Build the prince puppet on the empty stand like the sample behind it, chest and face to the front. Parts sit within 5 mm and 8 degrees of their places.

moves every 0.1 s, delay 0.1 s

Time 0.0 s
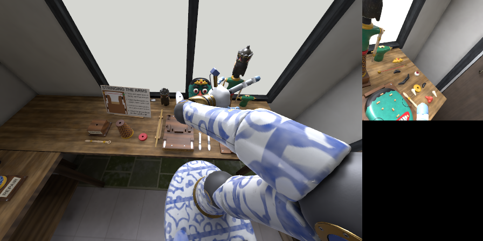C552 R557575347582510557557503418142t500418647i571541647m429541647e543530250

hold
R500497500
R500491500e500491500
R500483500e500482501
R500477500e500477500
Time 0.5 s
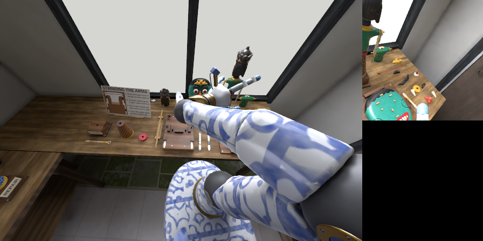C552 R557574347582510557557503418142t500418647i571541647m429541647e543532250

R500474500e501478498
R500474500e501478498
R501476500e500478499
R500477500e500478500
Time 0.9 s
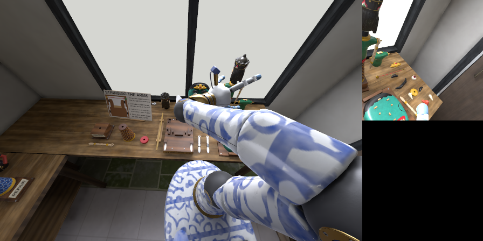C552 R557573347582510557557504418142t500418647i571541647m429541647e543532249

R500478500e500478500
R500481500e499478502
R500488500e498480504
hold
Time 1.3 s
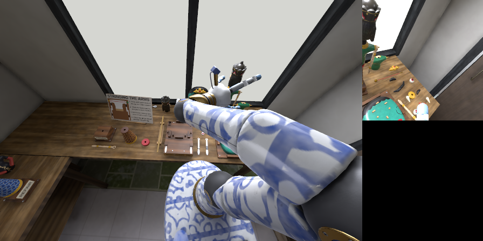C552 R557574347582510557557504418142t500418647i571541647m429541647e543532249

hold
hold
hold
hold
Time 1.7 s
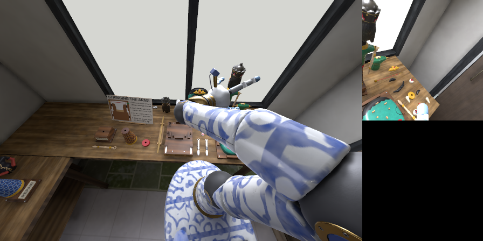C552 R557575347582510557557503418142t500418647i571541647m429541647e543530250

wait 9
R488512504504505504500t500504500i496498500m504498500
R475525507507511509500t500510500i492495500m508495500
R467533510508513511500t500511500i490494500m510494500
R467533509509513511500t500510500i491495500m509495500
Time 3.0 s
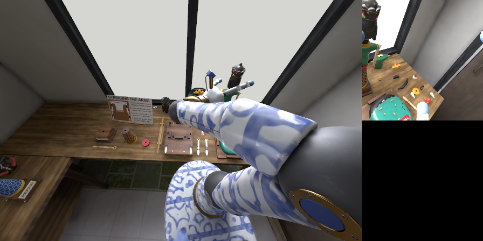C552 R553578348584512553553509415142t500421647i568539647m432539647e537529260

R469532507509513512500t500507500i491495500m509495500
R469532508509513512500t500506500i491495500m509495500
R469532508509514511500t500505500i491495500m509495500
R469532508508513511500t500506500i491495500m509495500
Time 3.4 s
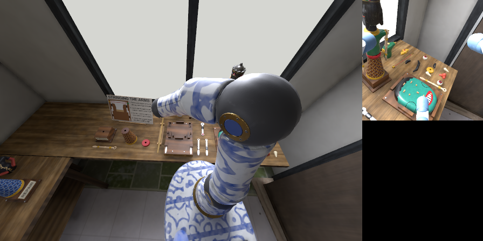C552 R539594351590522537530529409112t500435647i554531647m446531647e525530280

R469533508508513512500t500507500i491495500m509495500
R469532508509513512500t500508500i490494500m510494500
R469532508509513512500t500508500i490494498m510494498
R470532508509512512500t500508499i490494493m510494493
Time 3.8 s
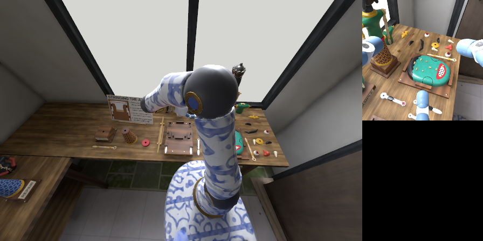C552 R526608354592533523506544410089t500443647i543525647m456525647e514537296

R470532508509512512500t500508500i490494489m510494489
R470532508509513512500t500508499i490494488m510494488
R470532508509513512500t500511493i490494492m510494492
R470532508508513511500t500512489i491495496m509495496
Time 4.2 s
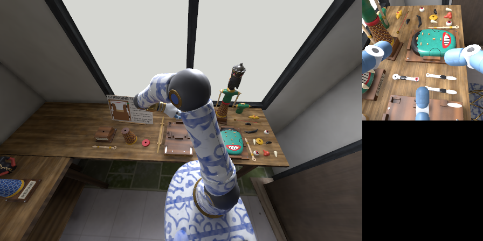C552 R513622357588546511482554418061t500453647i530517636m470517636e506545307

R470532508508512512500t500512488i498499499m502499499
R470532508509512512500t500511493i497498500m503498500
R470532507509513512500t500508496m502499500
R470532507509513512500t500506499
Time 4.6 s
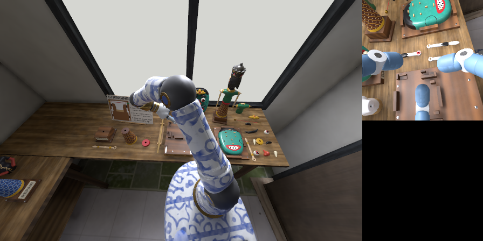C552 R500636360581559502459559430040t500469634i523513633m477513633e500554315

R470533508509513512500t500496502i496498498m504498498
R470532507509512512500t500502499i487493493m513493493
R470532507509512512500t500499499i500501500m500500501
R470532507509513512500t500503499i503501502m497501502
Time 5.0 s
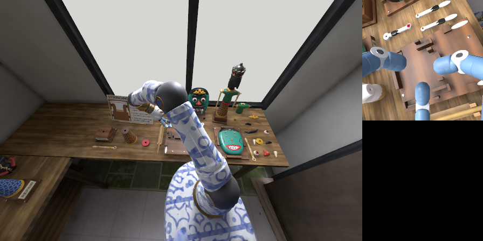C552 R487650363570571495437558448030t500472634i517510631m483510630e495562320

R471533508509513512500t500503500i506503503m494504503
R471533508510513512500m497502501
R471532507510513512500
R470532507509512512500
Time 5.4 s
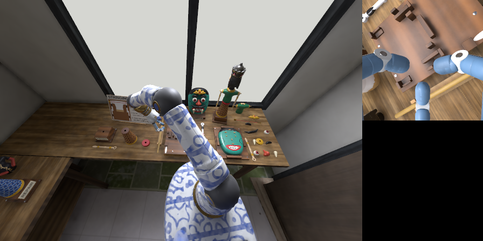C552 R474664366556582493420552469031t500476633i520511632m480512632e491570324

R471532507509512512500
R471532506509512512500
R472531506509512512500
R474528506508511511500
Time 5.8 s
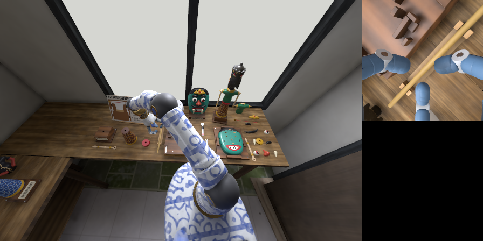C552 R461678369541591495409541490031t500476633i520511632m480512633e487578326

R484518505506507508500
hold
hold
hold
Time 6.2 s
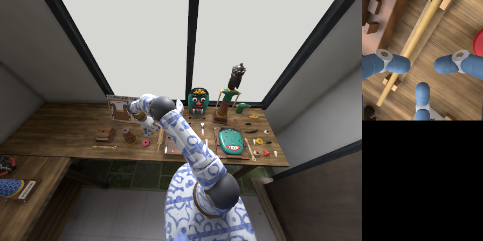C552 R453686371531595499405531503031t500476633i520511632m480512633e486582327

R506512499500499497500
R511524497500499494500
R514530497500499493500
R514529497500499494500
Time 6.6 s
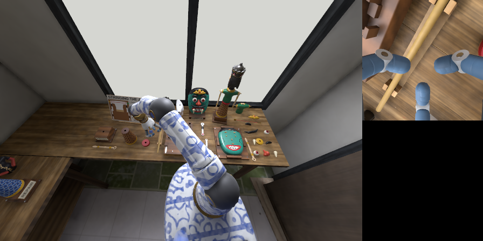C552 R455690370535594499406535503031t500476633i520511632m480512633e484585327

R512524499500500496500
R509518499500500498500
R505509500
hold
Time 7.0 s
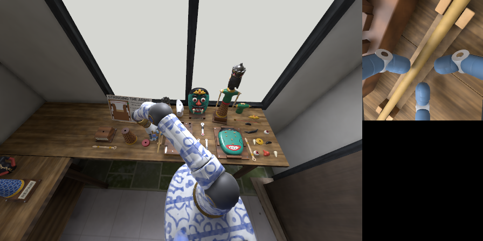C552 R460701370540591499409541502031t500476633i520511632m480512633e482592328

R500500500
R500500500
Rt500503500i498499500m502499500
R500501500t500506500i496498500m504497500
R500502500
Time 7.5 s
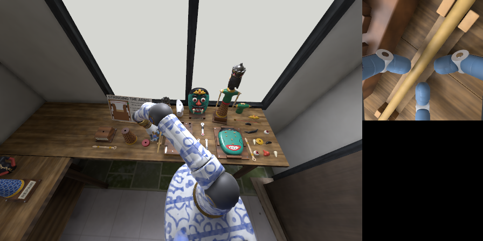C552 R461702370541591499409541502029t500478633i519511632m480511633e482592329

Rt500504500i496498500m504497500
Rt500498500i496498500m504498500
Ri496498500m504498500
Ri496498500m505498500
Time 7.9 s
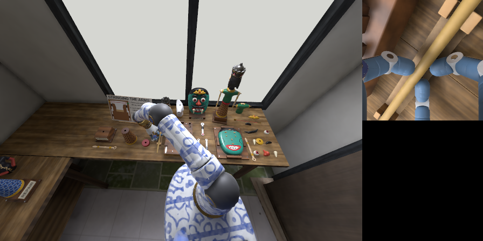C552 R461702370541591499409541502020t500481633i515509632m485508633e482592329

Ri496498500m504498500
Ri496497500m504497500
Ri496497500m504497500
Ri496497500m505497500
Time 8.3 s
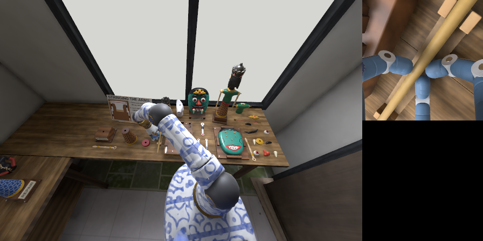C552 R461702370541591499409541502015t500479633i511506633m490506633e482592329

Ri496498500m505497500
Ri496497500m505497500
Rt500504499i497499498m503498497
Rt500508496i492496493m508496492
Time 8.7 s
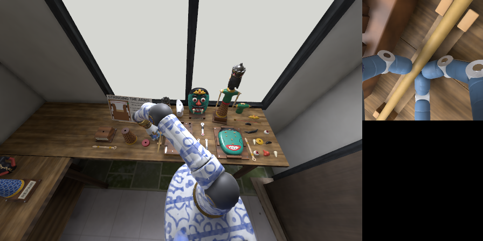C552 R461702370541591499409541502009t500478633i507503634m494503634e482592329

Rt500512493i488494488m512493487
Rt500512493i487493488m513492487
R500498500t500512494i487492489m514492488
R500490500
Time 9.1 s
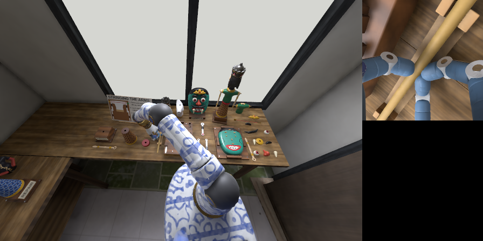C552 R461702370541591499409541502005t500482632i506504631m495503632e482592329

R500480499
R497472496499502502500
R493470492499505505500
R487473486498509509500
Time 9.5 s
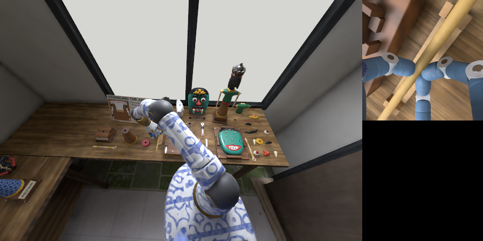C552 R460694369539592498408539503005t500482632i506504632m495504632e484587328

R482477481498512512500
R479479479497514513500
R479479479497514514500
R479480479497514514500
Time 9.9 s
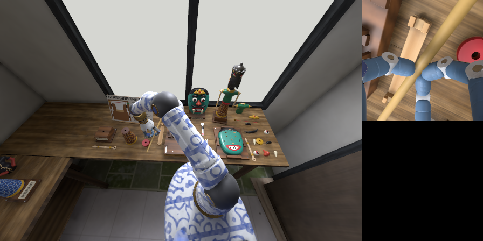C552 R452684361522597490404523519005t500482632i506504632m495504632e489576326

R480480478497514514500
R480480478497514514500
R480480478497514514500
R479480479497514514500
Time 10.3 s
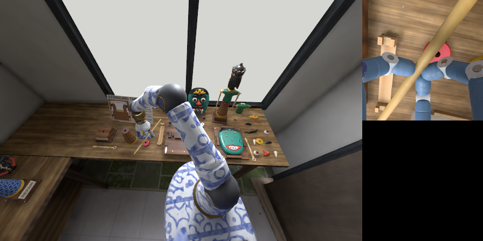C552 R443676351499599485407505537005t500482632i506504632m495504632e495566324

R480480478497514514500
R480480478497514514500
R480480478497514514500
R479481478497513514500
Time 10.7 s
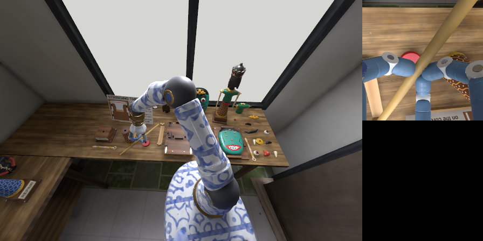C552 R434668342477596484417489555005t500482632i506504632m495504632e501557320

R479481478498513515500
R480481478498514514500
R480481478497514514500
R479481478497513514500
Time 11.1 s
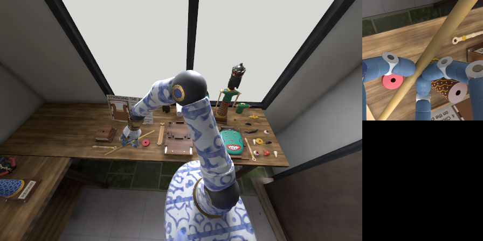C552 R424659333455589488433476570005t500482632i506504632m495504632e507551316

R479481478497513515500
R479481477498514515500
R480482477498514514500
R480482478497513514500
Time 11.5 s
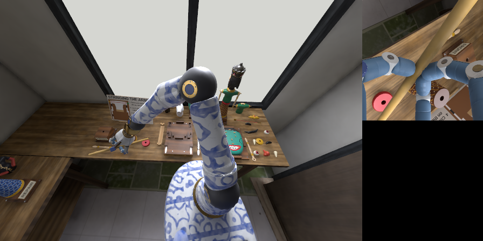C552 R415651324436577496454467582005t500482632i506504632m495504632e513548316

R479482480497513514500
R479483484498513514500
R479484487498513514500
R479486492498514515500
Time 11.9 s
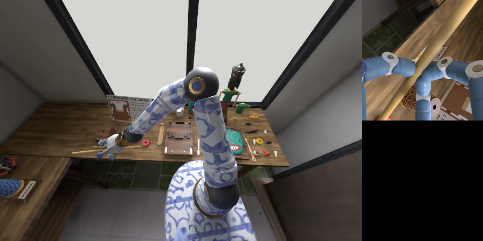C552 R406644316423564507478463590005t500482632i506504632m495504632e516551321

R479488497498514515500
R479490502498514515500
R479491507498513514500
R480493514498513514500
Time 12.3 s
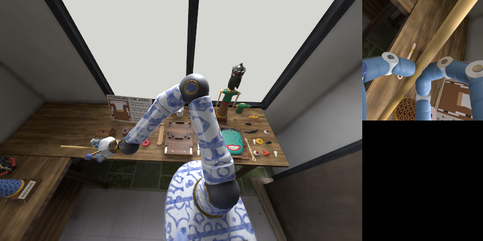C552 R397638316414547521504465594005t500482632i506504632m495504632e513561329

R480495519498513515500
R480498524498514515500
R480499528498514514500
R480501533498514514500
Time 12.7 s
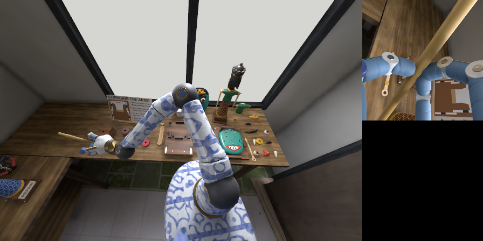C552 R388636325412531537528472592005t500482632i506504632m495504632e506573335

R480502539498514514500
R480504542498514514500
R480504544498514514500e484539505
R480504544498513514500
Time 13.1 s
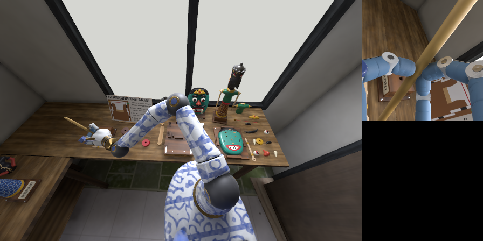C552 R380637342417515553550483585005t500482632i506504632m495504632e499587338

R480504544498513514500
R482504539499512513500
R485503532499510510500
R492501519500506506500
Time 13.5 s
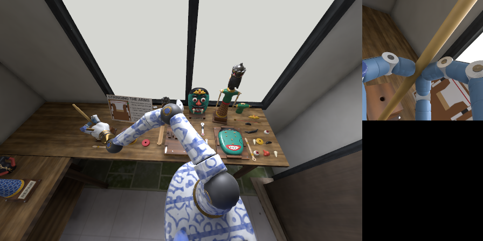C552 R373638359426502567567496574005t500482632i506504632m495504632e492602338

hold
hold
R500499500
hold
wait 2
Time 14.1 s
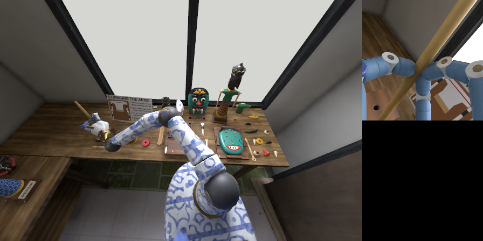C552 R371638363428500569569498572005t500482632i506504632m495504632e489605337

R499499500
hold
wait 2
R497501503
R492503507499500500500
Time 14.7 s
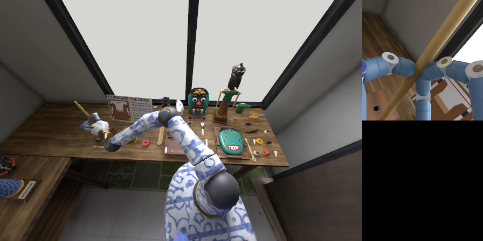C552 R371638363428500569569498572005t500482632i506504632m495504632e489605337

R490504509
R490504509
R490503509
R490504508
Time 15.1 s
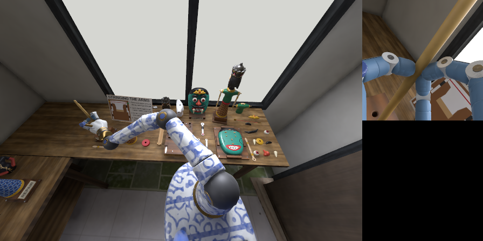C552 R367640366428500569569499572005t500482632i506504632m495504632e486607335

R491504509
R490504508499500499500
R490503509
R490503508
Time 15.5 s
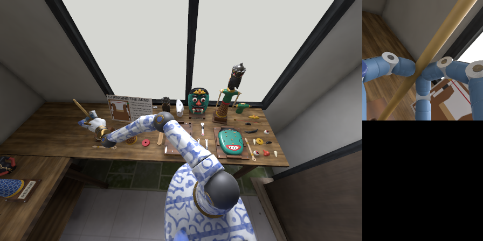C552 R362641370428501570570499572005t500482632i506504632m495504632e483610333

R490504508
R490504509
R490504508
R492505507499500500500
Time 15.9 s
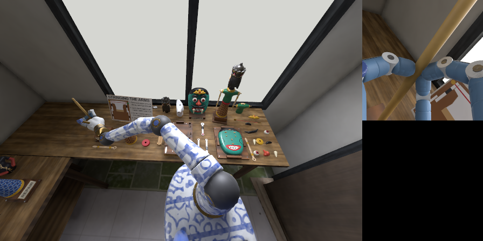C552 R358643374428502570570499572005t500482632i506504632m495504632e480613330

R495507505
R498507502
R500507500
R500507499
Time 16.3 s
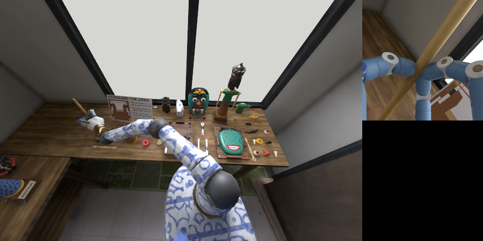C552 R356646376428502570570499572005t500482632i506504632m495504632e477615328

R500505500
hold
hold
hold
R501507500
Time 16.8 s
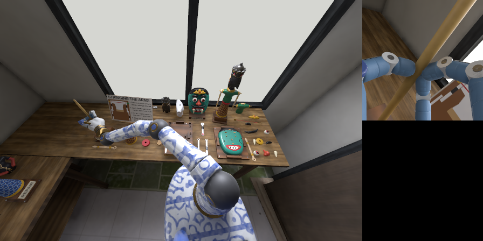C552 R356648376428502570570499572005t500482632i506504632m495504632e477617327

R501514500
R500518500
R500517499
R500514499
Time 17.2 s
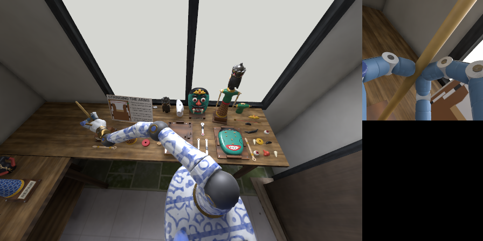C552 R356652376428502570570499572005t500482632i506504632m495504632e476620327

R500510500
R500508500
R500507500
R500507500
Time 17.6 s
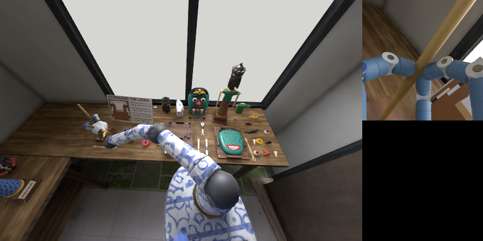C552 R356656376428502570570500572005t500482632i506504632m495504632e475623326

hold
hold
hold
Rt500487504i504502504m495502504
Rt500486504m493503505
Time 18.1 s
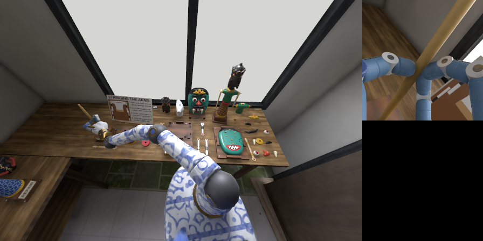C552 R356657376428502570570500572005t500482632i506504632m496504632e475623326

Rt500486503m493503505
Rt500483506i503502504m495503504
Rt500486505i503502503m497502503
Rt500489505i502502503m497501503
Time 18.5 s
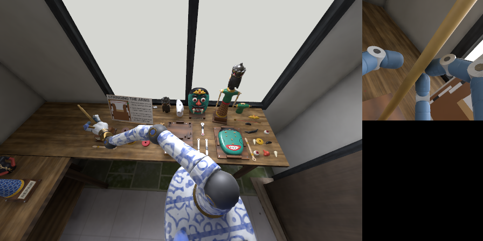C552 R356658376428502570570499572024t500465637i510506636m489506638e475624325

Rt500491504i503502503m498501503
Rt500492504i502501503m498501503
Rt500492504i502501503m498502503
Rt500492503i502501503m497502503
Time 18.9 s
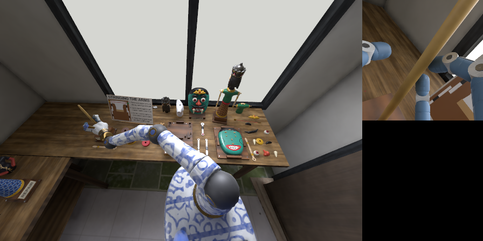C552 R356658375428502570570499572039t500450644i514508640m486508642e475623325

Ri503501503m497502503
Rt500498501i503502503m497502503
Rt500498501i503502502m497501502
Rt500498501i503502502m498501501
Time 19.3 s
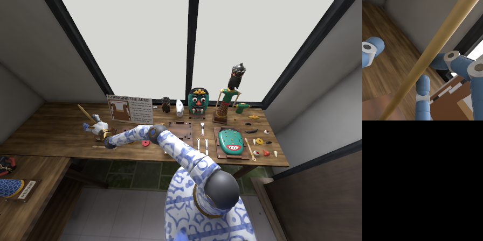C552 R356658375428502570570499572049t500443647i517510644m482511645e475623325

Rt500497501
Rt500497501
Rt500496501
Rt500496500
Rt500495500
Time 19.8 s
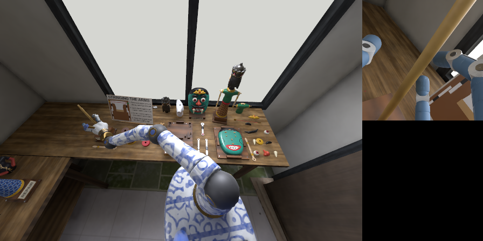C552 R356658375428502570570499572055t500439648i519511646m480511646e475623325

Rt500494500
R505500495t500492500
R513499488t500492499
R519498483t500492499e516493516
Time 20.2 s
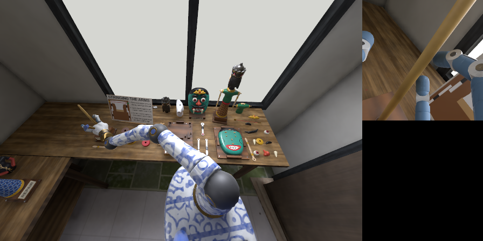C552 R358658374428502570570499572062t500429648i520511646m480511646e476623326

R522497482t500492499
R526491485498499498500t500493499
R531480491495498494500t500492498
R538474496493498491500t500492497
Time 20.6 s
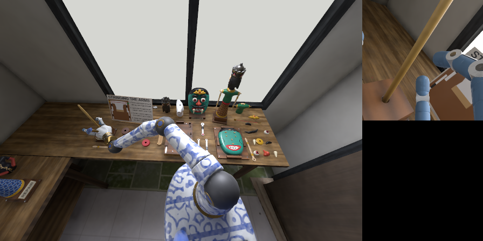C552 R367656367428505569569499573068t500419647i520511646m480511646e484619333

R544475498491498489500t500495498
R550484499489497488500
R554495499488497487500e550459515
R554505499488497486500e548465510
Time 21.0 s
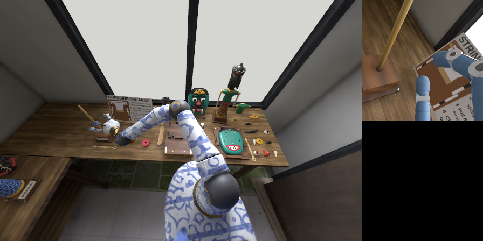C552 R386648366427525564566499575073t500413645i520511646m480511646e501600342

R553510499488497486500e545467505
R551513499488497486500e540468500
R549515499488497487500e536470497
R544515500489498488500e530473495
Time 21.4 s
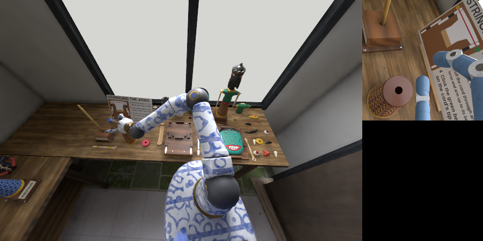C552 R407653365431548555562499578073t500413645i520511646m480511646e519587345

R537513500491498490500
R524509500494499493500
R511504500
hold
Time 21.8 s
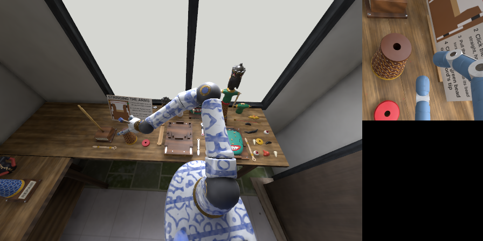C552 R420658365436561548560500580073t500413645i520511646m480511646e529578343

hold
R499502501t500498499
R495512503
R491524505
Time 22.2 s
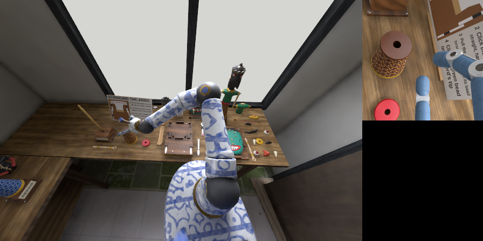C552 R420659365437561548560500580073t500412644i520511646m480511646e529578343

R489531507500499500500t500499500
R489533507
R490530506e489529507
R490526506e489526505
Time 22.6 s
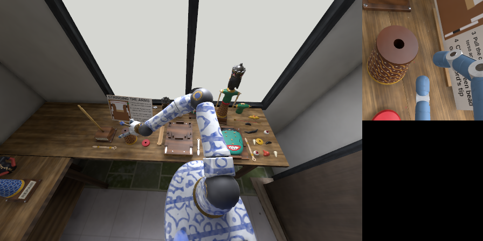C552 R415672368437562547560500580074t500411644i520511646m480511646e524588346

R492521505e492522504
R494516504e492515502
R496508503e496508501
Re498502500
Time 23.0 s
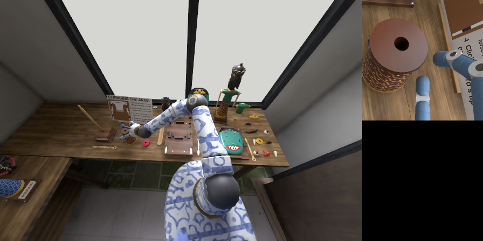C552 R412680370437562547560500580074t500411644i520511646m480511646e520597348

R500500500
R501500499
Rt500505501i494497501m506497501
Rt500510504
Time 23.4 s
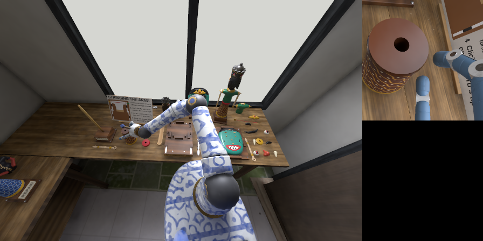C552 R412681370437561547560500580074t500411644i519511646m480511646e520598348

Rt500518506i494497501m506497501
Rt500518505i494496500m506496500
Rt500514503i494496500m506496500
Rt500514502i494496499m506496499
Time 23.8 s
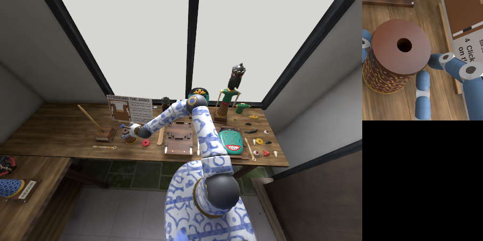C552 R412681370437561547560500580050t500430650i512507648m488507648e520598348

Rt500516501m508495498
Rt500518501i495497498m508492496
Rt500520501i492494496m508489495
Rt500523501i491490495m507484493
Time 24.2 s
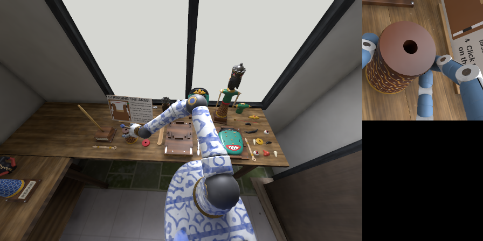C552 R412681370437561547560500580044t500436650i510508648m491510649e520597348

Rt500525500i491488494
Ri492486493
hold
R500499501500500499500
R500490501
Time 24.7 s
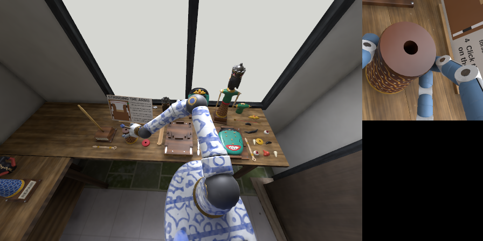C552 R412680370437561547560500580043t500437650i509508648m491510649e520597348

R500480500e503484497
R499471499
R498465499502500500500
R495458498504499500500
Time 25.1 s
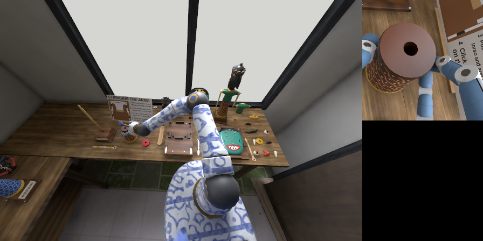C552 R412674370437562547560500580043t500437650i508508648m491510649e520591347

R492451496506498500500
R490446496508498499500e497463483
R490446497509498498500
R490447498509499498500
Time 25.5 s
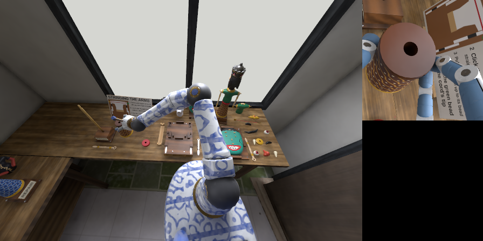C552 R409654369436558551558492581043t500437650i508508648m491510649e520577341

R489448499508500498500
R490456500507501498500
R492465501506501498500e493482484
R496480501
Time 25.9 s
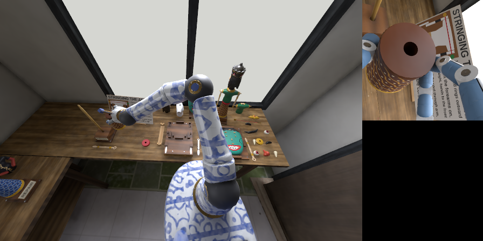C552 R405633369438554557557481580043t500437650i508508648m491510649e517562331

R499492501501501500500
hold
R500500500
hold
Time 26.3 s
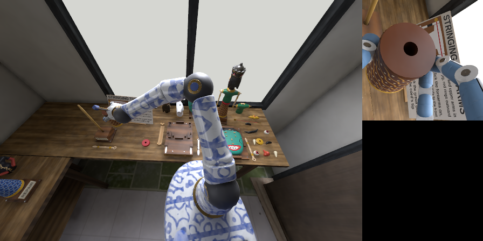C552 R404628369439553559558478579043t500437650i508508648m491510649e516560329

B501506496
B504517489
R499500500 B507530480
B509540474
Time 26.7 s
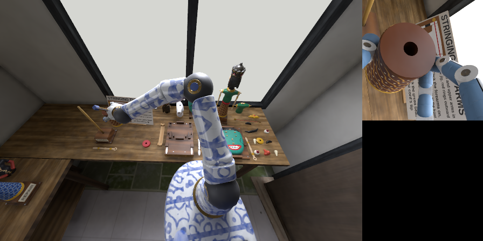C552 R404628369439553559558478579043t500437650i508508648m491510649e516560329

B510547469
B511549467
B511549466
B511546469
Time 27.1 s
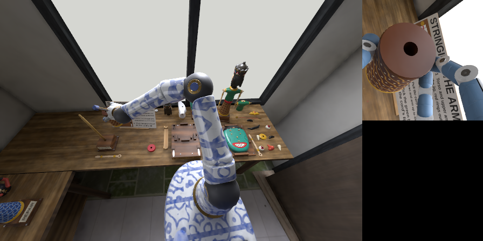C552 R404628369439553559558478579043t500437650i508508648m491510649e517560329

B509539474
B506529481
B503517489
hold
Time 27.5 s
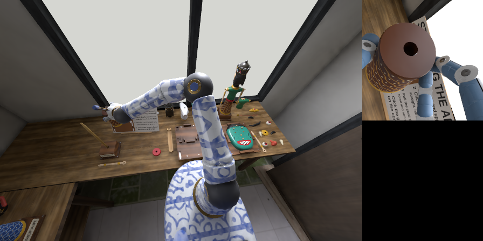C552 R404628369439553559558478579043t500437650i508508648m491510649e517560329

hold
hold
hold
hold
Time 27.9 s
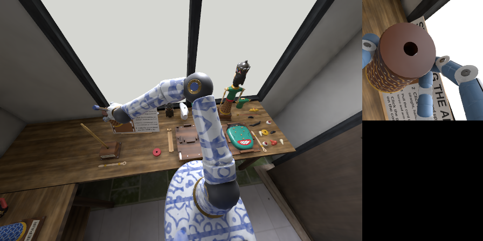C552 R404628369439553559558478579043t500437650i508508648m491510649e516560329

hold
R496484498499500500500
R490469496497501501500
R485457493496502501500
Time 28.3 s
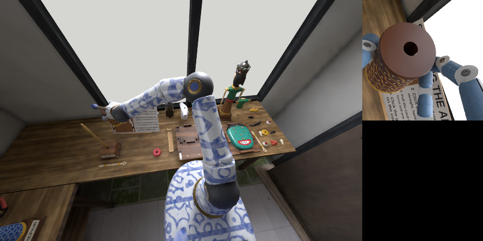C552 R403624368439554559558479579043t500437650i508508648m491510649e516559328

R481453492495502501500e492489486
R475451490493502501500e488496491
R471453488492503502500e481502494
R467458486491503502500
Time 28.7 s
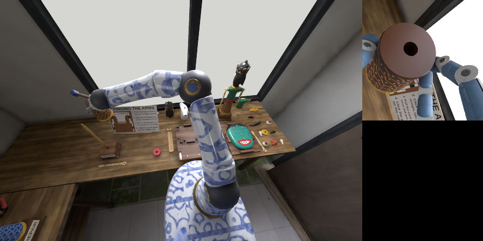C552 R394605365441558556561487578043t500437650i508508648m491510649e512554322

R465464485491503502500
R467472487491503502500
R473480489493503502500
R484488494496502502500
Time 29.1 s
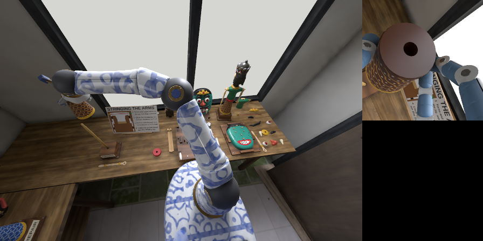C552 R380592359442564550564498577043t500437650i508508648m491510649e500558320

hold
hold
hold
hold
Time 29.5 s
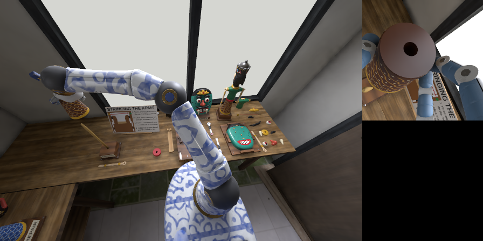C552 R378590358442564550565501576043t500437650i508508648m491510649e495560318

hold
R501500499
R501500499
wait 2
R505501487
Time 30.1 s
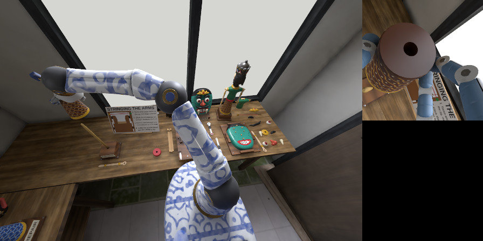C552 R378591358442564550565501576043t500437650i508508648m491510649e495560319

R510502475501500499500
R512501469502500499500
R511502471
R508504479
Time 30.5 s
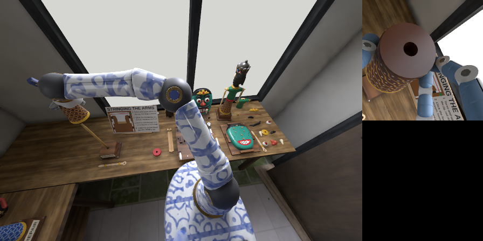C552 R381591350442564551565499576043t500437650i508508648m491510649e499556316

R505505487500500499500
R502505494
R500506498500500500500
R500506500
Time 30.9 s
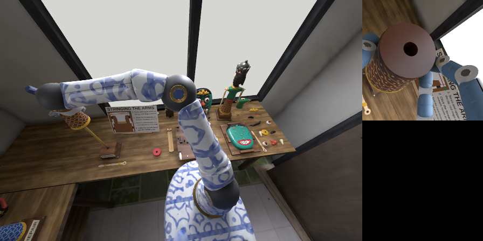C552 R383593343442564551565498576043t500437650i508508648m491510649e501553314

R500507500
R501507499
R501507499
R501504500
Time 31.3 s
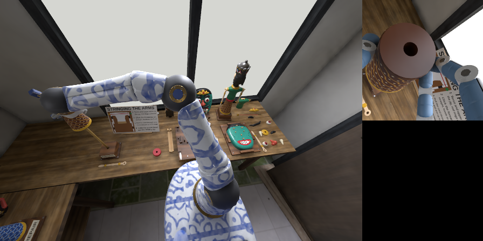C552 R383597343442563551565498576043t500437650i508508648m491510649e501553314

hold
hold
hold
R500505500
R500510500
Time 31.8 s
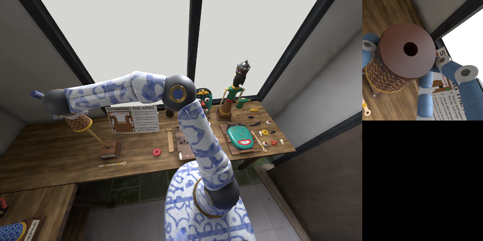C552 R383598343442564551565498576043t500437650i508508648m491510649e501553315

R500513500
R501514500
R501521499
R501528500
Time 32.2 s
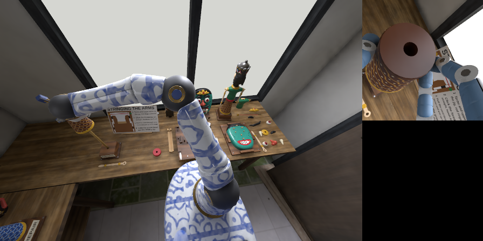C552 R383603343442564551565498576043t500437650i508508648m491510649e500554315

R500535500e494510508
R501540500e493513509
R501543500e491514509
R501544499e490515508
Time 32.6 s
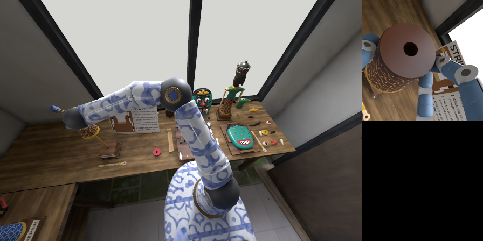C552 R383617343442563551565498576043t500437650i508508648m491510649e498558318

R500543499e489516508
R500544499e488518508
R501543500e488520509
R501543500
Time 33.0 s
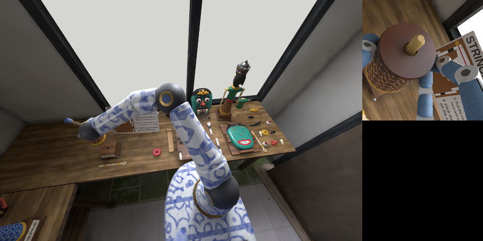C552 R383636343442563551565498576043t500437650i508508648m491510649e494564321

R501542500
R500540499
R500534500
R500527500
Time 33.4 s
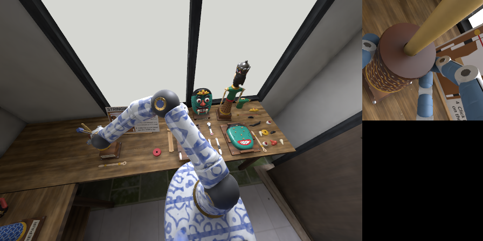C552 R383654343442564551565498576043t500437650i508508648m491510649e489574325

R501520499
R501514500
R501510500
R500506500
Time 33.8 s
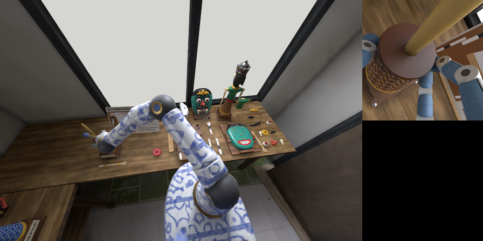C552 R383663343442563551565498576043t500437650i508508648m491510649e486579326

R500503500
hold
hold
hold
Rt500483496i502498499m496497499
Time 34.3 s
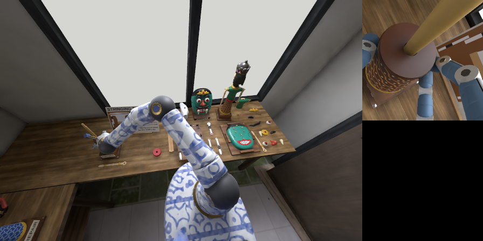C552 R383665344442563551565498576043t500437650i508508648m491510649e486581326

hold
Rt500480494i502498499
Rt500488496
Rt500495499m498499499
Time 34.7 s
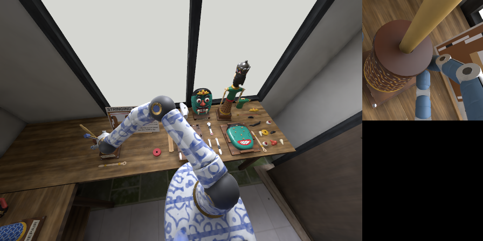C552 R383665344442564551565498576054t500420646i510506647m489507648e486581326

Rt500498500i501499499m498498499
Rt500498500m498498499
Rt500497499i501499499m498498499
Rt500496499m498499499
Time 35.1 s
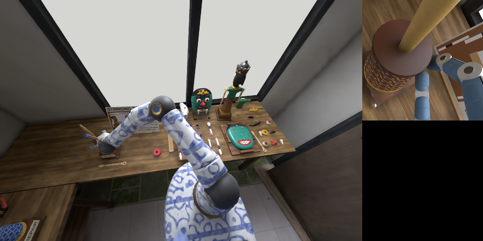C552 R383665344442564551565498576060t500413644i511505646m487506646e485581326

Rt500496499m497498499
Rt500495498
Rt500495497m498498499
Rt500497498m498498499
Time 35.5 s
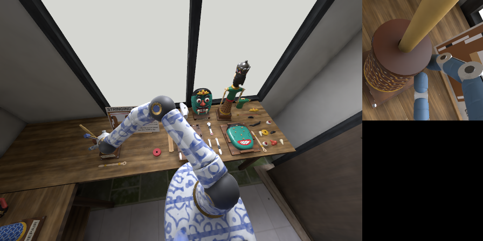C552 R383665344442564551565498576065t500407642i511505646m485506645e485581326

Rm498498499
Rm497498499
hold
Rm498498499
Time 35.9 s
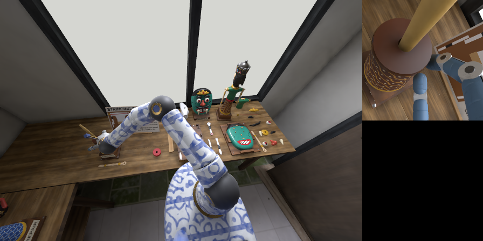C552 R383665344442564551565498576068t500405641i511505646m483506644e485581326

Rm498498499
Rm498498499
Rm498498499
Rm498498499
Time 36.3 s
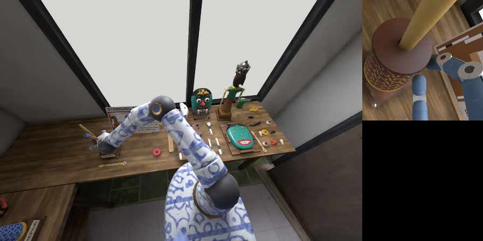C552 R383665344442564551565498576069t500405641i511505646m481505643e485581326

Rm497498499
Rm498498498
R504495499t500501501m498498498
R512485496m498498499e511488502
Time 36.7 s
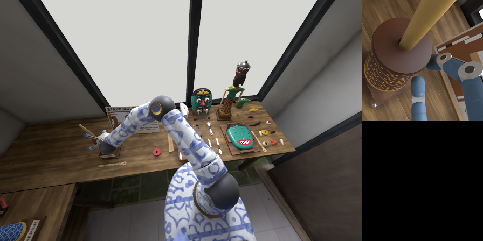C552 R383665343442564551565498576070t500405641i511505646m479504642e486581326

R518475493m498499499
R520468489t500503502
R523470487500502499500t500508503
R531481488499506498500t500510504
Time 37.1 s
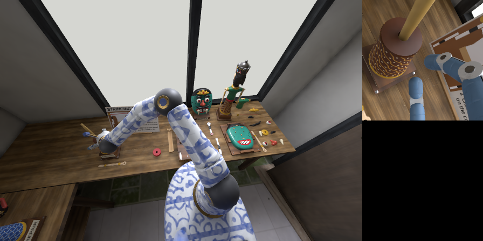C552 R390654340442563551565498576069t500407643i511505646m477503641e492572326

R539496491498509498500t500509502
R545510495498512497500t500505501e512491500
R548519498497514497500
R550523499497515497500
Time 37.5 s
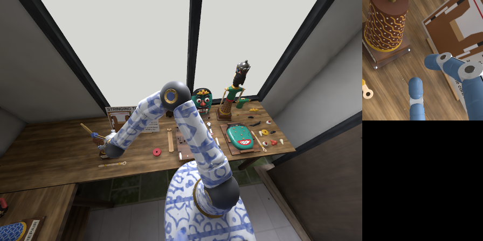C552 R406654337451566557574498567062t500418646i511505646m477503641e498564324

R550523498497515497500
R550523498498515496500
R550523498497515496500e503504506
R550523498497515496500e504507508
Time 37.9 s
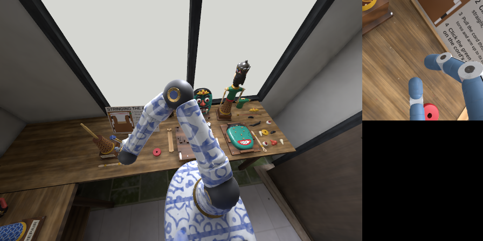C552 R427664336465570562586498551062t500418646i511505646m477503641e500563325

R550523498497515497500e504508508
R550523499497515497500e503508508
R549522498497514497500e503509509
R548522498498514496500e503511510
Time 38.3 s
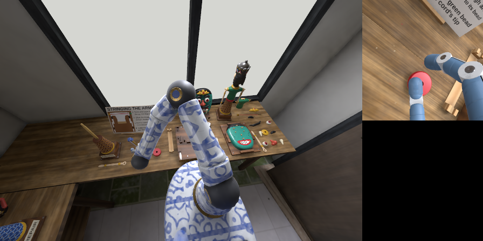C552 R448673335481574565595497532062t500418646i511505646m477503641e503566329

R544521498498513496500
R538517499498512497500
R528512499498508498500
R514506499499504499500
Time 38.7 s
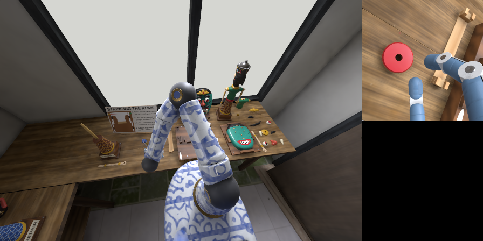C552 R465681335495576564599494516062t500418646i511505646m477503641e504570332

hold
R500500500
hold
R500505502t500498500
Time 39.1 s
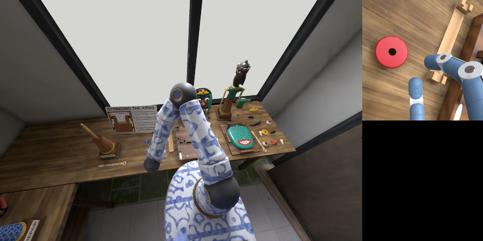C552 R467682334496577564599493514062t500418646i511505646m477503641e504571333

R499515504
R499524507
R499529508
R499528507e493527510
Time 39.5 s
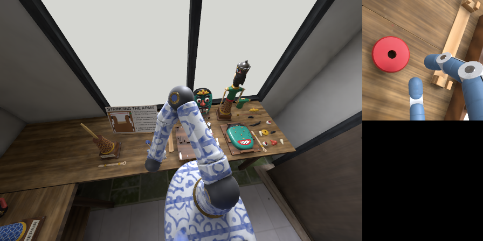C552 R467689337496577564599493514064t500416646i511505646m477503641e503576335

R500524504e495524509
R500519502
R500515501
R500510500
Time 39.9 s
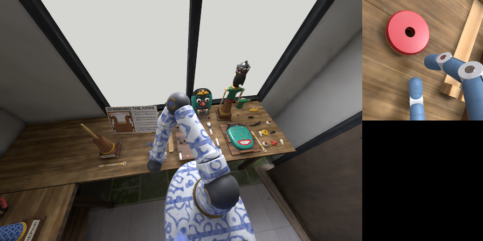C552 R467699338496577564599493514064t500416646i511505646m477503641e500586338

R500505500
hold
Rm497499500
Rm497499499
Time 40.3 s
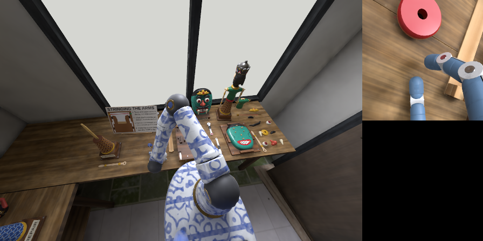C552 R467701338497577564599493514062t500416646i511505646m479503640e499589339

R500495501t500502500
R500485501m496499499
R499477504500497500500m498499499
R500476511500491500500
R500480519500486501500
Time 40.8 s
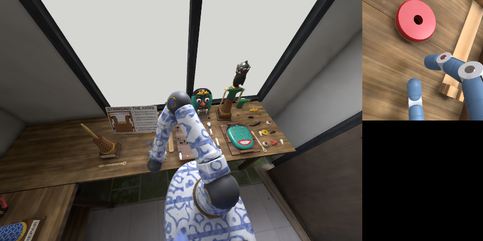C552 R467696339495577564599493516063t500418646i511505646m476501638e501583338

R501484522500483501500
R501486522500481500500
R501487522500481500500
R500487523500482501500e535482497
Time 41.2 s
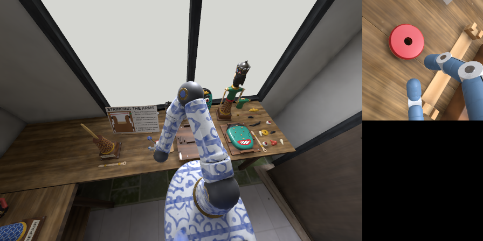C552 R466689347481577561592493538063t500418646i511505646m476501638e513572337

R500488523500482501500
R501490518500485501500
R501494509500491500500
R500498503
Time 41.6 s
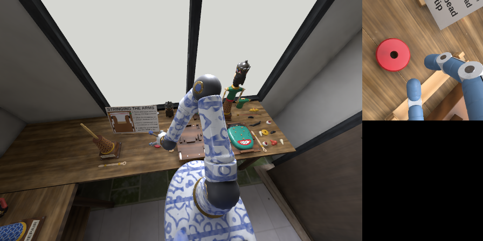C552 R466684356466576555580493559063t500418646i511505646m476501638e525565335

hold
hold
Ri499501501m514505503
hold
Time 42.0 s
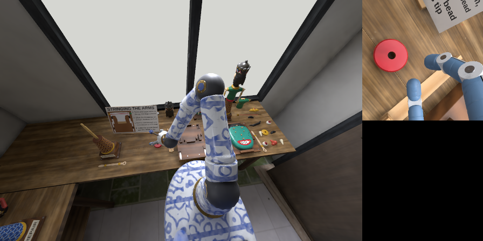C552 R466683357465577554579493562063t500418646i511505646m476501638e527564335

Rm513502502
Rm509498501
Rm505498502
Rm501500503
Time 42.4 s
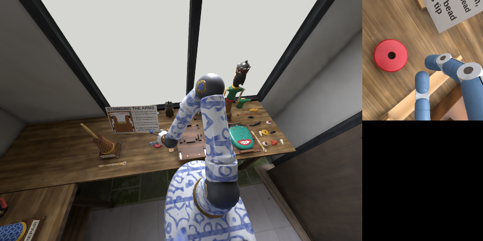C552 R466683357465577554579493561054t500418646i511506647m491505641e527564335

Rm498501504
hold
hold
R499514502t500498500
R498529505
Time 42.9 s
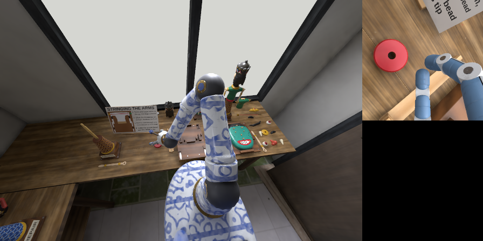C552 R466683357465577554579493561054t500418646i511506647m490506646e527564335

R497535506
R498532505
R499525502
R500519500
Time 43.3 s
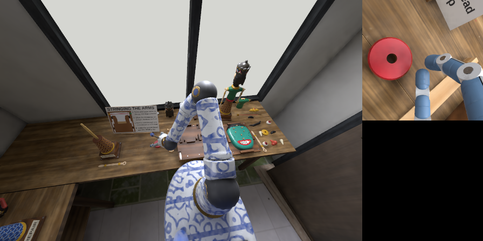C552 R465696359465577554579493561056t500416646i511506647m490506646e524577342

R500509500
R500503500
hold
hold
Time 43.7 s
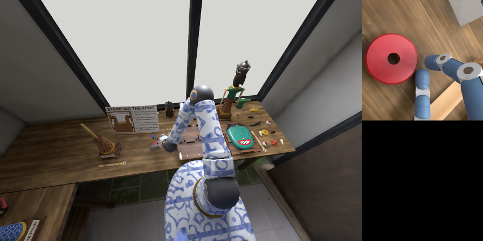C552 R465701359465576554579493561056t500416646i511506647m490506646e523582344

Rt500503500i496498500m503498501
Rt500512504
Rt500519506i497499500
Rt500519505
Rt500520503m501500499
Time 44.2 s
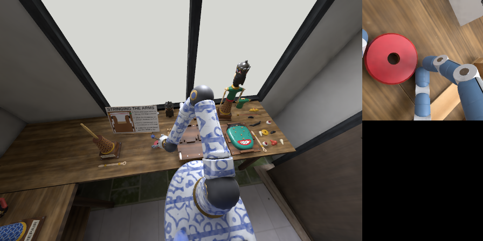C552 R465701359465577554579493561044t500428650i508504647m492504647e523582344

Rt500520502
Rt500520501m501496498
Rt500521500m501490496
Rt500521500i499498499m504488496
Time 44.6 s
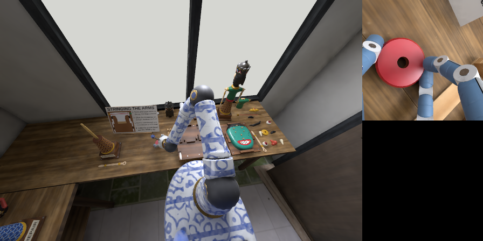C552 R465701359465576554579493561038t500442652i507505647m492511648e524582344

Rt500522499i498496498m506486495
Ri498494498m505488496
hold
R500499500
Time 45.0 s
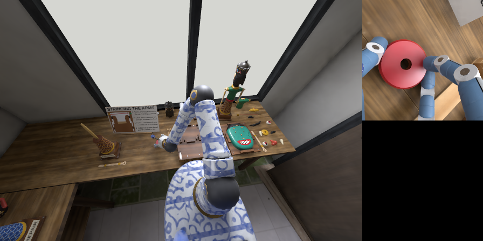C552 R465701359465576554579493561037t500446652i508504647m491514648e524582344

R500490500
R500480500
R497472500501499500500
R493467500503498500500i498502500
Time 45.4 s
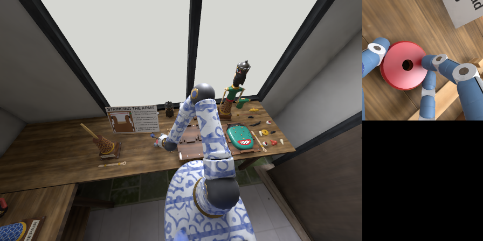C552 R465697359465576554579493561037t500448652i508502647m490516649e524578342

R484461501506495499500i497505500
R476456501509493498500i497506499
R471454501511492498500t500516499i497505499m507483494e487468474
R470453501512492498500i498502499
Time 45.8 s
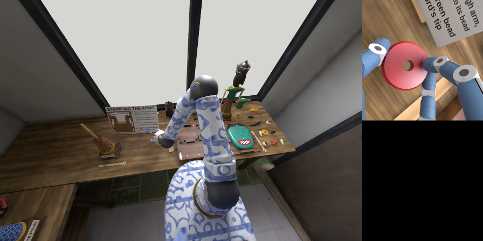C552 R459681359462573557574487566037t500449652i506506647m490516649e521564334

R470453500512491498500t500517499i500498500m506488496
R469454499512491497500
R467455498512492497500
R466455497512493497500
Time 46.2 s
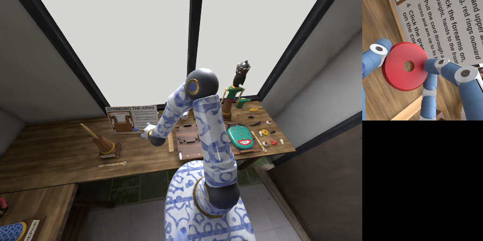C552 R446661359457564564565473571037t500451652i506507646m490518649e516552322

R465456495511494497500
R464458493510494497500
R462459492509494497500
R461460491508494497500
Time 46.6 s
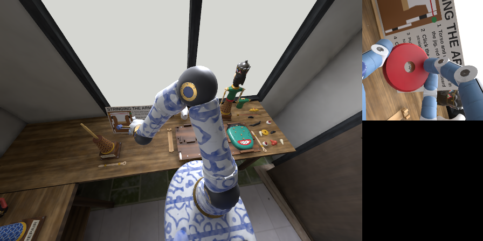C552 R432643357453555569557459571037t500452652i506507647m490519650e511544309

R460462489506495498500e492495486
R459463488505495499500
R458465488503495499500
R457467487501496499500
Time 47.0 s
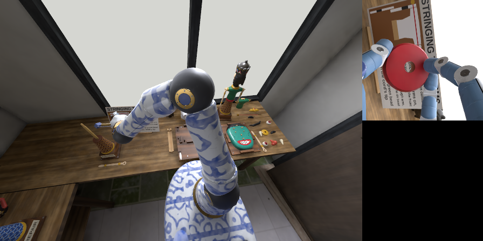C552 R415627353450551570550450571037t500452652i506507647m490519650e508542302

R456468486498496499500
R455469486495496500500
R453470486491495500500
R453473487488494500500
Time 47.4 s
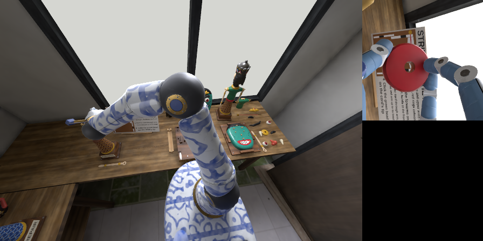C552 R397613347447553566545452575037t500452652i506507647m490519650e502543300

R456478493485494501500
R461484499483495502500
R471496510482496502500
R479507520481497501500
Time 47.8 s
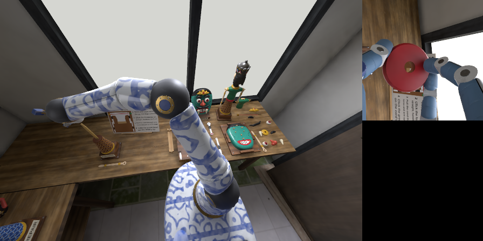C552 R378604343443565550540469586037t500452652i506507647m490519650e494551306

R486515526482499501500
R491517526485500501500
R496511516491500501500
R499504506
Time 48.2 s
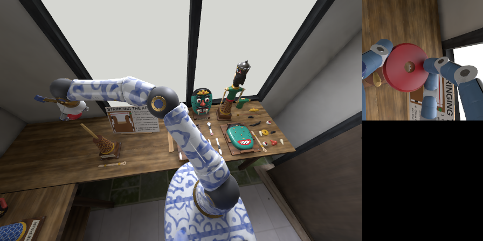C552 R372609351442575531538492592037t500452652i506507647m490519650e488565317

hold
hold
R508502490501500500500
R515504480502500500500
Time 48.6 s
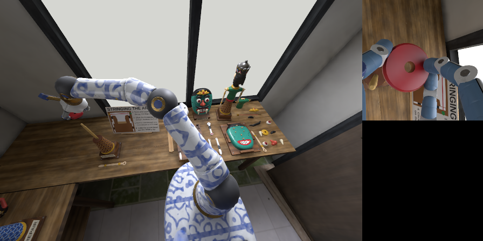C552 R371610353441576529538495592037t500452652i506507647m490519650e488567319

R517503476503500501500
R515504479503500501500
R510506486
R506506493
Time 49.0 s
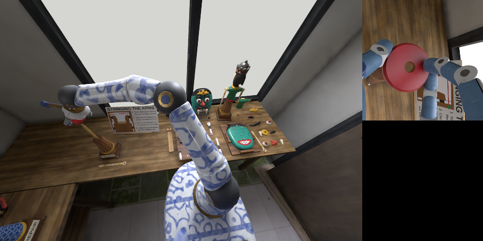C552 R377612345440574532538491592037t500452652i506507647m490519650e495558316

R502506498
R500507500
R500507500
R500507500
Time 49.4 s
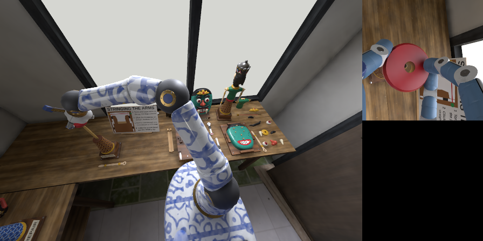C552 R378614343440574532538491592037t500452652i506507647m490519650e496557315

R500507500
R500507500
hold
hold
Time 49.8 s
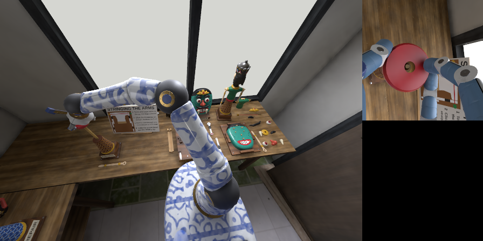C552 R378618343440574532538491592037t500452652i506507647m490519650e496557316

hold
R501505500
R501511500
R500515500
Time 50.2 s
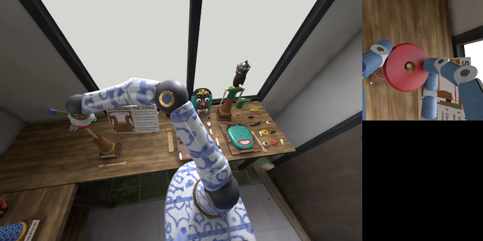C552 R378620343440574532538491592037t500452652i506507647m490519650e495557316

R500516500
R501523500
R501531500
R500539500
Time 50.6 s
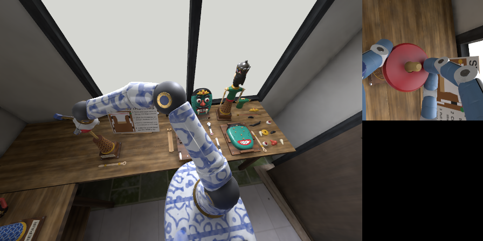C552 R378628343440574532538491592037t500452652i506507647m490519650e494559317

R500542500
R501539501
R501533501
R501526500
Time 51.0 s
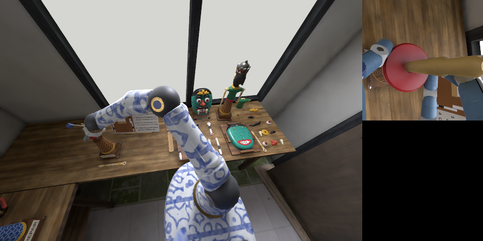C552 R378645343440574532538491592037t500452652i506507647m490519650e490563317

R501519500
R501513500
R501508500
R500504500
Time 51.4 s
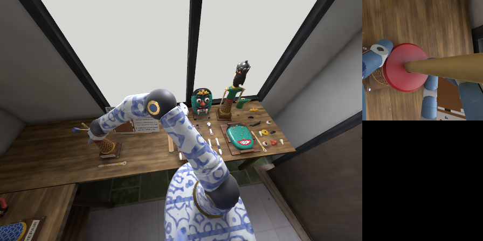C552 R378652343440574532538491592037t500452652i506507647m490519650e487566317

Rt500515499i500496500
R500502500t500517498i500494499
Rt500518498i500492499
Rt500494499i506500500m494503500
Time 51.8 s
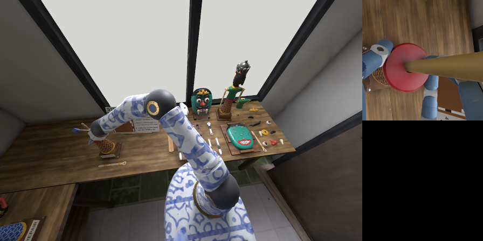C552 R378653343440574532538491592037t500452652i509505648m491519649e487567317

Rt500483499i504503500m494500500
Rt500483498i502507500m492496500
Rt500483497i503506500m492498500
Rt500488496i504504499m493502500
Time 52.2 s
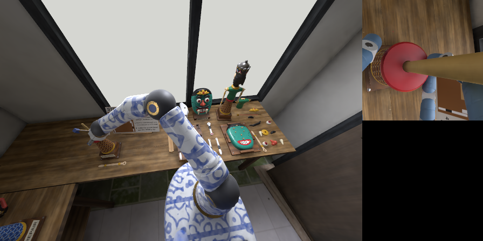C552 R378653343440574532538491592052t500436651i513508648m485518649e487567317

Rt500491497i505502500m494506501
Rt500500498i505502499m494503500
Rt500507499i505502499m493499499
Rt500508500i505502499m492497499
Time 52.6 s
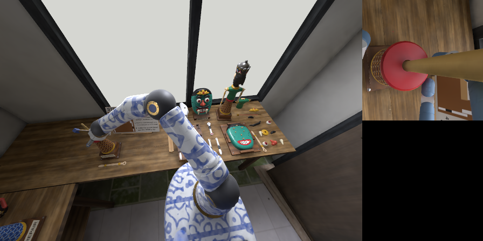C552 R378653343440574532538491592067t500429647i518511647m477521649e487567318

Rt500507500i506503500m493498499
Ri507504500m494500498
Ri507504500m494501498
Rt500501499i508504500m495502499
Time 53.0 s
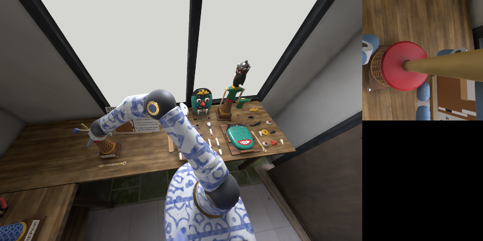C552 R378653343440574532538491592070t500437647i525515646m469519647e487567318

R501498500i508504501m496502500
R504489498t500501500i508504501
R507478497i505503500
R510468495
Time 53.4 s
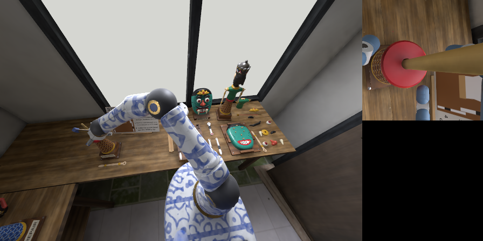C552 R379650343440574532538491592079t500438647i534520647m465521647e488566317

R512464493
R512465493
R511471494
R506483497
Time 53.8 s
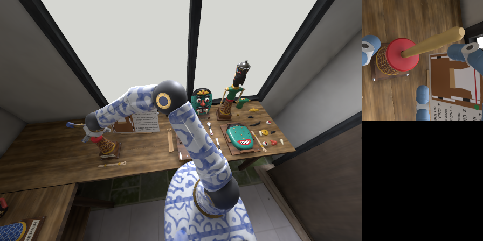C552 R384636340440573532538491592080t500438647i536521647m464521647e495557315

hold
hold
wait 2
Rt500497501i505503502m495503502
Rt500489501i514508503m483509503
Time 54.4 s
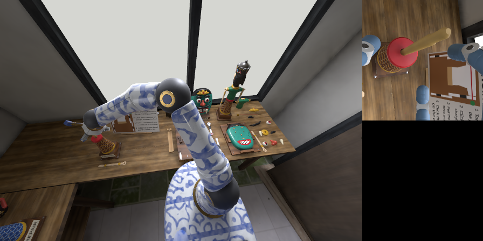C552 R385633340440574532538491592080t500438647i536521647m464521647e497555314

Rt500484501i526515502m476514502
Rt500487500i526515499m471517498
Rt500491499
Ri512507497
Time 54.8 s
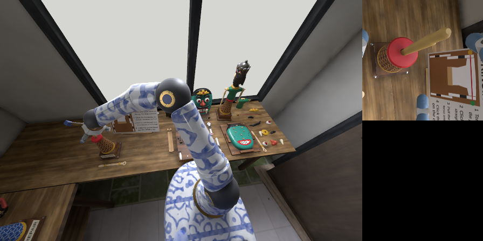C552 R385633340440574532538491592128t500423648i559534650m440535650e497555314

Rt500497499
hold
R503499499t500503499i498499499m502499499
R516499497501499500500t500510500i492496500m507496500
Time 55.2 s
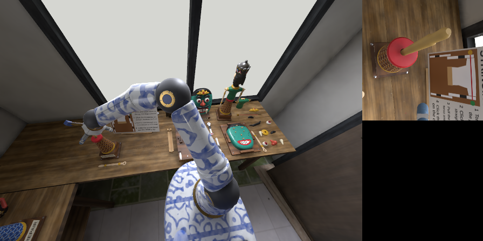C552 R385633340440574532538491592142t500418647i570541647m430541647e497555314

R531498496502497500500t500512500i490494500m509495500
R542496495505492500500t500510500i490494500m509495500
R544494499507488500500t500507499i491494499m509495499
R537489516507489502500t500505499i491495499m508495499
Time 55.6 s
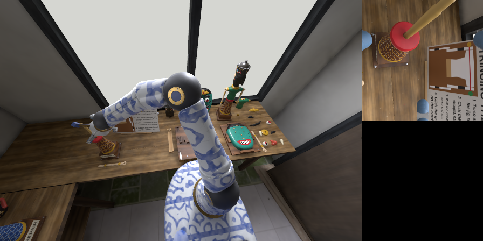C552 R395633338438572531533488594124t500431647i560535647m439535647e505548311

R527483535506493505500t500505500i490494500m509495500
R522480546505496507500t500506500i495497500m510494500
R522479548505497507500t500508500i495497500m504497500e527500511
R525480546505497506500t500508500i496498500m504498500e537508524
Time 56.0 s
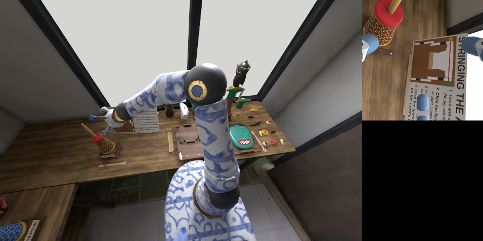C552 R408626350431565530523480595102t500438647i549528646m450529647e517542308

R529481544505497505500t500502500i499499500m501499500e550518535
R534482542505497504500t500505501i487493500m514492499e560528540
R538483539505496503500t500499500i498499500m502499500e564536538
R543487536504496502500t500503500
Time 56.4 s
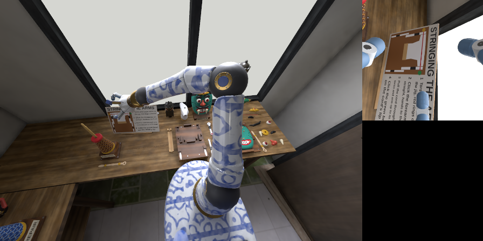C552 R420618368425558532521475595089t500444647i545525647m456525647e536549321

R546490533503496501500t500502500
R549493528503496499500t500503500
R550496524503496498500
R551499520502496497500
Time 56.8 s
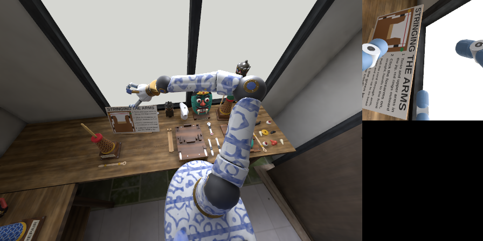C552 R439614382423556531516471594088t500447647i544525646m456526647e561566331

R553502517500496496500
R554504514499496495500e535526493
R554505510499497494500
R554506506498498494500
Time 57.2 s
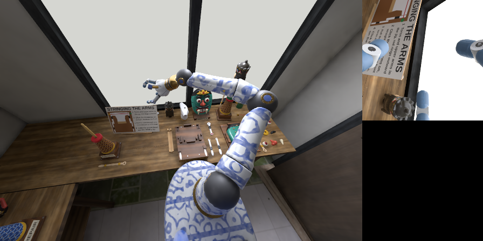C552 R461614389425560528510469594088t500448647i544526646m455526647e579580330

R554508503497498493500
R555509500497498493500
R555509497496498493500
R554509494495498493500
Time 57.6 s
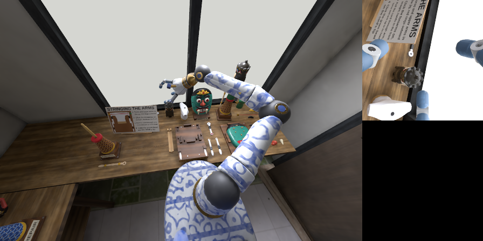C552 R484616391429566524505471595088t500448647i544526646m455526647e591586324

R553509493494499493500
R554510490494499492500e518500478
R553509487494499492500e516497477
R553506486494500492500
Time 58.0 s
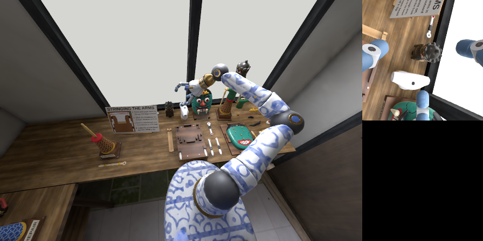C552 R508620387435574518501477597088t500448647i544526646m455526647e600589315

R552503485494501492500
R552498484495502492500
R552495483497502492500
R551492484498502492500
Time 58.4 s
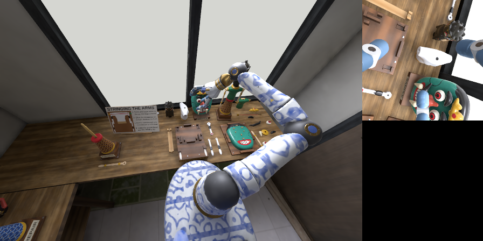C552 R530621381442581514500483599088t500448647i544526646m455526647e607588304

R548490485498503492500
R542491487499503492500
R533492489499502493500
R519496494
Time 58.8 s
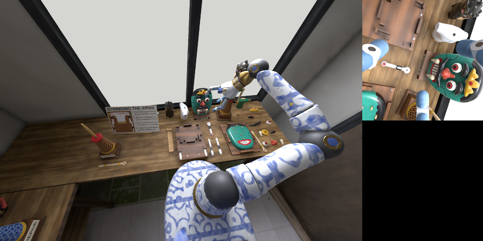C552 R550617375451586515502484599088t500448647i544526646m455526647e611585292

R506499498
hold
R499500500
hold
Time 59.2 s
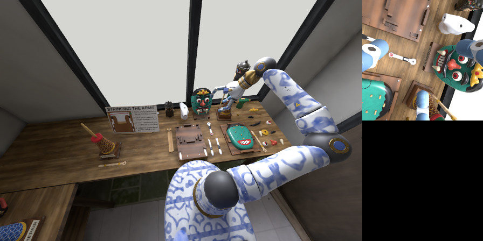C552 R555616373454588514502485599088t500448647i544526646m455526647e611584290

hold
B500498500
B501494500
B502487500
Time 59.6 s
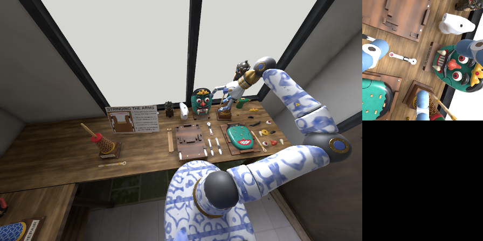C552 R555616373454588514502485599088t500448647i544526646m455526647e611584290

B503479500
B504471500
B504465500
B505459500
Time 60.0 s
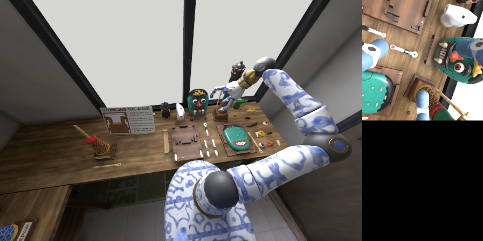C552 R555616373454588514502485599088t500448647i544526646m455526647e609584290

B506454500
B507450500
B507446500
B508443500
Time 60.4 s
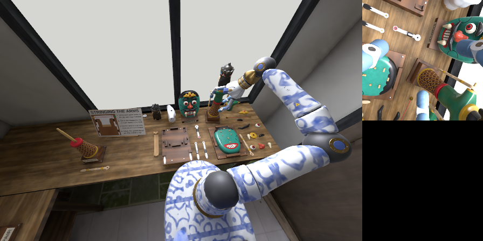C552 R555616373454588514502485599088t500448647i544526646m455526647e608584289

B508441500
B508440500
B508440500
B508440500
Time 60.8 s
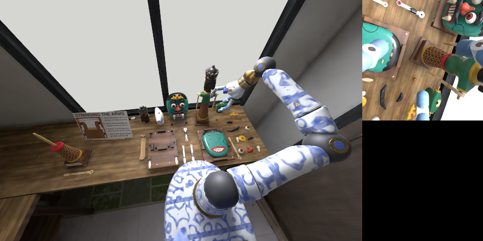C552 R555616373454588514502485599088t500448647i544526646m455526647e608584289

B507442500
B507446500
B507450500
B506453501
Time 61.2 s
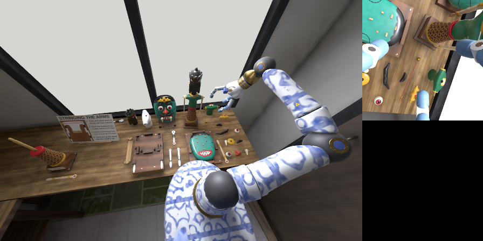C552 R555616373454588514502485599088t500448647i544526646m455526647e608584290

B505458501
B505464500
B504472499
B503478500
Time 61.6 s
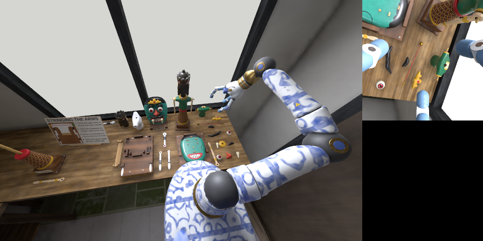C552 R555616373454588514502485599088t500448647i544526646m455526647e609584290

B502485500
B501492500
hold
hold
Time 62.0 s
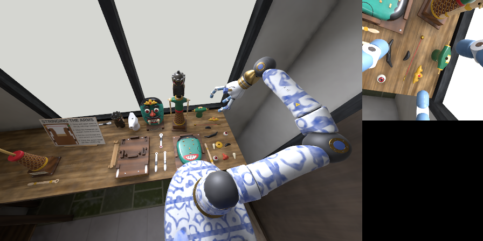C552 R555616373454588514502485599088t500448647i544526646m455526647e611584290

hold
hold
R500494489
R500487478501499501500
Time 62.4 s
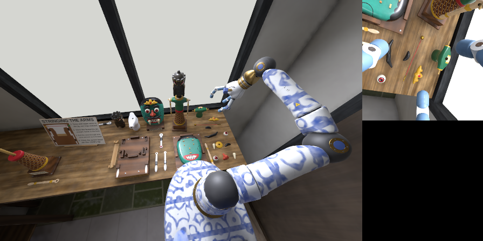C552 R555616372454588514502485599088t500448647i544526646m455526647e611584290

R501485469502498502500
R501488466503498502500
R500491468502498502500
R500493473501498502500
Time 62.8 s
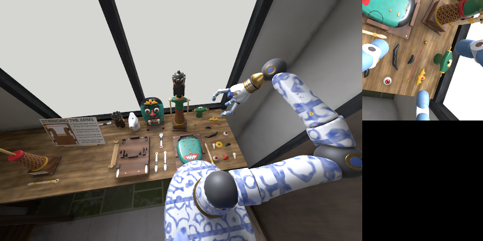C552 R555610360452586517501481598088t500448647i544526646m455526647e613584280

R500496485
hold
hold
hold
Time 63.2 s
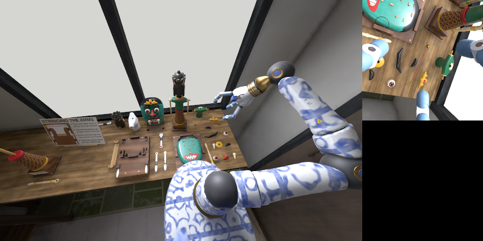C552 R555609354451585516500481598088t500448647i544526646m455526647e615585274

hold
R500502502500501499500
R499509507499503497500
R498519514498506493500
R498529522497509489500e494490517
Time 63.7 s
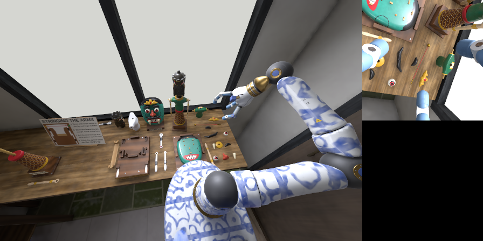C552 R555610355452586516500481598088t500448647i544526646m455526647e614584275

R498537528498512485500e491487523
R499544532499514482500e488484527
R501547534502515479500e483480530
R502548537507515477500e479478533
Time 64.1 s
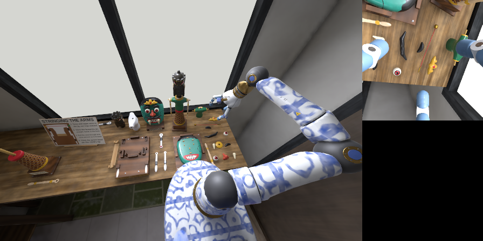C552 R555626367473594519513484598088t500448647i544526646m455526647e611579284

R502546538512513476500e474476534
R500541538516509477500e469473534
R496534537520504479500e464472533
R490527535522499483500e460471530
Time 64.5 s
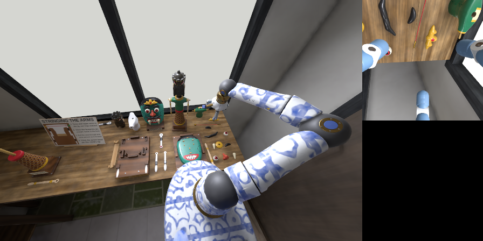C552 R557645383508594534522465591088t500448647i544526646m455526647e601570298

R483521529523493487500e456471526
R476516522521488492500e453471521
R470513512517483496500e451471515
R469512504511481501500e452472509
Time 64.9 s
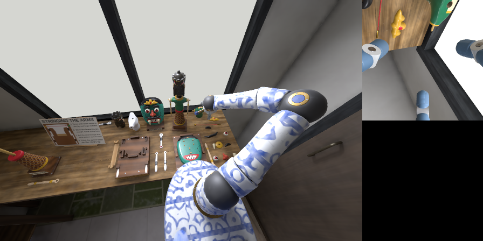C552 R551654396521576561507437577088t500448647i544526646m455526647e583559310

R475513500504482508500e457475503
R490512500495486513500e467481498
R508510499488492513500e478487495
R521506496484497511500e486490494
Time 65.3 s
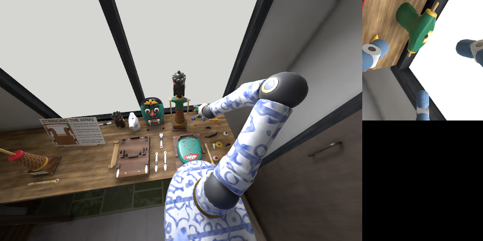C552 R540659398499572569494431572088t500448647i544526646m455526647e566549312

R529503491482500508500
R534501485482502504500e490493495
R536498481482503502500
R538496478482505499500
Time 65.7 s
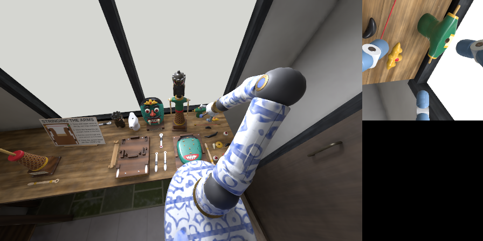C552 R551661394489586550500449586088t500448647i544526646m455526647e561545310

R536493478484506498500e491495497
R530493480486506498500e494496497
R525493483489505498500e496497498
R518495488492504498500e496498499
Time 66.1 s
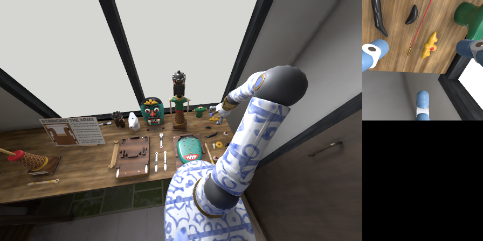C552 R566659384493595530507470595088t500448647i544526646m455526647e559543308

R510497493495503498500e497499500
hold
hold
hold
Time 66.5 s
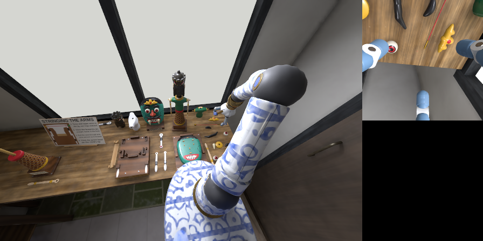C552 R571658380497597523510478597088t500448647i544526646m455526647e557543307

hold
hold
R499500500
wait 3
R491502514498497499500
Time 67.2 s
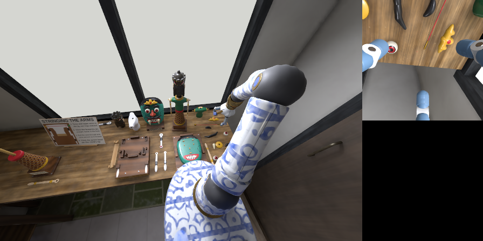C552 R571658380497597523510478597088t500448647i544526646m455526647e557543308

R482504530496495499500
R474506543494494499500
R471506548493493498500
R470506550493492498500
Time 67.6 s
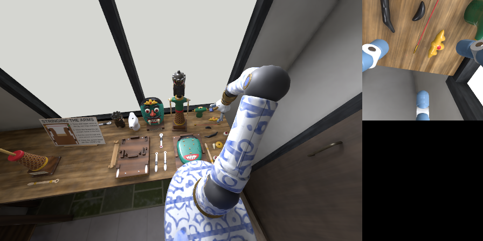C552 R565660391497598517505483598088t500448647i544526646m455526647e555548316

R470506551493492498500
R470507550494492498500
R471506548494493498500
R475505543495494499500
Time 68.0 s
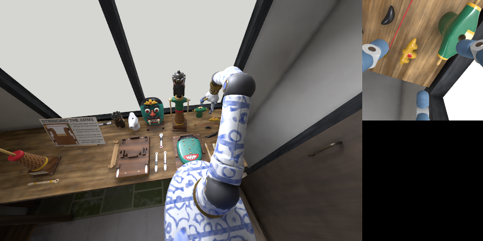C552 R552662411498600506493494600088t500448647i544526646m455526647e549564334

R480504535497495499500
R489502520499497499500
R496500507
hold
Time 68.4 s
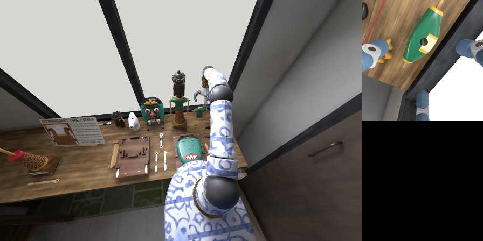C552 R544664424500600499486501599088t500448647i544526646m455526647e543584345

hold
R500499501
hold
R499507500
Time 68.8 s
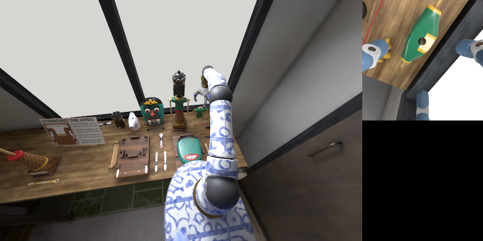C552 R544664425500600500486500599088t500448647i544526646m455526647e543584345

R498522498
R498533497500499500500
R498535497
R498531498
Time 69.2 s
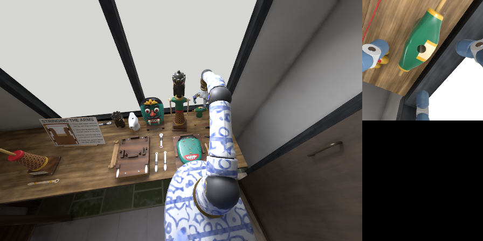C552 R543672424500600500485500599088t500448647i544526646m455526647e543586346

R499526499
R500521499
R500518500
R500514500
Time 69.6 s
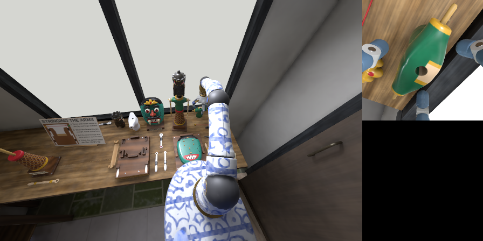C552 R543683424500600500485500599088t500448647i544526646m455526647e542592348

R500507500
hold
hold
hold
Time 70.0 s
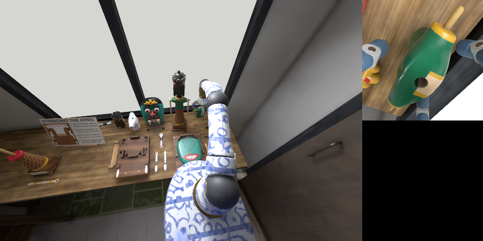C552 R542687424500600500485500599088t500448647i544526646m455526647e542594348

Rt500503500i497499500m502499500
Rt500505500i495497500m504497500
Rt500505500
Rt500505500i496497500m504497500
Rt500505500i496497500m504498500
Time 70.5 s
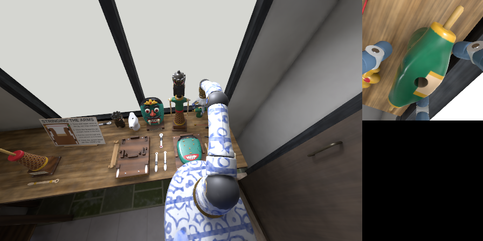C552 R542687424500600500485500599078t500453647i540523646m459524647e542594348

Rt500505500i496498500m505498500
Rt500505500i496498500m505498500
Rt500505500i496498500m504498500
Rt500505500i496498500m504497500
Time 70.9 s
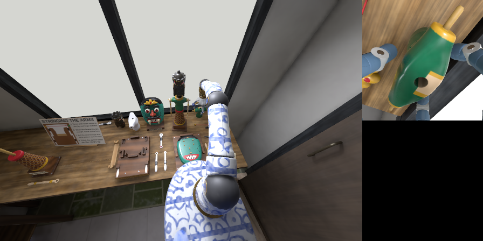C552 R542687424500600500485500599067t500459647i536521646m464521647e542594348

Rt500506500i496498500m505497500
Rt500506500i496498500m505497500
Rt500506500i496498500m505497500
Rt500501500i499500500m501499500
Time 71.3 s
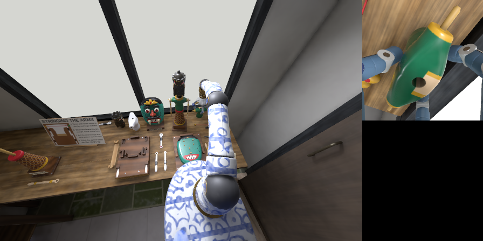C552 R542687424500600500485500599056t500466647i532519647m468518647e542594348

Rt500504498i495497498m506497498
Rt500508497i490493497m511494496
Rt500511496i487492496m513492495
Rt500510497i490493497m510493497
Rm509493497
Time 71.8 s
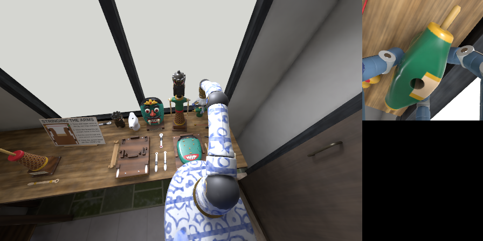C552 R542687424500600500485500599051t500467646i529518646m472517646e542594348

Ri491493497
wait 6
R501489499i491492497m508492497
R501479499
R500470499
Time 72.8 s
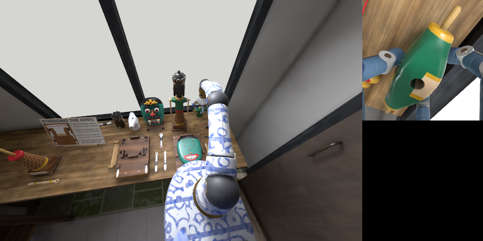C552 R543686424500600500485500599050t500467646i529517646m472517646e542593348

R500466499500500501500
R501459497501501502500
R502452495501501502500
R501447492501501503500i492491497
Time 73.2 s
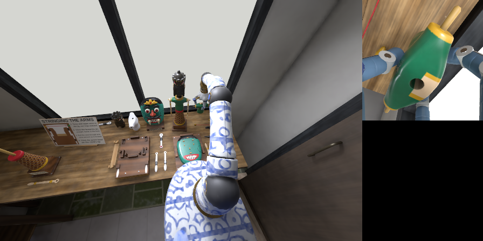C552 R543672423499600501486499599050t500467646i529517646m472516646e543584345

R501446489501501504500
R503447484502501505500
R505449479503501506500
R506452473503502507500
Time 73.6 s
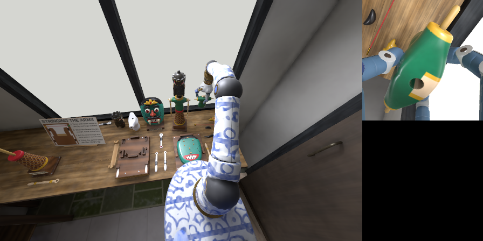C552 R543650419494600504487496599050t500467646i529517646m472516646e546568337

R506456467503503508500
R507462461503503509500
R508467456504503510500
R510473452504503510500
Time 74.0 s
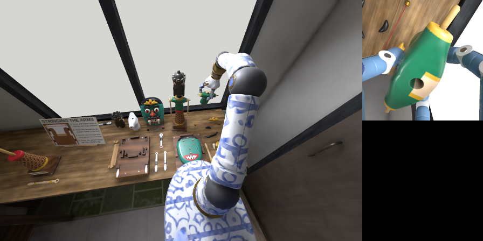C552 R546632406483598510491489599050t500467646i529517646m472516646e550550321

R509477450504503510500
R509482449504502510500m507492497
R509487451504502510500
R509490457503502509500
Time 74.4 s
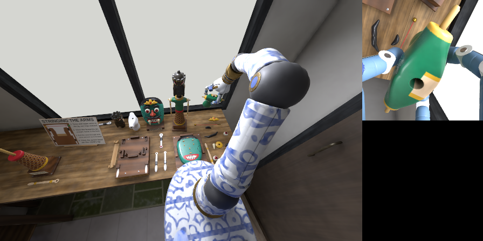C552 R549622386471594517497481598050t500467646i529517646m472516646e551537299

R507493466502502507500
R504496480
hold
hold
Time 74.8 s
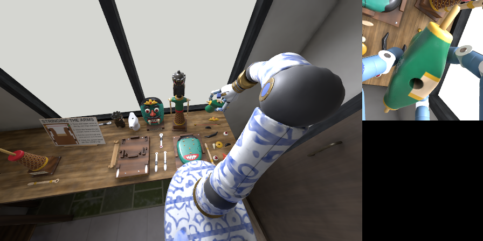C552 R551619372463590522502477597050t500467646i529516646m472516646e548532287

hold
Ri493491497m507493498
B500502500
R500500500 B499505500
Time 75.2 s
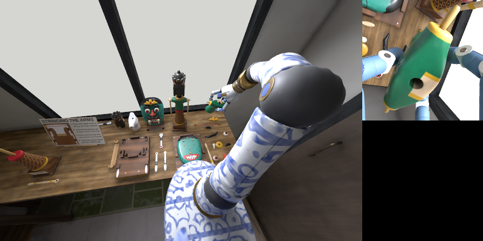C552 R551619371462590522502477597050t500467646i529516646m472516646e548532287

B498508500
B497512500
B496515500
B495519500
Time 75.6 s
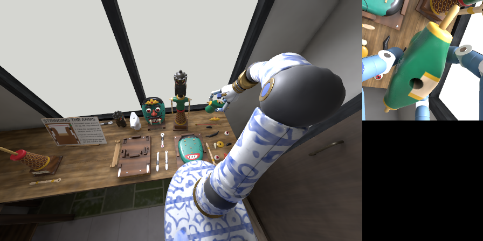C552 R551619371462590521502477597050t500466646i529516646m472516646e548532287

B495522500
B494526500
B493528500
B492531500
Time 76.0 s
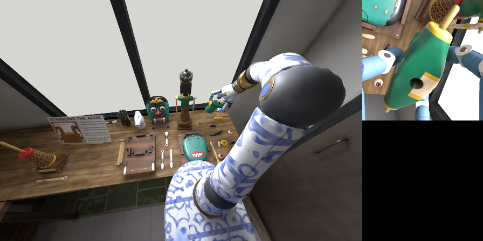C552 R551619371462590521502477597050t500466646i529516646m472516646e548532287

B492534500
Rm506492498 B491537500
B491540500
B490542500
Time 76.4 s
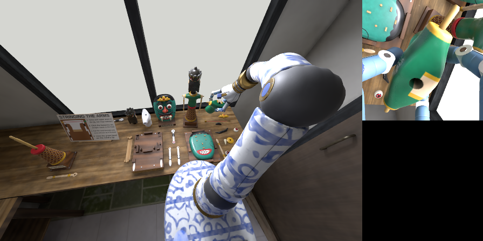C552 R551619371462590521502478597051t500466646i529516646m472516646e548532287

B489544500
B489546500
B489548500
B488550500
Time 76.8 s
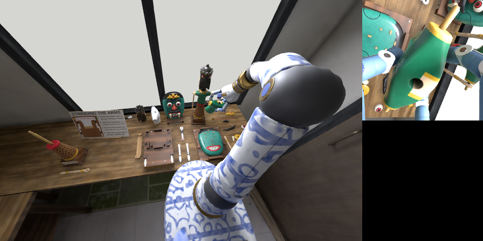C552 R551619371462590521502477597051t500466646i529516646m471515646e548532287

B487551500
B487552500
B488552501
B488553501
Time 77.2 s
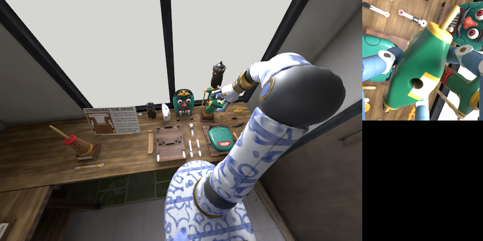C552 R552619372463590522502477597051t500466646i529516646m471515646e549532287

B487554500
B486555500
B487554500
B487554500
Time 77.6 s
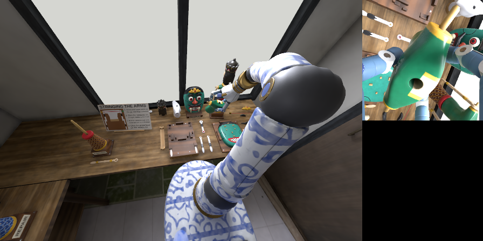C552 R551619371462590521502477597051t500466646i529516646m471515646e548532287

B487553500
B487553500
B488552500
B488550500
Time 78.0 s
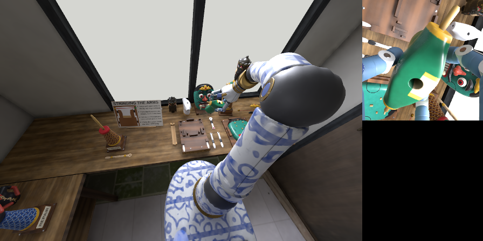C552 R551619371462590522502477597051t500466646i529516646m471515646e548532287

Ri494491497m505492497 B488549500
B489548500
B489546500
B489544500
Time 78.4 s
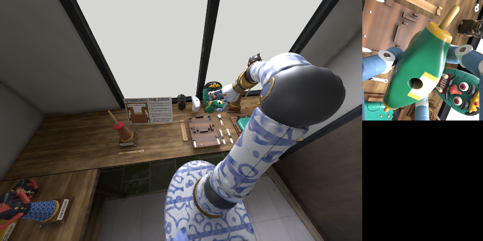C552 R552619372463590522502477597051t500466646i529516646m471515646e549532287

B490541500
B491538500
B492536500
B492534500
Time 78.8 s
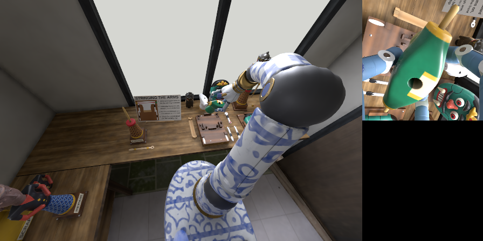C552 R552619371463590522502477597051t500466646i529515646m471515646e549532287

B492531500
B493528500
B494525500
B495521500
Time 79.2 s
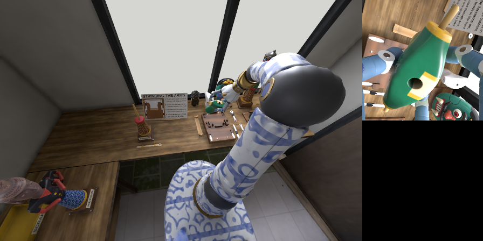C552 R551619371463590522502477597051t500466646i529515646m471515646e549532287

B496518500
B497515500
B497511500
B498508500
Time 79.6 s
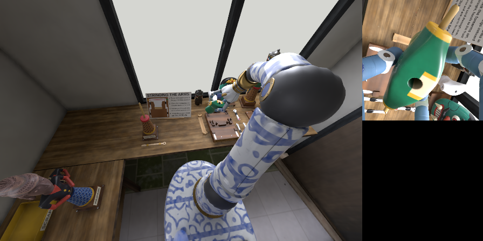C552 R551619371463590522502477597051t500466646i529515646m471515646e548532287

hold
hold
hold
hold
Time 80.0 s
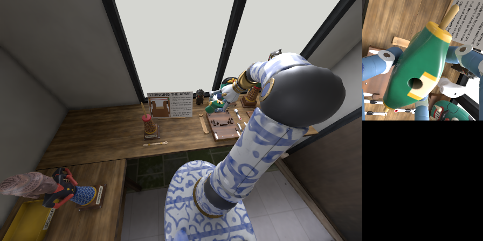C552 R552619371463590521502477597051t500466646i529515646m471515646e549532287

hold
hold
hold
R492499501501492498500
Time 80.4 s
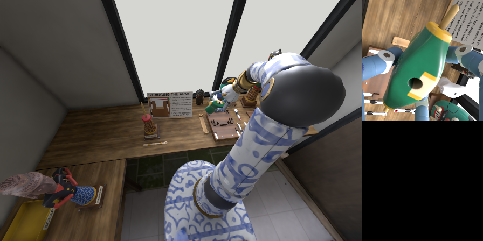C552 R551619371462590521502477597051t500466646i529515646m471515646e548532287

R483499502502485497500
R478499503502481496500
R479498503502481496500
R480498503502481496500
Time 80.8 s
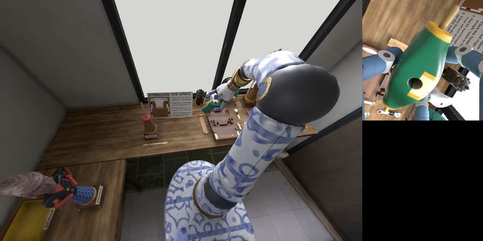C552 R545619372463592516480476595051t500466646i529515646m471515646e548532288

R479498502502481496500
R479498502502481496500
R479498502502480496500
R480498502502481496500
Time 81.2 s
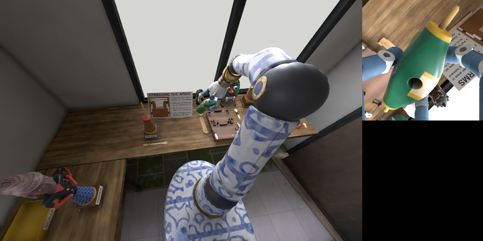C552 R536618373465593508454475585051t500466646i529515646m471515646e547533291

R479498502502481496500
R479498502503481497500
R479498501503480497500
R479498500503481497500
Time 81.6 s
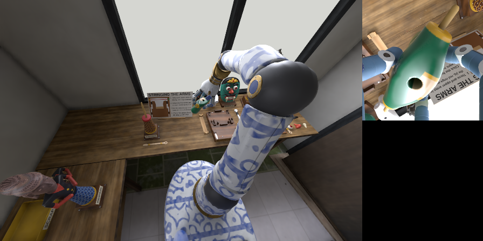C552 R528617374469595502431475568051t500466646i529515646m471515646e546534294

R479497501503481496500
R479497501502481496500
R480497500502481497500
R479497500503481498500
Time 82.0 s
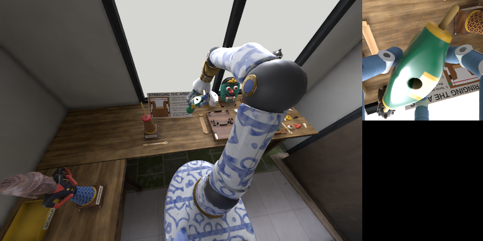C552 R519616374474597498413478545051t500466646i529515646m471515646e544535297

R479497500503481497500
R479496500503480497500
R479496500503480497500
R479496499503481498500
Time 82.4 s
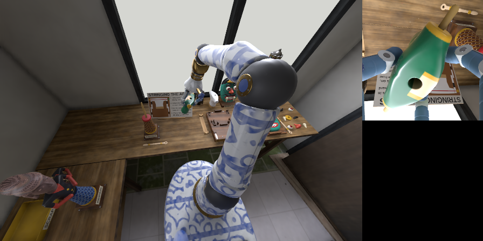C552 R511615373479598495404481518051t500466646i529515646m471515646e542535299

R479496499503481498500
R479496499503481497500
R478496499503481497500
R478495499503481498500
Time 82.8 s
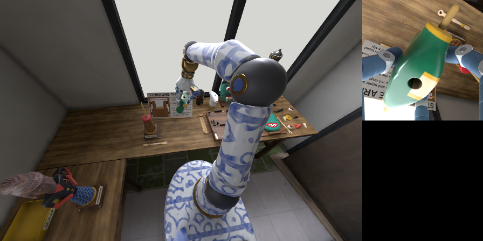C552 R502614373485599494402485490051t500466646i529515646m471515646e540536302

R479495499503481498500
R479495498503481498500
R478495498503481498500
R477494498503480497500
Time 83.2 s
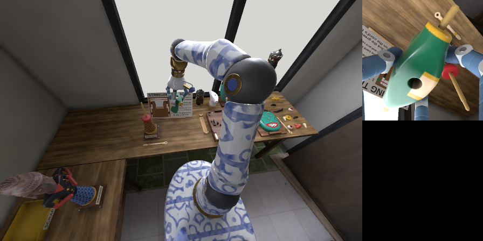C552 R493612373490599495408488463051t500466646i529515646m471515646e537537304

R477494498503480497500
R478495498503481498500
R478494498503481498500
R477493498503481498500
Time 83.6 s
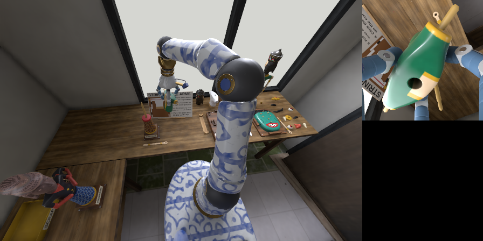C552 R484610372495600497422494438051t500466646i529515646m471515646e534539307

R477494498504481498500
R477493497504481499500
R477493496504480499500
R477493497503481498500t500512497i494492498m505493499
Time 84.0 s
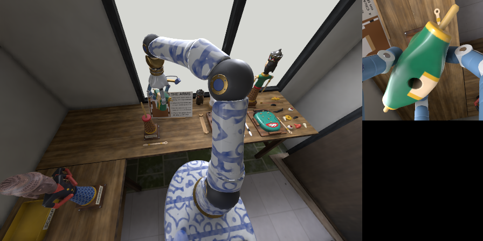C552 R474607371498600501442500419051t500466646i529515646m471515646e530540309

R477493497503481498500
R476492497504481498500
R476491497504481498500
R476491496504481498500
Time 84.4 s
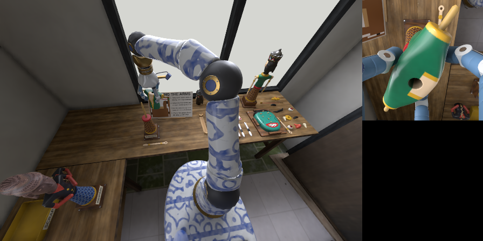C552 R464604370500600506466506406051t500466647i529515646m471515647e525542311

R477491497504480499500
R477491497504480499500
R477491497504481498500
R476491497504481498500
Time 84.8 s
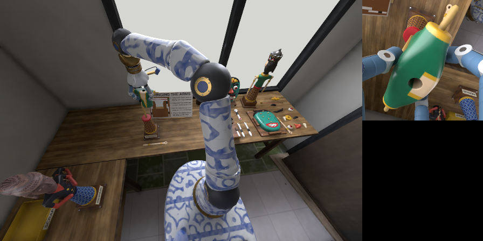C552 R454600369500599511494511401051t500466647i529515646m471515647e520544313

R478492497504482499500
R487494498503489499500
R495497499501496500500
hold
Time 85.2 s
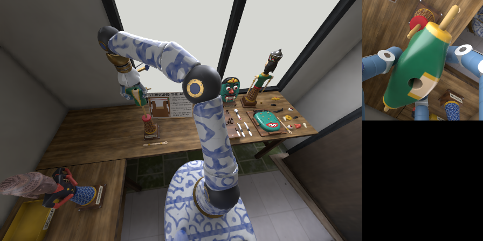C552 R447597368500599516515516402051t500466647i529515646m471515647e515546314

hold
hold
hold
R497503512498500500500
R494506523495499501500
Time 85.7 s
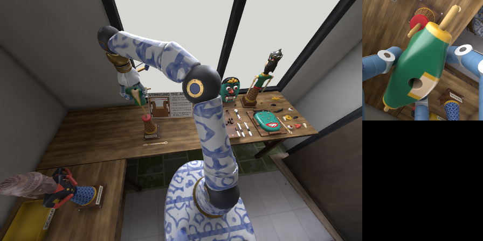C552 R447597368500599516515515402051t500466647i529515646m471515647e515546314

R493509524494499501500
R496508515
R499507506499500500500
R500506502
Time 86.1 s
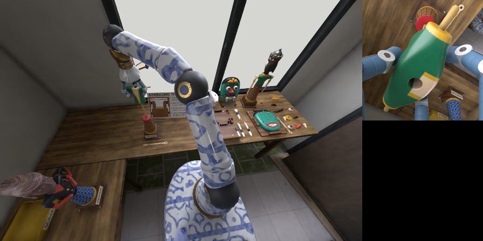C552 R445601375499600509515509402051t500466647i529515646m471515647e509554321

R500507501
R500507500
R501508499
R501507499
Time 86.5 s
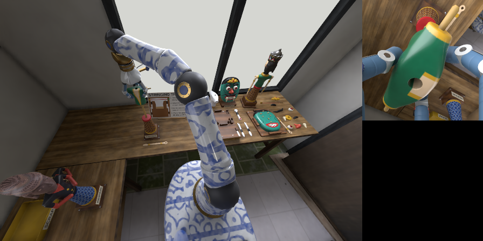C552 R445604376499600509515509402051t500466647i529515646m471515647e509555322

R500504500
R500501500
hold
hold
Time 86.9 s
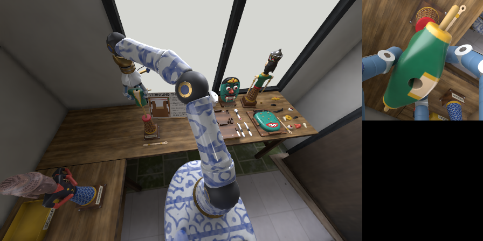C552 R445606376499600509515509402051t500466647i529515646m471515647e510555322

R500505500
R500510500
R501513500
R501514499e505502504
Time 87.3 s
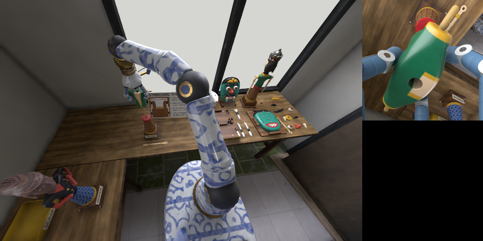C552 R445609376499600509515509402051t500466647i529515646m471515647e511555322

R500519499
R500526500
R500533500
R500537500
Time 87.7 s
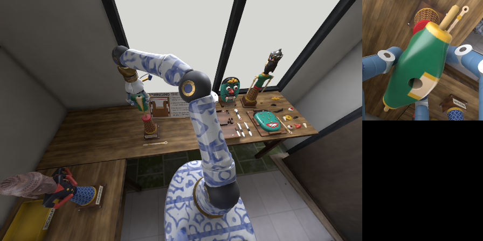C552 R445618376499600509515509402051t500466647i529515646m471515647e513556324

R500535500
R500529500
R500521500
R500516500t500512496m505492497
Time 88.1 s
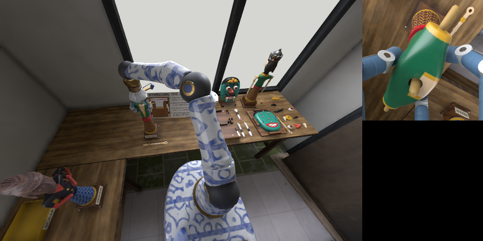C552 R445632376499600509516509402051t500466647i529515646m471515647e513558326

R500511500
R500507500
R500503500
hold
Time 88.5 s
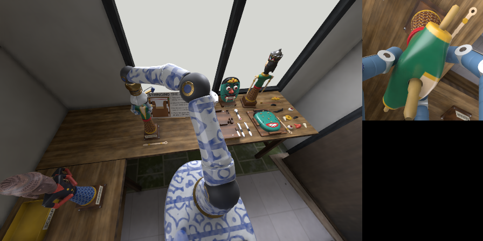C552 R444636376499600509516509402051t500466646i529515646m471515646e513559328

hold
R501500500t500509498i497494499m503494499
Rt500495503i508502503m492502503
Rt500474505i522512505m479511504
Rt500461502i536523501m466522502
Rt500461497i530521498m466523497
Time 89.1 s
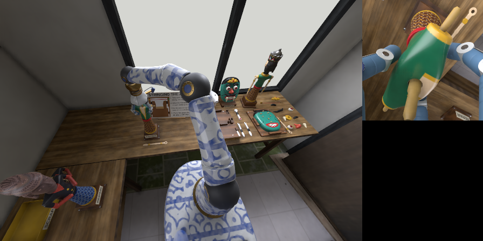C552 R445636376499600509516509402068t500457650i538519649m463518649e513559328

Ri519513496
Ri510506497
hold
Rt500498499
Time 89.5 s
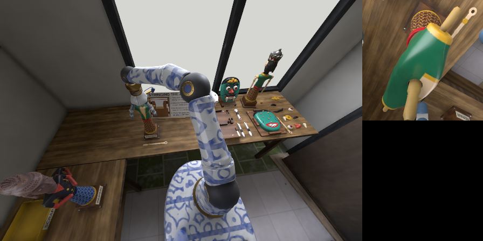C552 R445636376499600509516509402142t500419647i568539647m430540647e513559328

hold
R500494499t500510500i495498500m505498500
R500483499t500513500i490495500m510495500
R500473500t500512500i490495500m510494500
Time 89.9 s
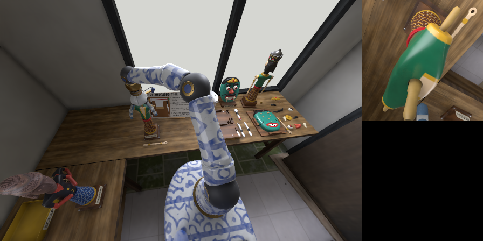C552 R445636376499600509516509402142t500420647i570540647m430540647e513559327

R500470500t500507500i491495500m510494500
R500471500t500506500i491495500m510494500
R501471500i491495500m510494500
R510475498500501498500t500505500i491495500m510495500
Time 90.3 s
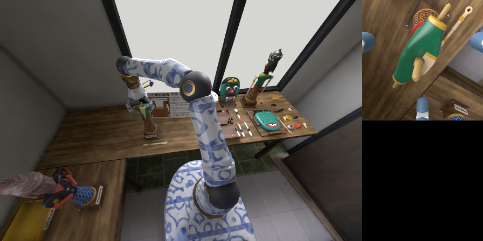C552 R445624376498600509515509402115t500434647i557533647m444532647e513556325

R525482494500502495500t500506500i491495500m510494500
R539490490500503493500t500508500i491494500m510494500
R549495488501503491500t500508500i491494500m510494498
R553499488500504490500t500508500i490494497m509495495
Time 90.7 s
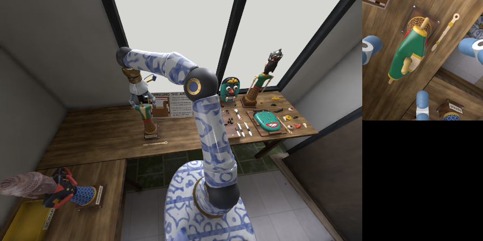C552 R454616374504599509513509401092t500442647i546527647m456525647e518551321

R555501489499505491500t500508500i491495495m504498498
R556504491498507492500t500508500i496498497m503498497e524484483
R556506492498509493500t500510496i498499497e522487485
R555509493497510493500t500503499i495497498m506497497
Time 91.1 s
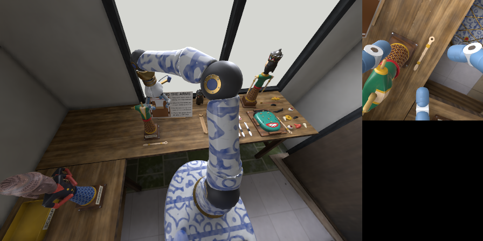C552 R476617370516598509507507401071t500452647i535520643m464521643e528543312

R553511494496510495500t500514497i482490492m517490493
R548512496495510496500t500503498i499500500m501500500
R541511498496510497500t500511496i492496497m508496497
R527508499497507498500t500497498i510505503m491506503
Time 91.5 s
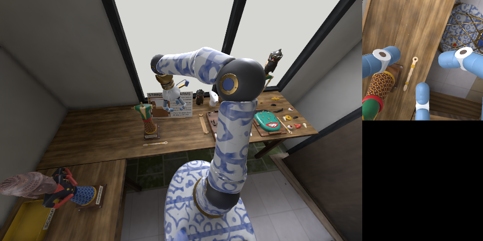C552 R498621367524597501494503400046t500464644i525514639m475514639e535539307

R513503499t500496499m492504502
hold
hold
Ri501501500
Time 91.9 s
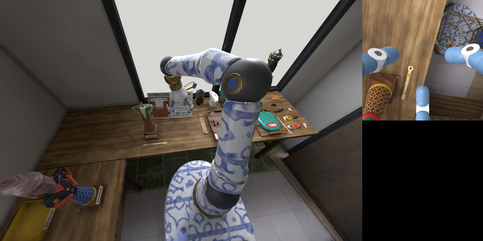C552 R506623366525597497487500401061t500461642i533519642m467519641e537539306

B500499500
B500494500
B500488500
B500481500
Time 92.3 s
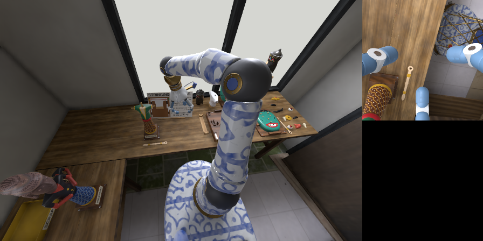C552 R506623367526597497488500401063t500460642i534519642m466519642e537539306

B500474500
B500468500
B500463500
B500457500
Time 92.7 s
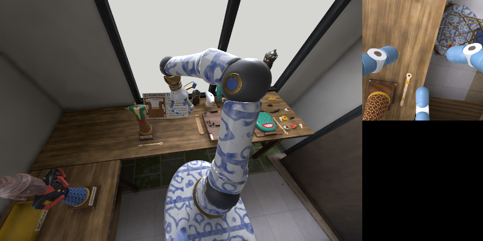C552 R506623367526597497488500401063t500460642i534520642m466519642e537539306

B500452500
B500448500
B499445500
B499441500
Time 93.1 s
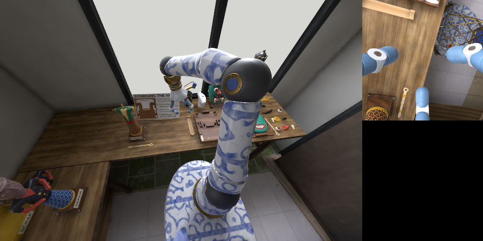C552 R506623366526597497487500401063t500460642i534520642m466519642e537539306

B500439500
B500437500
B500436500
B500435501
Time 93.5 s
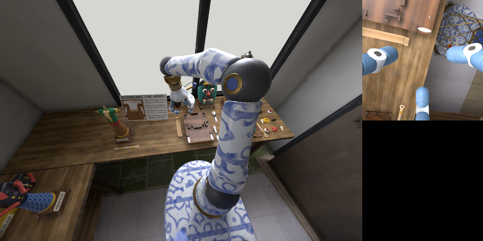C552 R506623366526597497487500401063t500460642i534520642m466519642e537539306

B500436501
B500437500
B500438500
R500500500 B500441500
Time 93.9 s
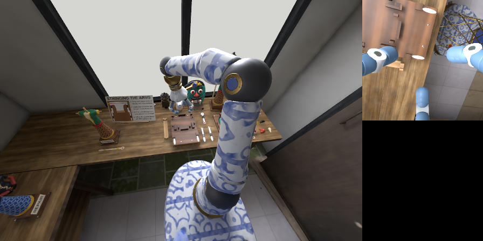C552 R506623366526597497487500401063t500460642i534520642m466519642e537539306

B499444500
B499448500
B500451500
B500456500
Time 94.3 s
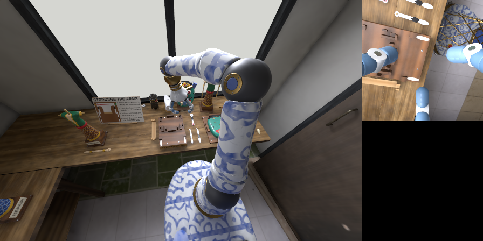C552 R506623367526597497488500401063t500460642i534520642m466519642e537539307

B500462500
B500468500
B500474500
B500480500
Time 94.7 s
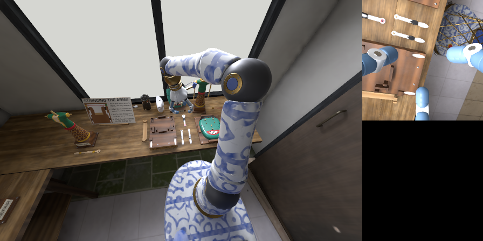C552 R506623367526597497487500401063t500460642i534520642m466519642e537539307

B500487500
B500493500
hold
hold
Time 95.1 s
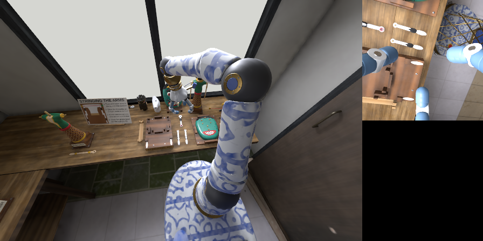C552 R506623367526597497487500401063t500460642i534520642m466519642e537539306

R514509504501504501500
R529518509501508502500
R540524512501511502500
R542526513502512502500
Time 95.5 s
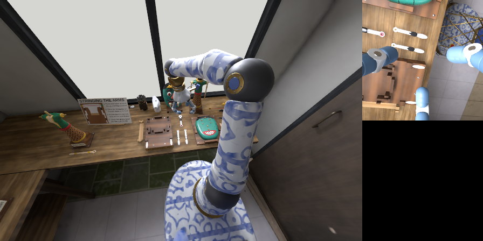C552 R511627368524597496482501402063t500460642i534520642m466519642e539539307

R543527514503513502500
R544527514503512503500
R545528514502512503500
R546528514502513502500
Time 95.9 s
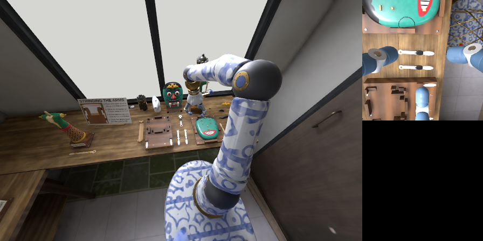C552 R529638374520598495465502406063t500460642i534520642m466519642e546541310

R545528514502513502500
R545528514503513502500
R544528514503512502500
R544527514503512502500
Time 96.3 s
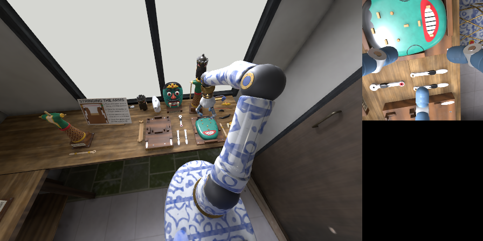C552 R548650380515599494448503415063t500460642i534520642m466519642e554547315

R544527514503513503500
R545528514503513503500
R545528514502512502500
R545528514502512502500
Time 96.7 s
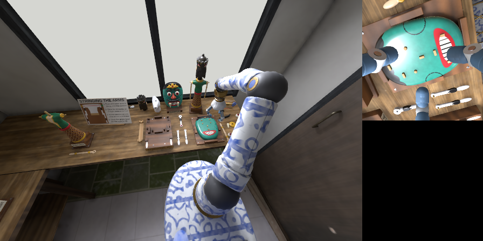C552 R566662386510599495433503426063t500460642i534520642m466519642e564555321

R544528514503513502500
R545528514503513502500
R544528514503513502500
R544528515503512502500
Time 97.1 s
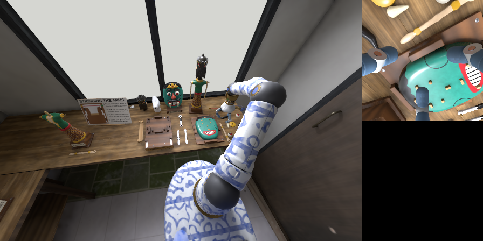C552 R585674392505600496421502439063t500460642i534520642m466519642e574567326

R543527514503512502500
R540525513502512502500
R537523512502511501500
R532520511502509501500
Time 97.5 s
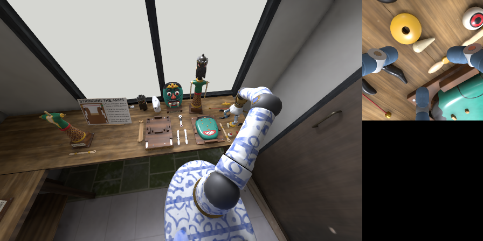C552 R603685397501600498411500454063t500460642i534520642m466519642e582583330

R519512507
R506504503
R500499501501500499500
hold
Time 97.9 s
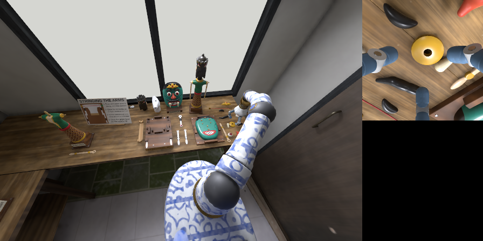C552 R611691400500600499408499462063t500460642i534520642m466519642e585594332

R499502500
R497511499
R495521498501500500500
R495526497
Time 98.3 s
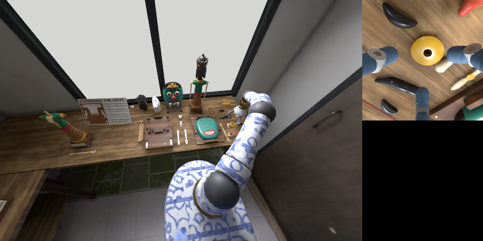C552 R611692400500600500408500462063t500460642i534520642m466519642e585594332

R496524497
R498519499
R499514500
R500507500
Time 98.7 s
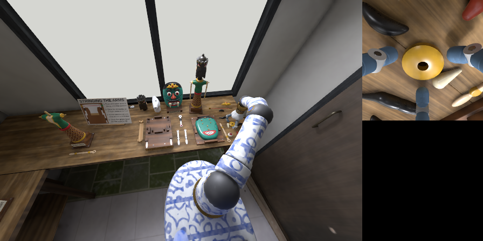C552 R609702399500600500408500462063t500460642i534520642m466519642e585599333

R499503499500501500500
hold
hold
R500504500t500502498i497499497m502499497
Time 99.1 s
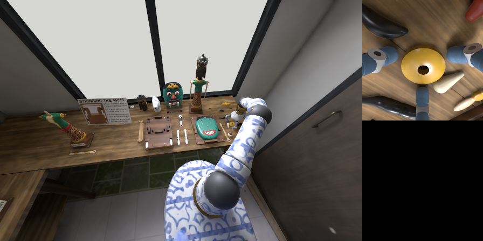C552 R610703400501600501407501463063t500460641i534519641m466519641e585599333

R500505500t500505494i496498494m504498494
R499506500i496498494m504498494
R499505499t500504496i496498494m504498494
R499504499i496498497m504498497
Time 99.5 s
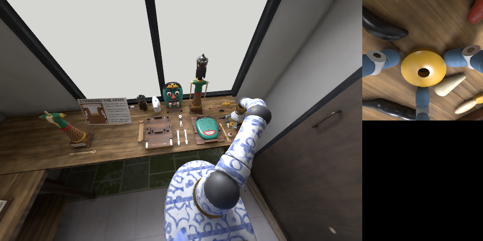C552 R610705400501600501407501463055t500464636i530517636m470517636e585600333

Rt500502499i496498498m504498498
R499503500t500502498i496498499m504498499
Rt500503499i501500500m499500500
Rt500502502i497498498m503498498
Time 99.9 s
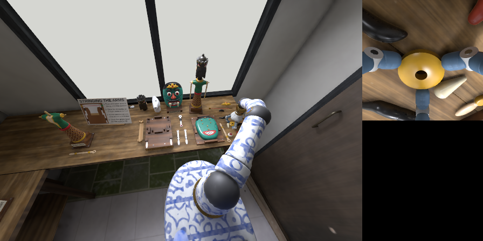C552 R610705400501600501407501463049t500466634i527516633m473516633e585601334

Rt500506501i492496496m508495496
Rt500508500i488493494m512493494
Rt500508499i489494495m511494495
Ri490495496
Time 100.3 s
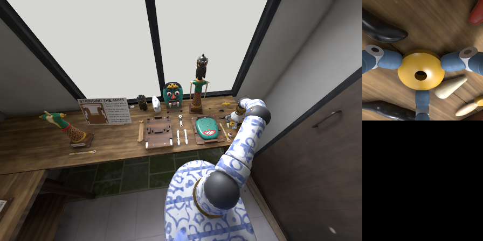C552 R610705400501600501407501463047t500467635i526515632m473515632e585601334

R499498499
R499494499
R499489500
R498485500
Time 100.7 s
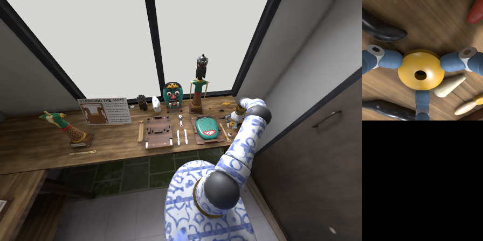C552 R610704399501600501407501463046t500467636i526515632m474515632e585600333

R494478499499498500500
R488470498499496501500t500509497m510495496
R475466497497493501500
R463466495496491501500
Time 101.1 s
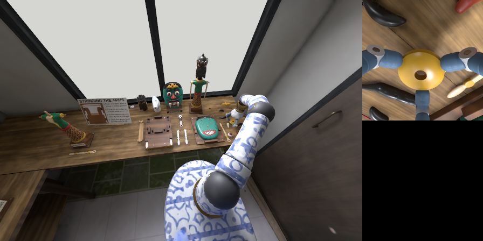C552 R607696399500600500408500460046t500467636i526515632m474515632e584592332

R454466495495489501500
R452467495495488501500
R451468496495487500500
R450470497496487500500
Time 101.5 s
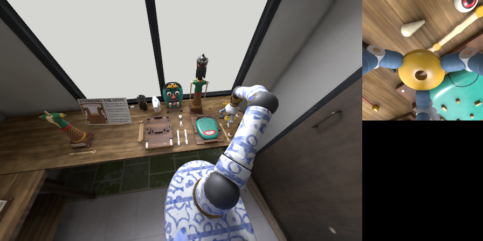C552 R590682397500600495415497447046t500468636i526515632m474515632e577578331

R449471497496486500500
R450472496496486500500
R449472496497486500500e480481497
R449473495498486500500e480482496
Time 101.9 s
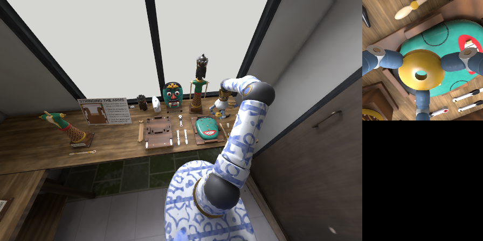C552 R569670395502599490427495432046t500468636i526515632m474515632e567568330

R449473495498486499500e478483496
R448474494498486499500t500509495i491494496
R448475494499486499500
R448476494500486499500
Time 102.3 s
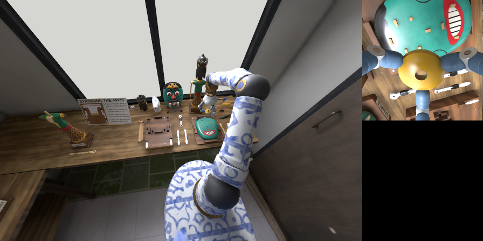C552 R548659393506599488442494419046t500468636i526515632m474515632e558561329

R447475494500486499500
R448476493500486500500
R449477493501487500500
R451478493501487500500
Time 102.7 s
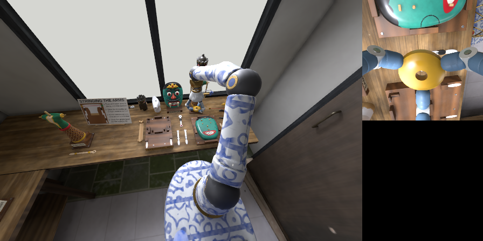C552 R526648390510599490460495409046t500468635i526515632m474516632e548555327

R457480494501489499500
R466485495501491500500
R481492497
R493497499
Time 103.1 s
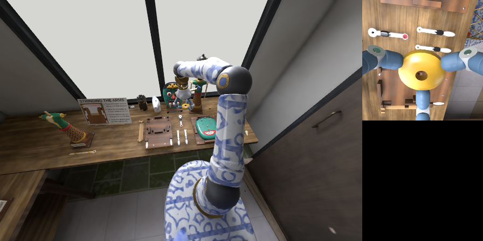C552 R508640388513599494475497403046t500468635i526515632m474516632e540553325

R500500500500500500500
Ri490495496m509494497
hold
B501503500
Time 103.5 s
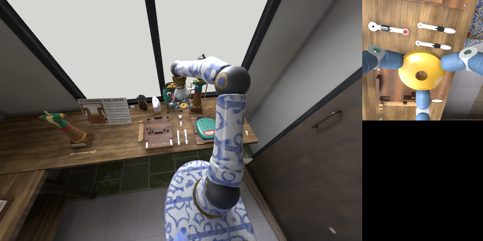C552 R506640388512599494476498403046t500468635i526515633m474516633e539553325

B502510500
B504518500
B506526500
B508533500
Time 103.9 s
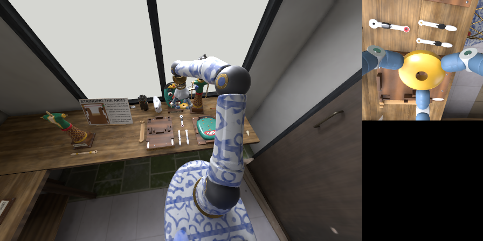C552 R506640388512599494476497403046t500468635i526516633m473516633e539553325

B509539500
B510545500
R499499500 B511551500
B513556500
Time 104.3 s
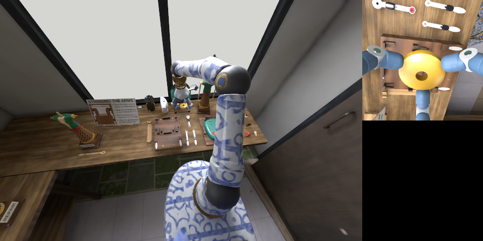C552 R506640388512599494476497403046t500468635i526516633m473516633e539553325

R499500500 B514559500
B514562500
B515565500
Ri491494497m511494496 B515566500
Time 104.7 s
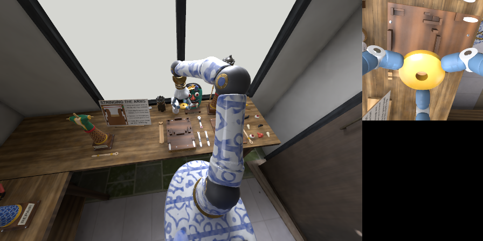C552 R506640388512599494476497403046t500468635i526516633m473516633e539553325

B515567500
B515567500
B515565500
B515563501
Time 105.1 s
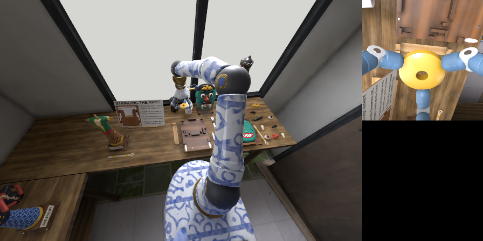C552 R506640388512599494476498403046t500468635i526516633m474516634e539553325

B514560501
B513557500
B511552500
B510546500
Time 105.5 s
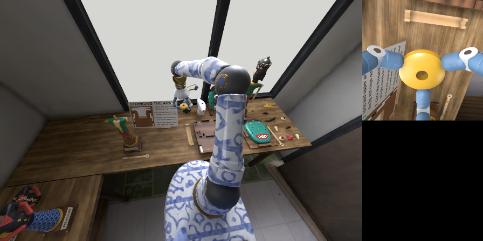C552 R506640388512599494476498403046t500468635i526516633m474516634e540553325

B509540500
B508534500
B507527500
B505519500
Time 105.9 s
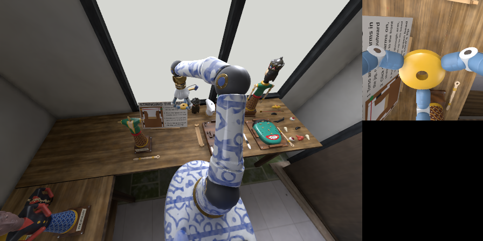C552 R506640388512599494476498403046t500468635i526516633m474516634e539553325

B503512500
hold
hold
hold
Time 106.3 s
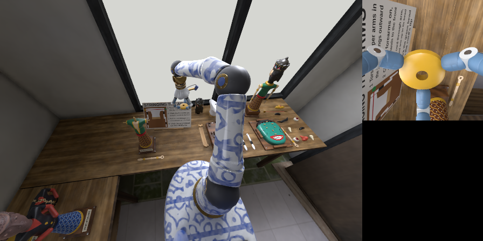C552 R506640388513599494476498403046t500468635i526516633m474516634e540553325

hold
hold
R485493497501497501500
R470487494501494502500
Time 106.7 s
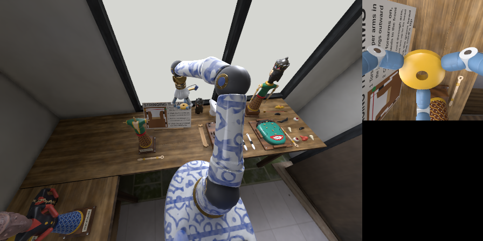C552 R506640388512599494476497403046t500468635i526516633m474516634e539553325

R457481491502492503500
R452480491502491503500
R451479491502490503500
R450478491502490504500
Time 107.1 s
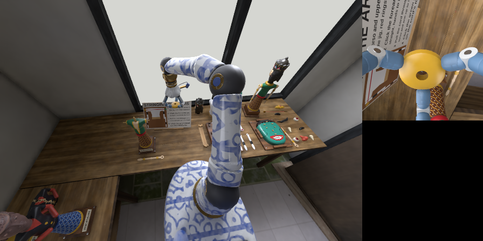C552 R490633385509600498487499401046t500469635i526516633m474516634e534551324

R449478490502490504500
R449478490502490504500
R450479490502490503500
R453480491502491503500
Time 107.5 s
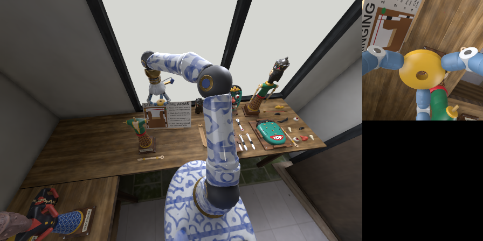C552 R469624381504600502501502400046t500469635i526516633m474516634e525552324

R458482492502492503500
R467486494501493503500
R481492496i490495496
hold
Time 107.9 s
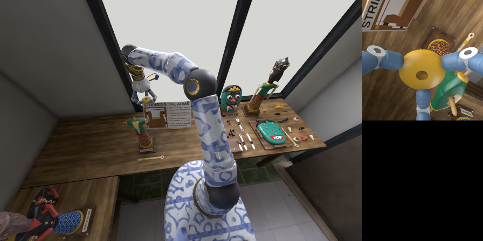C552 R452616377500600504513504401046t500469635i526516633m474516634e515555324

hold
hold
hold
hold
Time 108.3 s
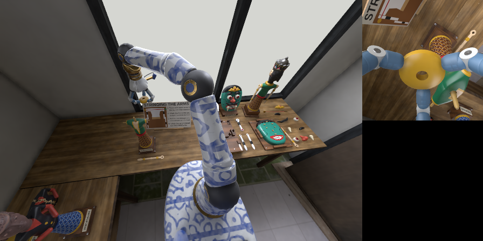C552 R450616377500600504514504401046t500469634i526516633m474516634e514555324

R496501488500500501500
R491502475
R489501468499500501500
R488501468
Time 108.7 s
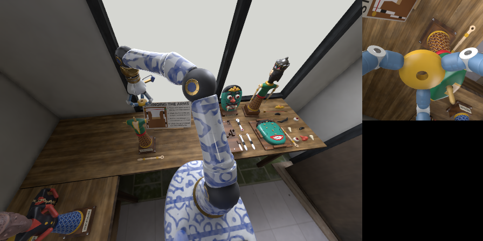C552 R448616371499600505514505401046t500469634i526516633m474516634e515553322

R489502469498500500500
R489502468
R490502469499500501500
R490502472499500501500
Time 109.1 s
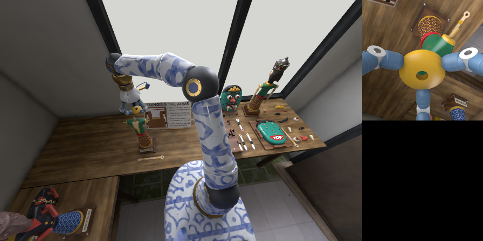C552 R443617357499600503514503401046t500469634i526516633m474516634e515549317

R493504479
R496505488
R498505495
R500506499499500500500
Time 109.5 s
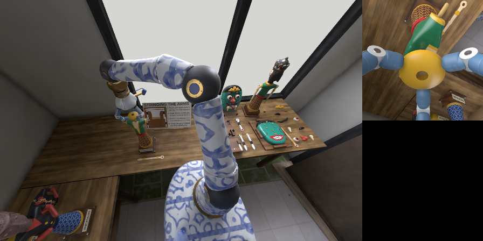C552 R440619350498600502514502401046t500469634i526516633m474516634e515546314

R500507500
R500508501
R500508500
R501507500
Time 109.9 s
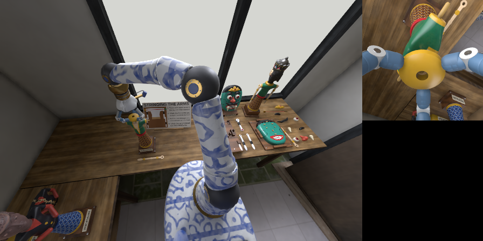C552 R440622350498600501514502401046t500469634i526516633m474516634e514547315

R501504500
hold
hold
R500502500
R500505499
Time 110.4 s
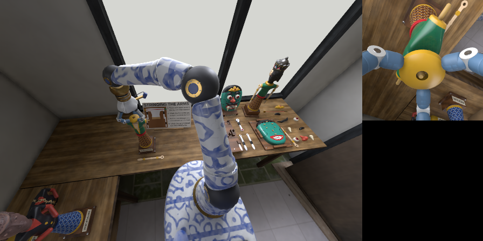C552 R440624350498600501514502401046t500469634i526516633m474516634e514547315

R500507499
R500507499
R500507500m511495495
R500507500
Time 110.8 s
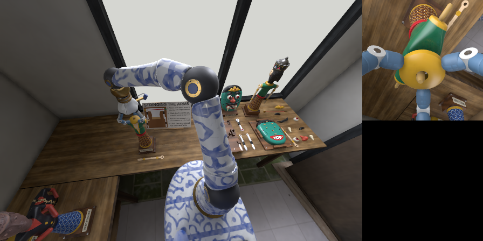C552 R440626350498600501514502401046t500469634i526516633m474516634e514548315

R500507499
R500506499
hold
R501501500
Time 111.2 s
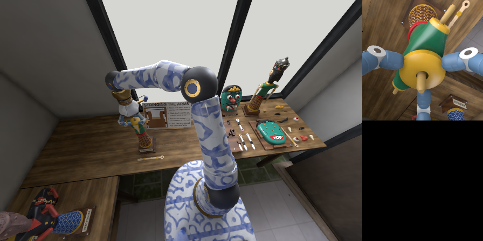C552 R440629349498600501514502401046t500469634i526516633m474517634e514548316

hold
hold
R500500500t500507496i492496497m508495496
R500499500t500502499i497499499m503498499
Rt500499501i501500500m499500500
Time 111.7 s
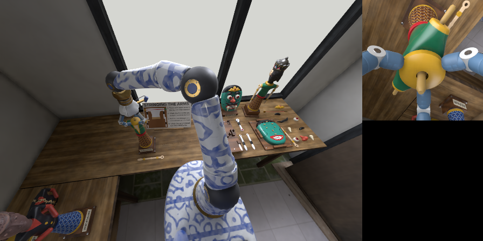C552 R440629349498600501514502401047t500469634i526517633m474517634e514548316

R500498500t500499502i501500500m499501500
R500496500t500499502i501501500m499501500
R500494500t500498503i502501501m499501501
R500487500t500495505i506503506m495503506
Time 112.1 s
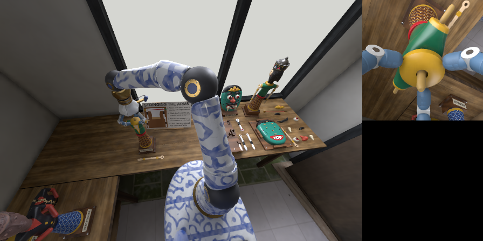C552 R440628349498600501514502401050t500467636i528517634m472518634e514548316

R500480500m495502506
R500475499t500499500i503501504
R500475500m499499501
R501484500
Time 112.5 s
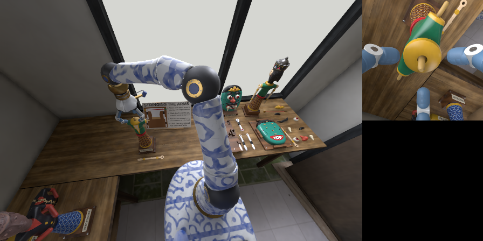C552 R440620349498600501514502401061t500463640i533520640m467520640e515547314

R501494500
R500499500t500498501
hold
hold
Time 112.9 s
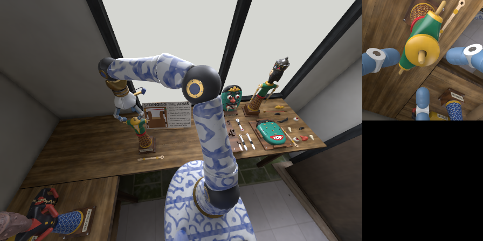C552 R440617349498600501514502401060t500463639i533520640m467519640e515546313

Rt500494503i505502503m495503503
Rt500480508i517509508m483509508
Rt500468508i529517508m471517508
Rt500467503i529517503m471517503
Ri521512499m479512499
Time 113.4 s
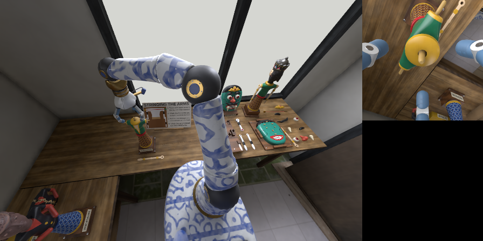C552 R440617349498600501514502401100t500442648i550529648m450529648e515546313

Rt500489498i511506498
Rt500495499
hold
hold
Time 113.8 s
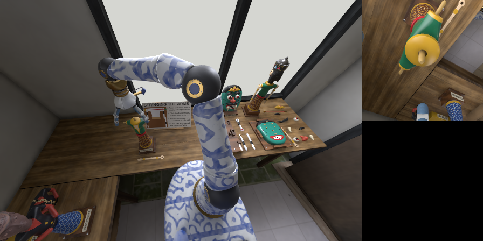C552 R440617349498600501514502401142t500419647i571541647m429541647e515546313

R504488510504500500500t500505500i497499500m502499500
R509475522509499500500t500513500i492496500m507496500
R514467531512499500500i490494500m510494500
R516468534512499499500t500509500i490494500m509495500
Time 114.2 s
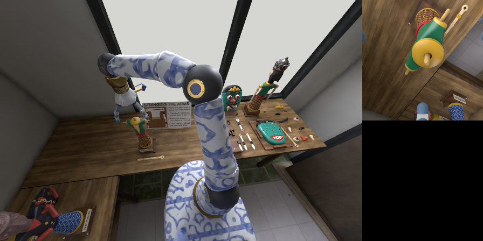C552 R442612354498600507514507401138t500425647i567539647m432539647e516545312

R516474534510499498500t500506500i491494500m509495500
R514481529508499497500i496498500m503498500
R509490517505500498500t500504500i496498500m503498500
R503497506t500498500m503498500
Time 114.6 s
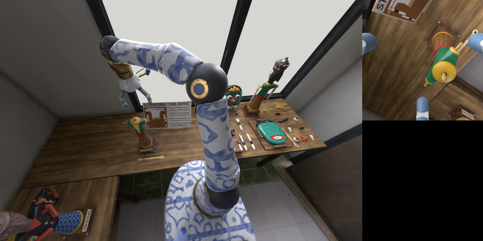C552 R448601367500598521516521404114t500435647i556532647m443533647e517543310

Rt500500499
R500500500i500500499m499501500
Rt500509500i487492500m511494500
Rt500502500i500499500m501499499 B500499500
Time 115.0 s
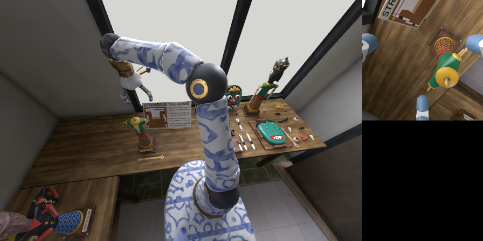C552 R449600369500597523516523404111t500436646i554531647m445532647e517543310

Rt500510501i489493501m512493500 B503492500
Rt500497500i506503500m496502500 B507479500
B513465501
Rm494504499 B517453501
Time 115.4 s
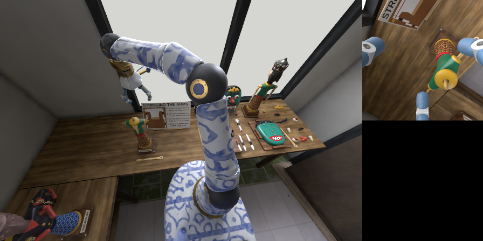C552 R449600369501597523516523404094t500443647i547527647m453527647e518543311

Ri503502499 B519446501
B519443501
B519446501
B517453501
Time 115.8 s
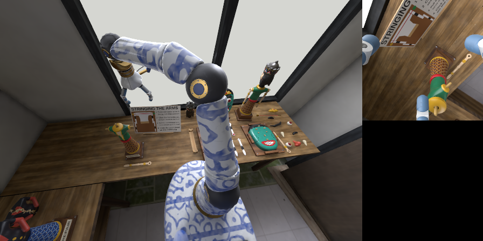C552 R449600369500597523516523404108t500438647i554530647m447531646e517543310

B513464500
B508478500
hold
hold
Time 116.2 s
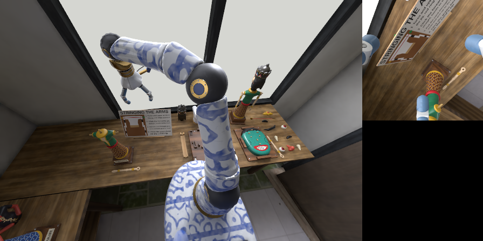C552 R449600369500597523516523404108t500438647i554531646m447531646e516543310

hold
hold
hold
hold
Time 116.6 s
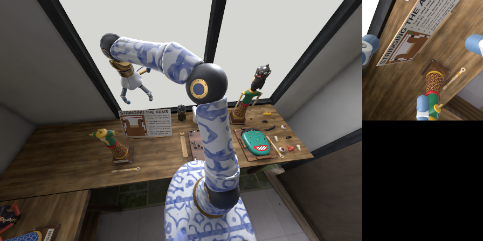C552 R449600369500597523516523404108t500438647i554531646m447531646e517543310

hold
hold
R508502515501500498500
R516504530502501496500
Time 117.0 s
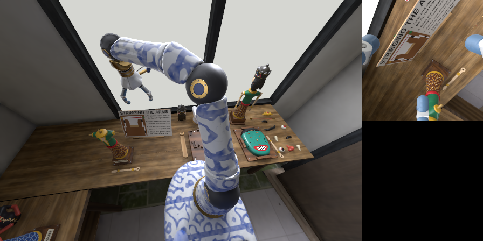C552 R449600369500597523516523404108t500438647i554531646m447531646e517543310

R523510541502501494500
R527516543501502492500
R530522542500502491500
R531527540499502490500
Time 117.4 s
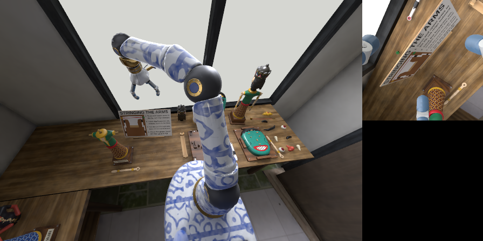C552 R458604384509597525516523404108t500438647i554531646m447531646e516549317

R533530536499502489500
R533533533498502489500
R534535529497502489500
R534537527496502489500
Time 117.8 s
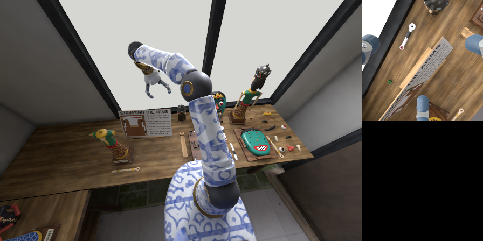C552 R472616399523595521516518403108t500438647i554531646m447531646e514558327

R535539523496502489500
R535541520495502489500
R535541517495502490500
R533540515495503491500
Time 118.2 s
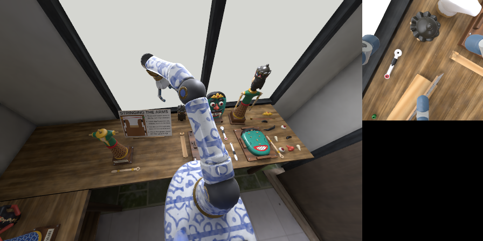C552 R487633409538591514515509402108t500438647i554531646m447531646e512571336

R529535511496503492500
R523528508497502494500
R513515504
R505505502
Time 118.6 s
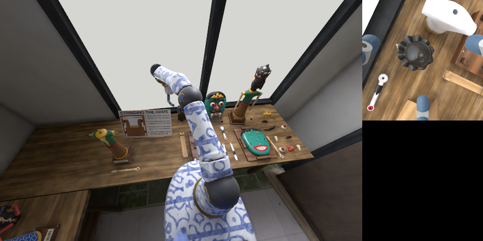C552 R499647414549587506512500401108t500438647i554531646m447531646e511582341

hold
hold
R500512499
R500526498500500499500
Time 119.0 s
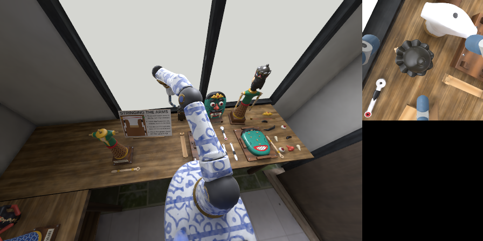C552 R501649414549587506512500401108t500438647i554531646m447531646e512583342

R501534497
R500534497
R501532497
R501529498
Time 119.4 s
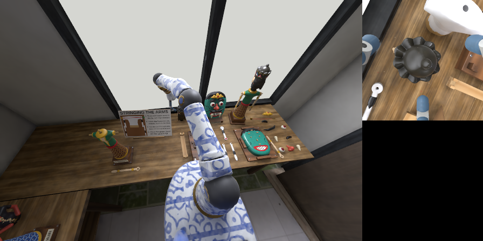C552 R501661414550586506512500401108t500438647i554531646m447531646e512587343

R502525499
R502520500
R502516500
R502515500e504509504
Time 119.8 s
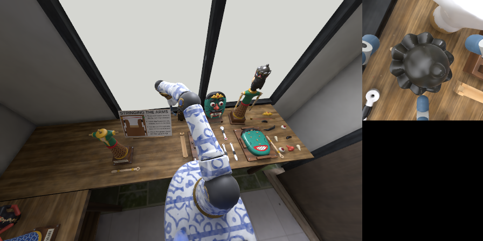C552 R501672413550586506512500401108t500438647i554531646m447531646e511592345

R502509500
hold
hold
hold
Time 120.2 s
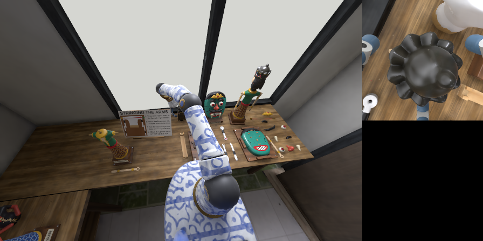C552 R502676413550586506512500401108t500438647i554531646m447531646e513594346

R500500500
Rt500508500i495497500m505497500
hold
Rt500505500i495497500m505497500
Ri495497500m505497500
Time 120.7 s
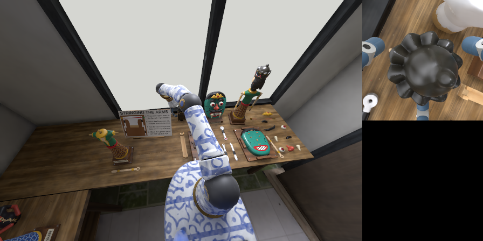C552 R502676413550586506512500401098t500444647i550528646m451529646e513594345

Ri495497500m505497500
Rt500501500i495497500m505497500
Rt500503500i495498500m505497500
Rt500504500i495498500m504497500
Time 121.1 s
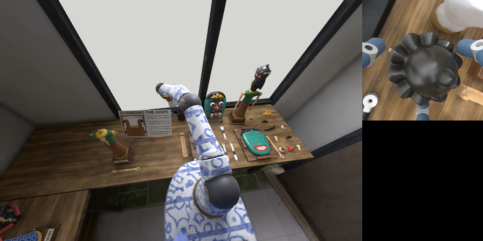C552 R502676413550586506512500401089t500445647i544525646m456526646e513594345

Rt500504500i495498500m504497500
Rt500505500i496497500m504497500
Rt500505500i496497500m504498500
Rt500505500i496497500m504498500
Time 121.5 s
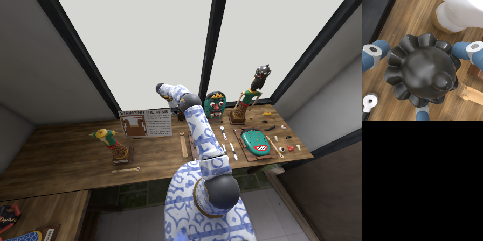C552 R502676413550586506512500401077t500451647i539523646m461522646e513594345

Rt500505500i496498500m504498500
Rt500501500i498499500m502499500
Rt500505499i493496499m506496499
Rt500509499i489493498m511493498
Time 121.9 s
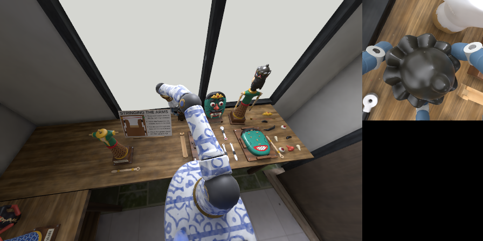C552 R502676413550586506512500401073t500453647i538522647m463522646e513594345

Rt500511498i487492497m513492497
Ri489493497
Rm511493497
hold
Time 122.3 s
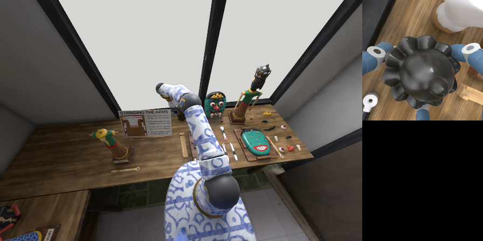C552 R502676413550586506512500401069t500455646i535521646m464521646e513594345

hold
R500489500
R500478500
R501469499501502501500
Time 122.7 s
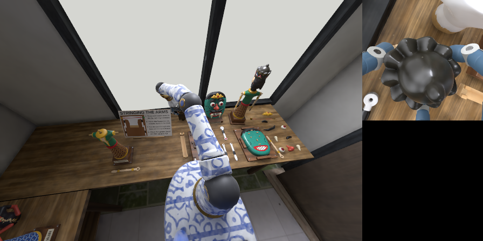C552 R502673413550586506512500401068t500455646i534520646m465521646e513593345

R501463498503504501500
R502456497507508502500
R502450495511512504500i492494499m510491498
R503447494513514505500
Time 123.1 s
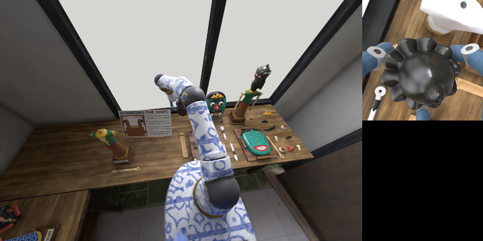C552 R502658412548587508504507400068t500455646i534520646m465521646e515583342

R502447493512515505500
R501450493512515504500
R500453492512515505500
R499456491512515506500
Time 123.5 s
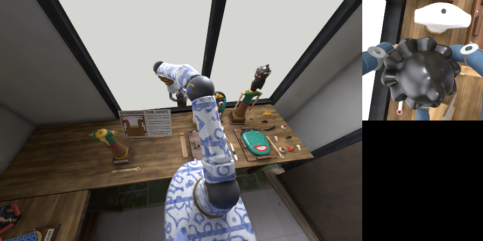C552 R503636410544588515482525405068t500455646i534520646m464521646e519566335

R497459491511515507500
R494463490510515507500
R492466489510515507500
R491469488509515508500
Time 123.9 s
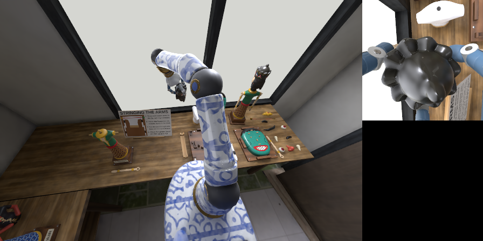C552 R501620406539590521459537416068t500455646i534520646m464520646e521556326

R490472488509515509500i492493498m510492497
R489474488509515509500
R488475488509514509500
R487475487508514510500
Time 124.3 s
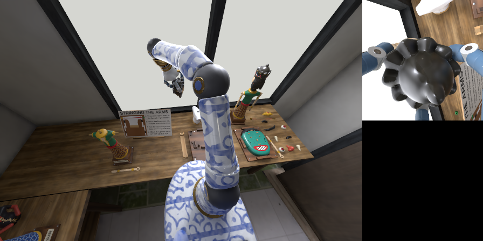C552 R496609401532591525438541433068t500455646i534520646m465519646e522548319

R486476487507515511500
R486478487507515511500
R485479487506515511500
R485480486506515511500
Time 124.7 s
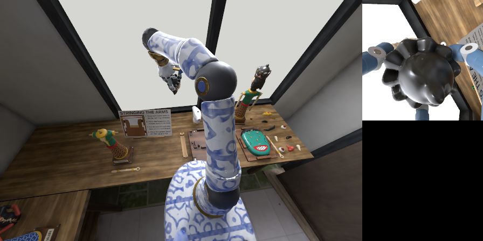C552 R491600396525592529422537450068t500455646i534520646m465519646e523543312

R484480486506515511500
R483481486505515512500
R482482486504515512500
R482483486503515512500
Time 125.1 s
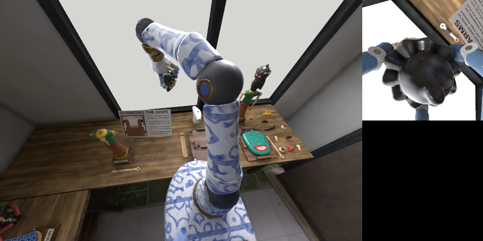C552 R484592391516593532408526471067t500455646i534519646m465519646e523539306

R483485487503514512500
R489490491502509508500
hold
hold
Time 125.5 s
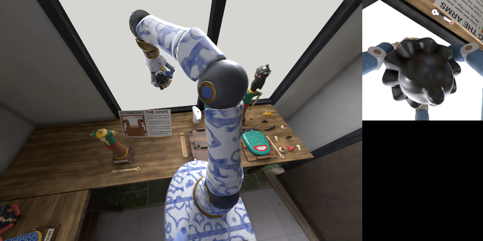C552 R477586386508594534401512491067t500455646i534519646m465519646e523537301

hold
hold
hold
R492494494501506505500
R484488488501512510500i492493498
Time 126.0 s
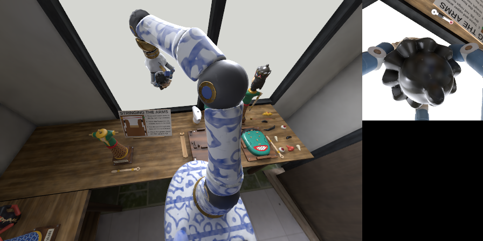C552 R477586385507594534401511491067t500455646i534519646m465519646e523537301

R479486484501515512500
R479487485501515513500
R479488485500515513500
R479488484499515513500
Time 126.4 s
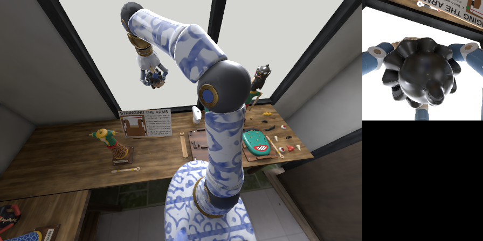C552 R468581379498594535401493512067t500455646i535519646m465519646e522536298

R479490484498515513500
R478491484497515513500
R478492484496515513500
R478492483495514513500
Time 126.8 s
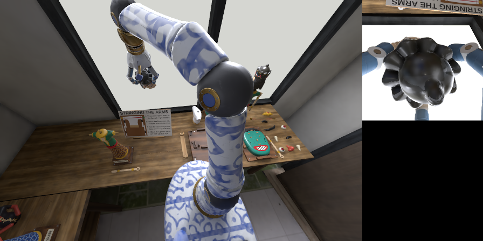C552 R459577373488594533409476534067t500455646i535519646m465519646e522535295

R478493483495514512500
R478494483494514512500
R478496483493514512500
R478497483492514511500
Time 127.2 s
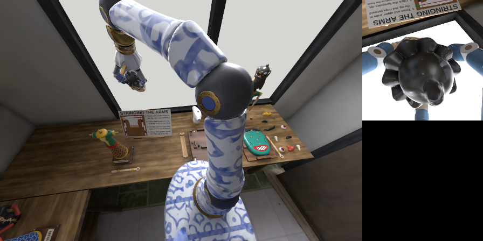C552 R449575365478593529423465554067t500455646i535519646m465519646e521534293

R478499483491514510500
R477500482490514510500
R477501482489514509500
R477502481488513509500
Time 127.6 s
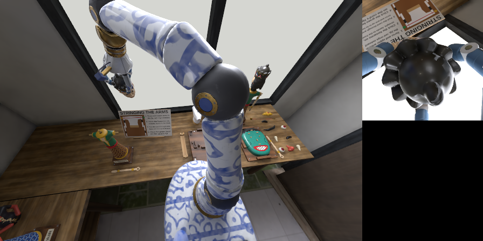C552 R439575358470593522442464573067t500455646i535519646m465519646e519534292

R477506481487513508500
R477509481487513507500
R477510481486512505500e494505509
R477512481485512504500e493506510
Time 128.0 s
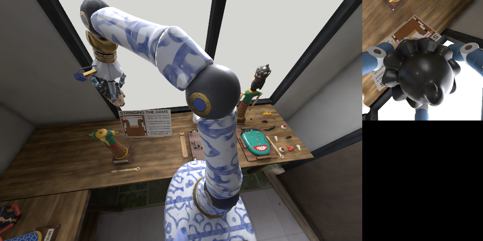C552 R429578350463592511461473588067t500455646i535519646m465519646e516535294

R478513481485512504500e492506509
R478514480485511504500
R478515480485510504500
R480514483486510503500
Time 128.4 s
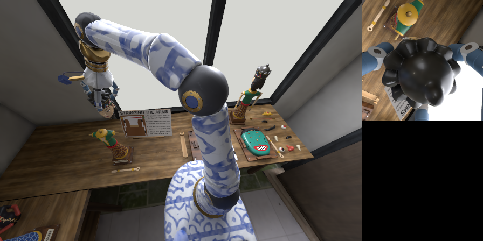C552 R420583341459591498477492597067t500455646i535519646m465519646e513538298

R488509490491506502500
R496502495
hold
hold
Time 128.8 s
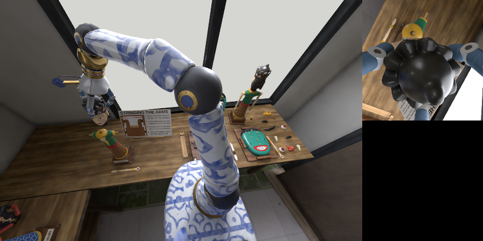C552 R415587337456590491484502599067t500455646i535519646m465519646e511539300

R488501494501500496500
R476503488502501492500
R470505484502501490500
R473504485502501491500i493493497m510494497
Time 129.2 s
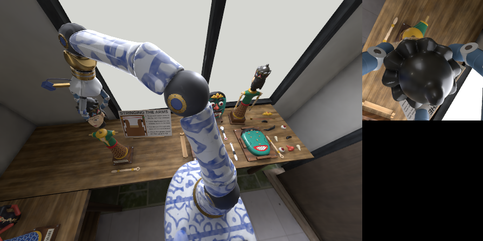C552 R409587334463593493485502599067t500455646i535519646m465519646e505542301

R482503489502501494500
R489504494502501497500
R496505497501500499500
R499506499
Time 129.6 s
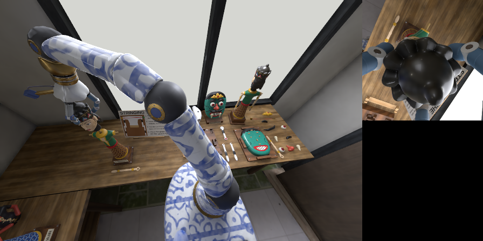C552 R402590330470595495487501599067t500455646i536518646m466519646e494548301

R501507500
R501507500
R501507500
R499509500i491495499m507493499
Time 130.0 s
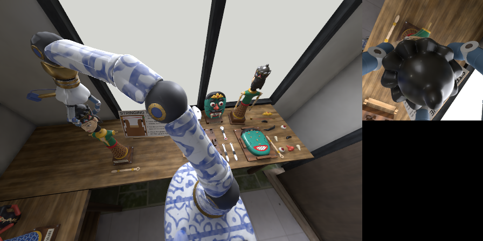C552 R402592330470595495486501599066t500455646i536517646m467519645e494548301

hold
R500503500
Ri491496498
hold
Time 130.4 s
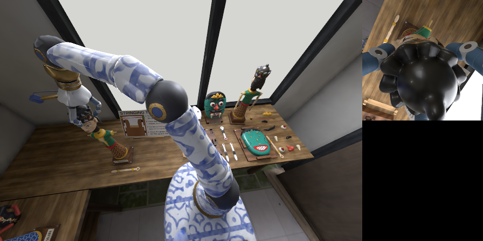C552 R402594330470595495486501599064t500457646i535517646m467517645e494548301

R499501500
R499497500
R500492500
R500487499
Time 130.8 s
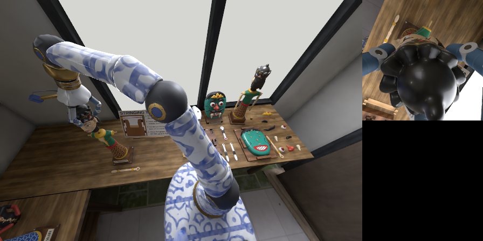C552 R402593330471595495486501599064t500457646i534518646m466517646e494548301

R501485499
R502486501i491495498m509496498
R506488504499500502500
R516493509498500505500
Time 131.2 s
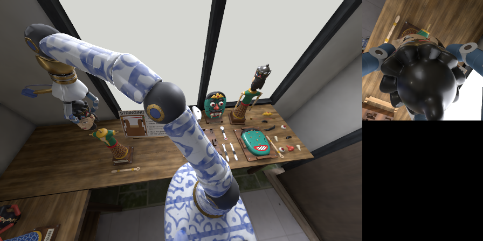C552 R403587330470595495486501599064t500457646i534518646m466517646e493548301

R526497513498499508500
R530499516498499510500
R528500515498499510500
R518500509
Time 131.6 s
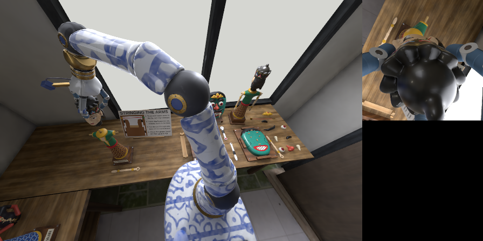C552 R412586336459591492485502599064t500457646i534518646m466518646e505542300

R507499503499500502500
hold
R500500500
hold
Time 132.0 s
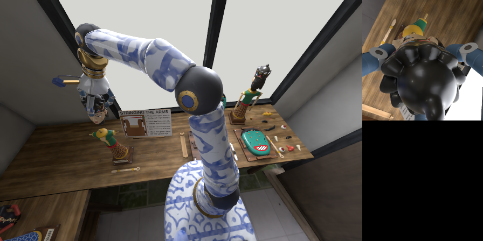C552 R415586337456589491485503599064t500457646i534518646m466518646e511539299

R498500499500500499500
R488503494502500492500
R477506488503500486500
R470509485504500483500t500506500m510496498
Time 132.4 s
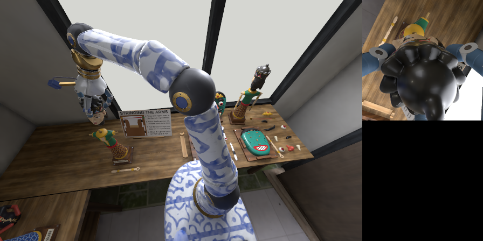C552 R412587336462592492485502599064t500457646i534518646m466518646e508541300

R472509485504500483500
R480508489503500488500
R489507493502500493500
R496506497
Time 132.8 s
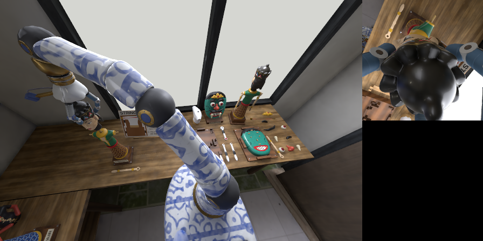C552 R403591330482598496485501599064t500457647i534518646m466518646e487553302

R500506499
R500507500500500500500
R501507500
R501507500t500507499i490496498m509497498
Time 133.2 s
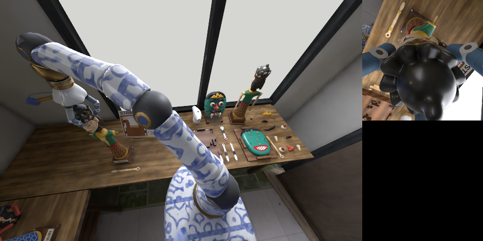C552 R402594330483599497485501599064t500457647i534518646m466518646e485555301

R501506500
R500504500
hold
R500500500
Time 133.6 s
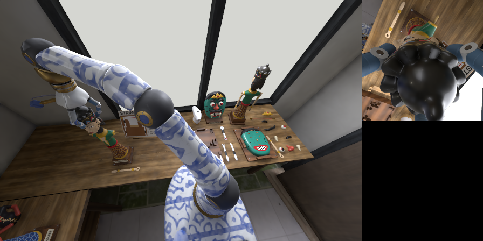C552 R402597330483599497485501599064t500457647i534519646m466518646e486554301

hold
hold
R500502500
R500505500
R500506500
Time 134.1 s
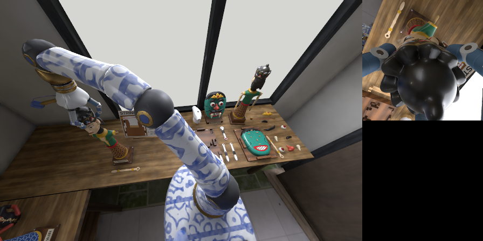C552 R402598330483599497485501599064t500457647i534519646m466518646e486554301

R500505500
R500503500
hold
R499501500
hold
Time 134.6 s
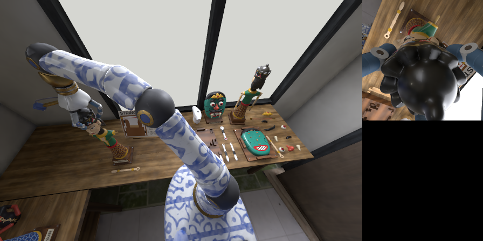C552 R402599330483599497485501599064t500458647i534519646m467518646e486554301

hold
R499501499
R498501499
R498501499
hold
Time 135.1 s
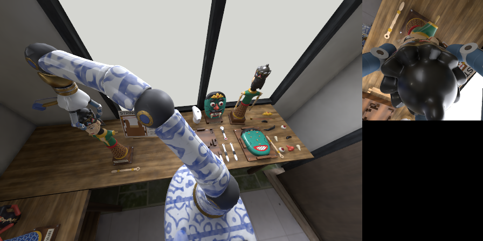C552 R402599330483599497485501599064t500458647i534519646m467518646e486554301

hold
Rt500505499i490497498m509497498
Rt500499501i496500501m503500501
Rt500484504i510507504m489508504
Rt500470502i526515503m474516503
R499501500t500469499i531517500m469518500
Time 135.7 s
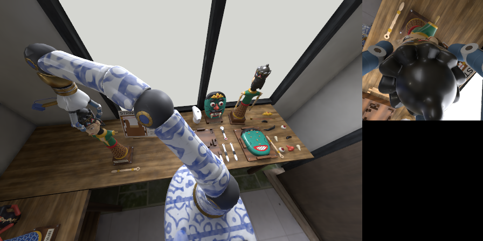C552 R402600330483599497485501599079t500448650i539523649m461523649e486554301

Rt500479497
Rt500489498i515509497m485508497
Ri508505498m492504498
Rt500497499
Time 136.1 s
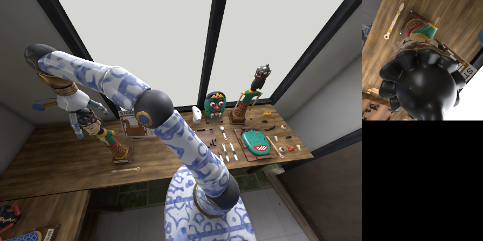C552 R401600330483599497485501599142t500420647i568539648m432540648e486554301

Rt500497499
R501497499500500501500t500505499i498499499m501499499
R504486498503500506500t500512500i493496500m507496500
R509474496506500512500t500512500i491495500m510494500
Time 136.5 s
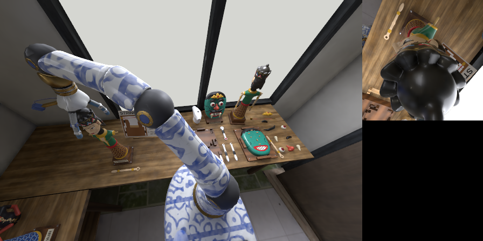C552 R401600330483598497485501599142t500419647i570540647m430540647e486554301

R515465494507500515500t500510500i491495500m510495500
R519464491507500516500t500506499i491495499m509495499
R520471487507497515500t500505499i491495499m509495499
R521479482507493512500t500504500i491495500m509494500
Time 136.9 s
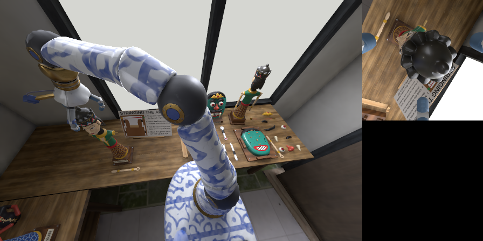C552 R407586327462592507486487598114t500434646i556533647m444532647e503540294

R516494477506487507500t500506500i490494500m510494500
R510508475505483501500t500508500i489494500m511494500
R506516475504481499500t500508500i490494500m510494500
R506516475504481498500t500508501i490494497m510494496
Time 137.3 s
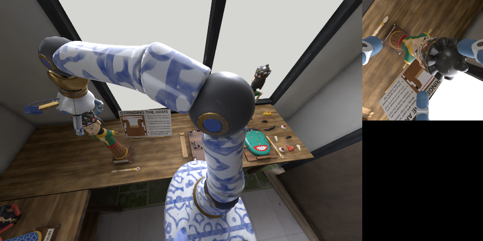C552 R412585317453588506469477592091t500442646i544526647m456525647e517532283

R507515474504481498500t500508501i490494493m510494492
R506515474504481498500t500508500i490494489m511494488
R506516475504480499500t500509498i489494489m510494490
R506517477505480499500t500511493i492495493m504498494
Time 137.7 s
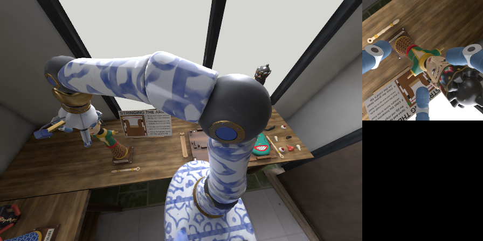C552 R415591306454589499444472578063t500452647i531518638m470517637e520531279

R506518479504481499500t500512489i497498497m503498498
R505519481504481498500t500512488i498499499m503499499
R505519485504481498500t500511494i497498499m503498499
R505520487505481498500t500509500i487493494m512493494
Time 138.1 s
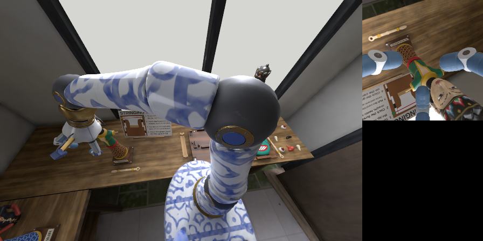C552 R417599298457590493425468558044t500468634i525514633m475515633e521531278

R505522489504481499500t500496502i499500500m500499500
R504523491504481499500t500497498i503502501m498501501
R503524495504481499500t500499497
R503525497505480498500t500503498
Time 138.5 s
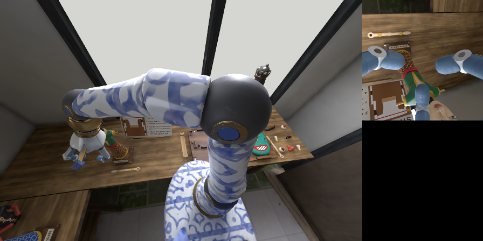C552 R419608293461591487412467533040t500469634i522513632m477513632e520531279

R503526499505481498500t500505498i492495496m508496496
R503526501505481499500t500499499i501500500m499501500
R502527503504481499500t500499500i502501501m498501501
R502528505504481499500t500499500
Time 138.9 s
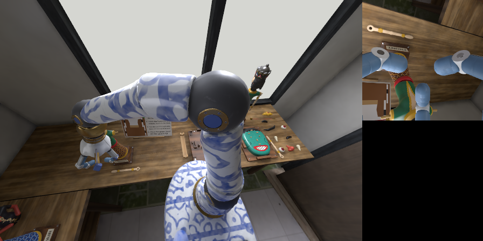C552 R420619293467593484406467504036t500472632i521512631m479512631e516533285

R502529505504481499500m498501501
R502528505505481499500t500501500
R502528505505481498500
R502528505505481498500
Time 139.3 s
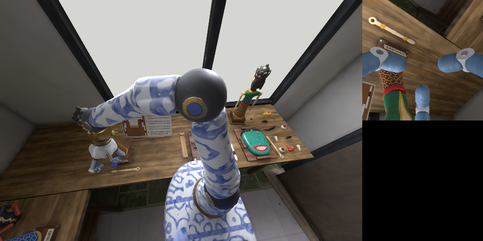C552 R421632295474595482408470476040t500472632i524514632m476514632e511537293

R502529505505481499500
R502529505505481499500
R502528505505481499500
R502528505505481499500
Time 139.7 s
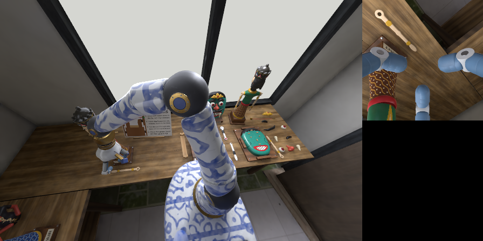C552 R422644297481596482418474450040t500472632i524514632m476514632e505542301

R503528505505481499500
R502528505505481499500
R502528505505481499500
R502528505505481499500
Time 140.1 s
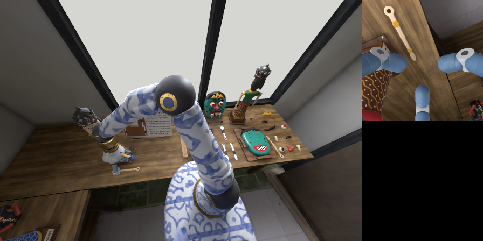C552 R423656300487598484435480427040t500472632i524514632m476514632e499548306

R502528504505481499500
R502529505505481499500
R502529505505481499500
R502528505505481499500
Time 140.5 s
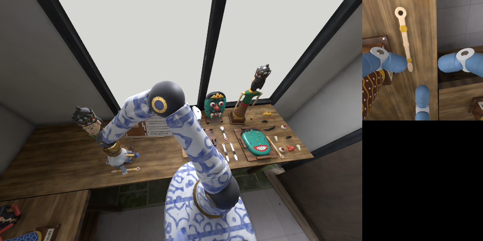C552 R424668302493599488457486411040t500472632i524514632m476514632e493555310

R502528504505481499500
R503528504505481498500
R503528505505481499500
R502528505505481499500
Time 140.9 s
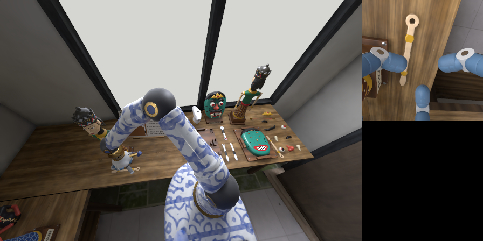C552 R425680304498600493483493402040t500472632i524514632m476514632e487562313

R502529505505481499500
R502527504504483499500
R502517502503489500500
hold
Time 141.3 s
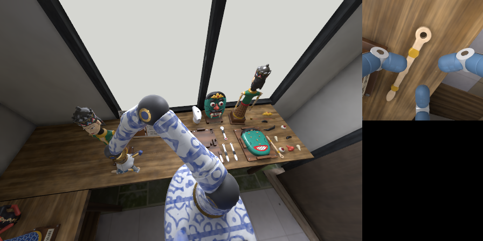C552 R426692306500600499509499400040t500472632i524514632m476514632e481569314

hold
hold
R500512500500500499500
R500524500500499499500
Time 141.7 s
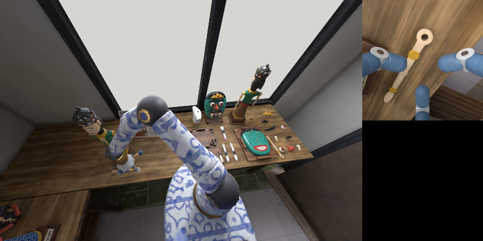C552 R426692306500600500510500401040t500472632i524514632m476514632e480569314

R499528500
R500524500
R501518500
R500514499
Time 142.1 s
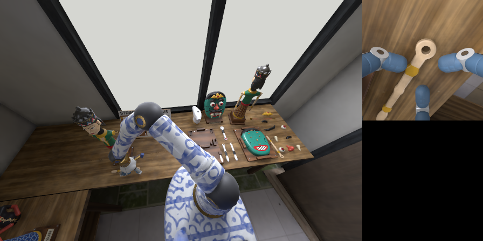C552 R426703306501600500511500401040t500472632i524514632m476514632e476577314

R500507500
hold
hold
R500500500
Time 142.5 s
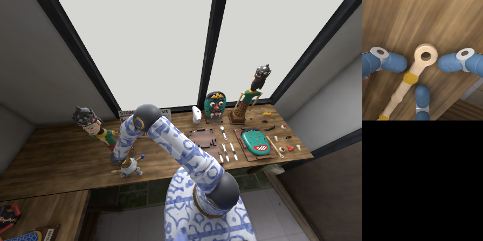C552 R426706306501600500511500401040t500472632i524514632m476514632e474579314

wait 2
Rt500505500i496498500m504498500
hold
Rt500504500i496498500m504498500
Rt500503500i496497500m504498500
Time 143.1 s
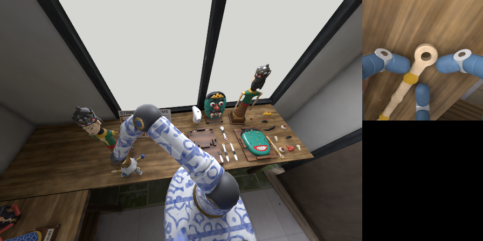C552 R426706306501600500511500401032t500477632i521512632m479512632e474579314

Ri496497500m504498500
Rt500503500i496497500m504498500
Rt500503500i496498500m504497500
Rt500499500i496498500m504497500
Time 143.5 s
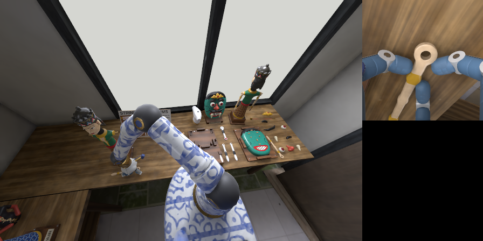C552 R425706306501600500511500401024t500479633i517509633m483510632e474579314

Ri496497500m499500500
Ri496497500
Ri496497500
Ri495498500
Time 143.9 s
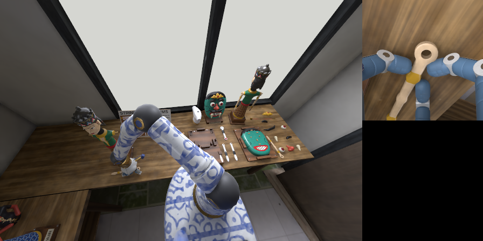C552 R425706306501600500511500401021t500478633i512507633m483510633e474579314

Ri495498500
Rt500504499i498499498m503498499
Rt500508496i494496494m508495495
Rt500511494i490493490m513492491
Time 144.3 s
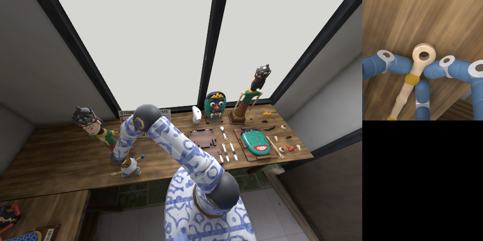C552 R426706306501600500511500401017t500479632i508506632m484509632e474579314

Rt500511494i489491490
Rt500512494i491490491m508494495
Ri491491492m507494495
hold
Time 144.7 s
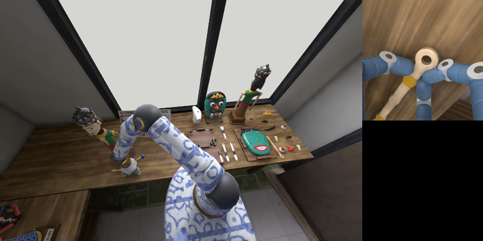C552 R425706306501600500511500401010t500481632i504506630m491507629e474579314

Rt500511494m507493494
R500498500
R500495500
R500491500
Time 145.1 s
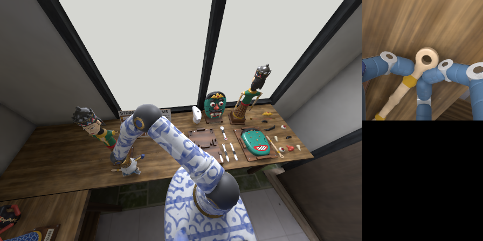C552 R425706306501600500511500401009t500481632i503506630m491507629e475579314

R500487500
R502481498499501500500
R504474494498502500500t500511494i490494494m510495495
R510469484495505500500
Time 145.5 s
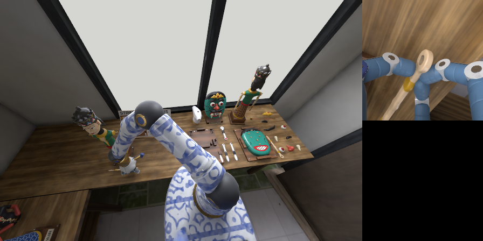C552 R426699305500600499510499401005t500483632i503503629m491504628e477575314

R517467473491508501500
R520468467488511501500t500510494i490492491
R520471467486513500500
R517476472485515499500
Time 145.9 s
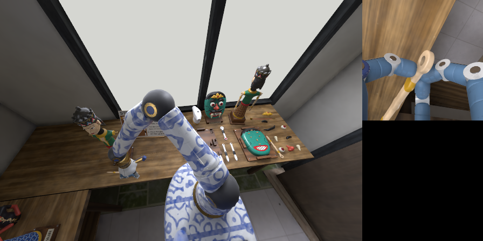C552 R432686294498599487498487401004t500485632i502504631m491505630e486564314

R514481478485516498500
R511486483486516498500
R508489486486516498500
R505490489487515498500
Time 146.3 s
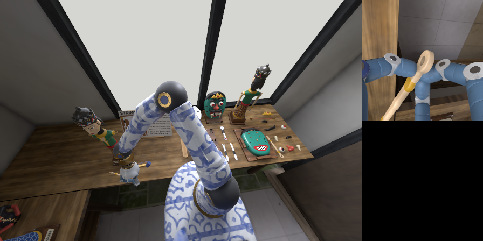C552 R438678285495595469476469408004t500485632i502504631m491505630e495561319

R503490491487515498500
R502490493487516498500
R501489495487516499500
R499488496487515499500
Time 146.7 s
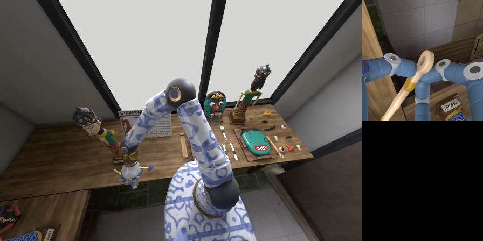C552 R439674281488588454456454423004t500485632i502504631m491505630e502562325

R498488497487515498500
R497488499487516498500
R497488501487516499500
R496487503487515499500
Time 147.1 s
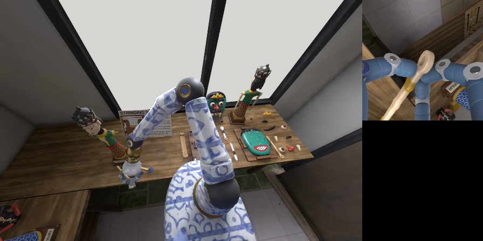C552 R438669280480580444441444441004t500485632i502504631m491505630e510566331

R495486504486515499500
R495486506486515499500
R495486507487515499500
R496489507490512499500
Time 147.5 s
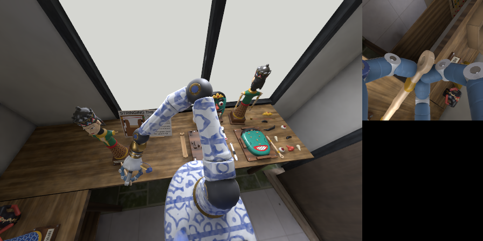C552 R436663281466568435429436470004t500485632i502504631m491505630e519570337

R497494503
R499498501498502500500
R500500500
hold
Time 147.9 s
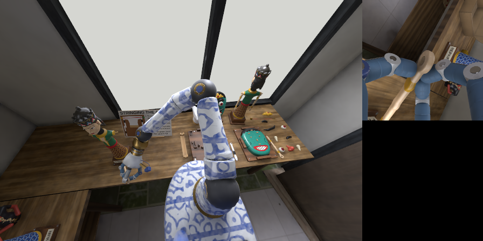C552 R434660283461563433426435481004t500485632i502504631m491505630e523573340

R499497502497503500500
R497491507492508499500
R495486511488513499500
R494484514487515499500
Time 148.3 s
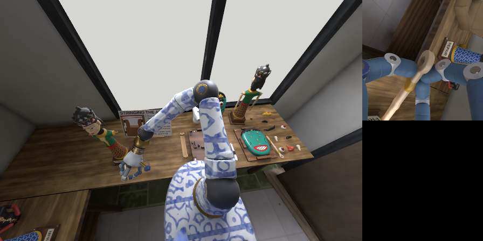C552 R434659284458560432425435488004t500485632i502504631m491505630e526574341

R495484515487515499500
R495484517486514499500
R496484518486514499500
R496483520486515500500
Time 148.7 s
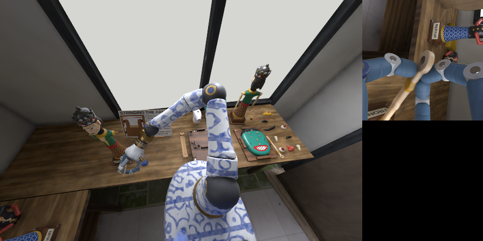C552 R431651291443547432425437520004t500485632i502504631m491505630e535579344

R497484521486515500500
R498484523486514500500
R499484525485514500500
R500483526485514500500
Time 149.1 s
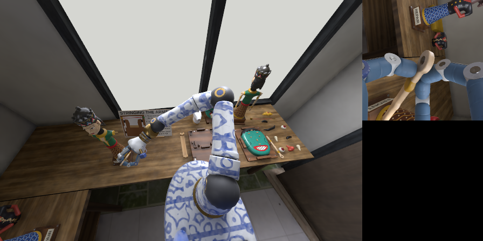C552 R429644300430534437431445547004t500485632i502504631m491505630e545585345

R501483527485514500500
R502484528486514500500
R503485530485514501500
R505486531485513501500
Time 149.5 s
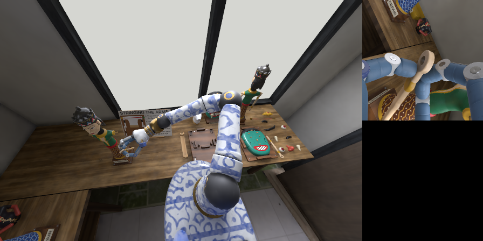C552 R430637312418522447443457570004t500485632i502504631m491505630e555590345

R506486532485513501500
R507487533485513501500
R509488534485514501500
R511490536485514501500
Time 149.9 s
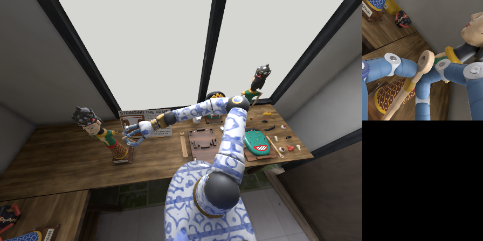C552 R432631327409511460458474587004t500485632i502504631m491505630e564595344

R504491533486513501500
R491492529486512501500
R477494519489509501500
R470497507494505501500
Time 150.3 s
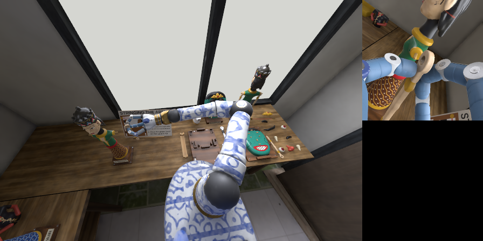C552 R431627340403503475475493597004t500485632i502504631m491505630e570601343

R474499498
R486500496500501500500
R496500498
hold
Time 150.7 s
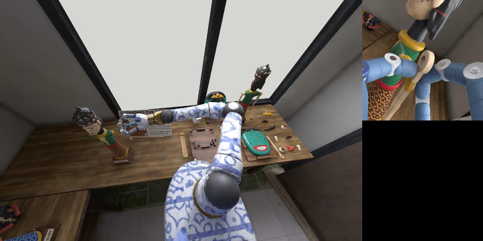C552 R423626340403502478478496597004t500485632i502504631m491505630e563607346

hold
R504511499501499492500
R509523498502497485500
R512528497503495481500
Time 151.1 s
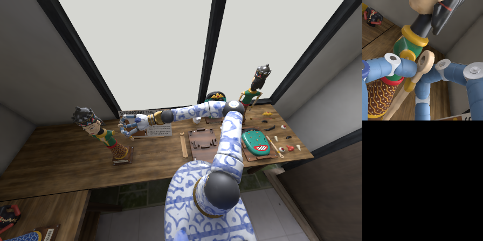C552 R424630340403509477477497597004t500485632i502504631m491505630e563605346

R512528497503495480500
R511528497503495480500
R511528497502496480500
R511528498502496480500
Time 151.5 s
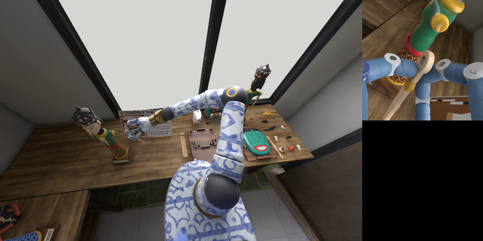C552 R429642339411535471469500595004t500485632i502504631m491505630e556582342

R511527498503496480500
R511527497503495480500
R511528497503495480500
R511528497503496480500
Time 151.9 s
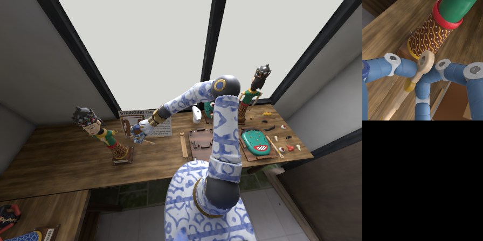C552 R434655337426559468464506593004t500485632i502504631m491505630e541567337

R510528497503496480500
R510528497502495480500
R510529497503495479500
R511528497503496479500
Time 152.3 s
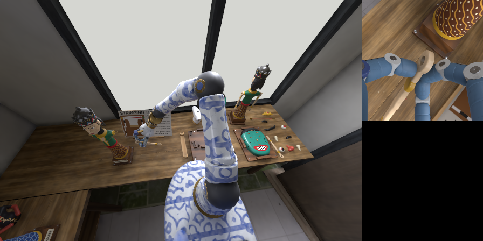C552 R438666336444575466461513591004t500485632i502504631m491505630e525561332

R510528496503496480500
R510529497503496480500
R510530497503495480500
R510529496503495480500
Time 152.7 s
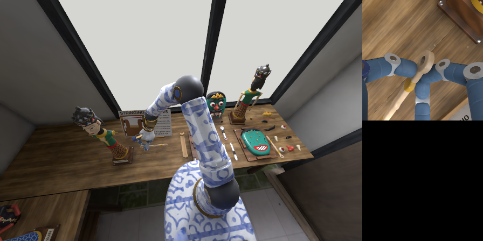C552 R443678335469589467461520590004t500485632i502504631m491505630e508561327

R510529496503496480500
R510530496503496480500
R510530496503496481500
R506526497502497488500
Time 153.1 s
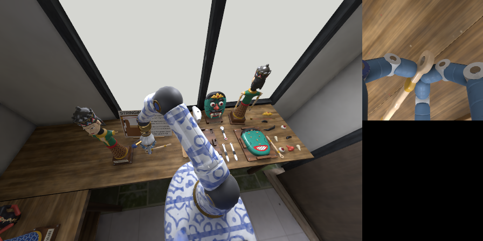C552 R449692334501595469462529588004t500485632i502504631m491505630e492568323

R502523498
R501521499m510495492
R501519500500500500500
R500514500
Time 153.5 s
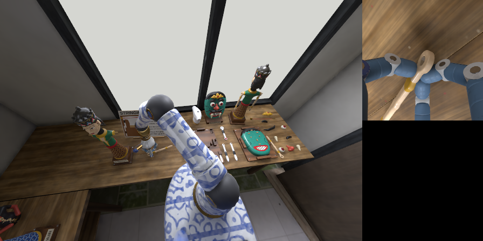C552 R450702333509595470463531588004t500485632i502504631m491505630e484576323

R500509500
R500504500
hold
hold
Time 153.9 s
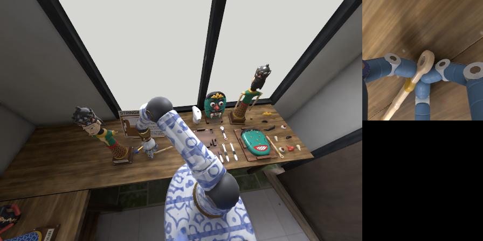C552 R450705333509595470463531588004t500485632i502504631m491505630e483579324

hold
Rt500505497i495496495m505497496
Rt500501500i499500500m501500500
Rt500499500i501500500m499500500
Rt500498500i501501500m499501500
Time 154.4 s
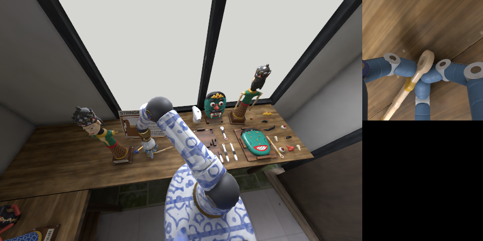C552 R450705333509595470463531588006t500484633i503505631m491505631e483579324

Rt500498499i502501499m498501499
Rt500498499i502501499
Rt500492500i512506501m492504501
Rt500490501i517508502m490506502
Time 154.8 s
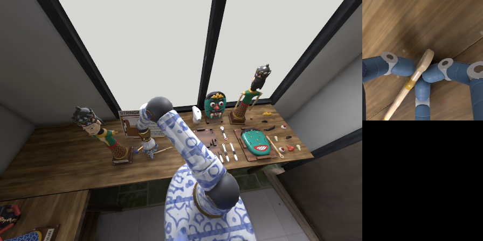C552 R450705333509595470463531588011t500481632i505506630m488506630e483579324

Rt500494500m491506502
Rt500499500
Ri504501500m497502501
R500499500i502500500
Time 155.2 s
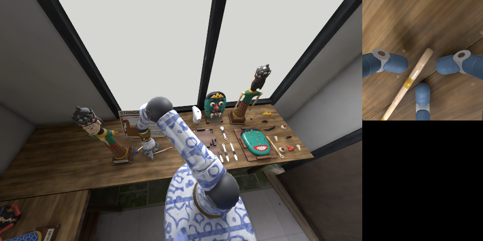C552 R450705333509595470463531588035t500474632i521513633m479512632e483579324

R500498500
R500498500
R500498500
R500497500
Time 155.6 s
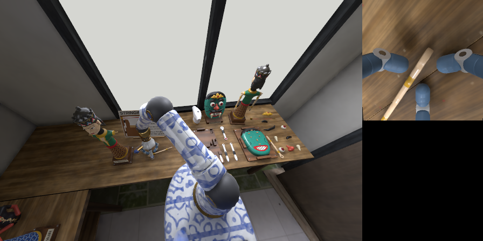C552 R450705333509595471463531588036t500474633i522513632m478513633e483579324

R501494500
R501490500
R502486501502500501500
R506484503506500502500
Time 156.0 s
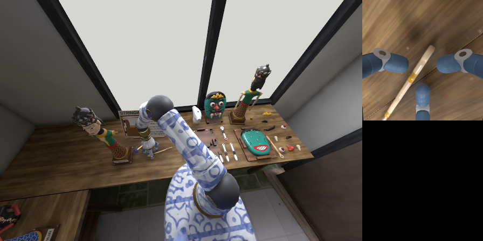C552 R450702333508595471463530588036t500474633i522513632m478513633e484577323

R510484506510500503500
R513486508513500503500
R515487509515500504500
R516488510517500504500
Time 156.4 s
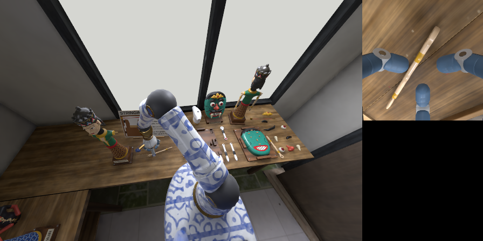C552 R454696337504599486462515591036t500474633i522513632m478513633e487567318

R512490508513500503500
R506495503506500502500
hold
R500500500
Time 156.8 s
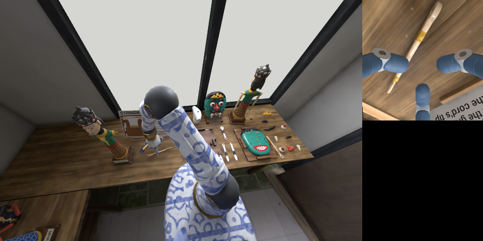C552 R458693340499600500462500592036t500474633i522513632m478513633e489559312

hold
R495503497
R488509491500499499500
R483513487
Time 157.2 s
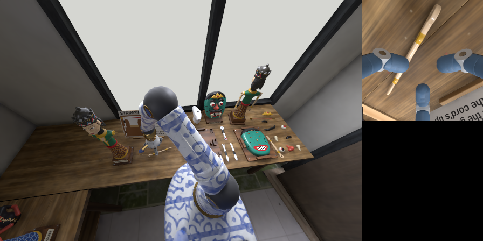C552 R457693339500600500462500592036t500474633i522513632m478513633e488560312

R482514486501499499500
R486514490
R493514494
R498513498
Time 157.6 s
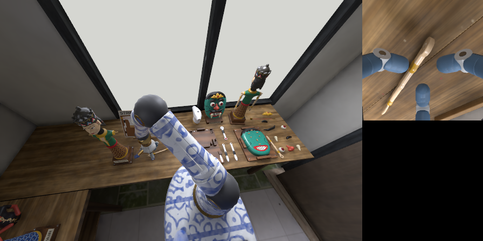C552 R451699334501600501460500592036t500474633i522513632m478513633e481565309

R501510498
R502506497
R503502495
R503500494
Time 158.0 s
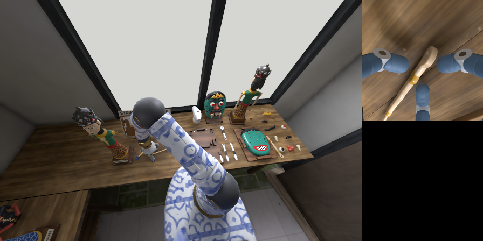C552 R451703333501600501460500592036t500474633i522513632m478513633e479568310

R503500493
R503498494
R502494496
R504488499
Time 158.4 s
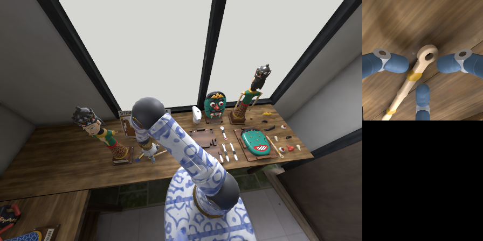C552 R452703330501600501460500592036t500474633i522513632m478513633e479567309

R508483503
R514480507
R518479510
R516483508
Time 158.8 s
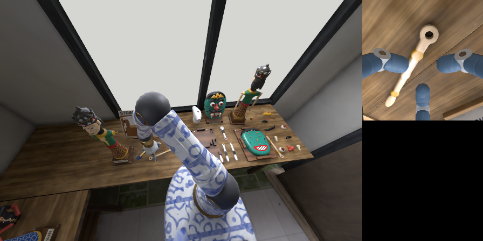C552 R456696332501600501460500592036t500474633i522513632m478513633e483561308

R509491504
hold
hold
hold
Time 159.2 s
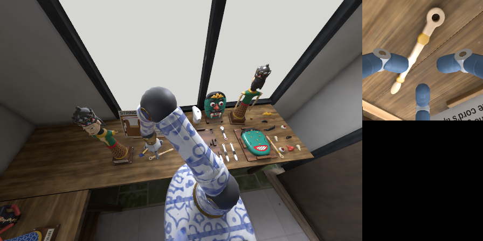C552 R459692333501600501460500592036t500474633i522513632m478513633e487557308

R501513500499498500500
R502525501499497501500
R502529501
R502526500500498501500
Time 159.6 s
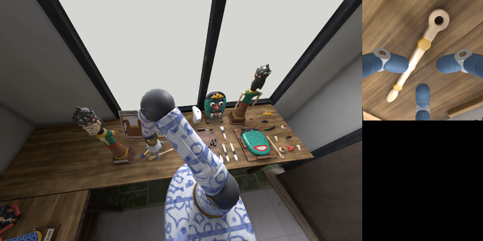C552 R460699334500600500458500591036t500474633i522513632m478513633e486561311

R502521499
R501515500
R500507500
R500503500
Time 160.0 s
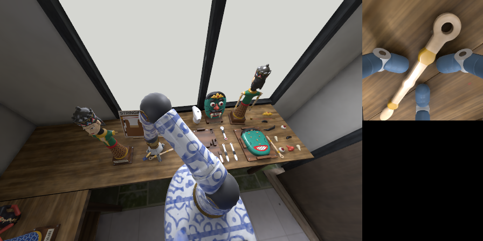C552 R460706334500600500457500590036t500474632i522513632m478513632e483568315

hold
hold
Rt500505501i496498501m504498501
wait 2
Rt500503501i496498501m504498501
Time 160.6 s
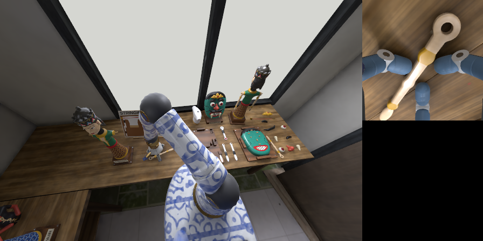C552 R460707334499600500457500590028t500478632i519511632m481511632e483568315

Ri496498501
Rt500503500m504498500
Rt500503500i496498500m504498500
Rt500503500i496498500
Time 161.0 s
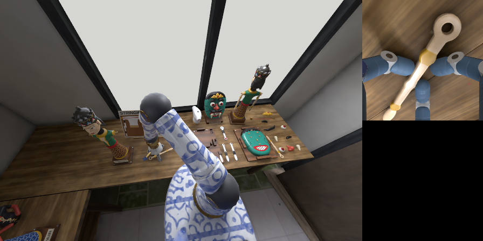C552 R460707334499600500457500590021t500481632i516509632m485509632e483568315

Rt500498501i496498501m503498501
Ri497497501m503497501
Ri497497501m503497501
Ri496497500m504498500
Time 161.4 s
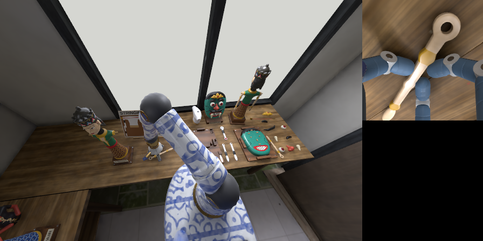C552 R460707334499600500457500590016t500480632i512507632m488507632e483568315

Ri496498500m504498500
Ri496498500m504497500
Ri496497501m503497501
Ri501500501m503497501
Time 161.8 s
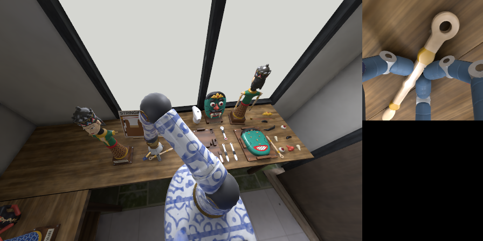C552 R460707334499600500457500590010t500480632i507505632m491506632e483568315

Rm504497500
Rm504497500
Rt500504499i497498498m502498498
Rt500508497i491495494m507495494
Rt500512494i486492489m511492489
Ri486492489m513491489
hold
Rm511491490
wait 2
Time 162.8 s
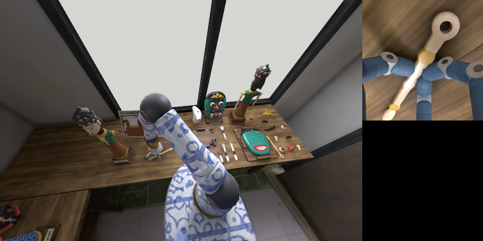C552 R460707334499600500457500590007t500482631i506505632m495505631e483568315

R501498500
R501494500
R500489500
R500485500m512491490
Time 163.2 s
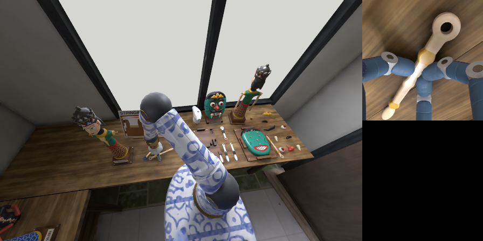C552 R460705334500600500457500590006t500482632i506504632m494505631e483567315

R499477500500500501500t500511494
R499469500499501502500
R498458501497501506500m512491489
R496451503496502510500
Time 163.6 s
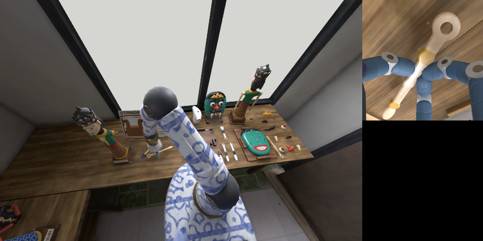C552 R460694334497600499458500591006t500482632i506505632m495505632e488560312

R495447504496502513500
R494444503495502514500
R494444503494502515500
R494446504494503516500
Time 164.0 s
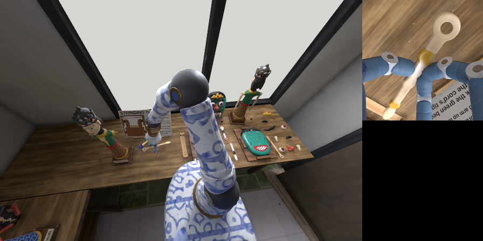C552 R457672335479598494460497592006t500482632i506505632m495505632e507547311

R493450505494503517500
R492456505493503519500
R491465505493503519500
R491472505493503519500
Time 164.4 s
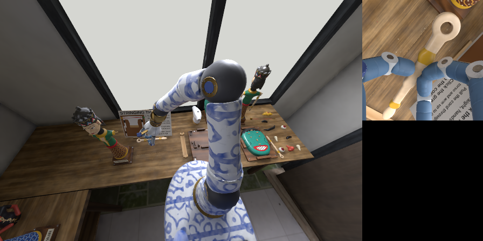C552 R454652336456589488465496594006t500482632i506505632m495505632e525540308

R491478504493503520500
R492483505493503520500
R492487505494503520500
R492491505494503519500
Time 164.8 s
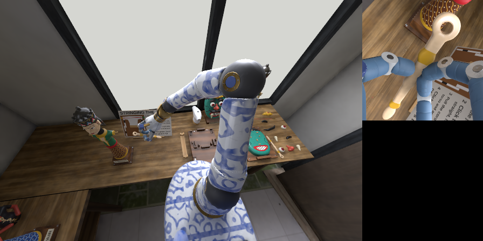C552 R450643338434573482470496595006t500482632i506505632m495505632e538542312

R492494505494504519500
R492495504493504519500
R492496504493503519500
R491497503494503519500
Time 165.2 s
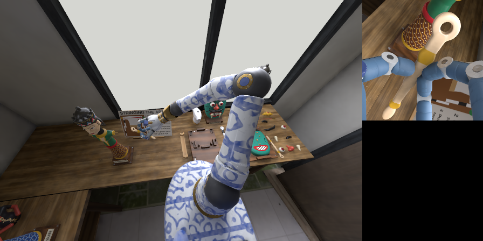C552 R446640340416551481476498597006t500482632i506505632m495505632e552553323

R491497504494503519500
R491497504494503519500
R491497503494503519500
R487497502494504519500
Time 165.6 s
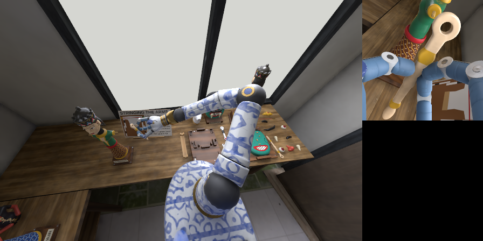C552 R442638341405526481480500598006t500482632i506505632m495505632e566575335

R476497500494503517500
R466498498495503514500
R462500496497502509500
R467500495499501504500
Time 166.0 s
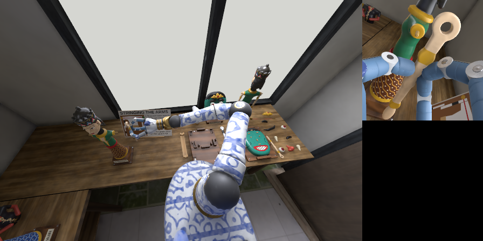C552 R431636341401502484484504599006t500482632i506505632m495505632e570603343

R479500496
hold
hold
R501499500
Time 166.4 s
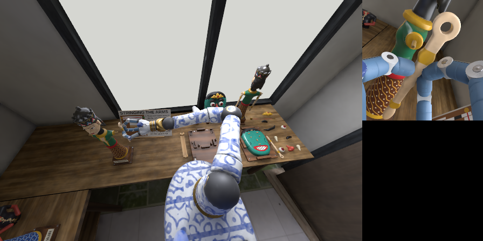C552 R423636340401501484484504599006t500482632i506505632m495505632e564613346

R500501499t500510495m512490488
R498511495501500500500
R497521491501500499500
R496523490501500498500m512491489
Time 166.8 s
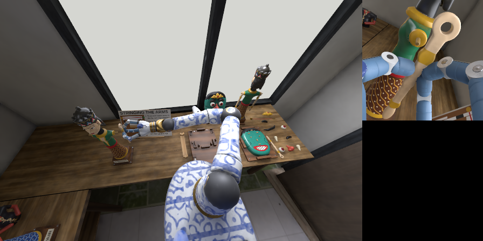C552 R423639339401501485485503599006t500482632i506504632m495505632e564616346

R495518492
R495511496501500499500
R495506498
R495502499
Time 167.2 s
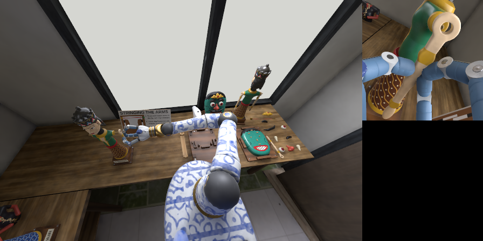C552 R421646337401503485485502599006t500482632i506505632m495505632e562624346

R495501499
R494500500
R493500500
R493501499
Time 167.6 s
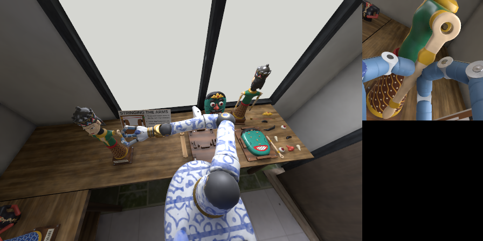C552 R419647336401503485485502599006t500482632i506505632m495505632e560626346

R493501499
R494501499
R494501499
hold
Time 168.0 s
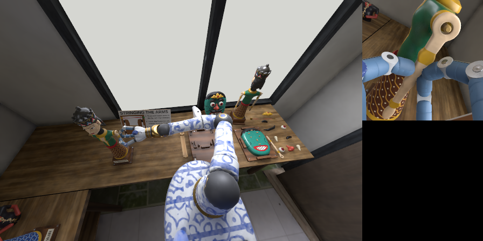C552 R416647336401503485485502599006t500482632i506505632m495505632e558628346

hold
hold
R500500500t500508496i490493492m509493492
Rt500503499i496498498m503497498
Rt500499500i501500500m499500500
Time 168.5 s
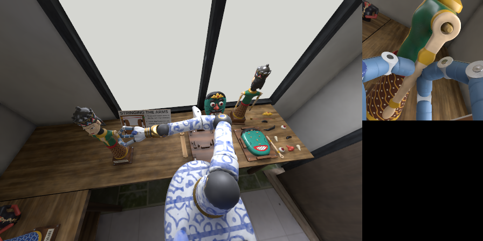C552 R415647336401503485485502599007t500482632i506505632m495505632e557629346

Rt500499500i501501500m499501500
Rt500498499i502501499m499501499
Rt500498499i502501499m498501499
Rt500495500i506503500m494503500
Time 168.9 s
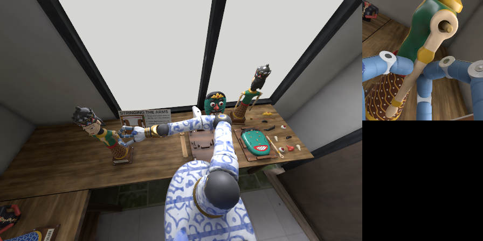C552 R415647336401503485485502599011t500479632i508506632m493507632e557629346

Rt500491501i513507500m487506500
Rt500494501m488505501
Rt500498500
R502499501t500503500
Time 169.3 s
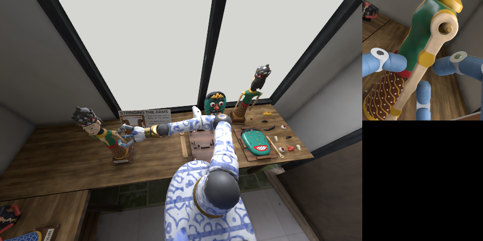C552 R415647336401503485485502599033t500472633i519512632m481512632e557629346

R514497502i502500500m498501500
R529496504
R542495505502498499500m499500500
R549495505504496497500
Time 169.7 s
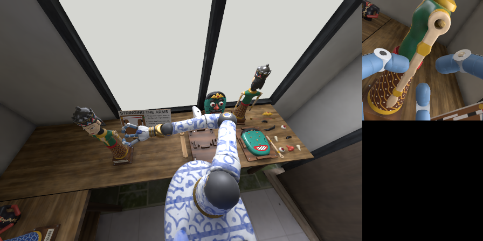C552 R423646337401503485485502599034t500475633i521512632m479513632e562625346

R554499503507494495500
R557503501508492494500
R558506500509491493500
R557506500510490492500
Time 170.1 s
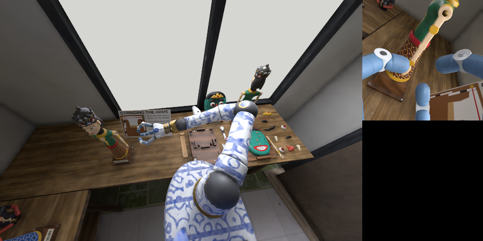C552 R446647338403512477477494597034t500475633i522512632m478512632e574600340

R558506500510490492500
R558506500510490493500
R558506500510490493500
R558506500510490492500
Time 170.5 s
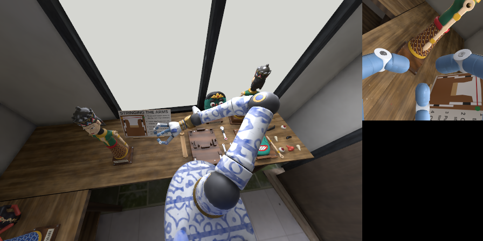C552 R470650338409526468464483592034t500475633i522512632m478512632e579580330

R558506500510490492500
R558507500510490492500
R558507500509490492500
R558506500509490492500
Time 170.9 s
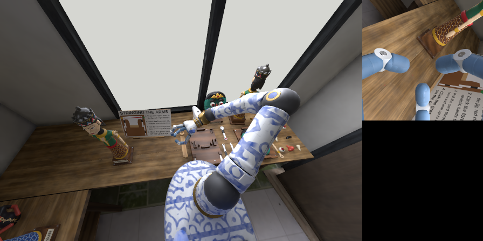C552 R494653337417540462450475583034t500475633i522512632m478512632e582568321

R558506500510490492500
R558507500510490493500
R558507500510490493500
R558506500510490492500
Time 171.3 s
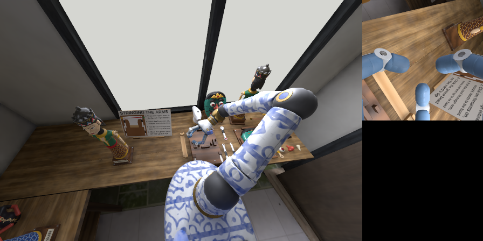C552 R518656337427554459438470572034t500475633i522512632m478512632e584562313

R557506499510490492500
R557506500510490492500
R558507500510490492500
R558507500510490492500
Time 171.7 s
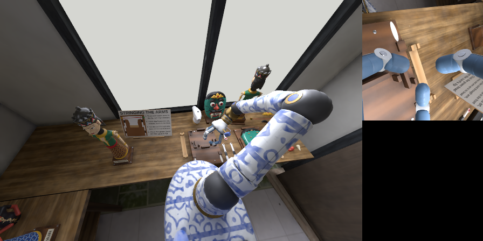C552 R542659337438567458426468559034t500475633i522512632m478512632e586559307

R558507499510491492500
R558507499510491492500
R558507499510490491500
R558507500510490491500
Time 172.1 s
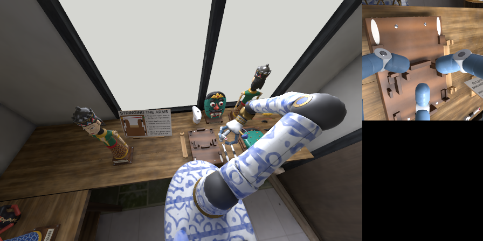C552 R567662337451578462416469545034t500475633i522512632m478512632e588558302

R558507500510491492500
R559507500510491492500
R558507500510490492500
R557507500510490492500
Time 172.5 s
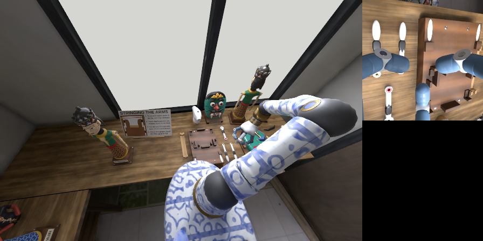C552 R591665337464588468408473530034t500475633i522512632m478512632e592558298

R556507499510491492500
R555506499510492492500
R552506500509492492500
R547506500508492493500
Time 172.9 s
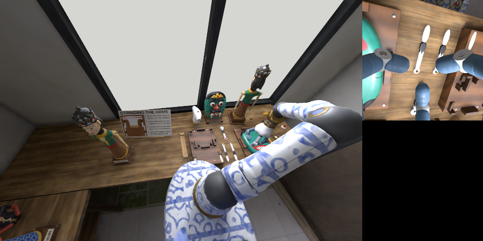C552 R614668336477594477403480515034t500475633i522512632m478512632e596561293

R530504500506495495500
hold
hold
hold
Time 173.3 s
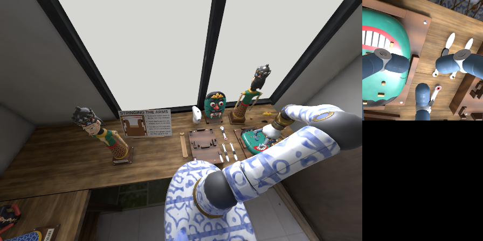C552 R624669337483597482402484508034t500475633i522512632m478512632e599563291

hold
B497496500
B492488500
B487479500
B483473500
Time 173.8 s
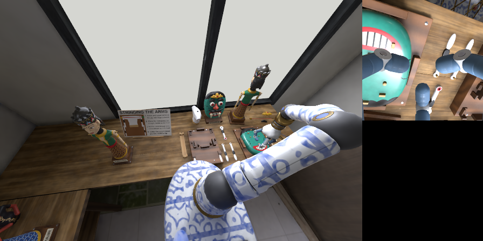C552 R625669337484597482401485508034t500475633i522512632m478512632e599562291

R501500500 B480469500
B480468500
B481470500
B484475500
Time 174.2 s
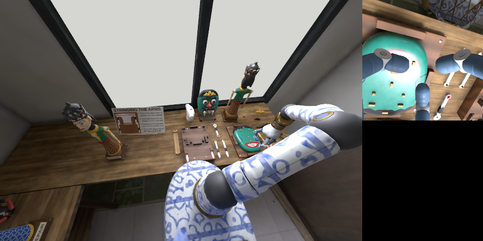C552 R624669337483597482402485508034t500475633i522512632m478512632e598563291

B488482501
B494491500
hold
hold
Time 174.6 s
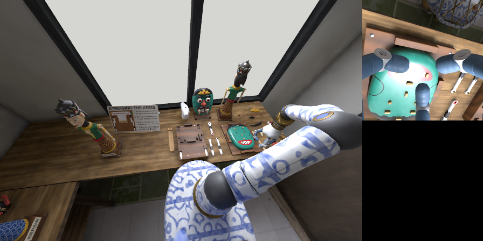C552 R624669337483597482402484508034t500475633i522512632m478512632e598563291

hold
hold
R511508500502498499500
R522516500504497497500
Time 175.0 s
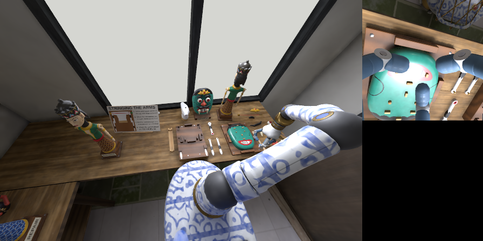C552 R624669337483597482402484508034t500475633i522512632m478512632e598563291

R532523499505496496500
R536525499506494495500
R538527499507494495500
R539528499507494494500
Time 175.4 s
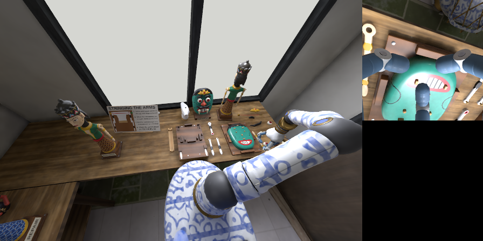C552 R636677337489599487401489501034t500475633i522512632m478512632e604569290

R538528499507494494500
R536526499507494494500
R532522499506495495500
R526518499504496496500
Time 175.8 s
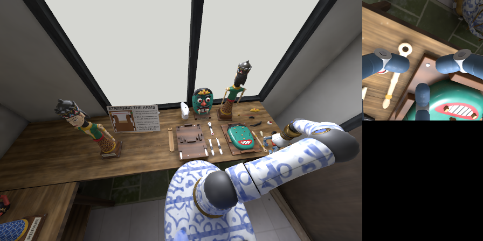C552 R652689336496600496400496492034t500475633i522512632m478512632e610580289

R515510500503498497500
hold
hold
hold
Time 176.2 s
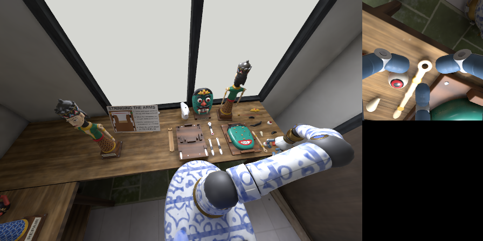C552 R659694336500600500401500488034t500475633i522512632m478512632e612585288

R499512500
R497522499
R497524499
R498518499
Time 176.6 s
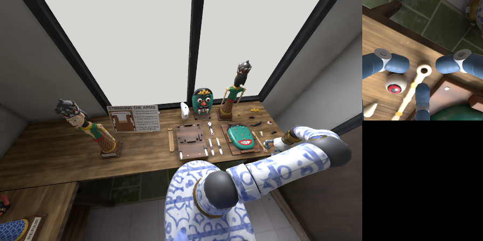C552 R659698336500600500401500488034t500475633i522512632m478512632e613588288

R499513499
R500507500
R499505500
R499504500
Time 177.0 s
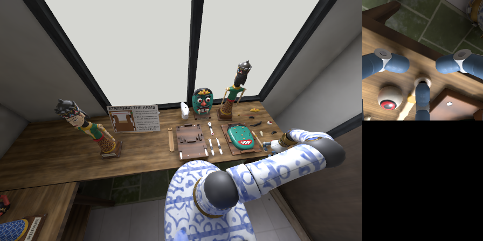C552 R658704336500600500401500488034t500475633i522512632m478512632e614591289

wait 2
Rm499501502
hold
R500501499m499502503
R501501496
R502500493
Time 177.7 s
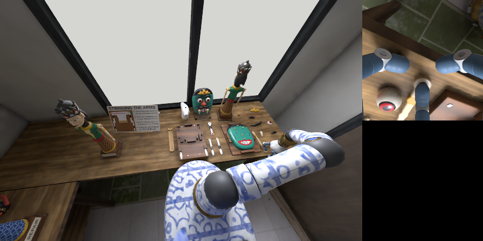C552 R658705336500600501401500488034t500475633i522512632m479512631e614592289

R503500490
R503501489
R503501488
R502501489
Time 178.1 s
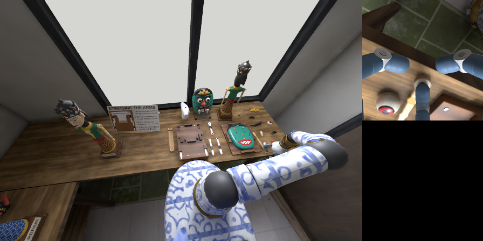C552 R659704333500600501401500489035t500475633i522512632m478513633e614591287

R501502493
hold
hold
R501501499
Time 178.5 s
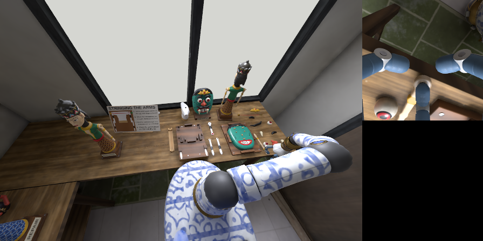C552 R660704330500600501401500488034t500475633i522512632m478513633e615590285

hold
R501501497
R501500496
R502500493
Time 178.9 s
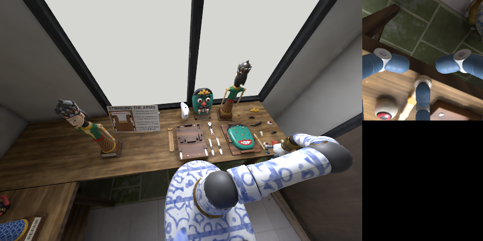C552 R660704330500600501401500488035t500475633i522512632m478513633e615590285

R502501492m500500501
R502501491
R502500491
R503498493
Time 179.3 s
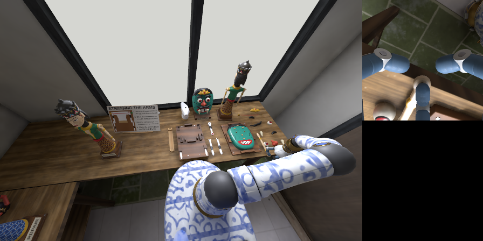C552 R661704326500600501401500488035t500475633i522512632m478513633e615590283

R502496495
R501492497m500499499
R500489499
R499483502
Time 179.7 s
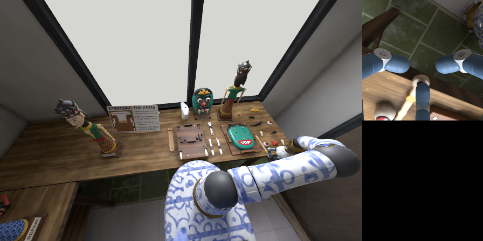C552 R662702324500600500401500488034t500475633i522512632m478513633e615589282

R497480506500500501500
R494483514499500502500
R490490523499499503500
R488494529499499504500
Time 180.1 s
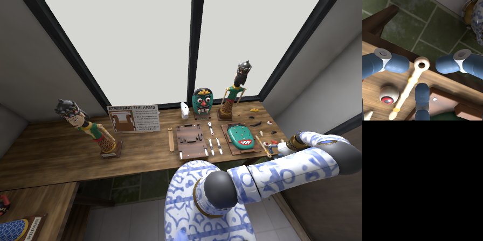C552 R660695329498600500401498488034t500475633i522512632m478512633e613584282

R486495530499499504500
R487495529500499504500
R489496526500499503500
R493498516500500502500
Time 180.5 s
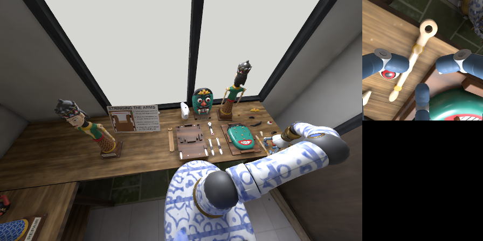C552 R654693341493600499401493487034t500475633i522512632m478512633e612587290

hold
hold
hold
hold
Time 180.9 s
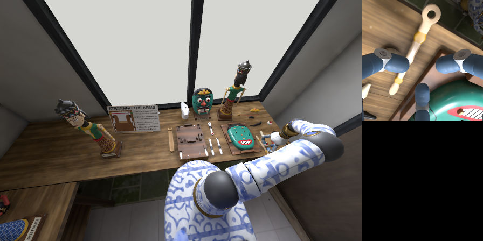C552 R653693343492600499401492487034t500475633i522512632m478512633e612588292

R500512501500499500500
R501523502
R501528503500499501500
R501524502500499501500e505523502
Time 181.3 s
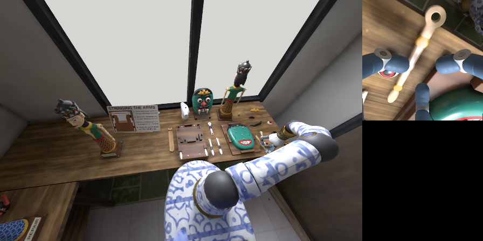C552 R653699344491600499401491486034t500475633i522512632m478512633e612591293

R500519501500499500500
R500514500
R500507500
hold
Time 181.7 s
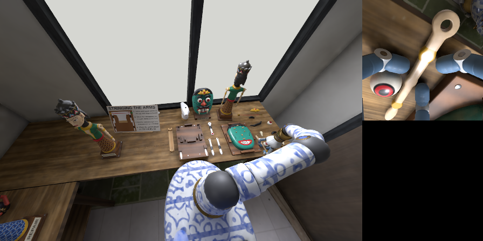C552 R654706344491600499402491485034t500476632i522512632m478512633e614598294

hold
Rt500503501i496498500m505498500
hold
Rt500503501i496498500m505498500
Rt500502501i496498500m505497499
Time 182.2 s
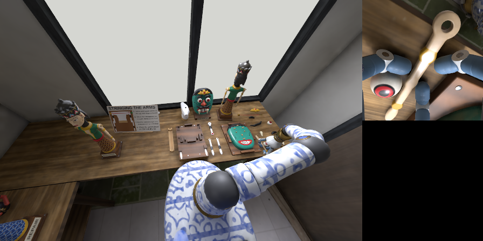C552 R654706344492600499401492485030t500477632i520511632m480511633e614598294

Rt500502501i496498500m505497499
Rt500502501i496498500m504497500
Rt500503501i496498500m504498500
Rt500498501i496498500m504497500
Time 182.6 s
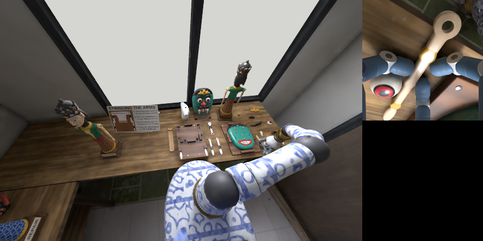C552 R654706344492600499401491485019t500481632i515509632m486508632e614598294

Ri496497500m504497500
Ri496497500m504497500
Ri496497500m505497499
Ri496497500m505497499
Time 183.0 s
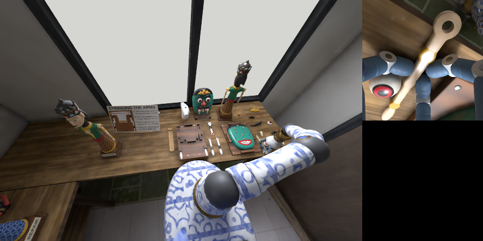C552 R653706344491600499402491485013t500480631i510506633m490506633e614598294

Ri496497500m505496500
Rt500501501i499499499m500498499
Rt500504499i496497496m503496496
hold
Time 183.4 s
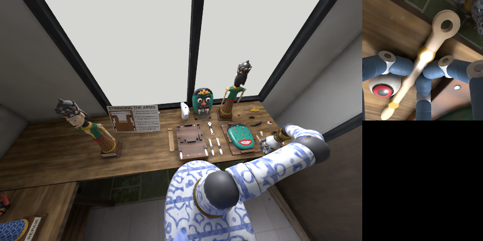C552 R653706344491600499402491485009t500480632i508505633m494505633e614598294

Rt500505499i496497497m504496497
hold
hold
R499493500
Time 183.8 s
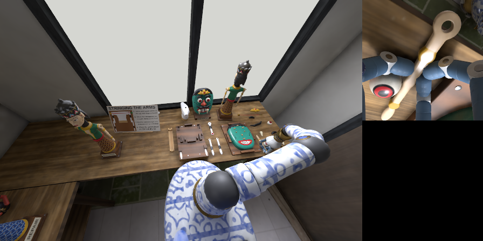C552 R653706344491600499402491485008t500481631i507505632m493505633e614598294

R499485500
R500479500
R500477498
R498473494498499498500
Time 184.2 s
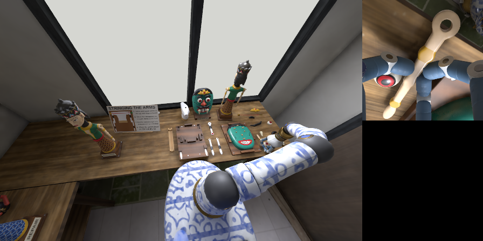C552 R653701344491600499402491485008t500481632i507505633m494505633e613595294

R495468490496497496500
R494464487493495493500
R494463485490494491500
R493464486489493489500
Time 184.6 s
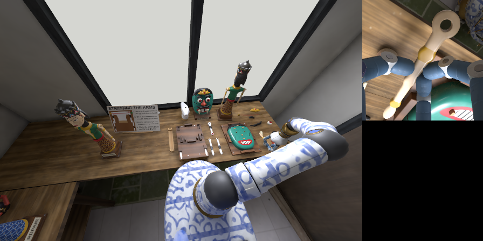C552 R652688341498600493402496481008t500481632i507505633m494505633e610582292

R494466489489493489500
R495470490489493490500
R496474492490494491500
R498484495493496494500
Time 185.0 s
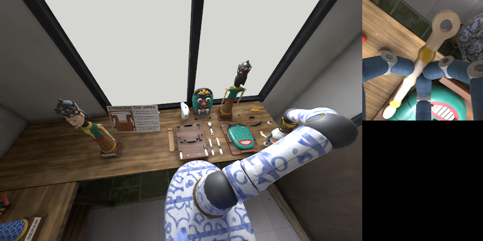C552 R650674335514597479404508472008t500481632i507505633m494505633e600567295

R499494498t500505497i497496498
hold
hold
hold
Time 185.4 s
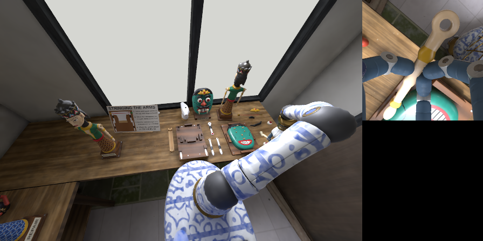C552 R649670334520595474406511468008t500481632i507505633m494505633e597564297

Rt500506496i496496496m505495496
hold
Rt500507496i494495496m506495495
Rt500508495i494494495m506494494
R500500501i491494493m507494494
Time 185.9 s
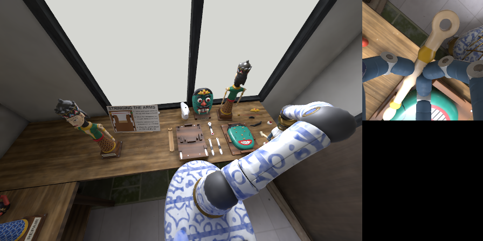C552 R649670334520595474406511468008t500481632i507505633m494505633e597564297

hold
R500500500t500509494i491494491m508493493
R499500500i490494491m510493491
R497500502500499500500t500510494i489493491m510492491
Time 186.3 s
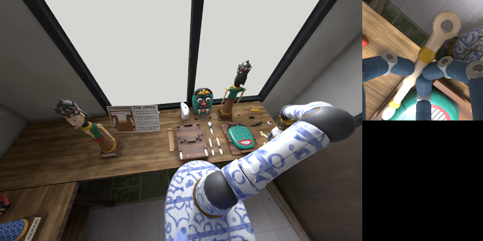C552 R649670334520595474406511468007t500481632i506504633m494505632e597564297

R492500507499498499500t500510493i489493490m511492490
R486500511498497499500t500511493
R479501516497496499500i488492489m512491489
R473501519497495499500t500512493e486496519
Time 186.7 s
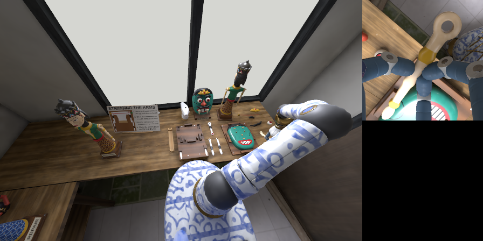C552 R647671336521594474407512466006t500482632i506504632m495505632e596564299

R467501522496493499500e480494523
R461500524495492499500e477494525
R455500525494491498500i487492488e473495527
R451499525494491497500e468494528
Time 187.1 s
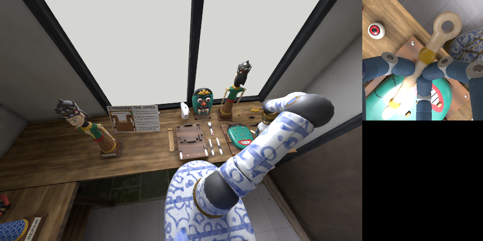C552 R633671345526592471411511456006t500482632i506505632m495505632e588562308

R446498524493490497500e463495528
R441497522493490497500e459495528
R437495520492489496500e455495526
R434494516492489495500e451495524
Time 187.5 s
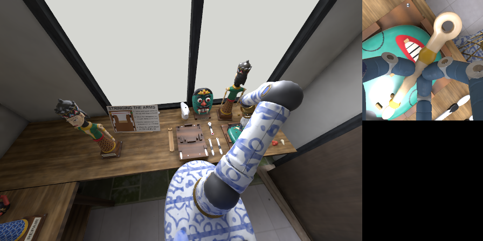C552 R611670355534588467418510443006t500482632i506505632m495505632e573559319

R432493512491488494500e447496520
R431491507491488494500e444497516
R430489503491488493500e441498511
R429487499491487492500e439498507
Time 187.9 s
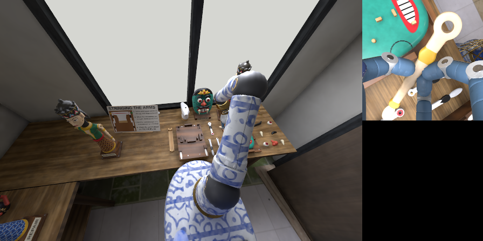C552 R583667360547580463430509429006t500482632i506505632m495505632e551557328

R429486493491487491500e438499501
R430484488491487491500e439499495
R433483483491487491500e440500489
R436482479492487490500e442500484
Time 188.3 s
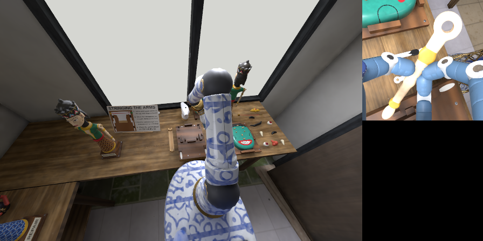C552 R554661358564569465446507416006t500482632i506505632m495505632e526556328

R440482475492488489500e444501479
R444481472493488489500e448501475
R449480470494488490500e453500470
R454480468495488490500e458499467
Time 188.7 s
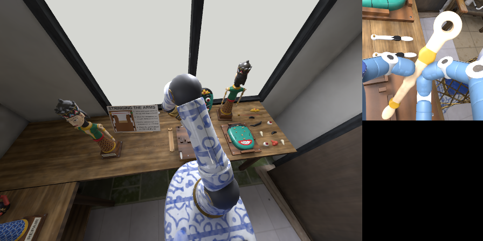C552 R529653348579555472463505407006t500482632i506505632m495505632e503556319

R459481466495489490500e463500466
R463482467496489491500t500511492e468500465
R468483468496490492500e473500465
R474484469497491492500e478500467
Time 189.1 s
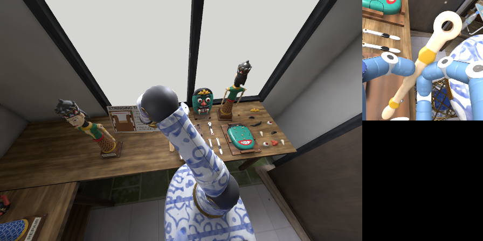C552 R512645335589542484481503402006t500482632i506505632m495505632e487555305

R479486471498492492500e482500469
R482487473499493494500e486500471
R485488477499494495500e490499475
R489490480499495496500e492499479
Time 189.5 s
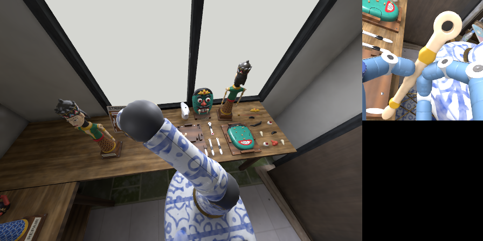C552 R502638322595532494493502400006t500482632i506505632m495505632e480555291

R492493484499496496500e494500483
R494495489499497497500e496500488
R496497493499498498500e498500493
R499498497e499500497
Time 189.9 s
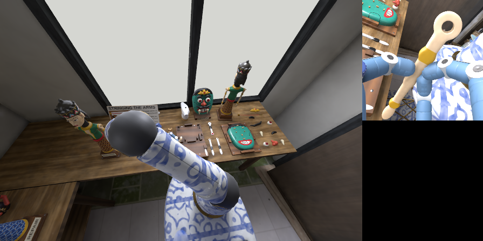C552 R498635316596527500500501400006t500482632i506505632m495505632e477554284

hold
hold
hold
B500502500
B500506500
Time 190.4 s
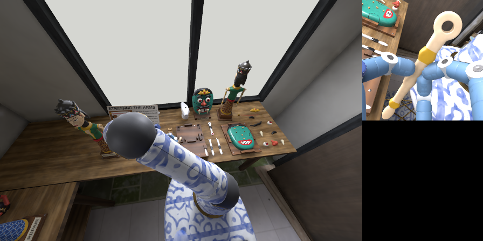C552 R498635315597526501501500400006t500482632i506505632m495505632e477554283

B500510500
B500514500
B500518500
B500522500
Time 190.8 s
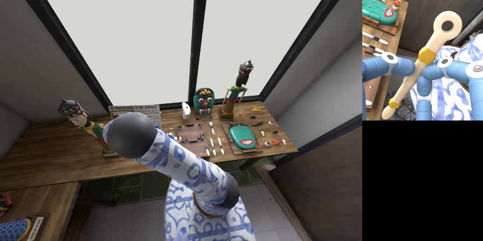C552 R498635315596526501501500400006t500482632i506505632m495505632e477554283

B500526500
B500529500
B500532500
B500535501
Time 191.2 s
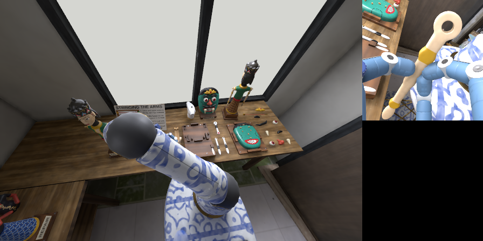C552 R498635315596526501501500400006t500482632i506505632m495505632e477554283

B500538501
B501541500
B501544500
B500546500
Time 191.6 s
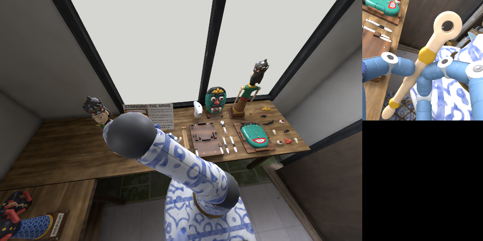C552 R498635315596526501501500400006t500482632i506505632m495505632e477554283

B500548500
B500549500
B500550501
B500551501
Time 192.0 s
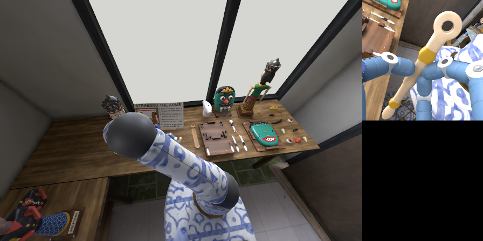C552 R498635315596526501501500400006t500482632i506505632m495505632e477554283

B501552500
B501553500
B500552500
B500552501
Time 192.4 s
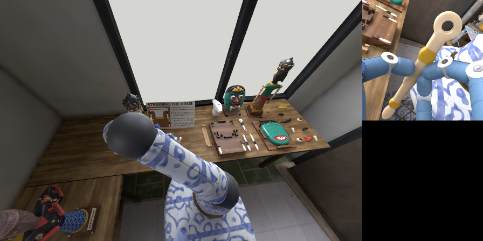C552 R498635315597526501501500400006t500482632i506505632m495505632e477554283

B500551500
B500550500
B500549500
B500547501
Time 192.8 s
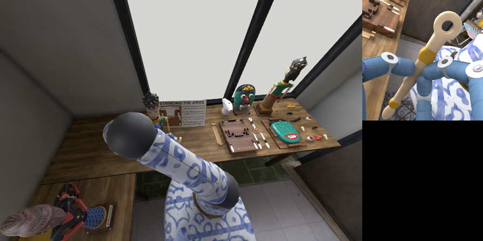C552 R498635315597526501501500400006t500482632i506505632m495505632e477554283

B501546501
B501543500
B500541500
B500538500
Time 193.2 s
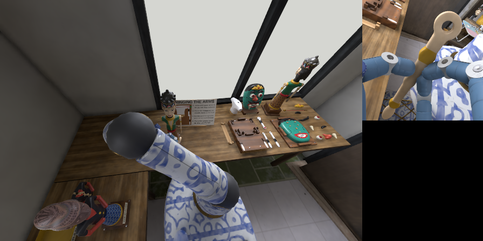C552 R498635315597526501501500400006t500482632i506505632m495505632e477554283

B500535500
B500532500
B500529500
B500525500
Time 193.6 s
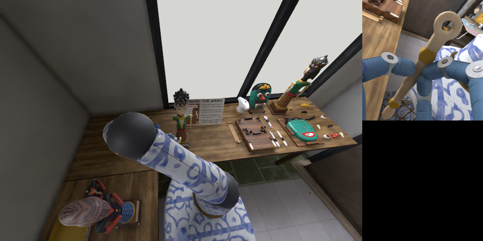C552 R498635315597526501501500400006t500482632i506505632m495505632e477554283

B500521500
B500518501
B500514501
B500510500
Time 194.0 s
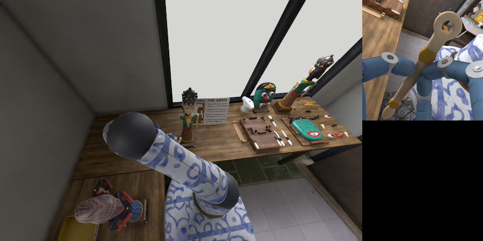C552 R498635315597526501501500400006t500482632i506505632m495505632e477554283

B500505499
hold
hold
R493501514500498497500
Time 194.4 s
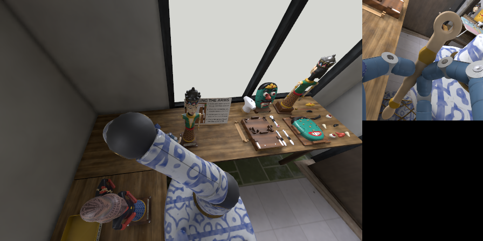C552 R498635315597526501501500400006t500482632i506505632m495505632e477554283

R485502530501496495500
R479503542501494492500
R478502548501492491500
R477503550501492491500e480536516
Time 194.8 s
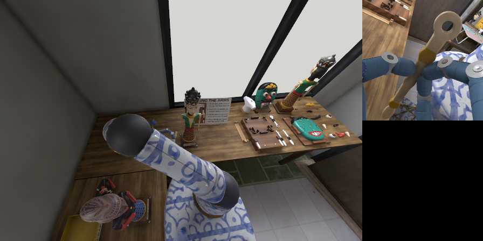C552 R493635325598520505505501400006t500482632i506505632m495505632e472561287

R480503551502492491500e482537516
R493503550502492491500e488530517
R508503546501493492500
R522502533501495495500
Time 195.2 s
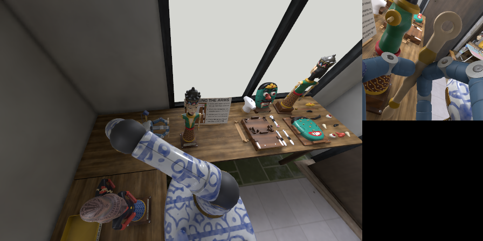C552 R486636346599507515515501401006t500482632i506505632m495505632e466575295

R527501518
R520500507
R508500502500499500500
hold
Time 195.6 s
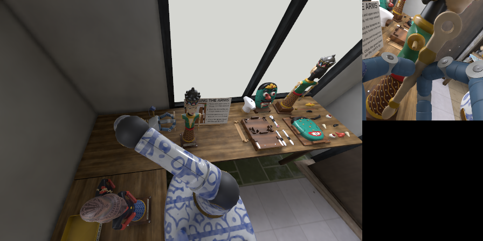C552 R494637355598503519519501402006t500482632i506505632m495505632e466576299

hold
R501512504500498500500
R501524508500496500500
R502526509499496499500
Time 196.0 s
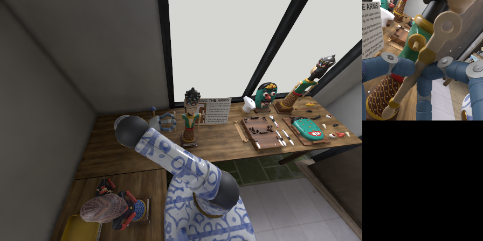C552 R494637356598502520520501402006t500482632i506505632m495505632e466577299

R504519507
R506511504500499500500
R506506502
R505502500
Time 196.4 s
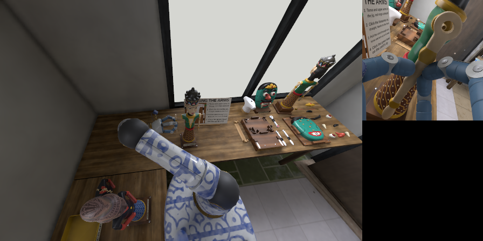C552 R496647359597501524524501403006t500482632i506505632m495505632e465583302

R506500500
R507500500
R507501501
R507501501
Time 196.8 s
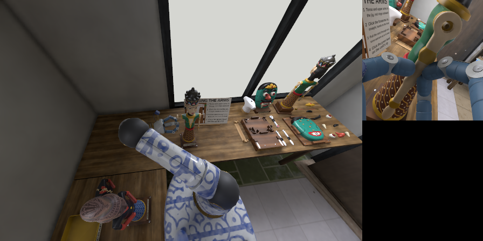C552 R498647359597502524524501403006t500482632i506505632m495505632e465582302

R507501501
R507500500
R507501500
hold
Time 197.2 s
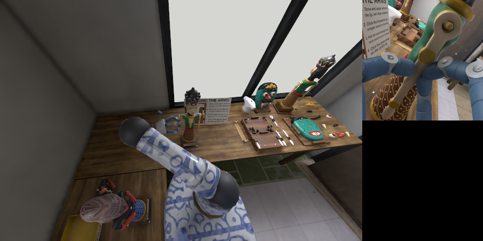C552 R501648360597502524524501403006t500482632i506505632m495505632e466582303

R502500501
hold
hold
R501500500500493500500
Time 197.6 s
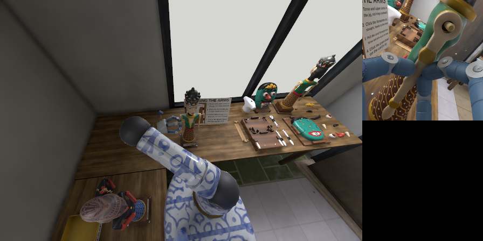C552 R502648360597502524524501403006t500482632i506505632m495505632e466582303

R502500499500488500500e497490484
R502499498500491501500
hold
hold
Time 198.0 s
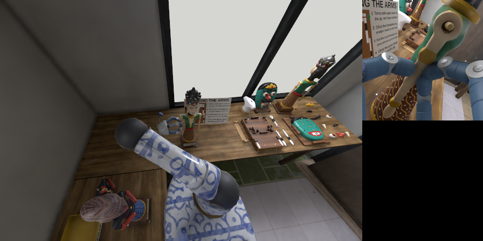C552 R503648360594502535535501406006t500482632i506505632m495505632e465579299

hold
R500500500
hold
hold
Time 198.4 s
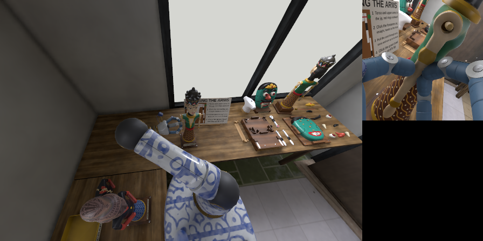C552 R503648360594502535535501406006t500482632i506504632m495505632e465579299

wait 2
Rt500507496i492495494m508494494
Rt500501499i498499499m502499499
Rt500499500i501500500m499500500
Rt500499500i501501500m499501500
Rt500498499i501501499m498501499
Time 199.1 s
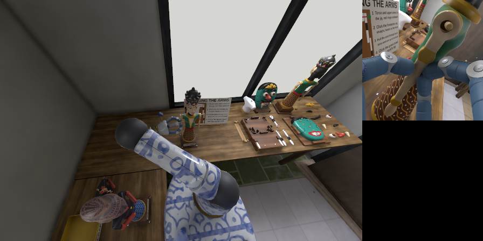C552 R503648360594502535535501406008t500481632i507505633m494506632e465579299

Rt500497499i502501499m498501499
Rt500493500i509505500m491505500
Rt500489501i515508500m485508500
Rt500487506i518510502m481509502
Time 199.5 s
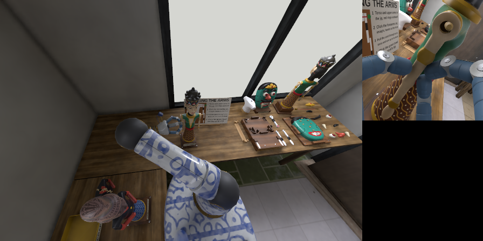C552 R503648360594502535535501406016t500477631i510507632m491508632e465579299

Rt500485512i518510508m481509508
Rt500483513i516509513m484508513
Rt500482509i515508511m485508511
Rt500484503i516509506m484509506
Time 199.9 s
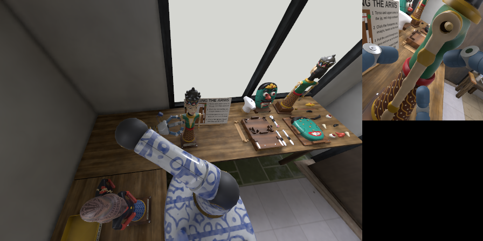C552 R503648360594502535535501406062t500458643i532519640m468519640e465579299

Rt500486500i513507502m486508502
R496499498t500493499i510505501m491505501
R486498495t500498499
R475495491t500502500i502501500
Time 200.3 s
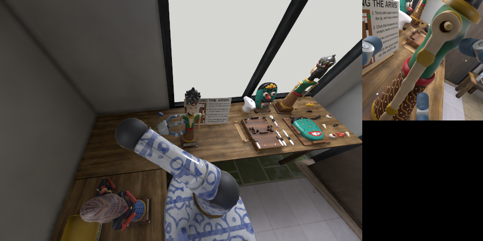C552 R502648360594502535535501406099t500440646i548528647m451528646e465579299

R468488490500500499500
R465480492
R465472497
R467467501
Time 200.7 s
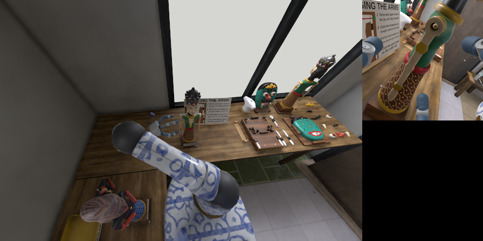C552 R490643356594502535535501406100t500442646i550529647m450529647e464578295

R468465503
R470467503
R475472503e498500492
R482479502e496502491
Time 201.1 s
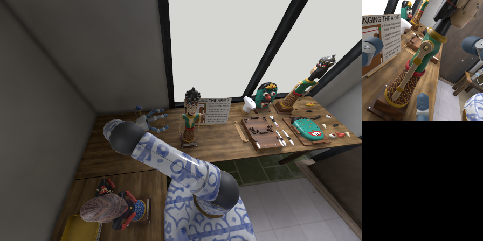C552 R476629357594502535535501406100t500442646i550529647m450529647e464576294

R491489501e497502494
hold
hold
hold
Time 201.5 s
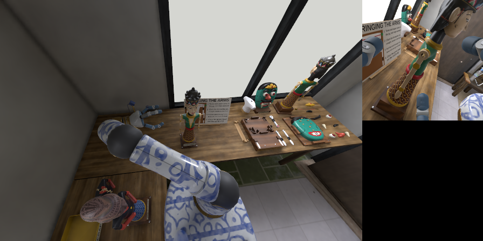C552 R472624357594502535535501406100t500442646i550529647m450529647e463577291

R500500500
hold
hold
hold
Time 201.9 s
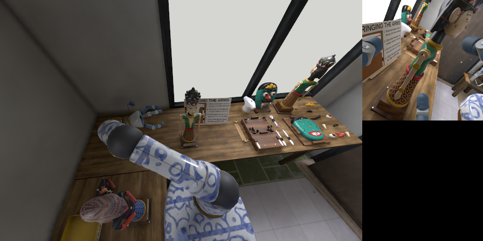C552 R472624357594502535535501406100t500442646i550529647m450529647e463577291

hold
hold
hold
hold
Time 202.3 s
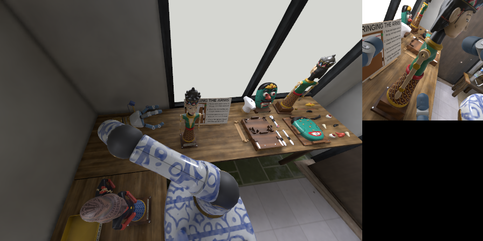C552 R472624357594502535535501406100t500442646i550529647m450529647e463577291

hold
hold
hold
hold
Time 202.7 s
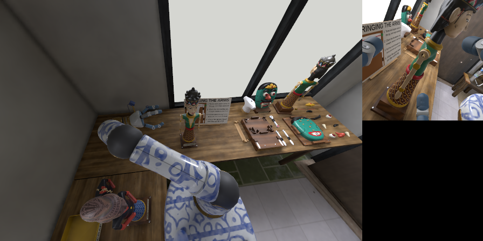C552 R472624357594502535535501406100t500442646i550529647m450529647e463577291

done
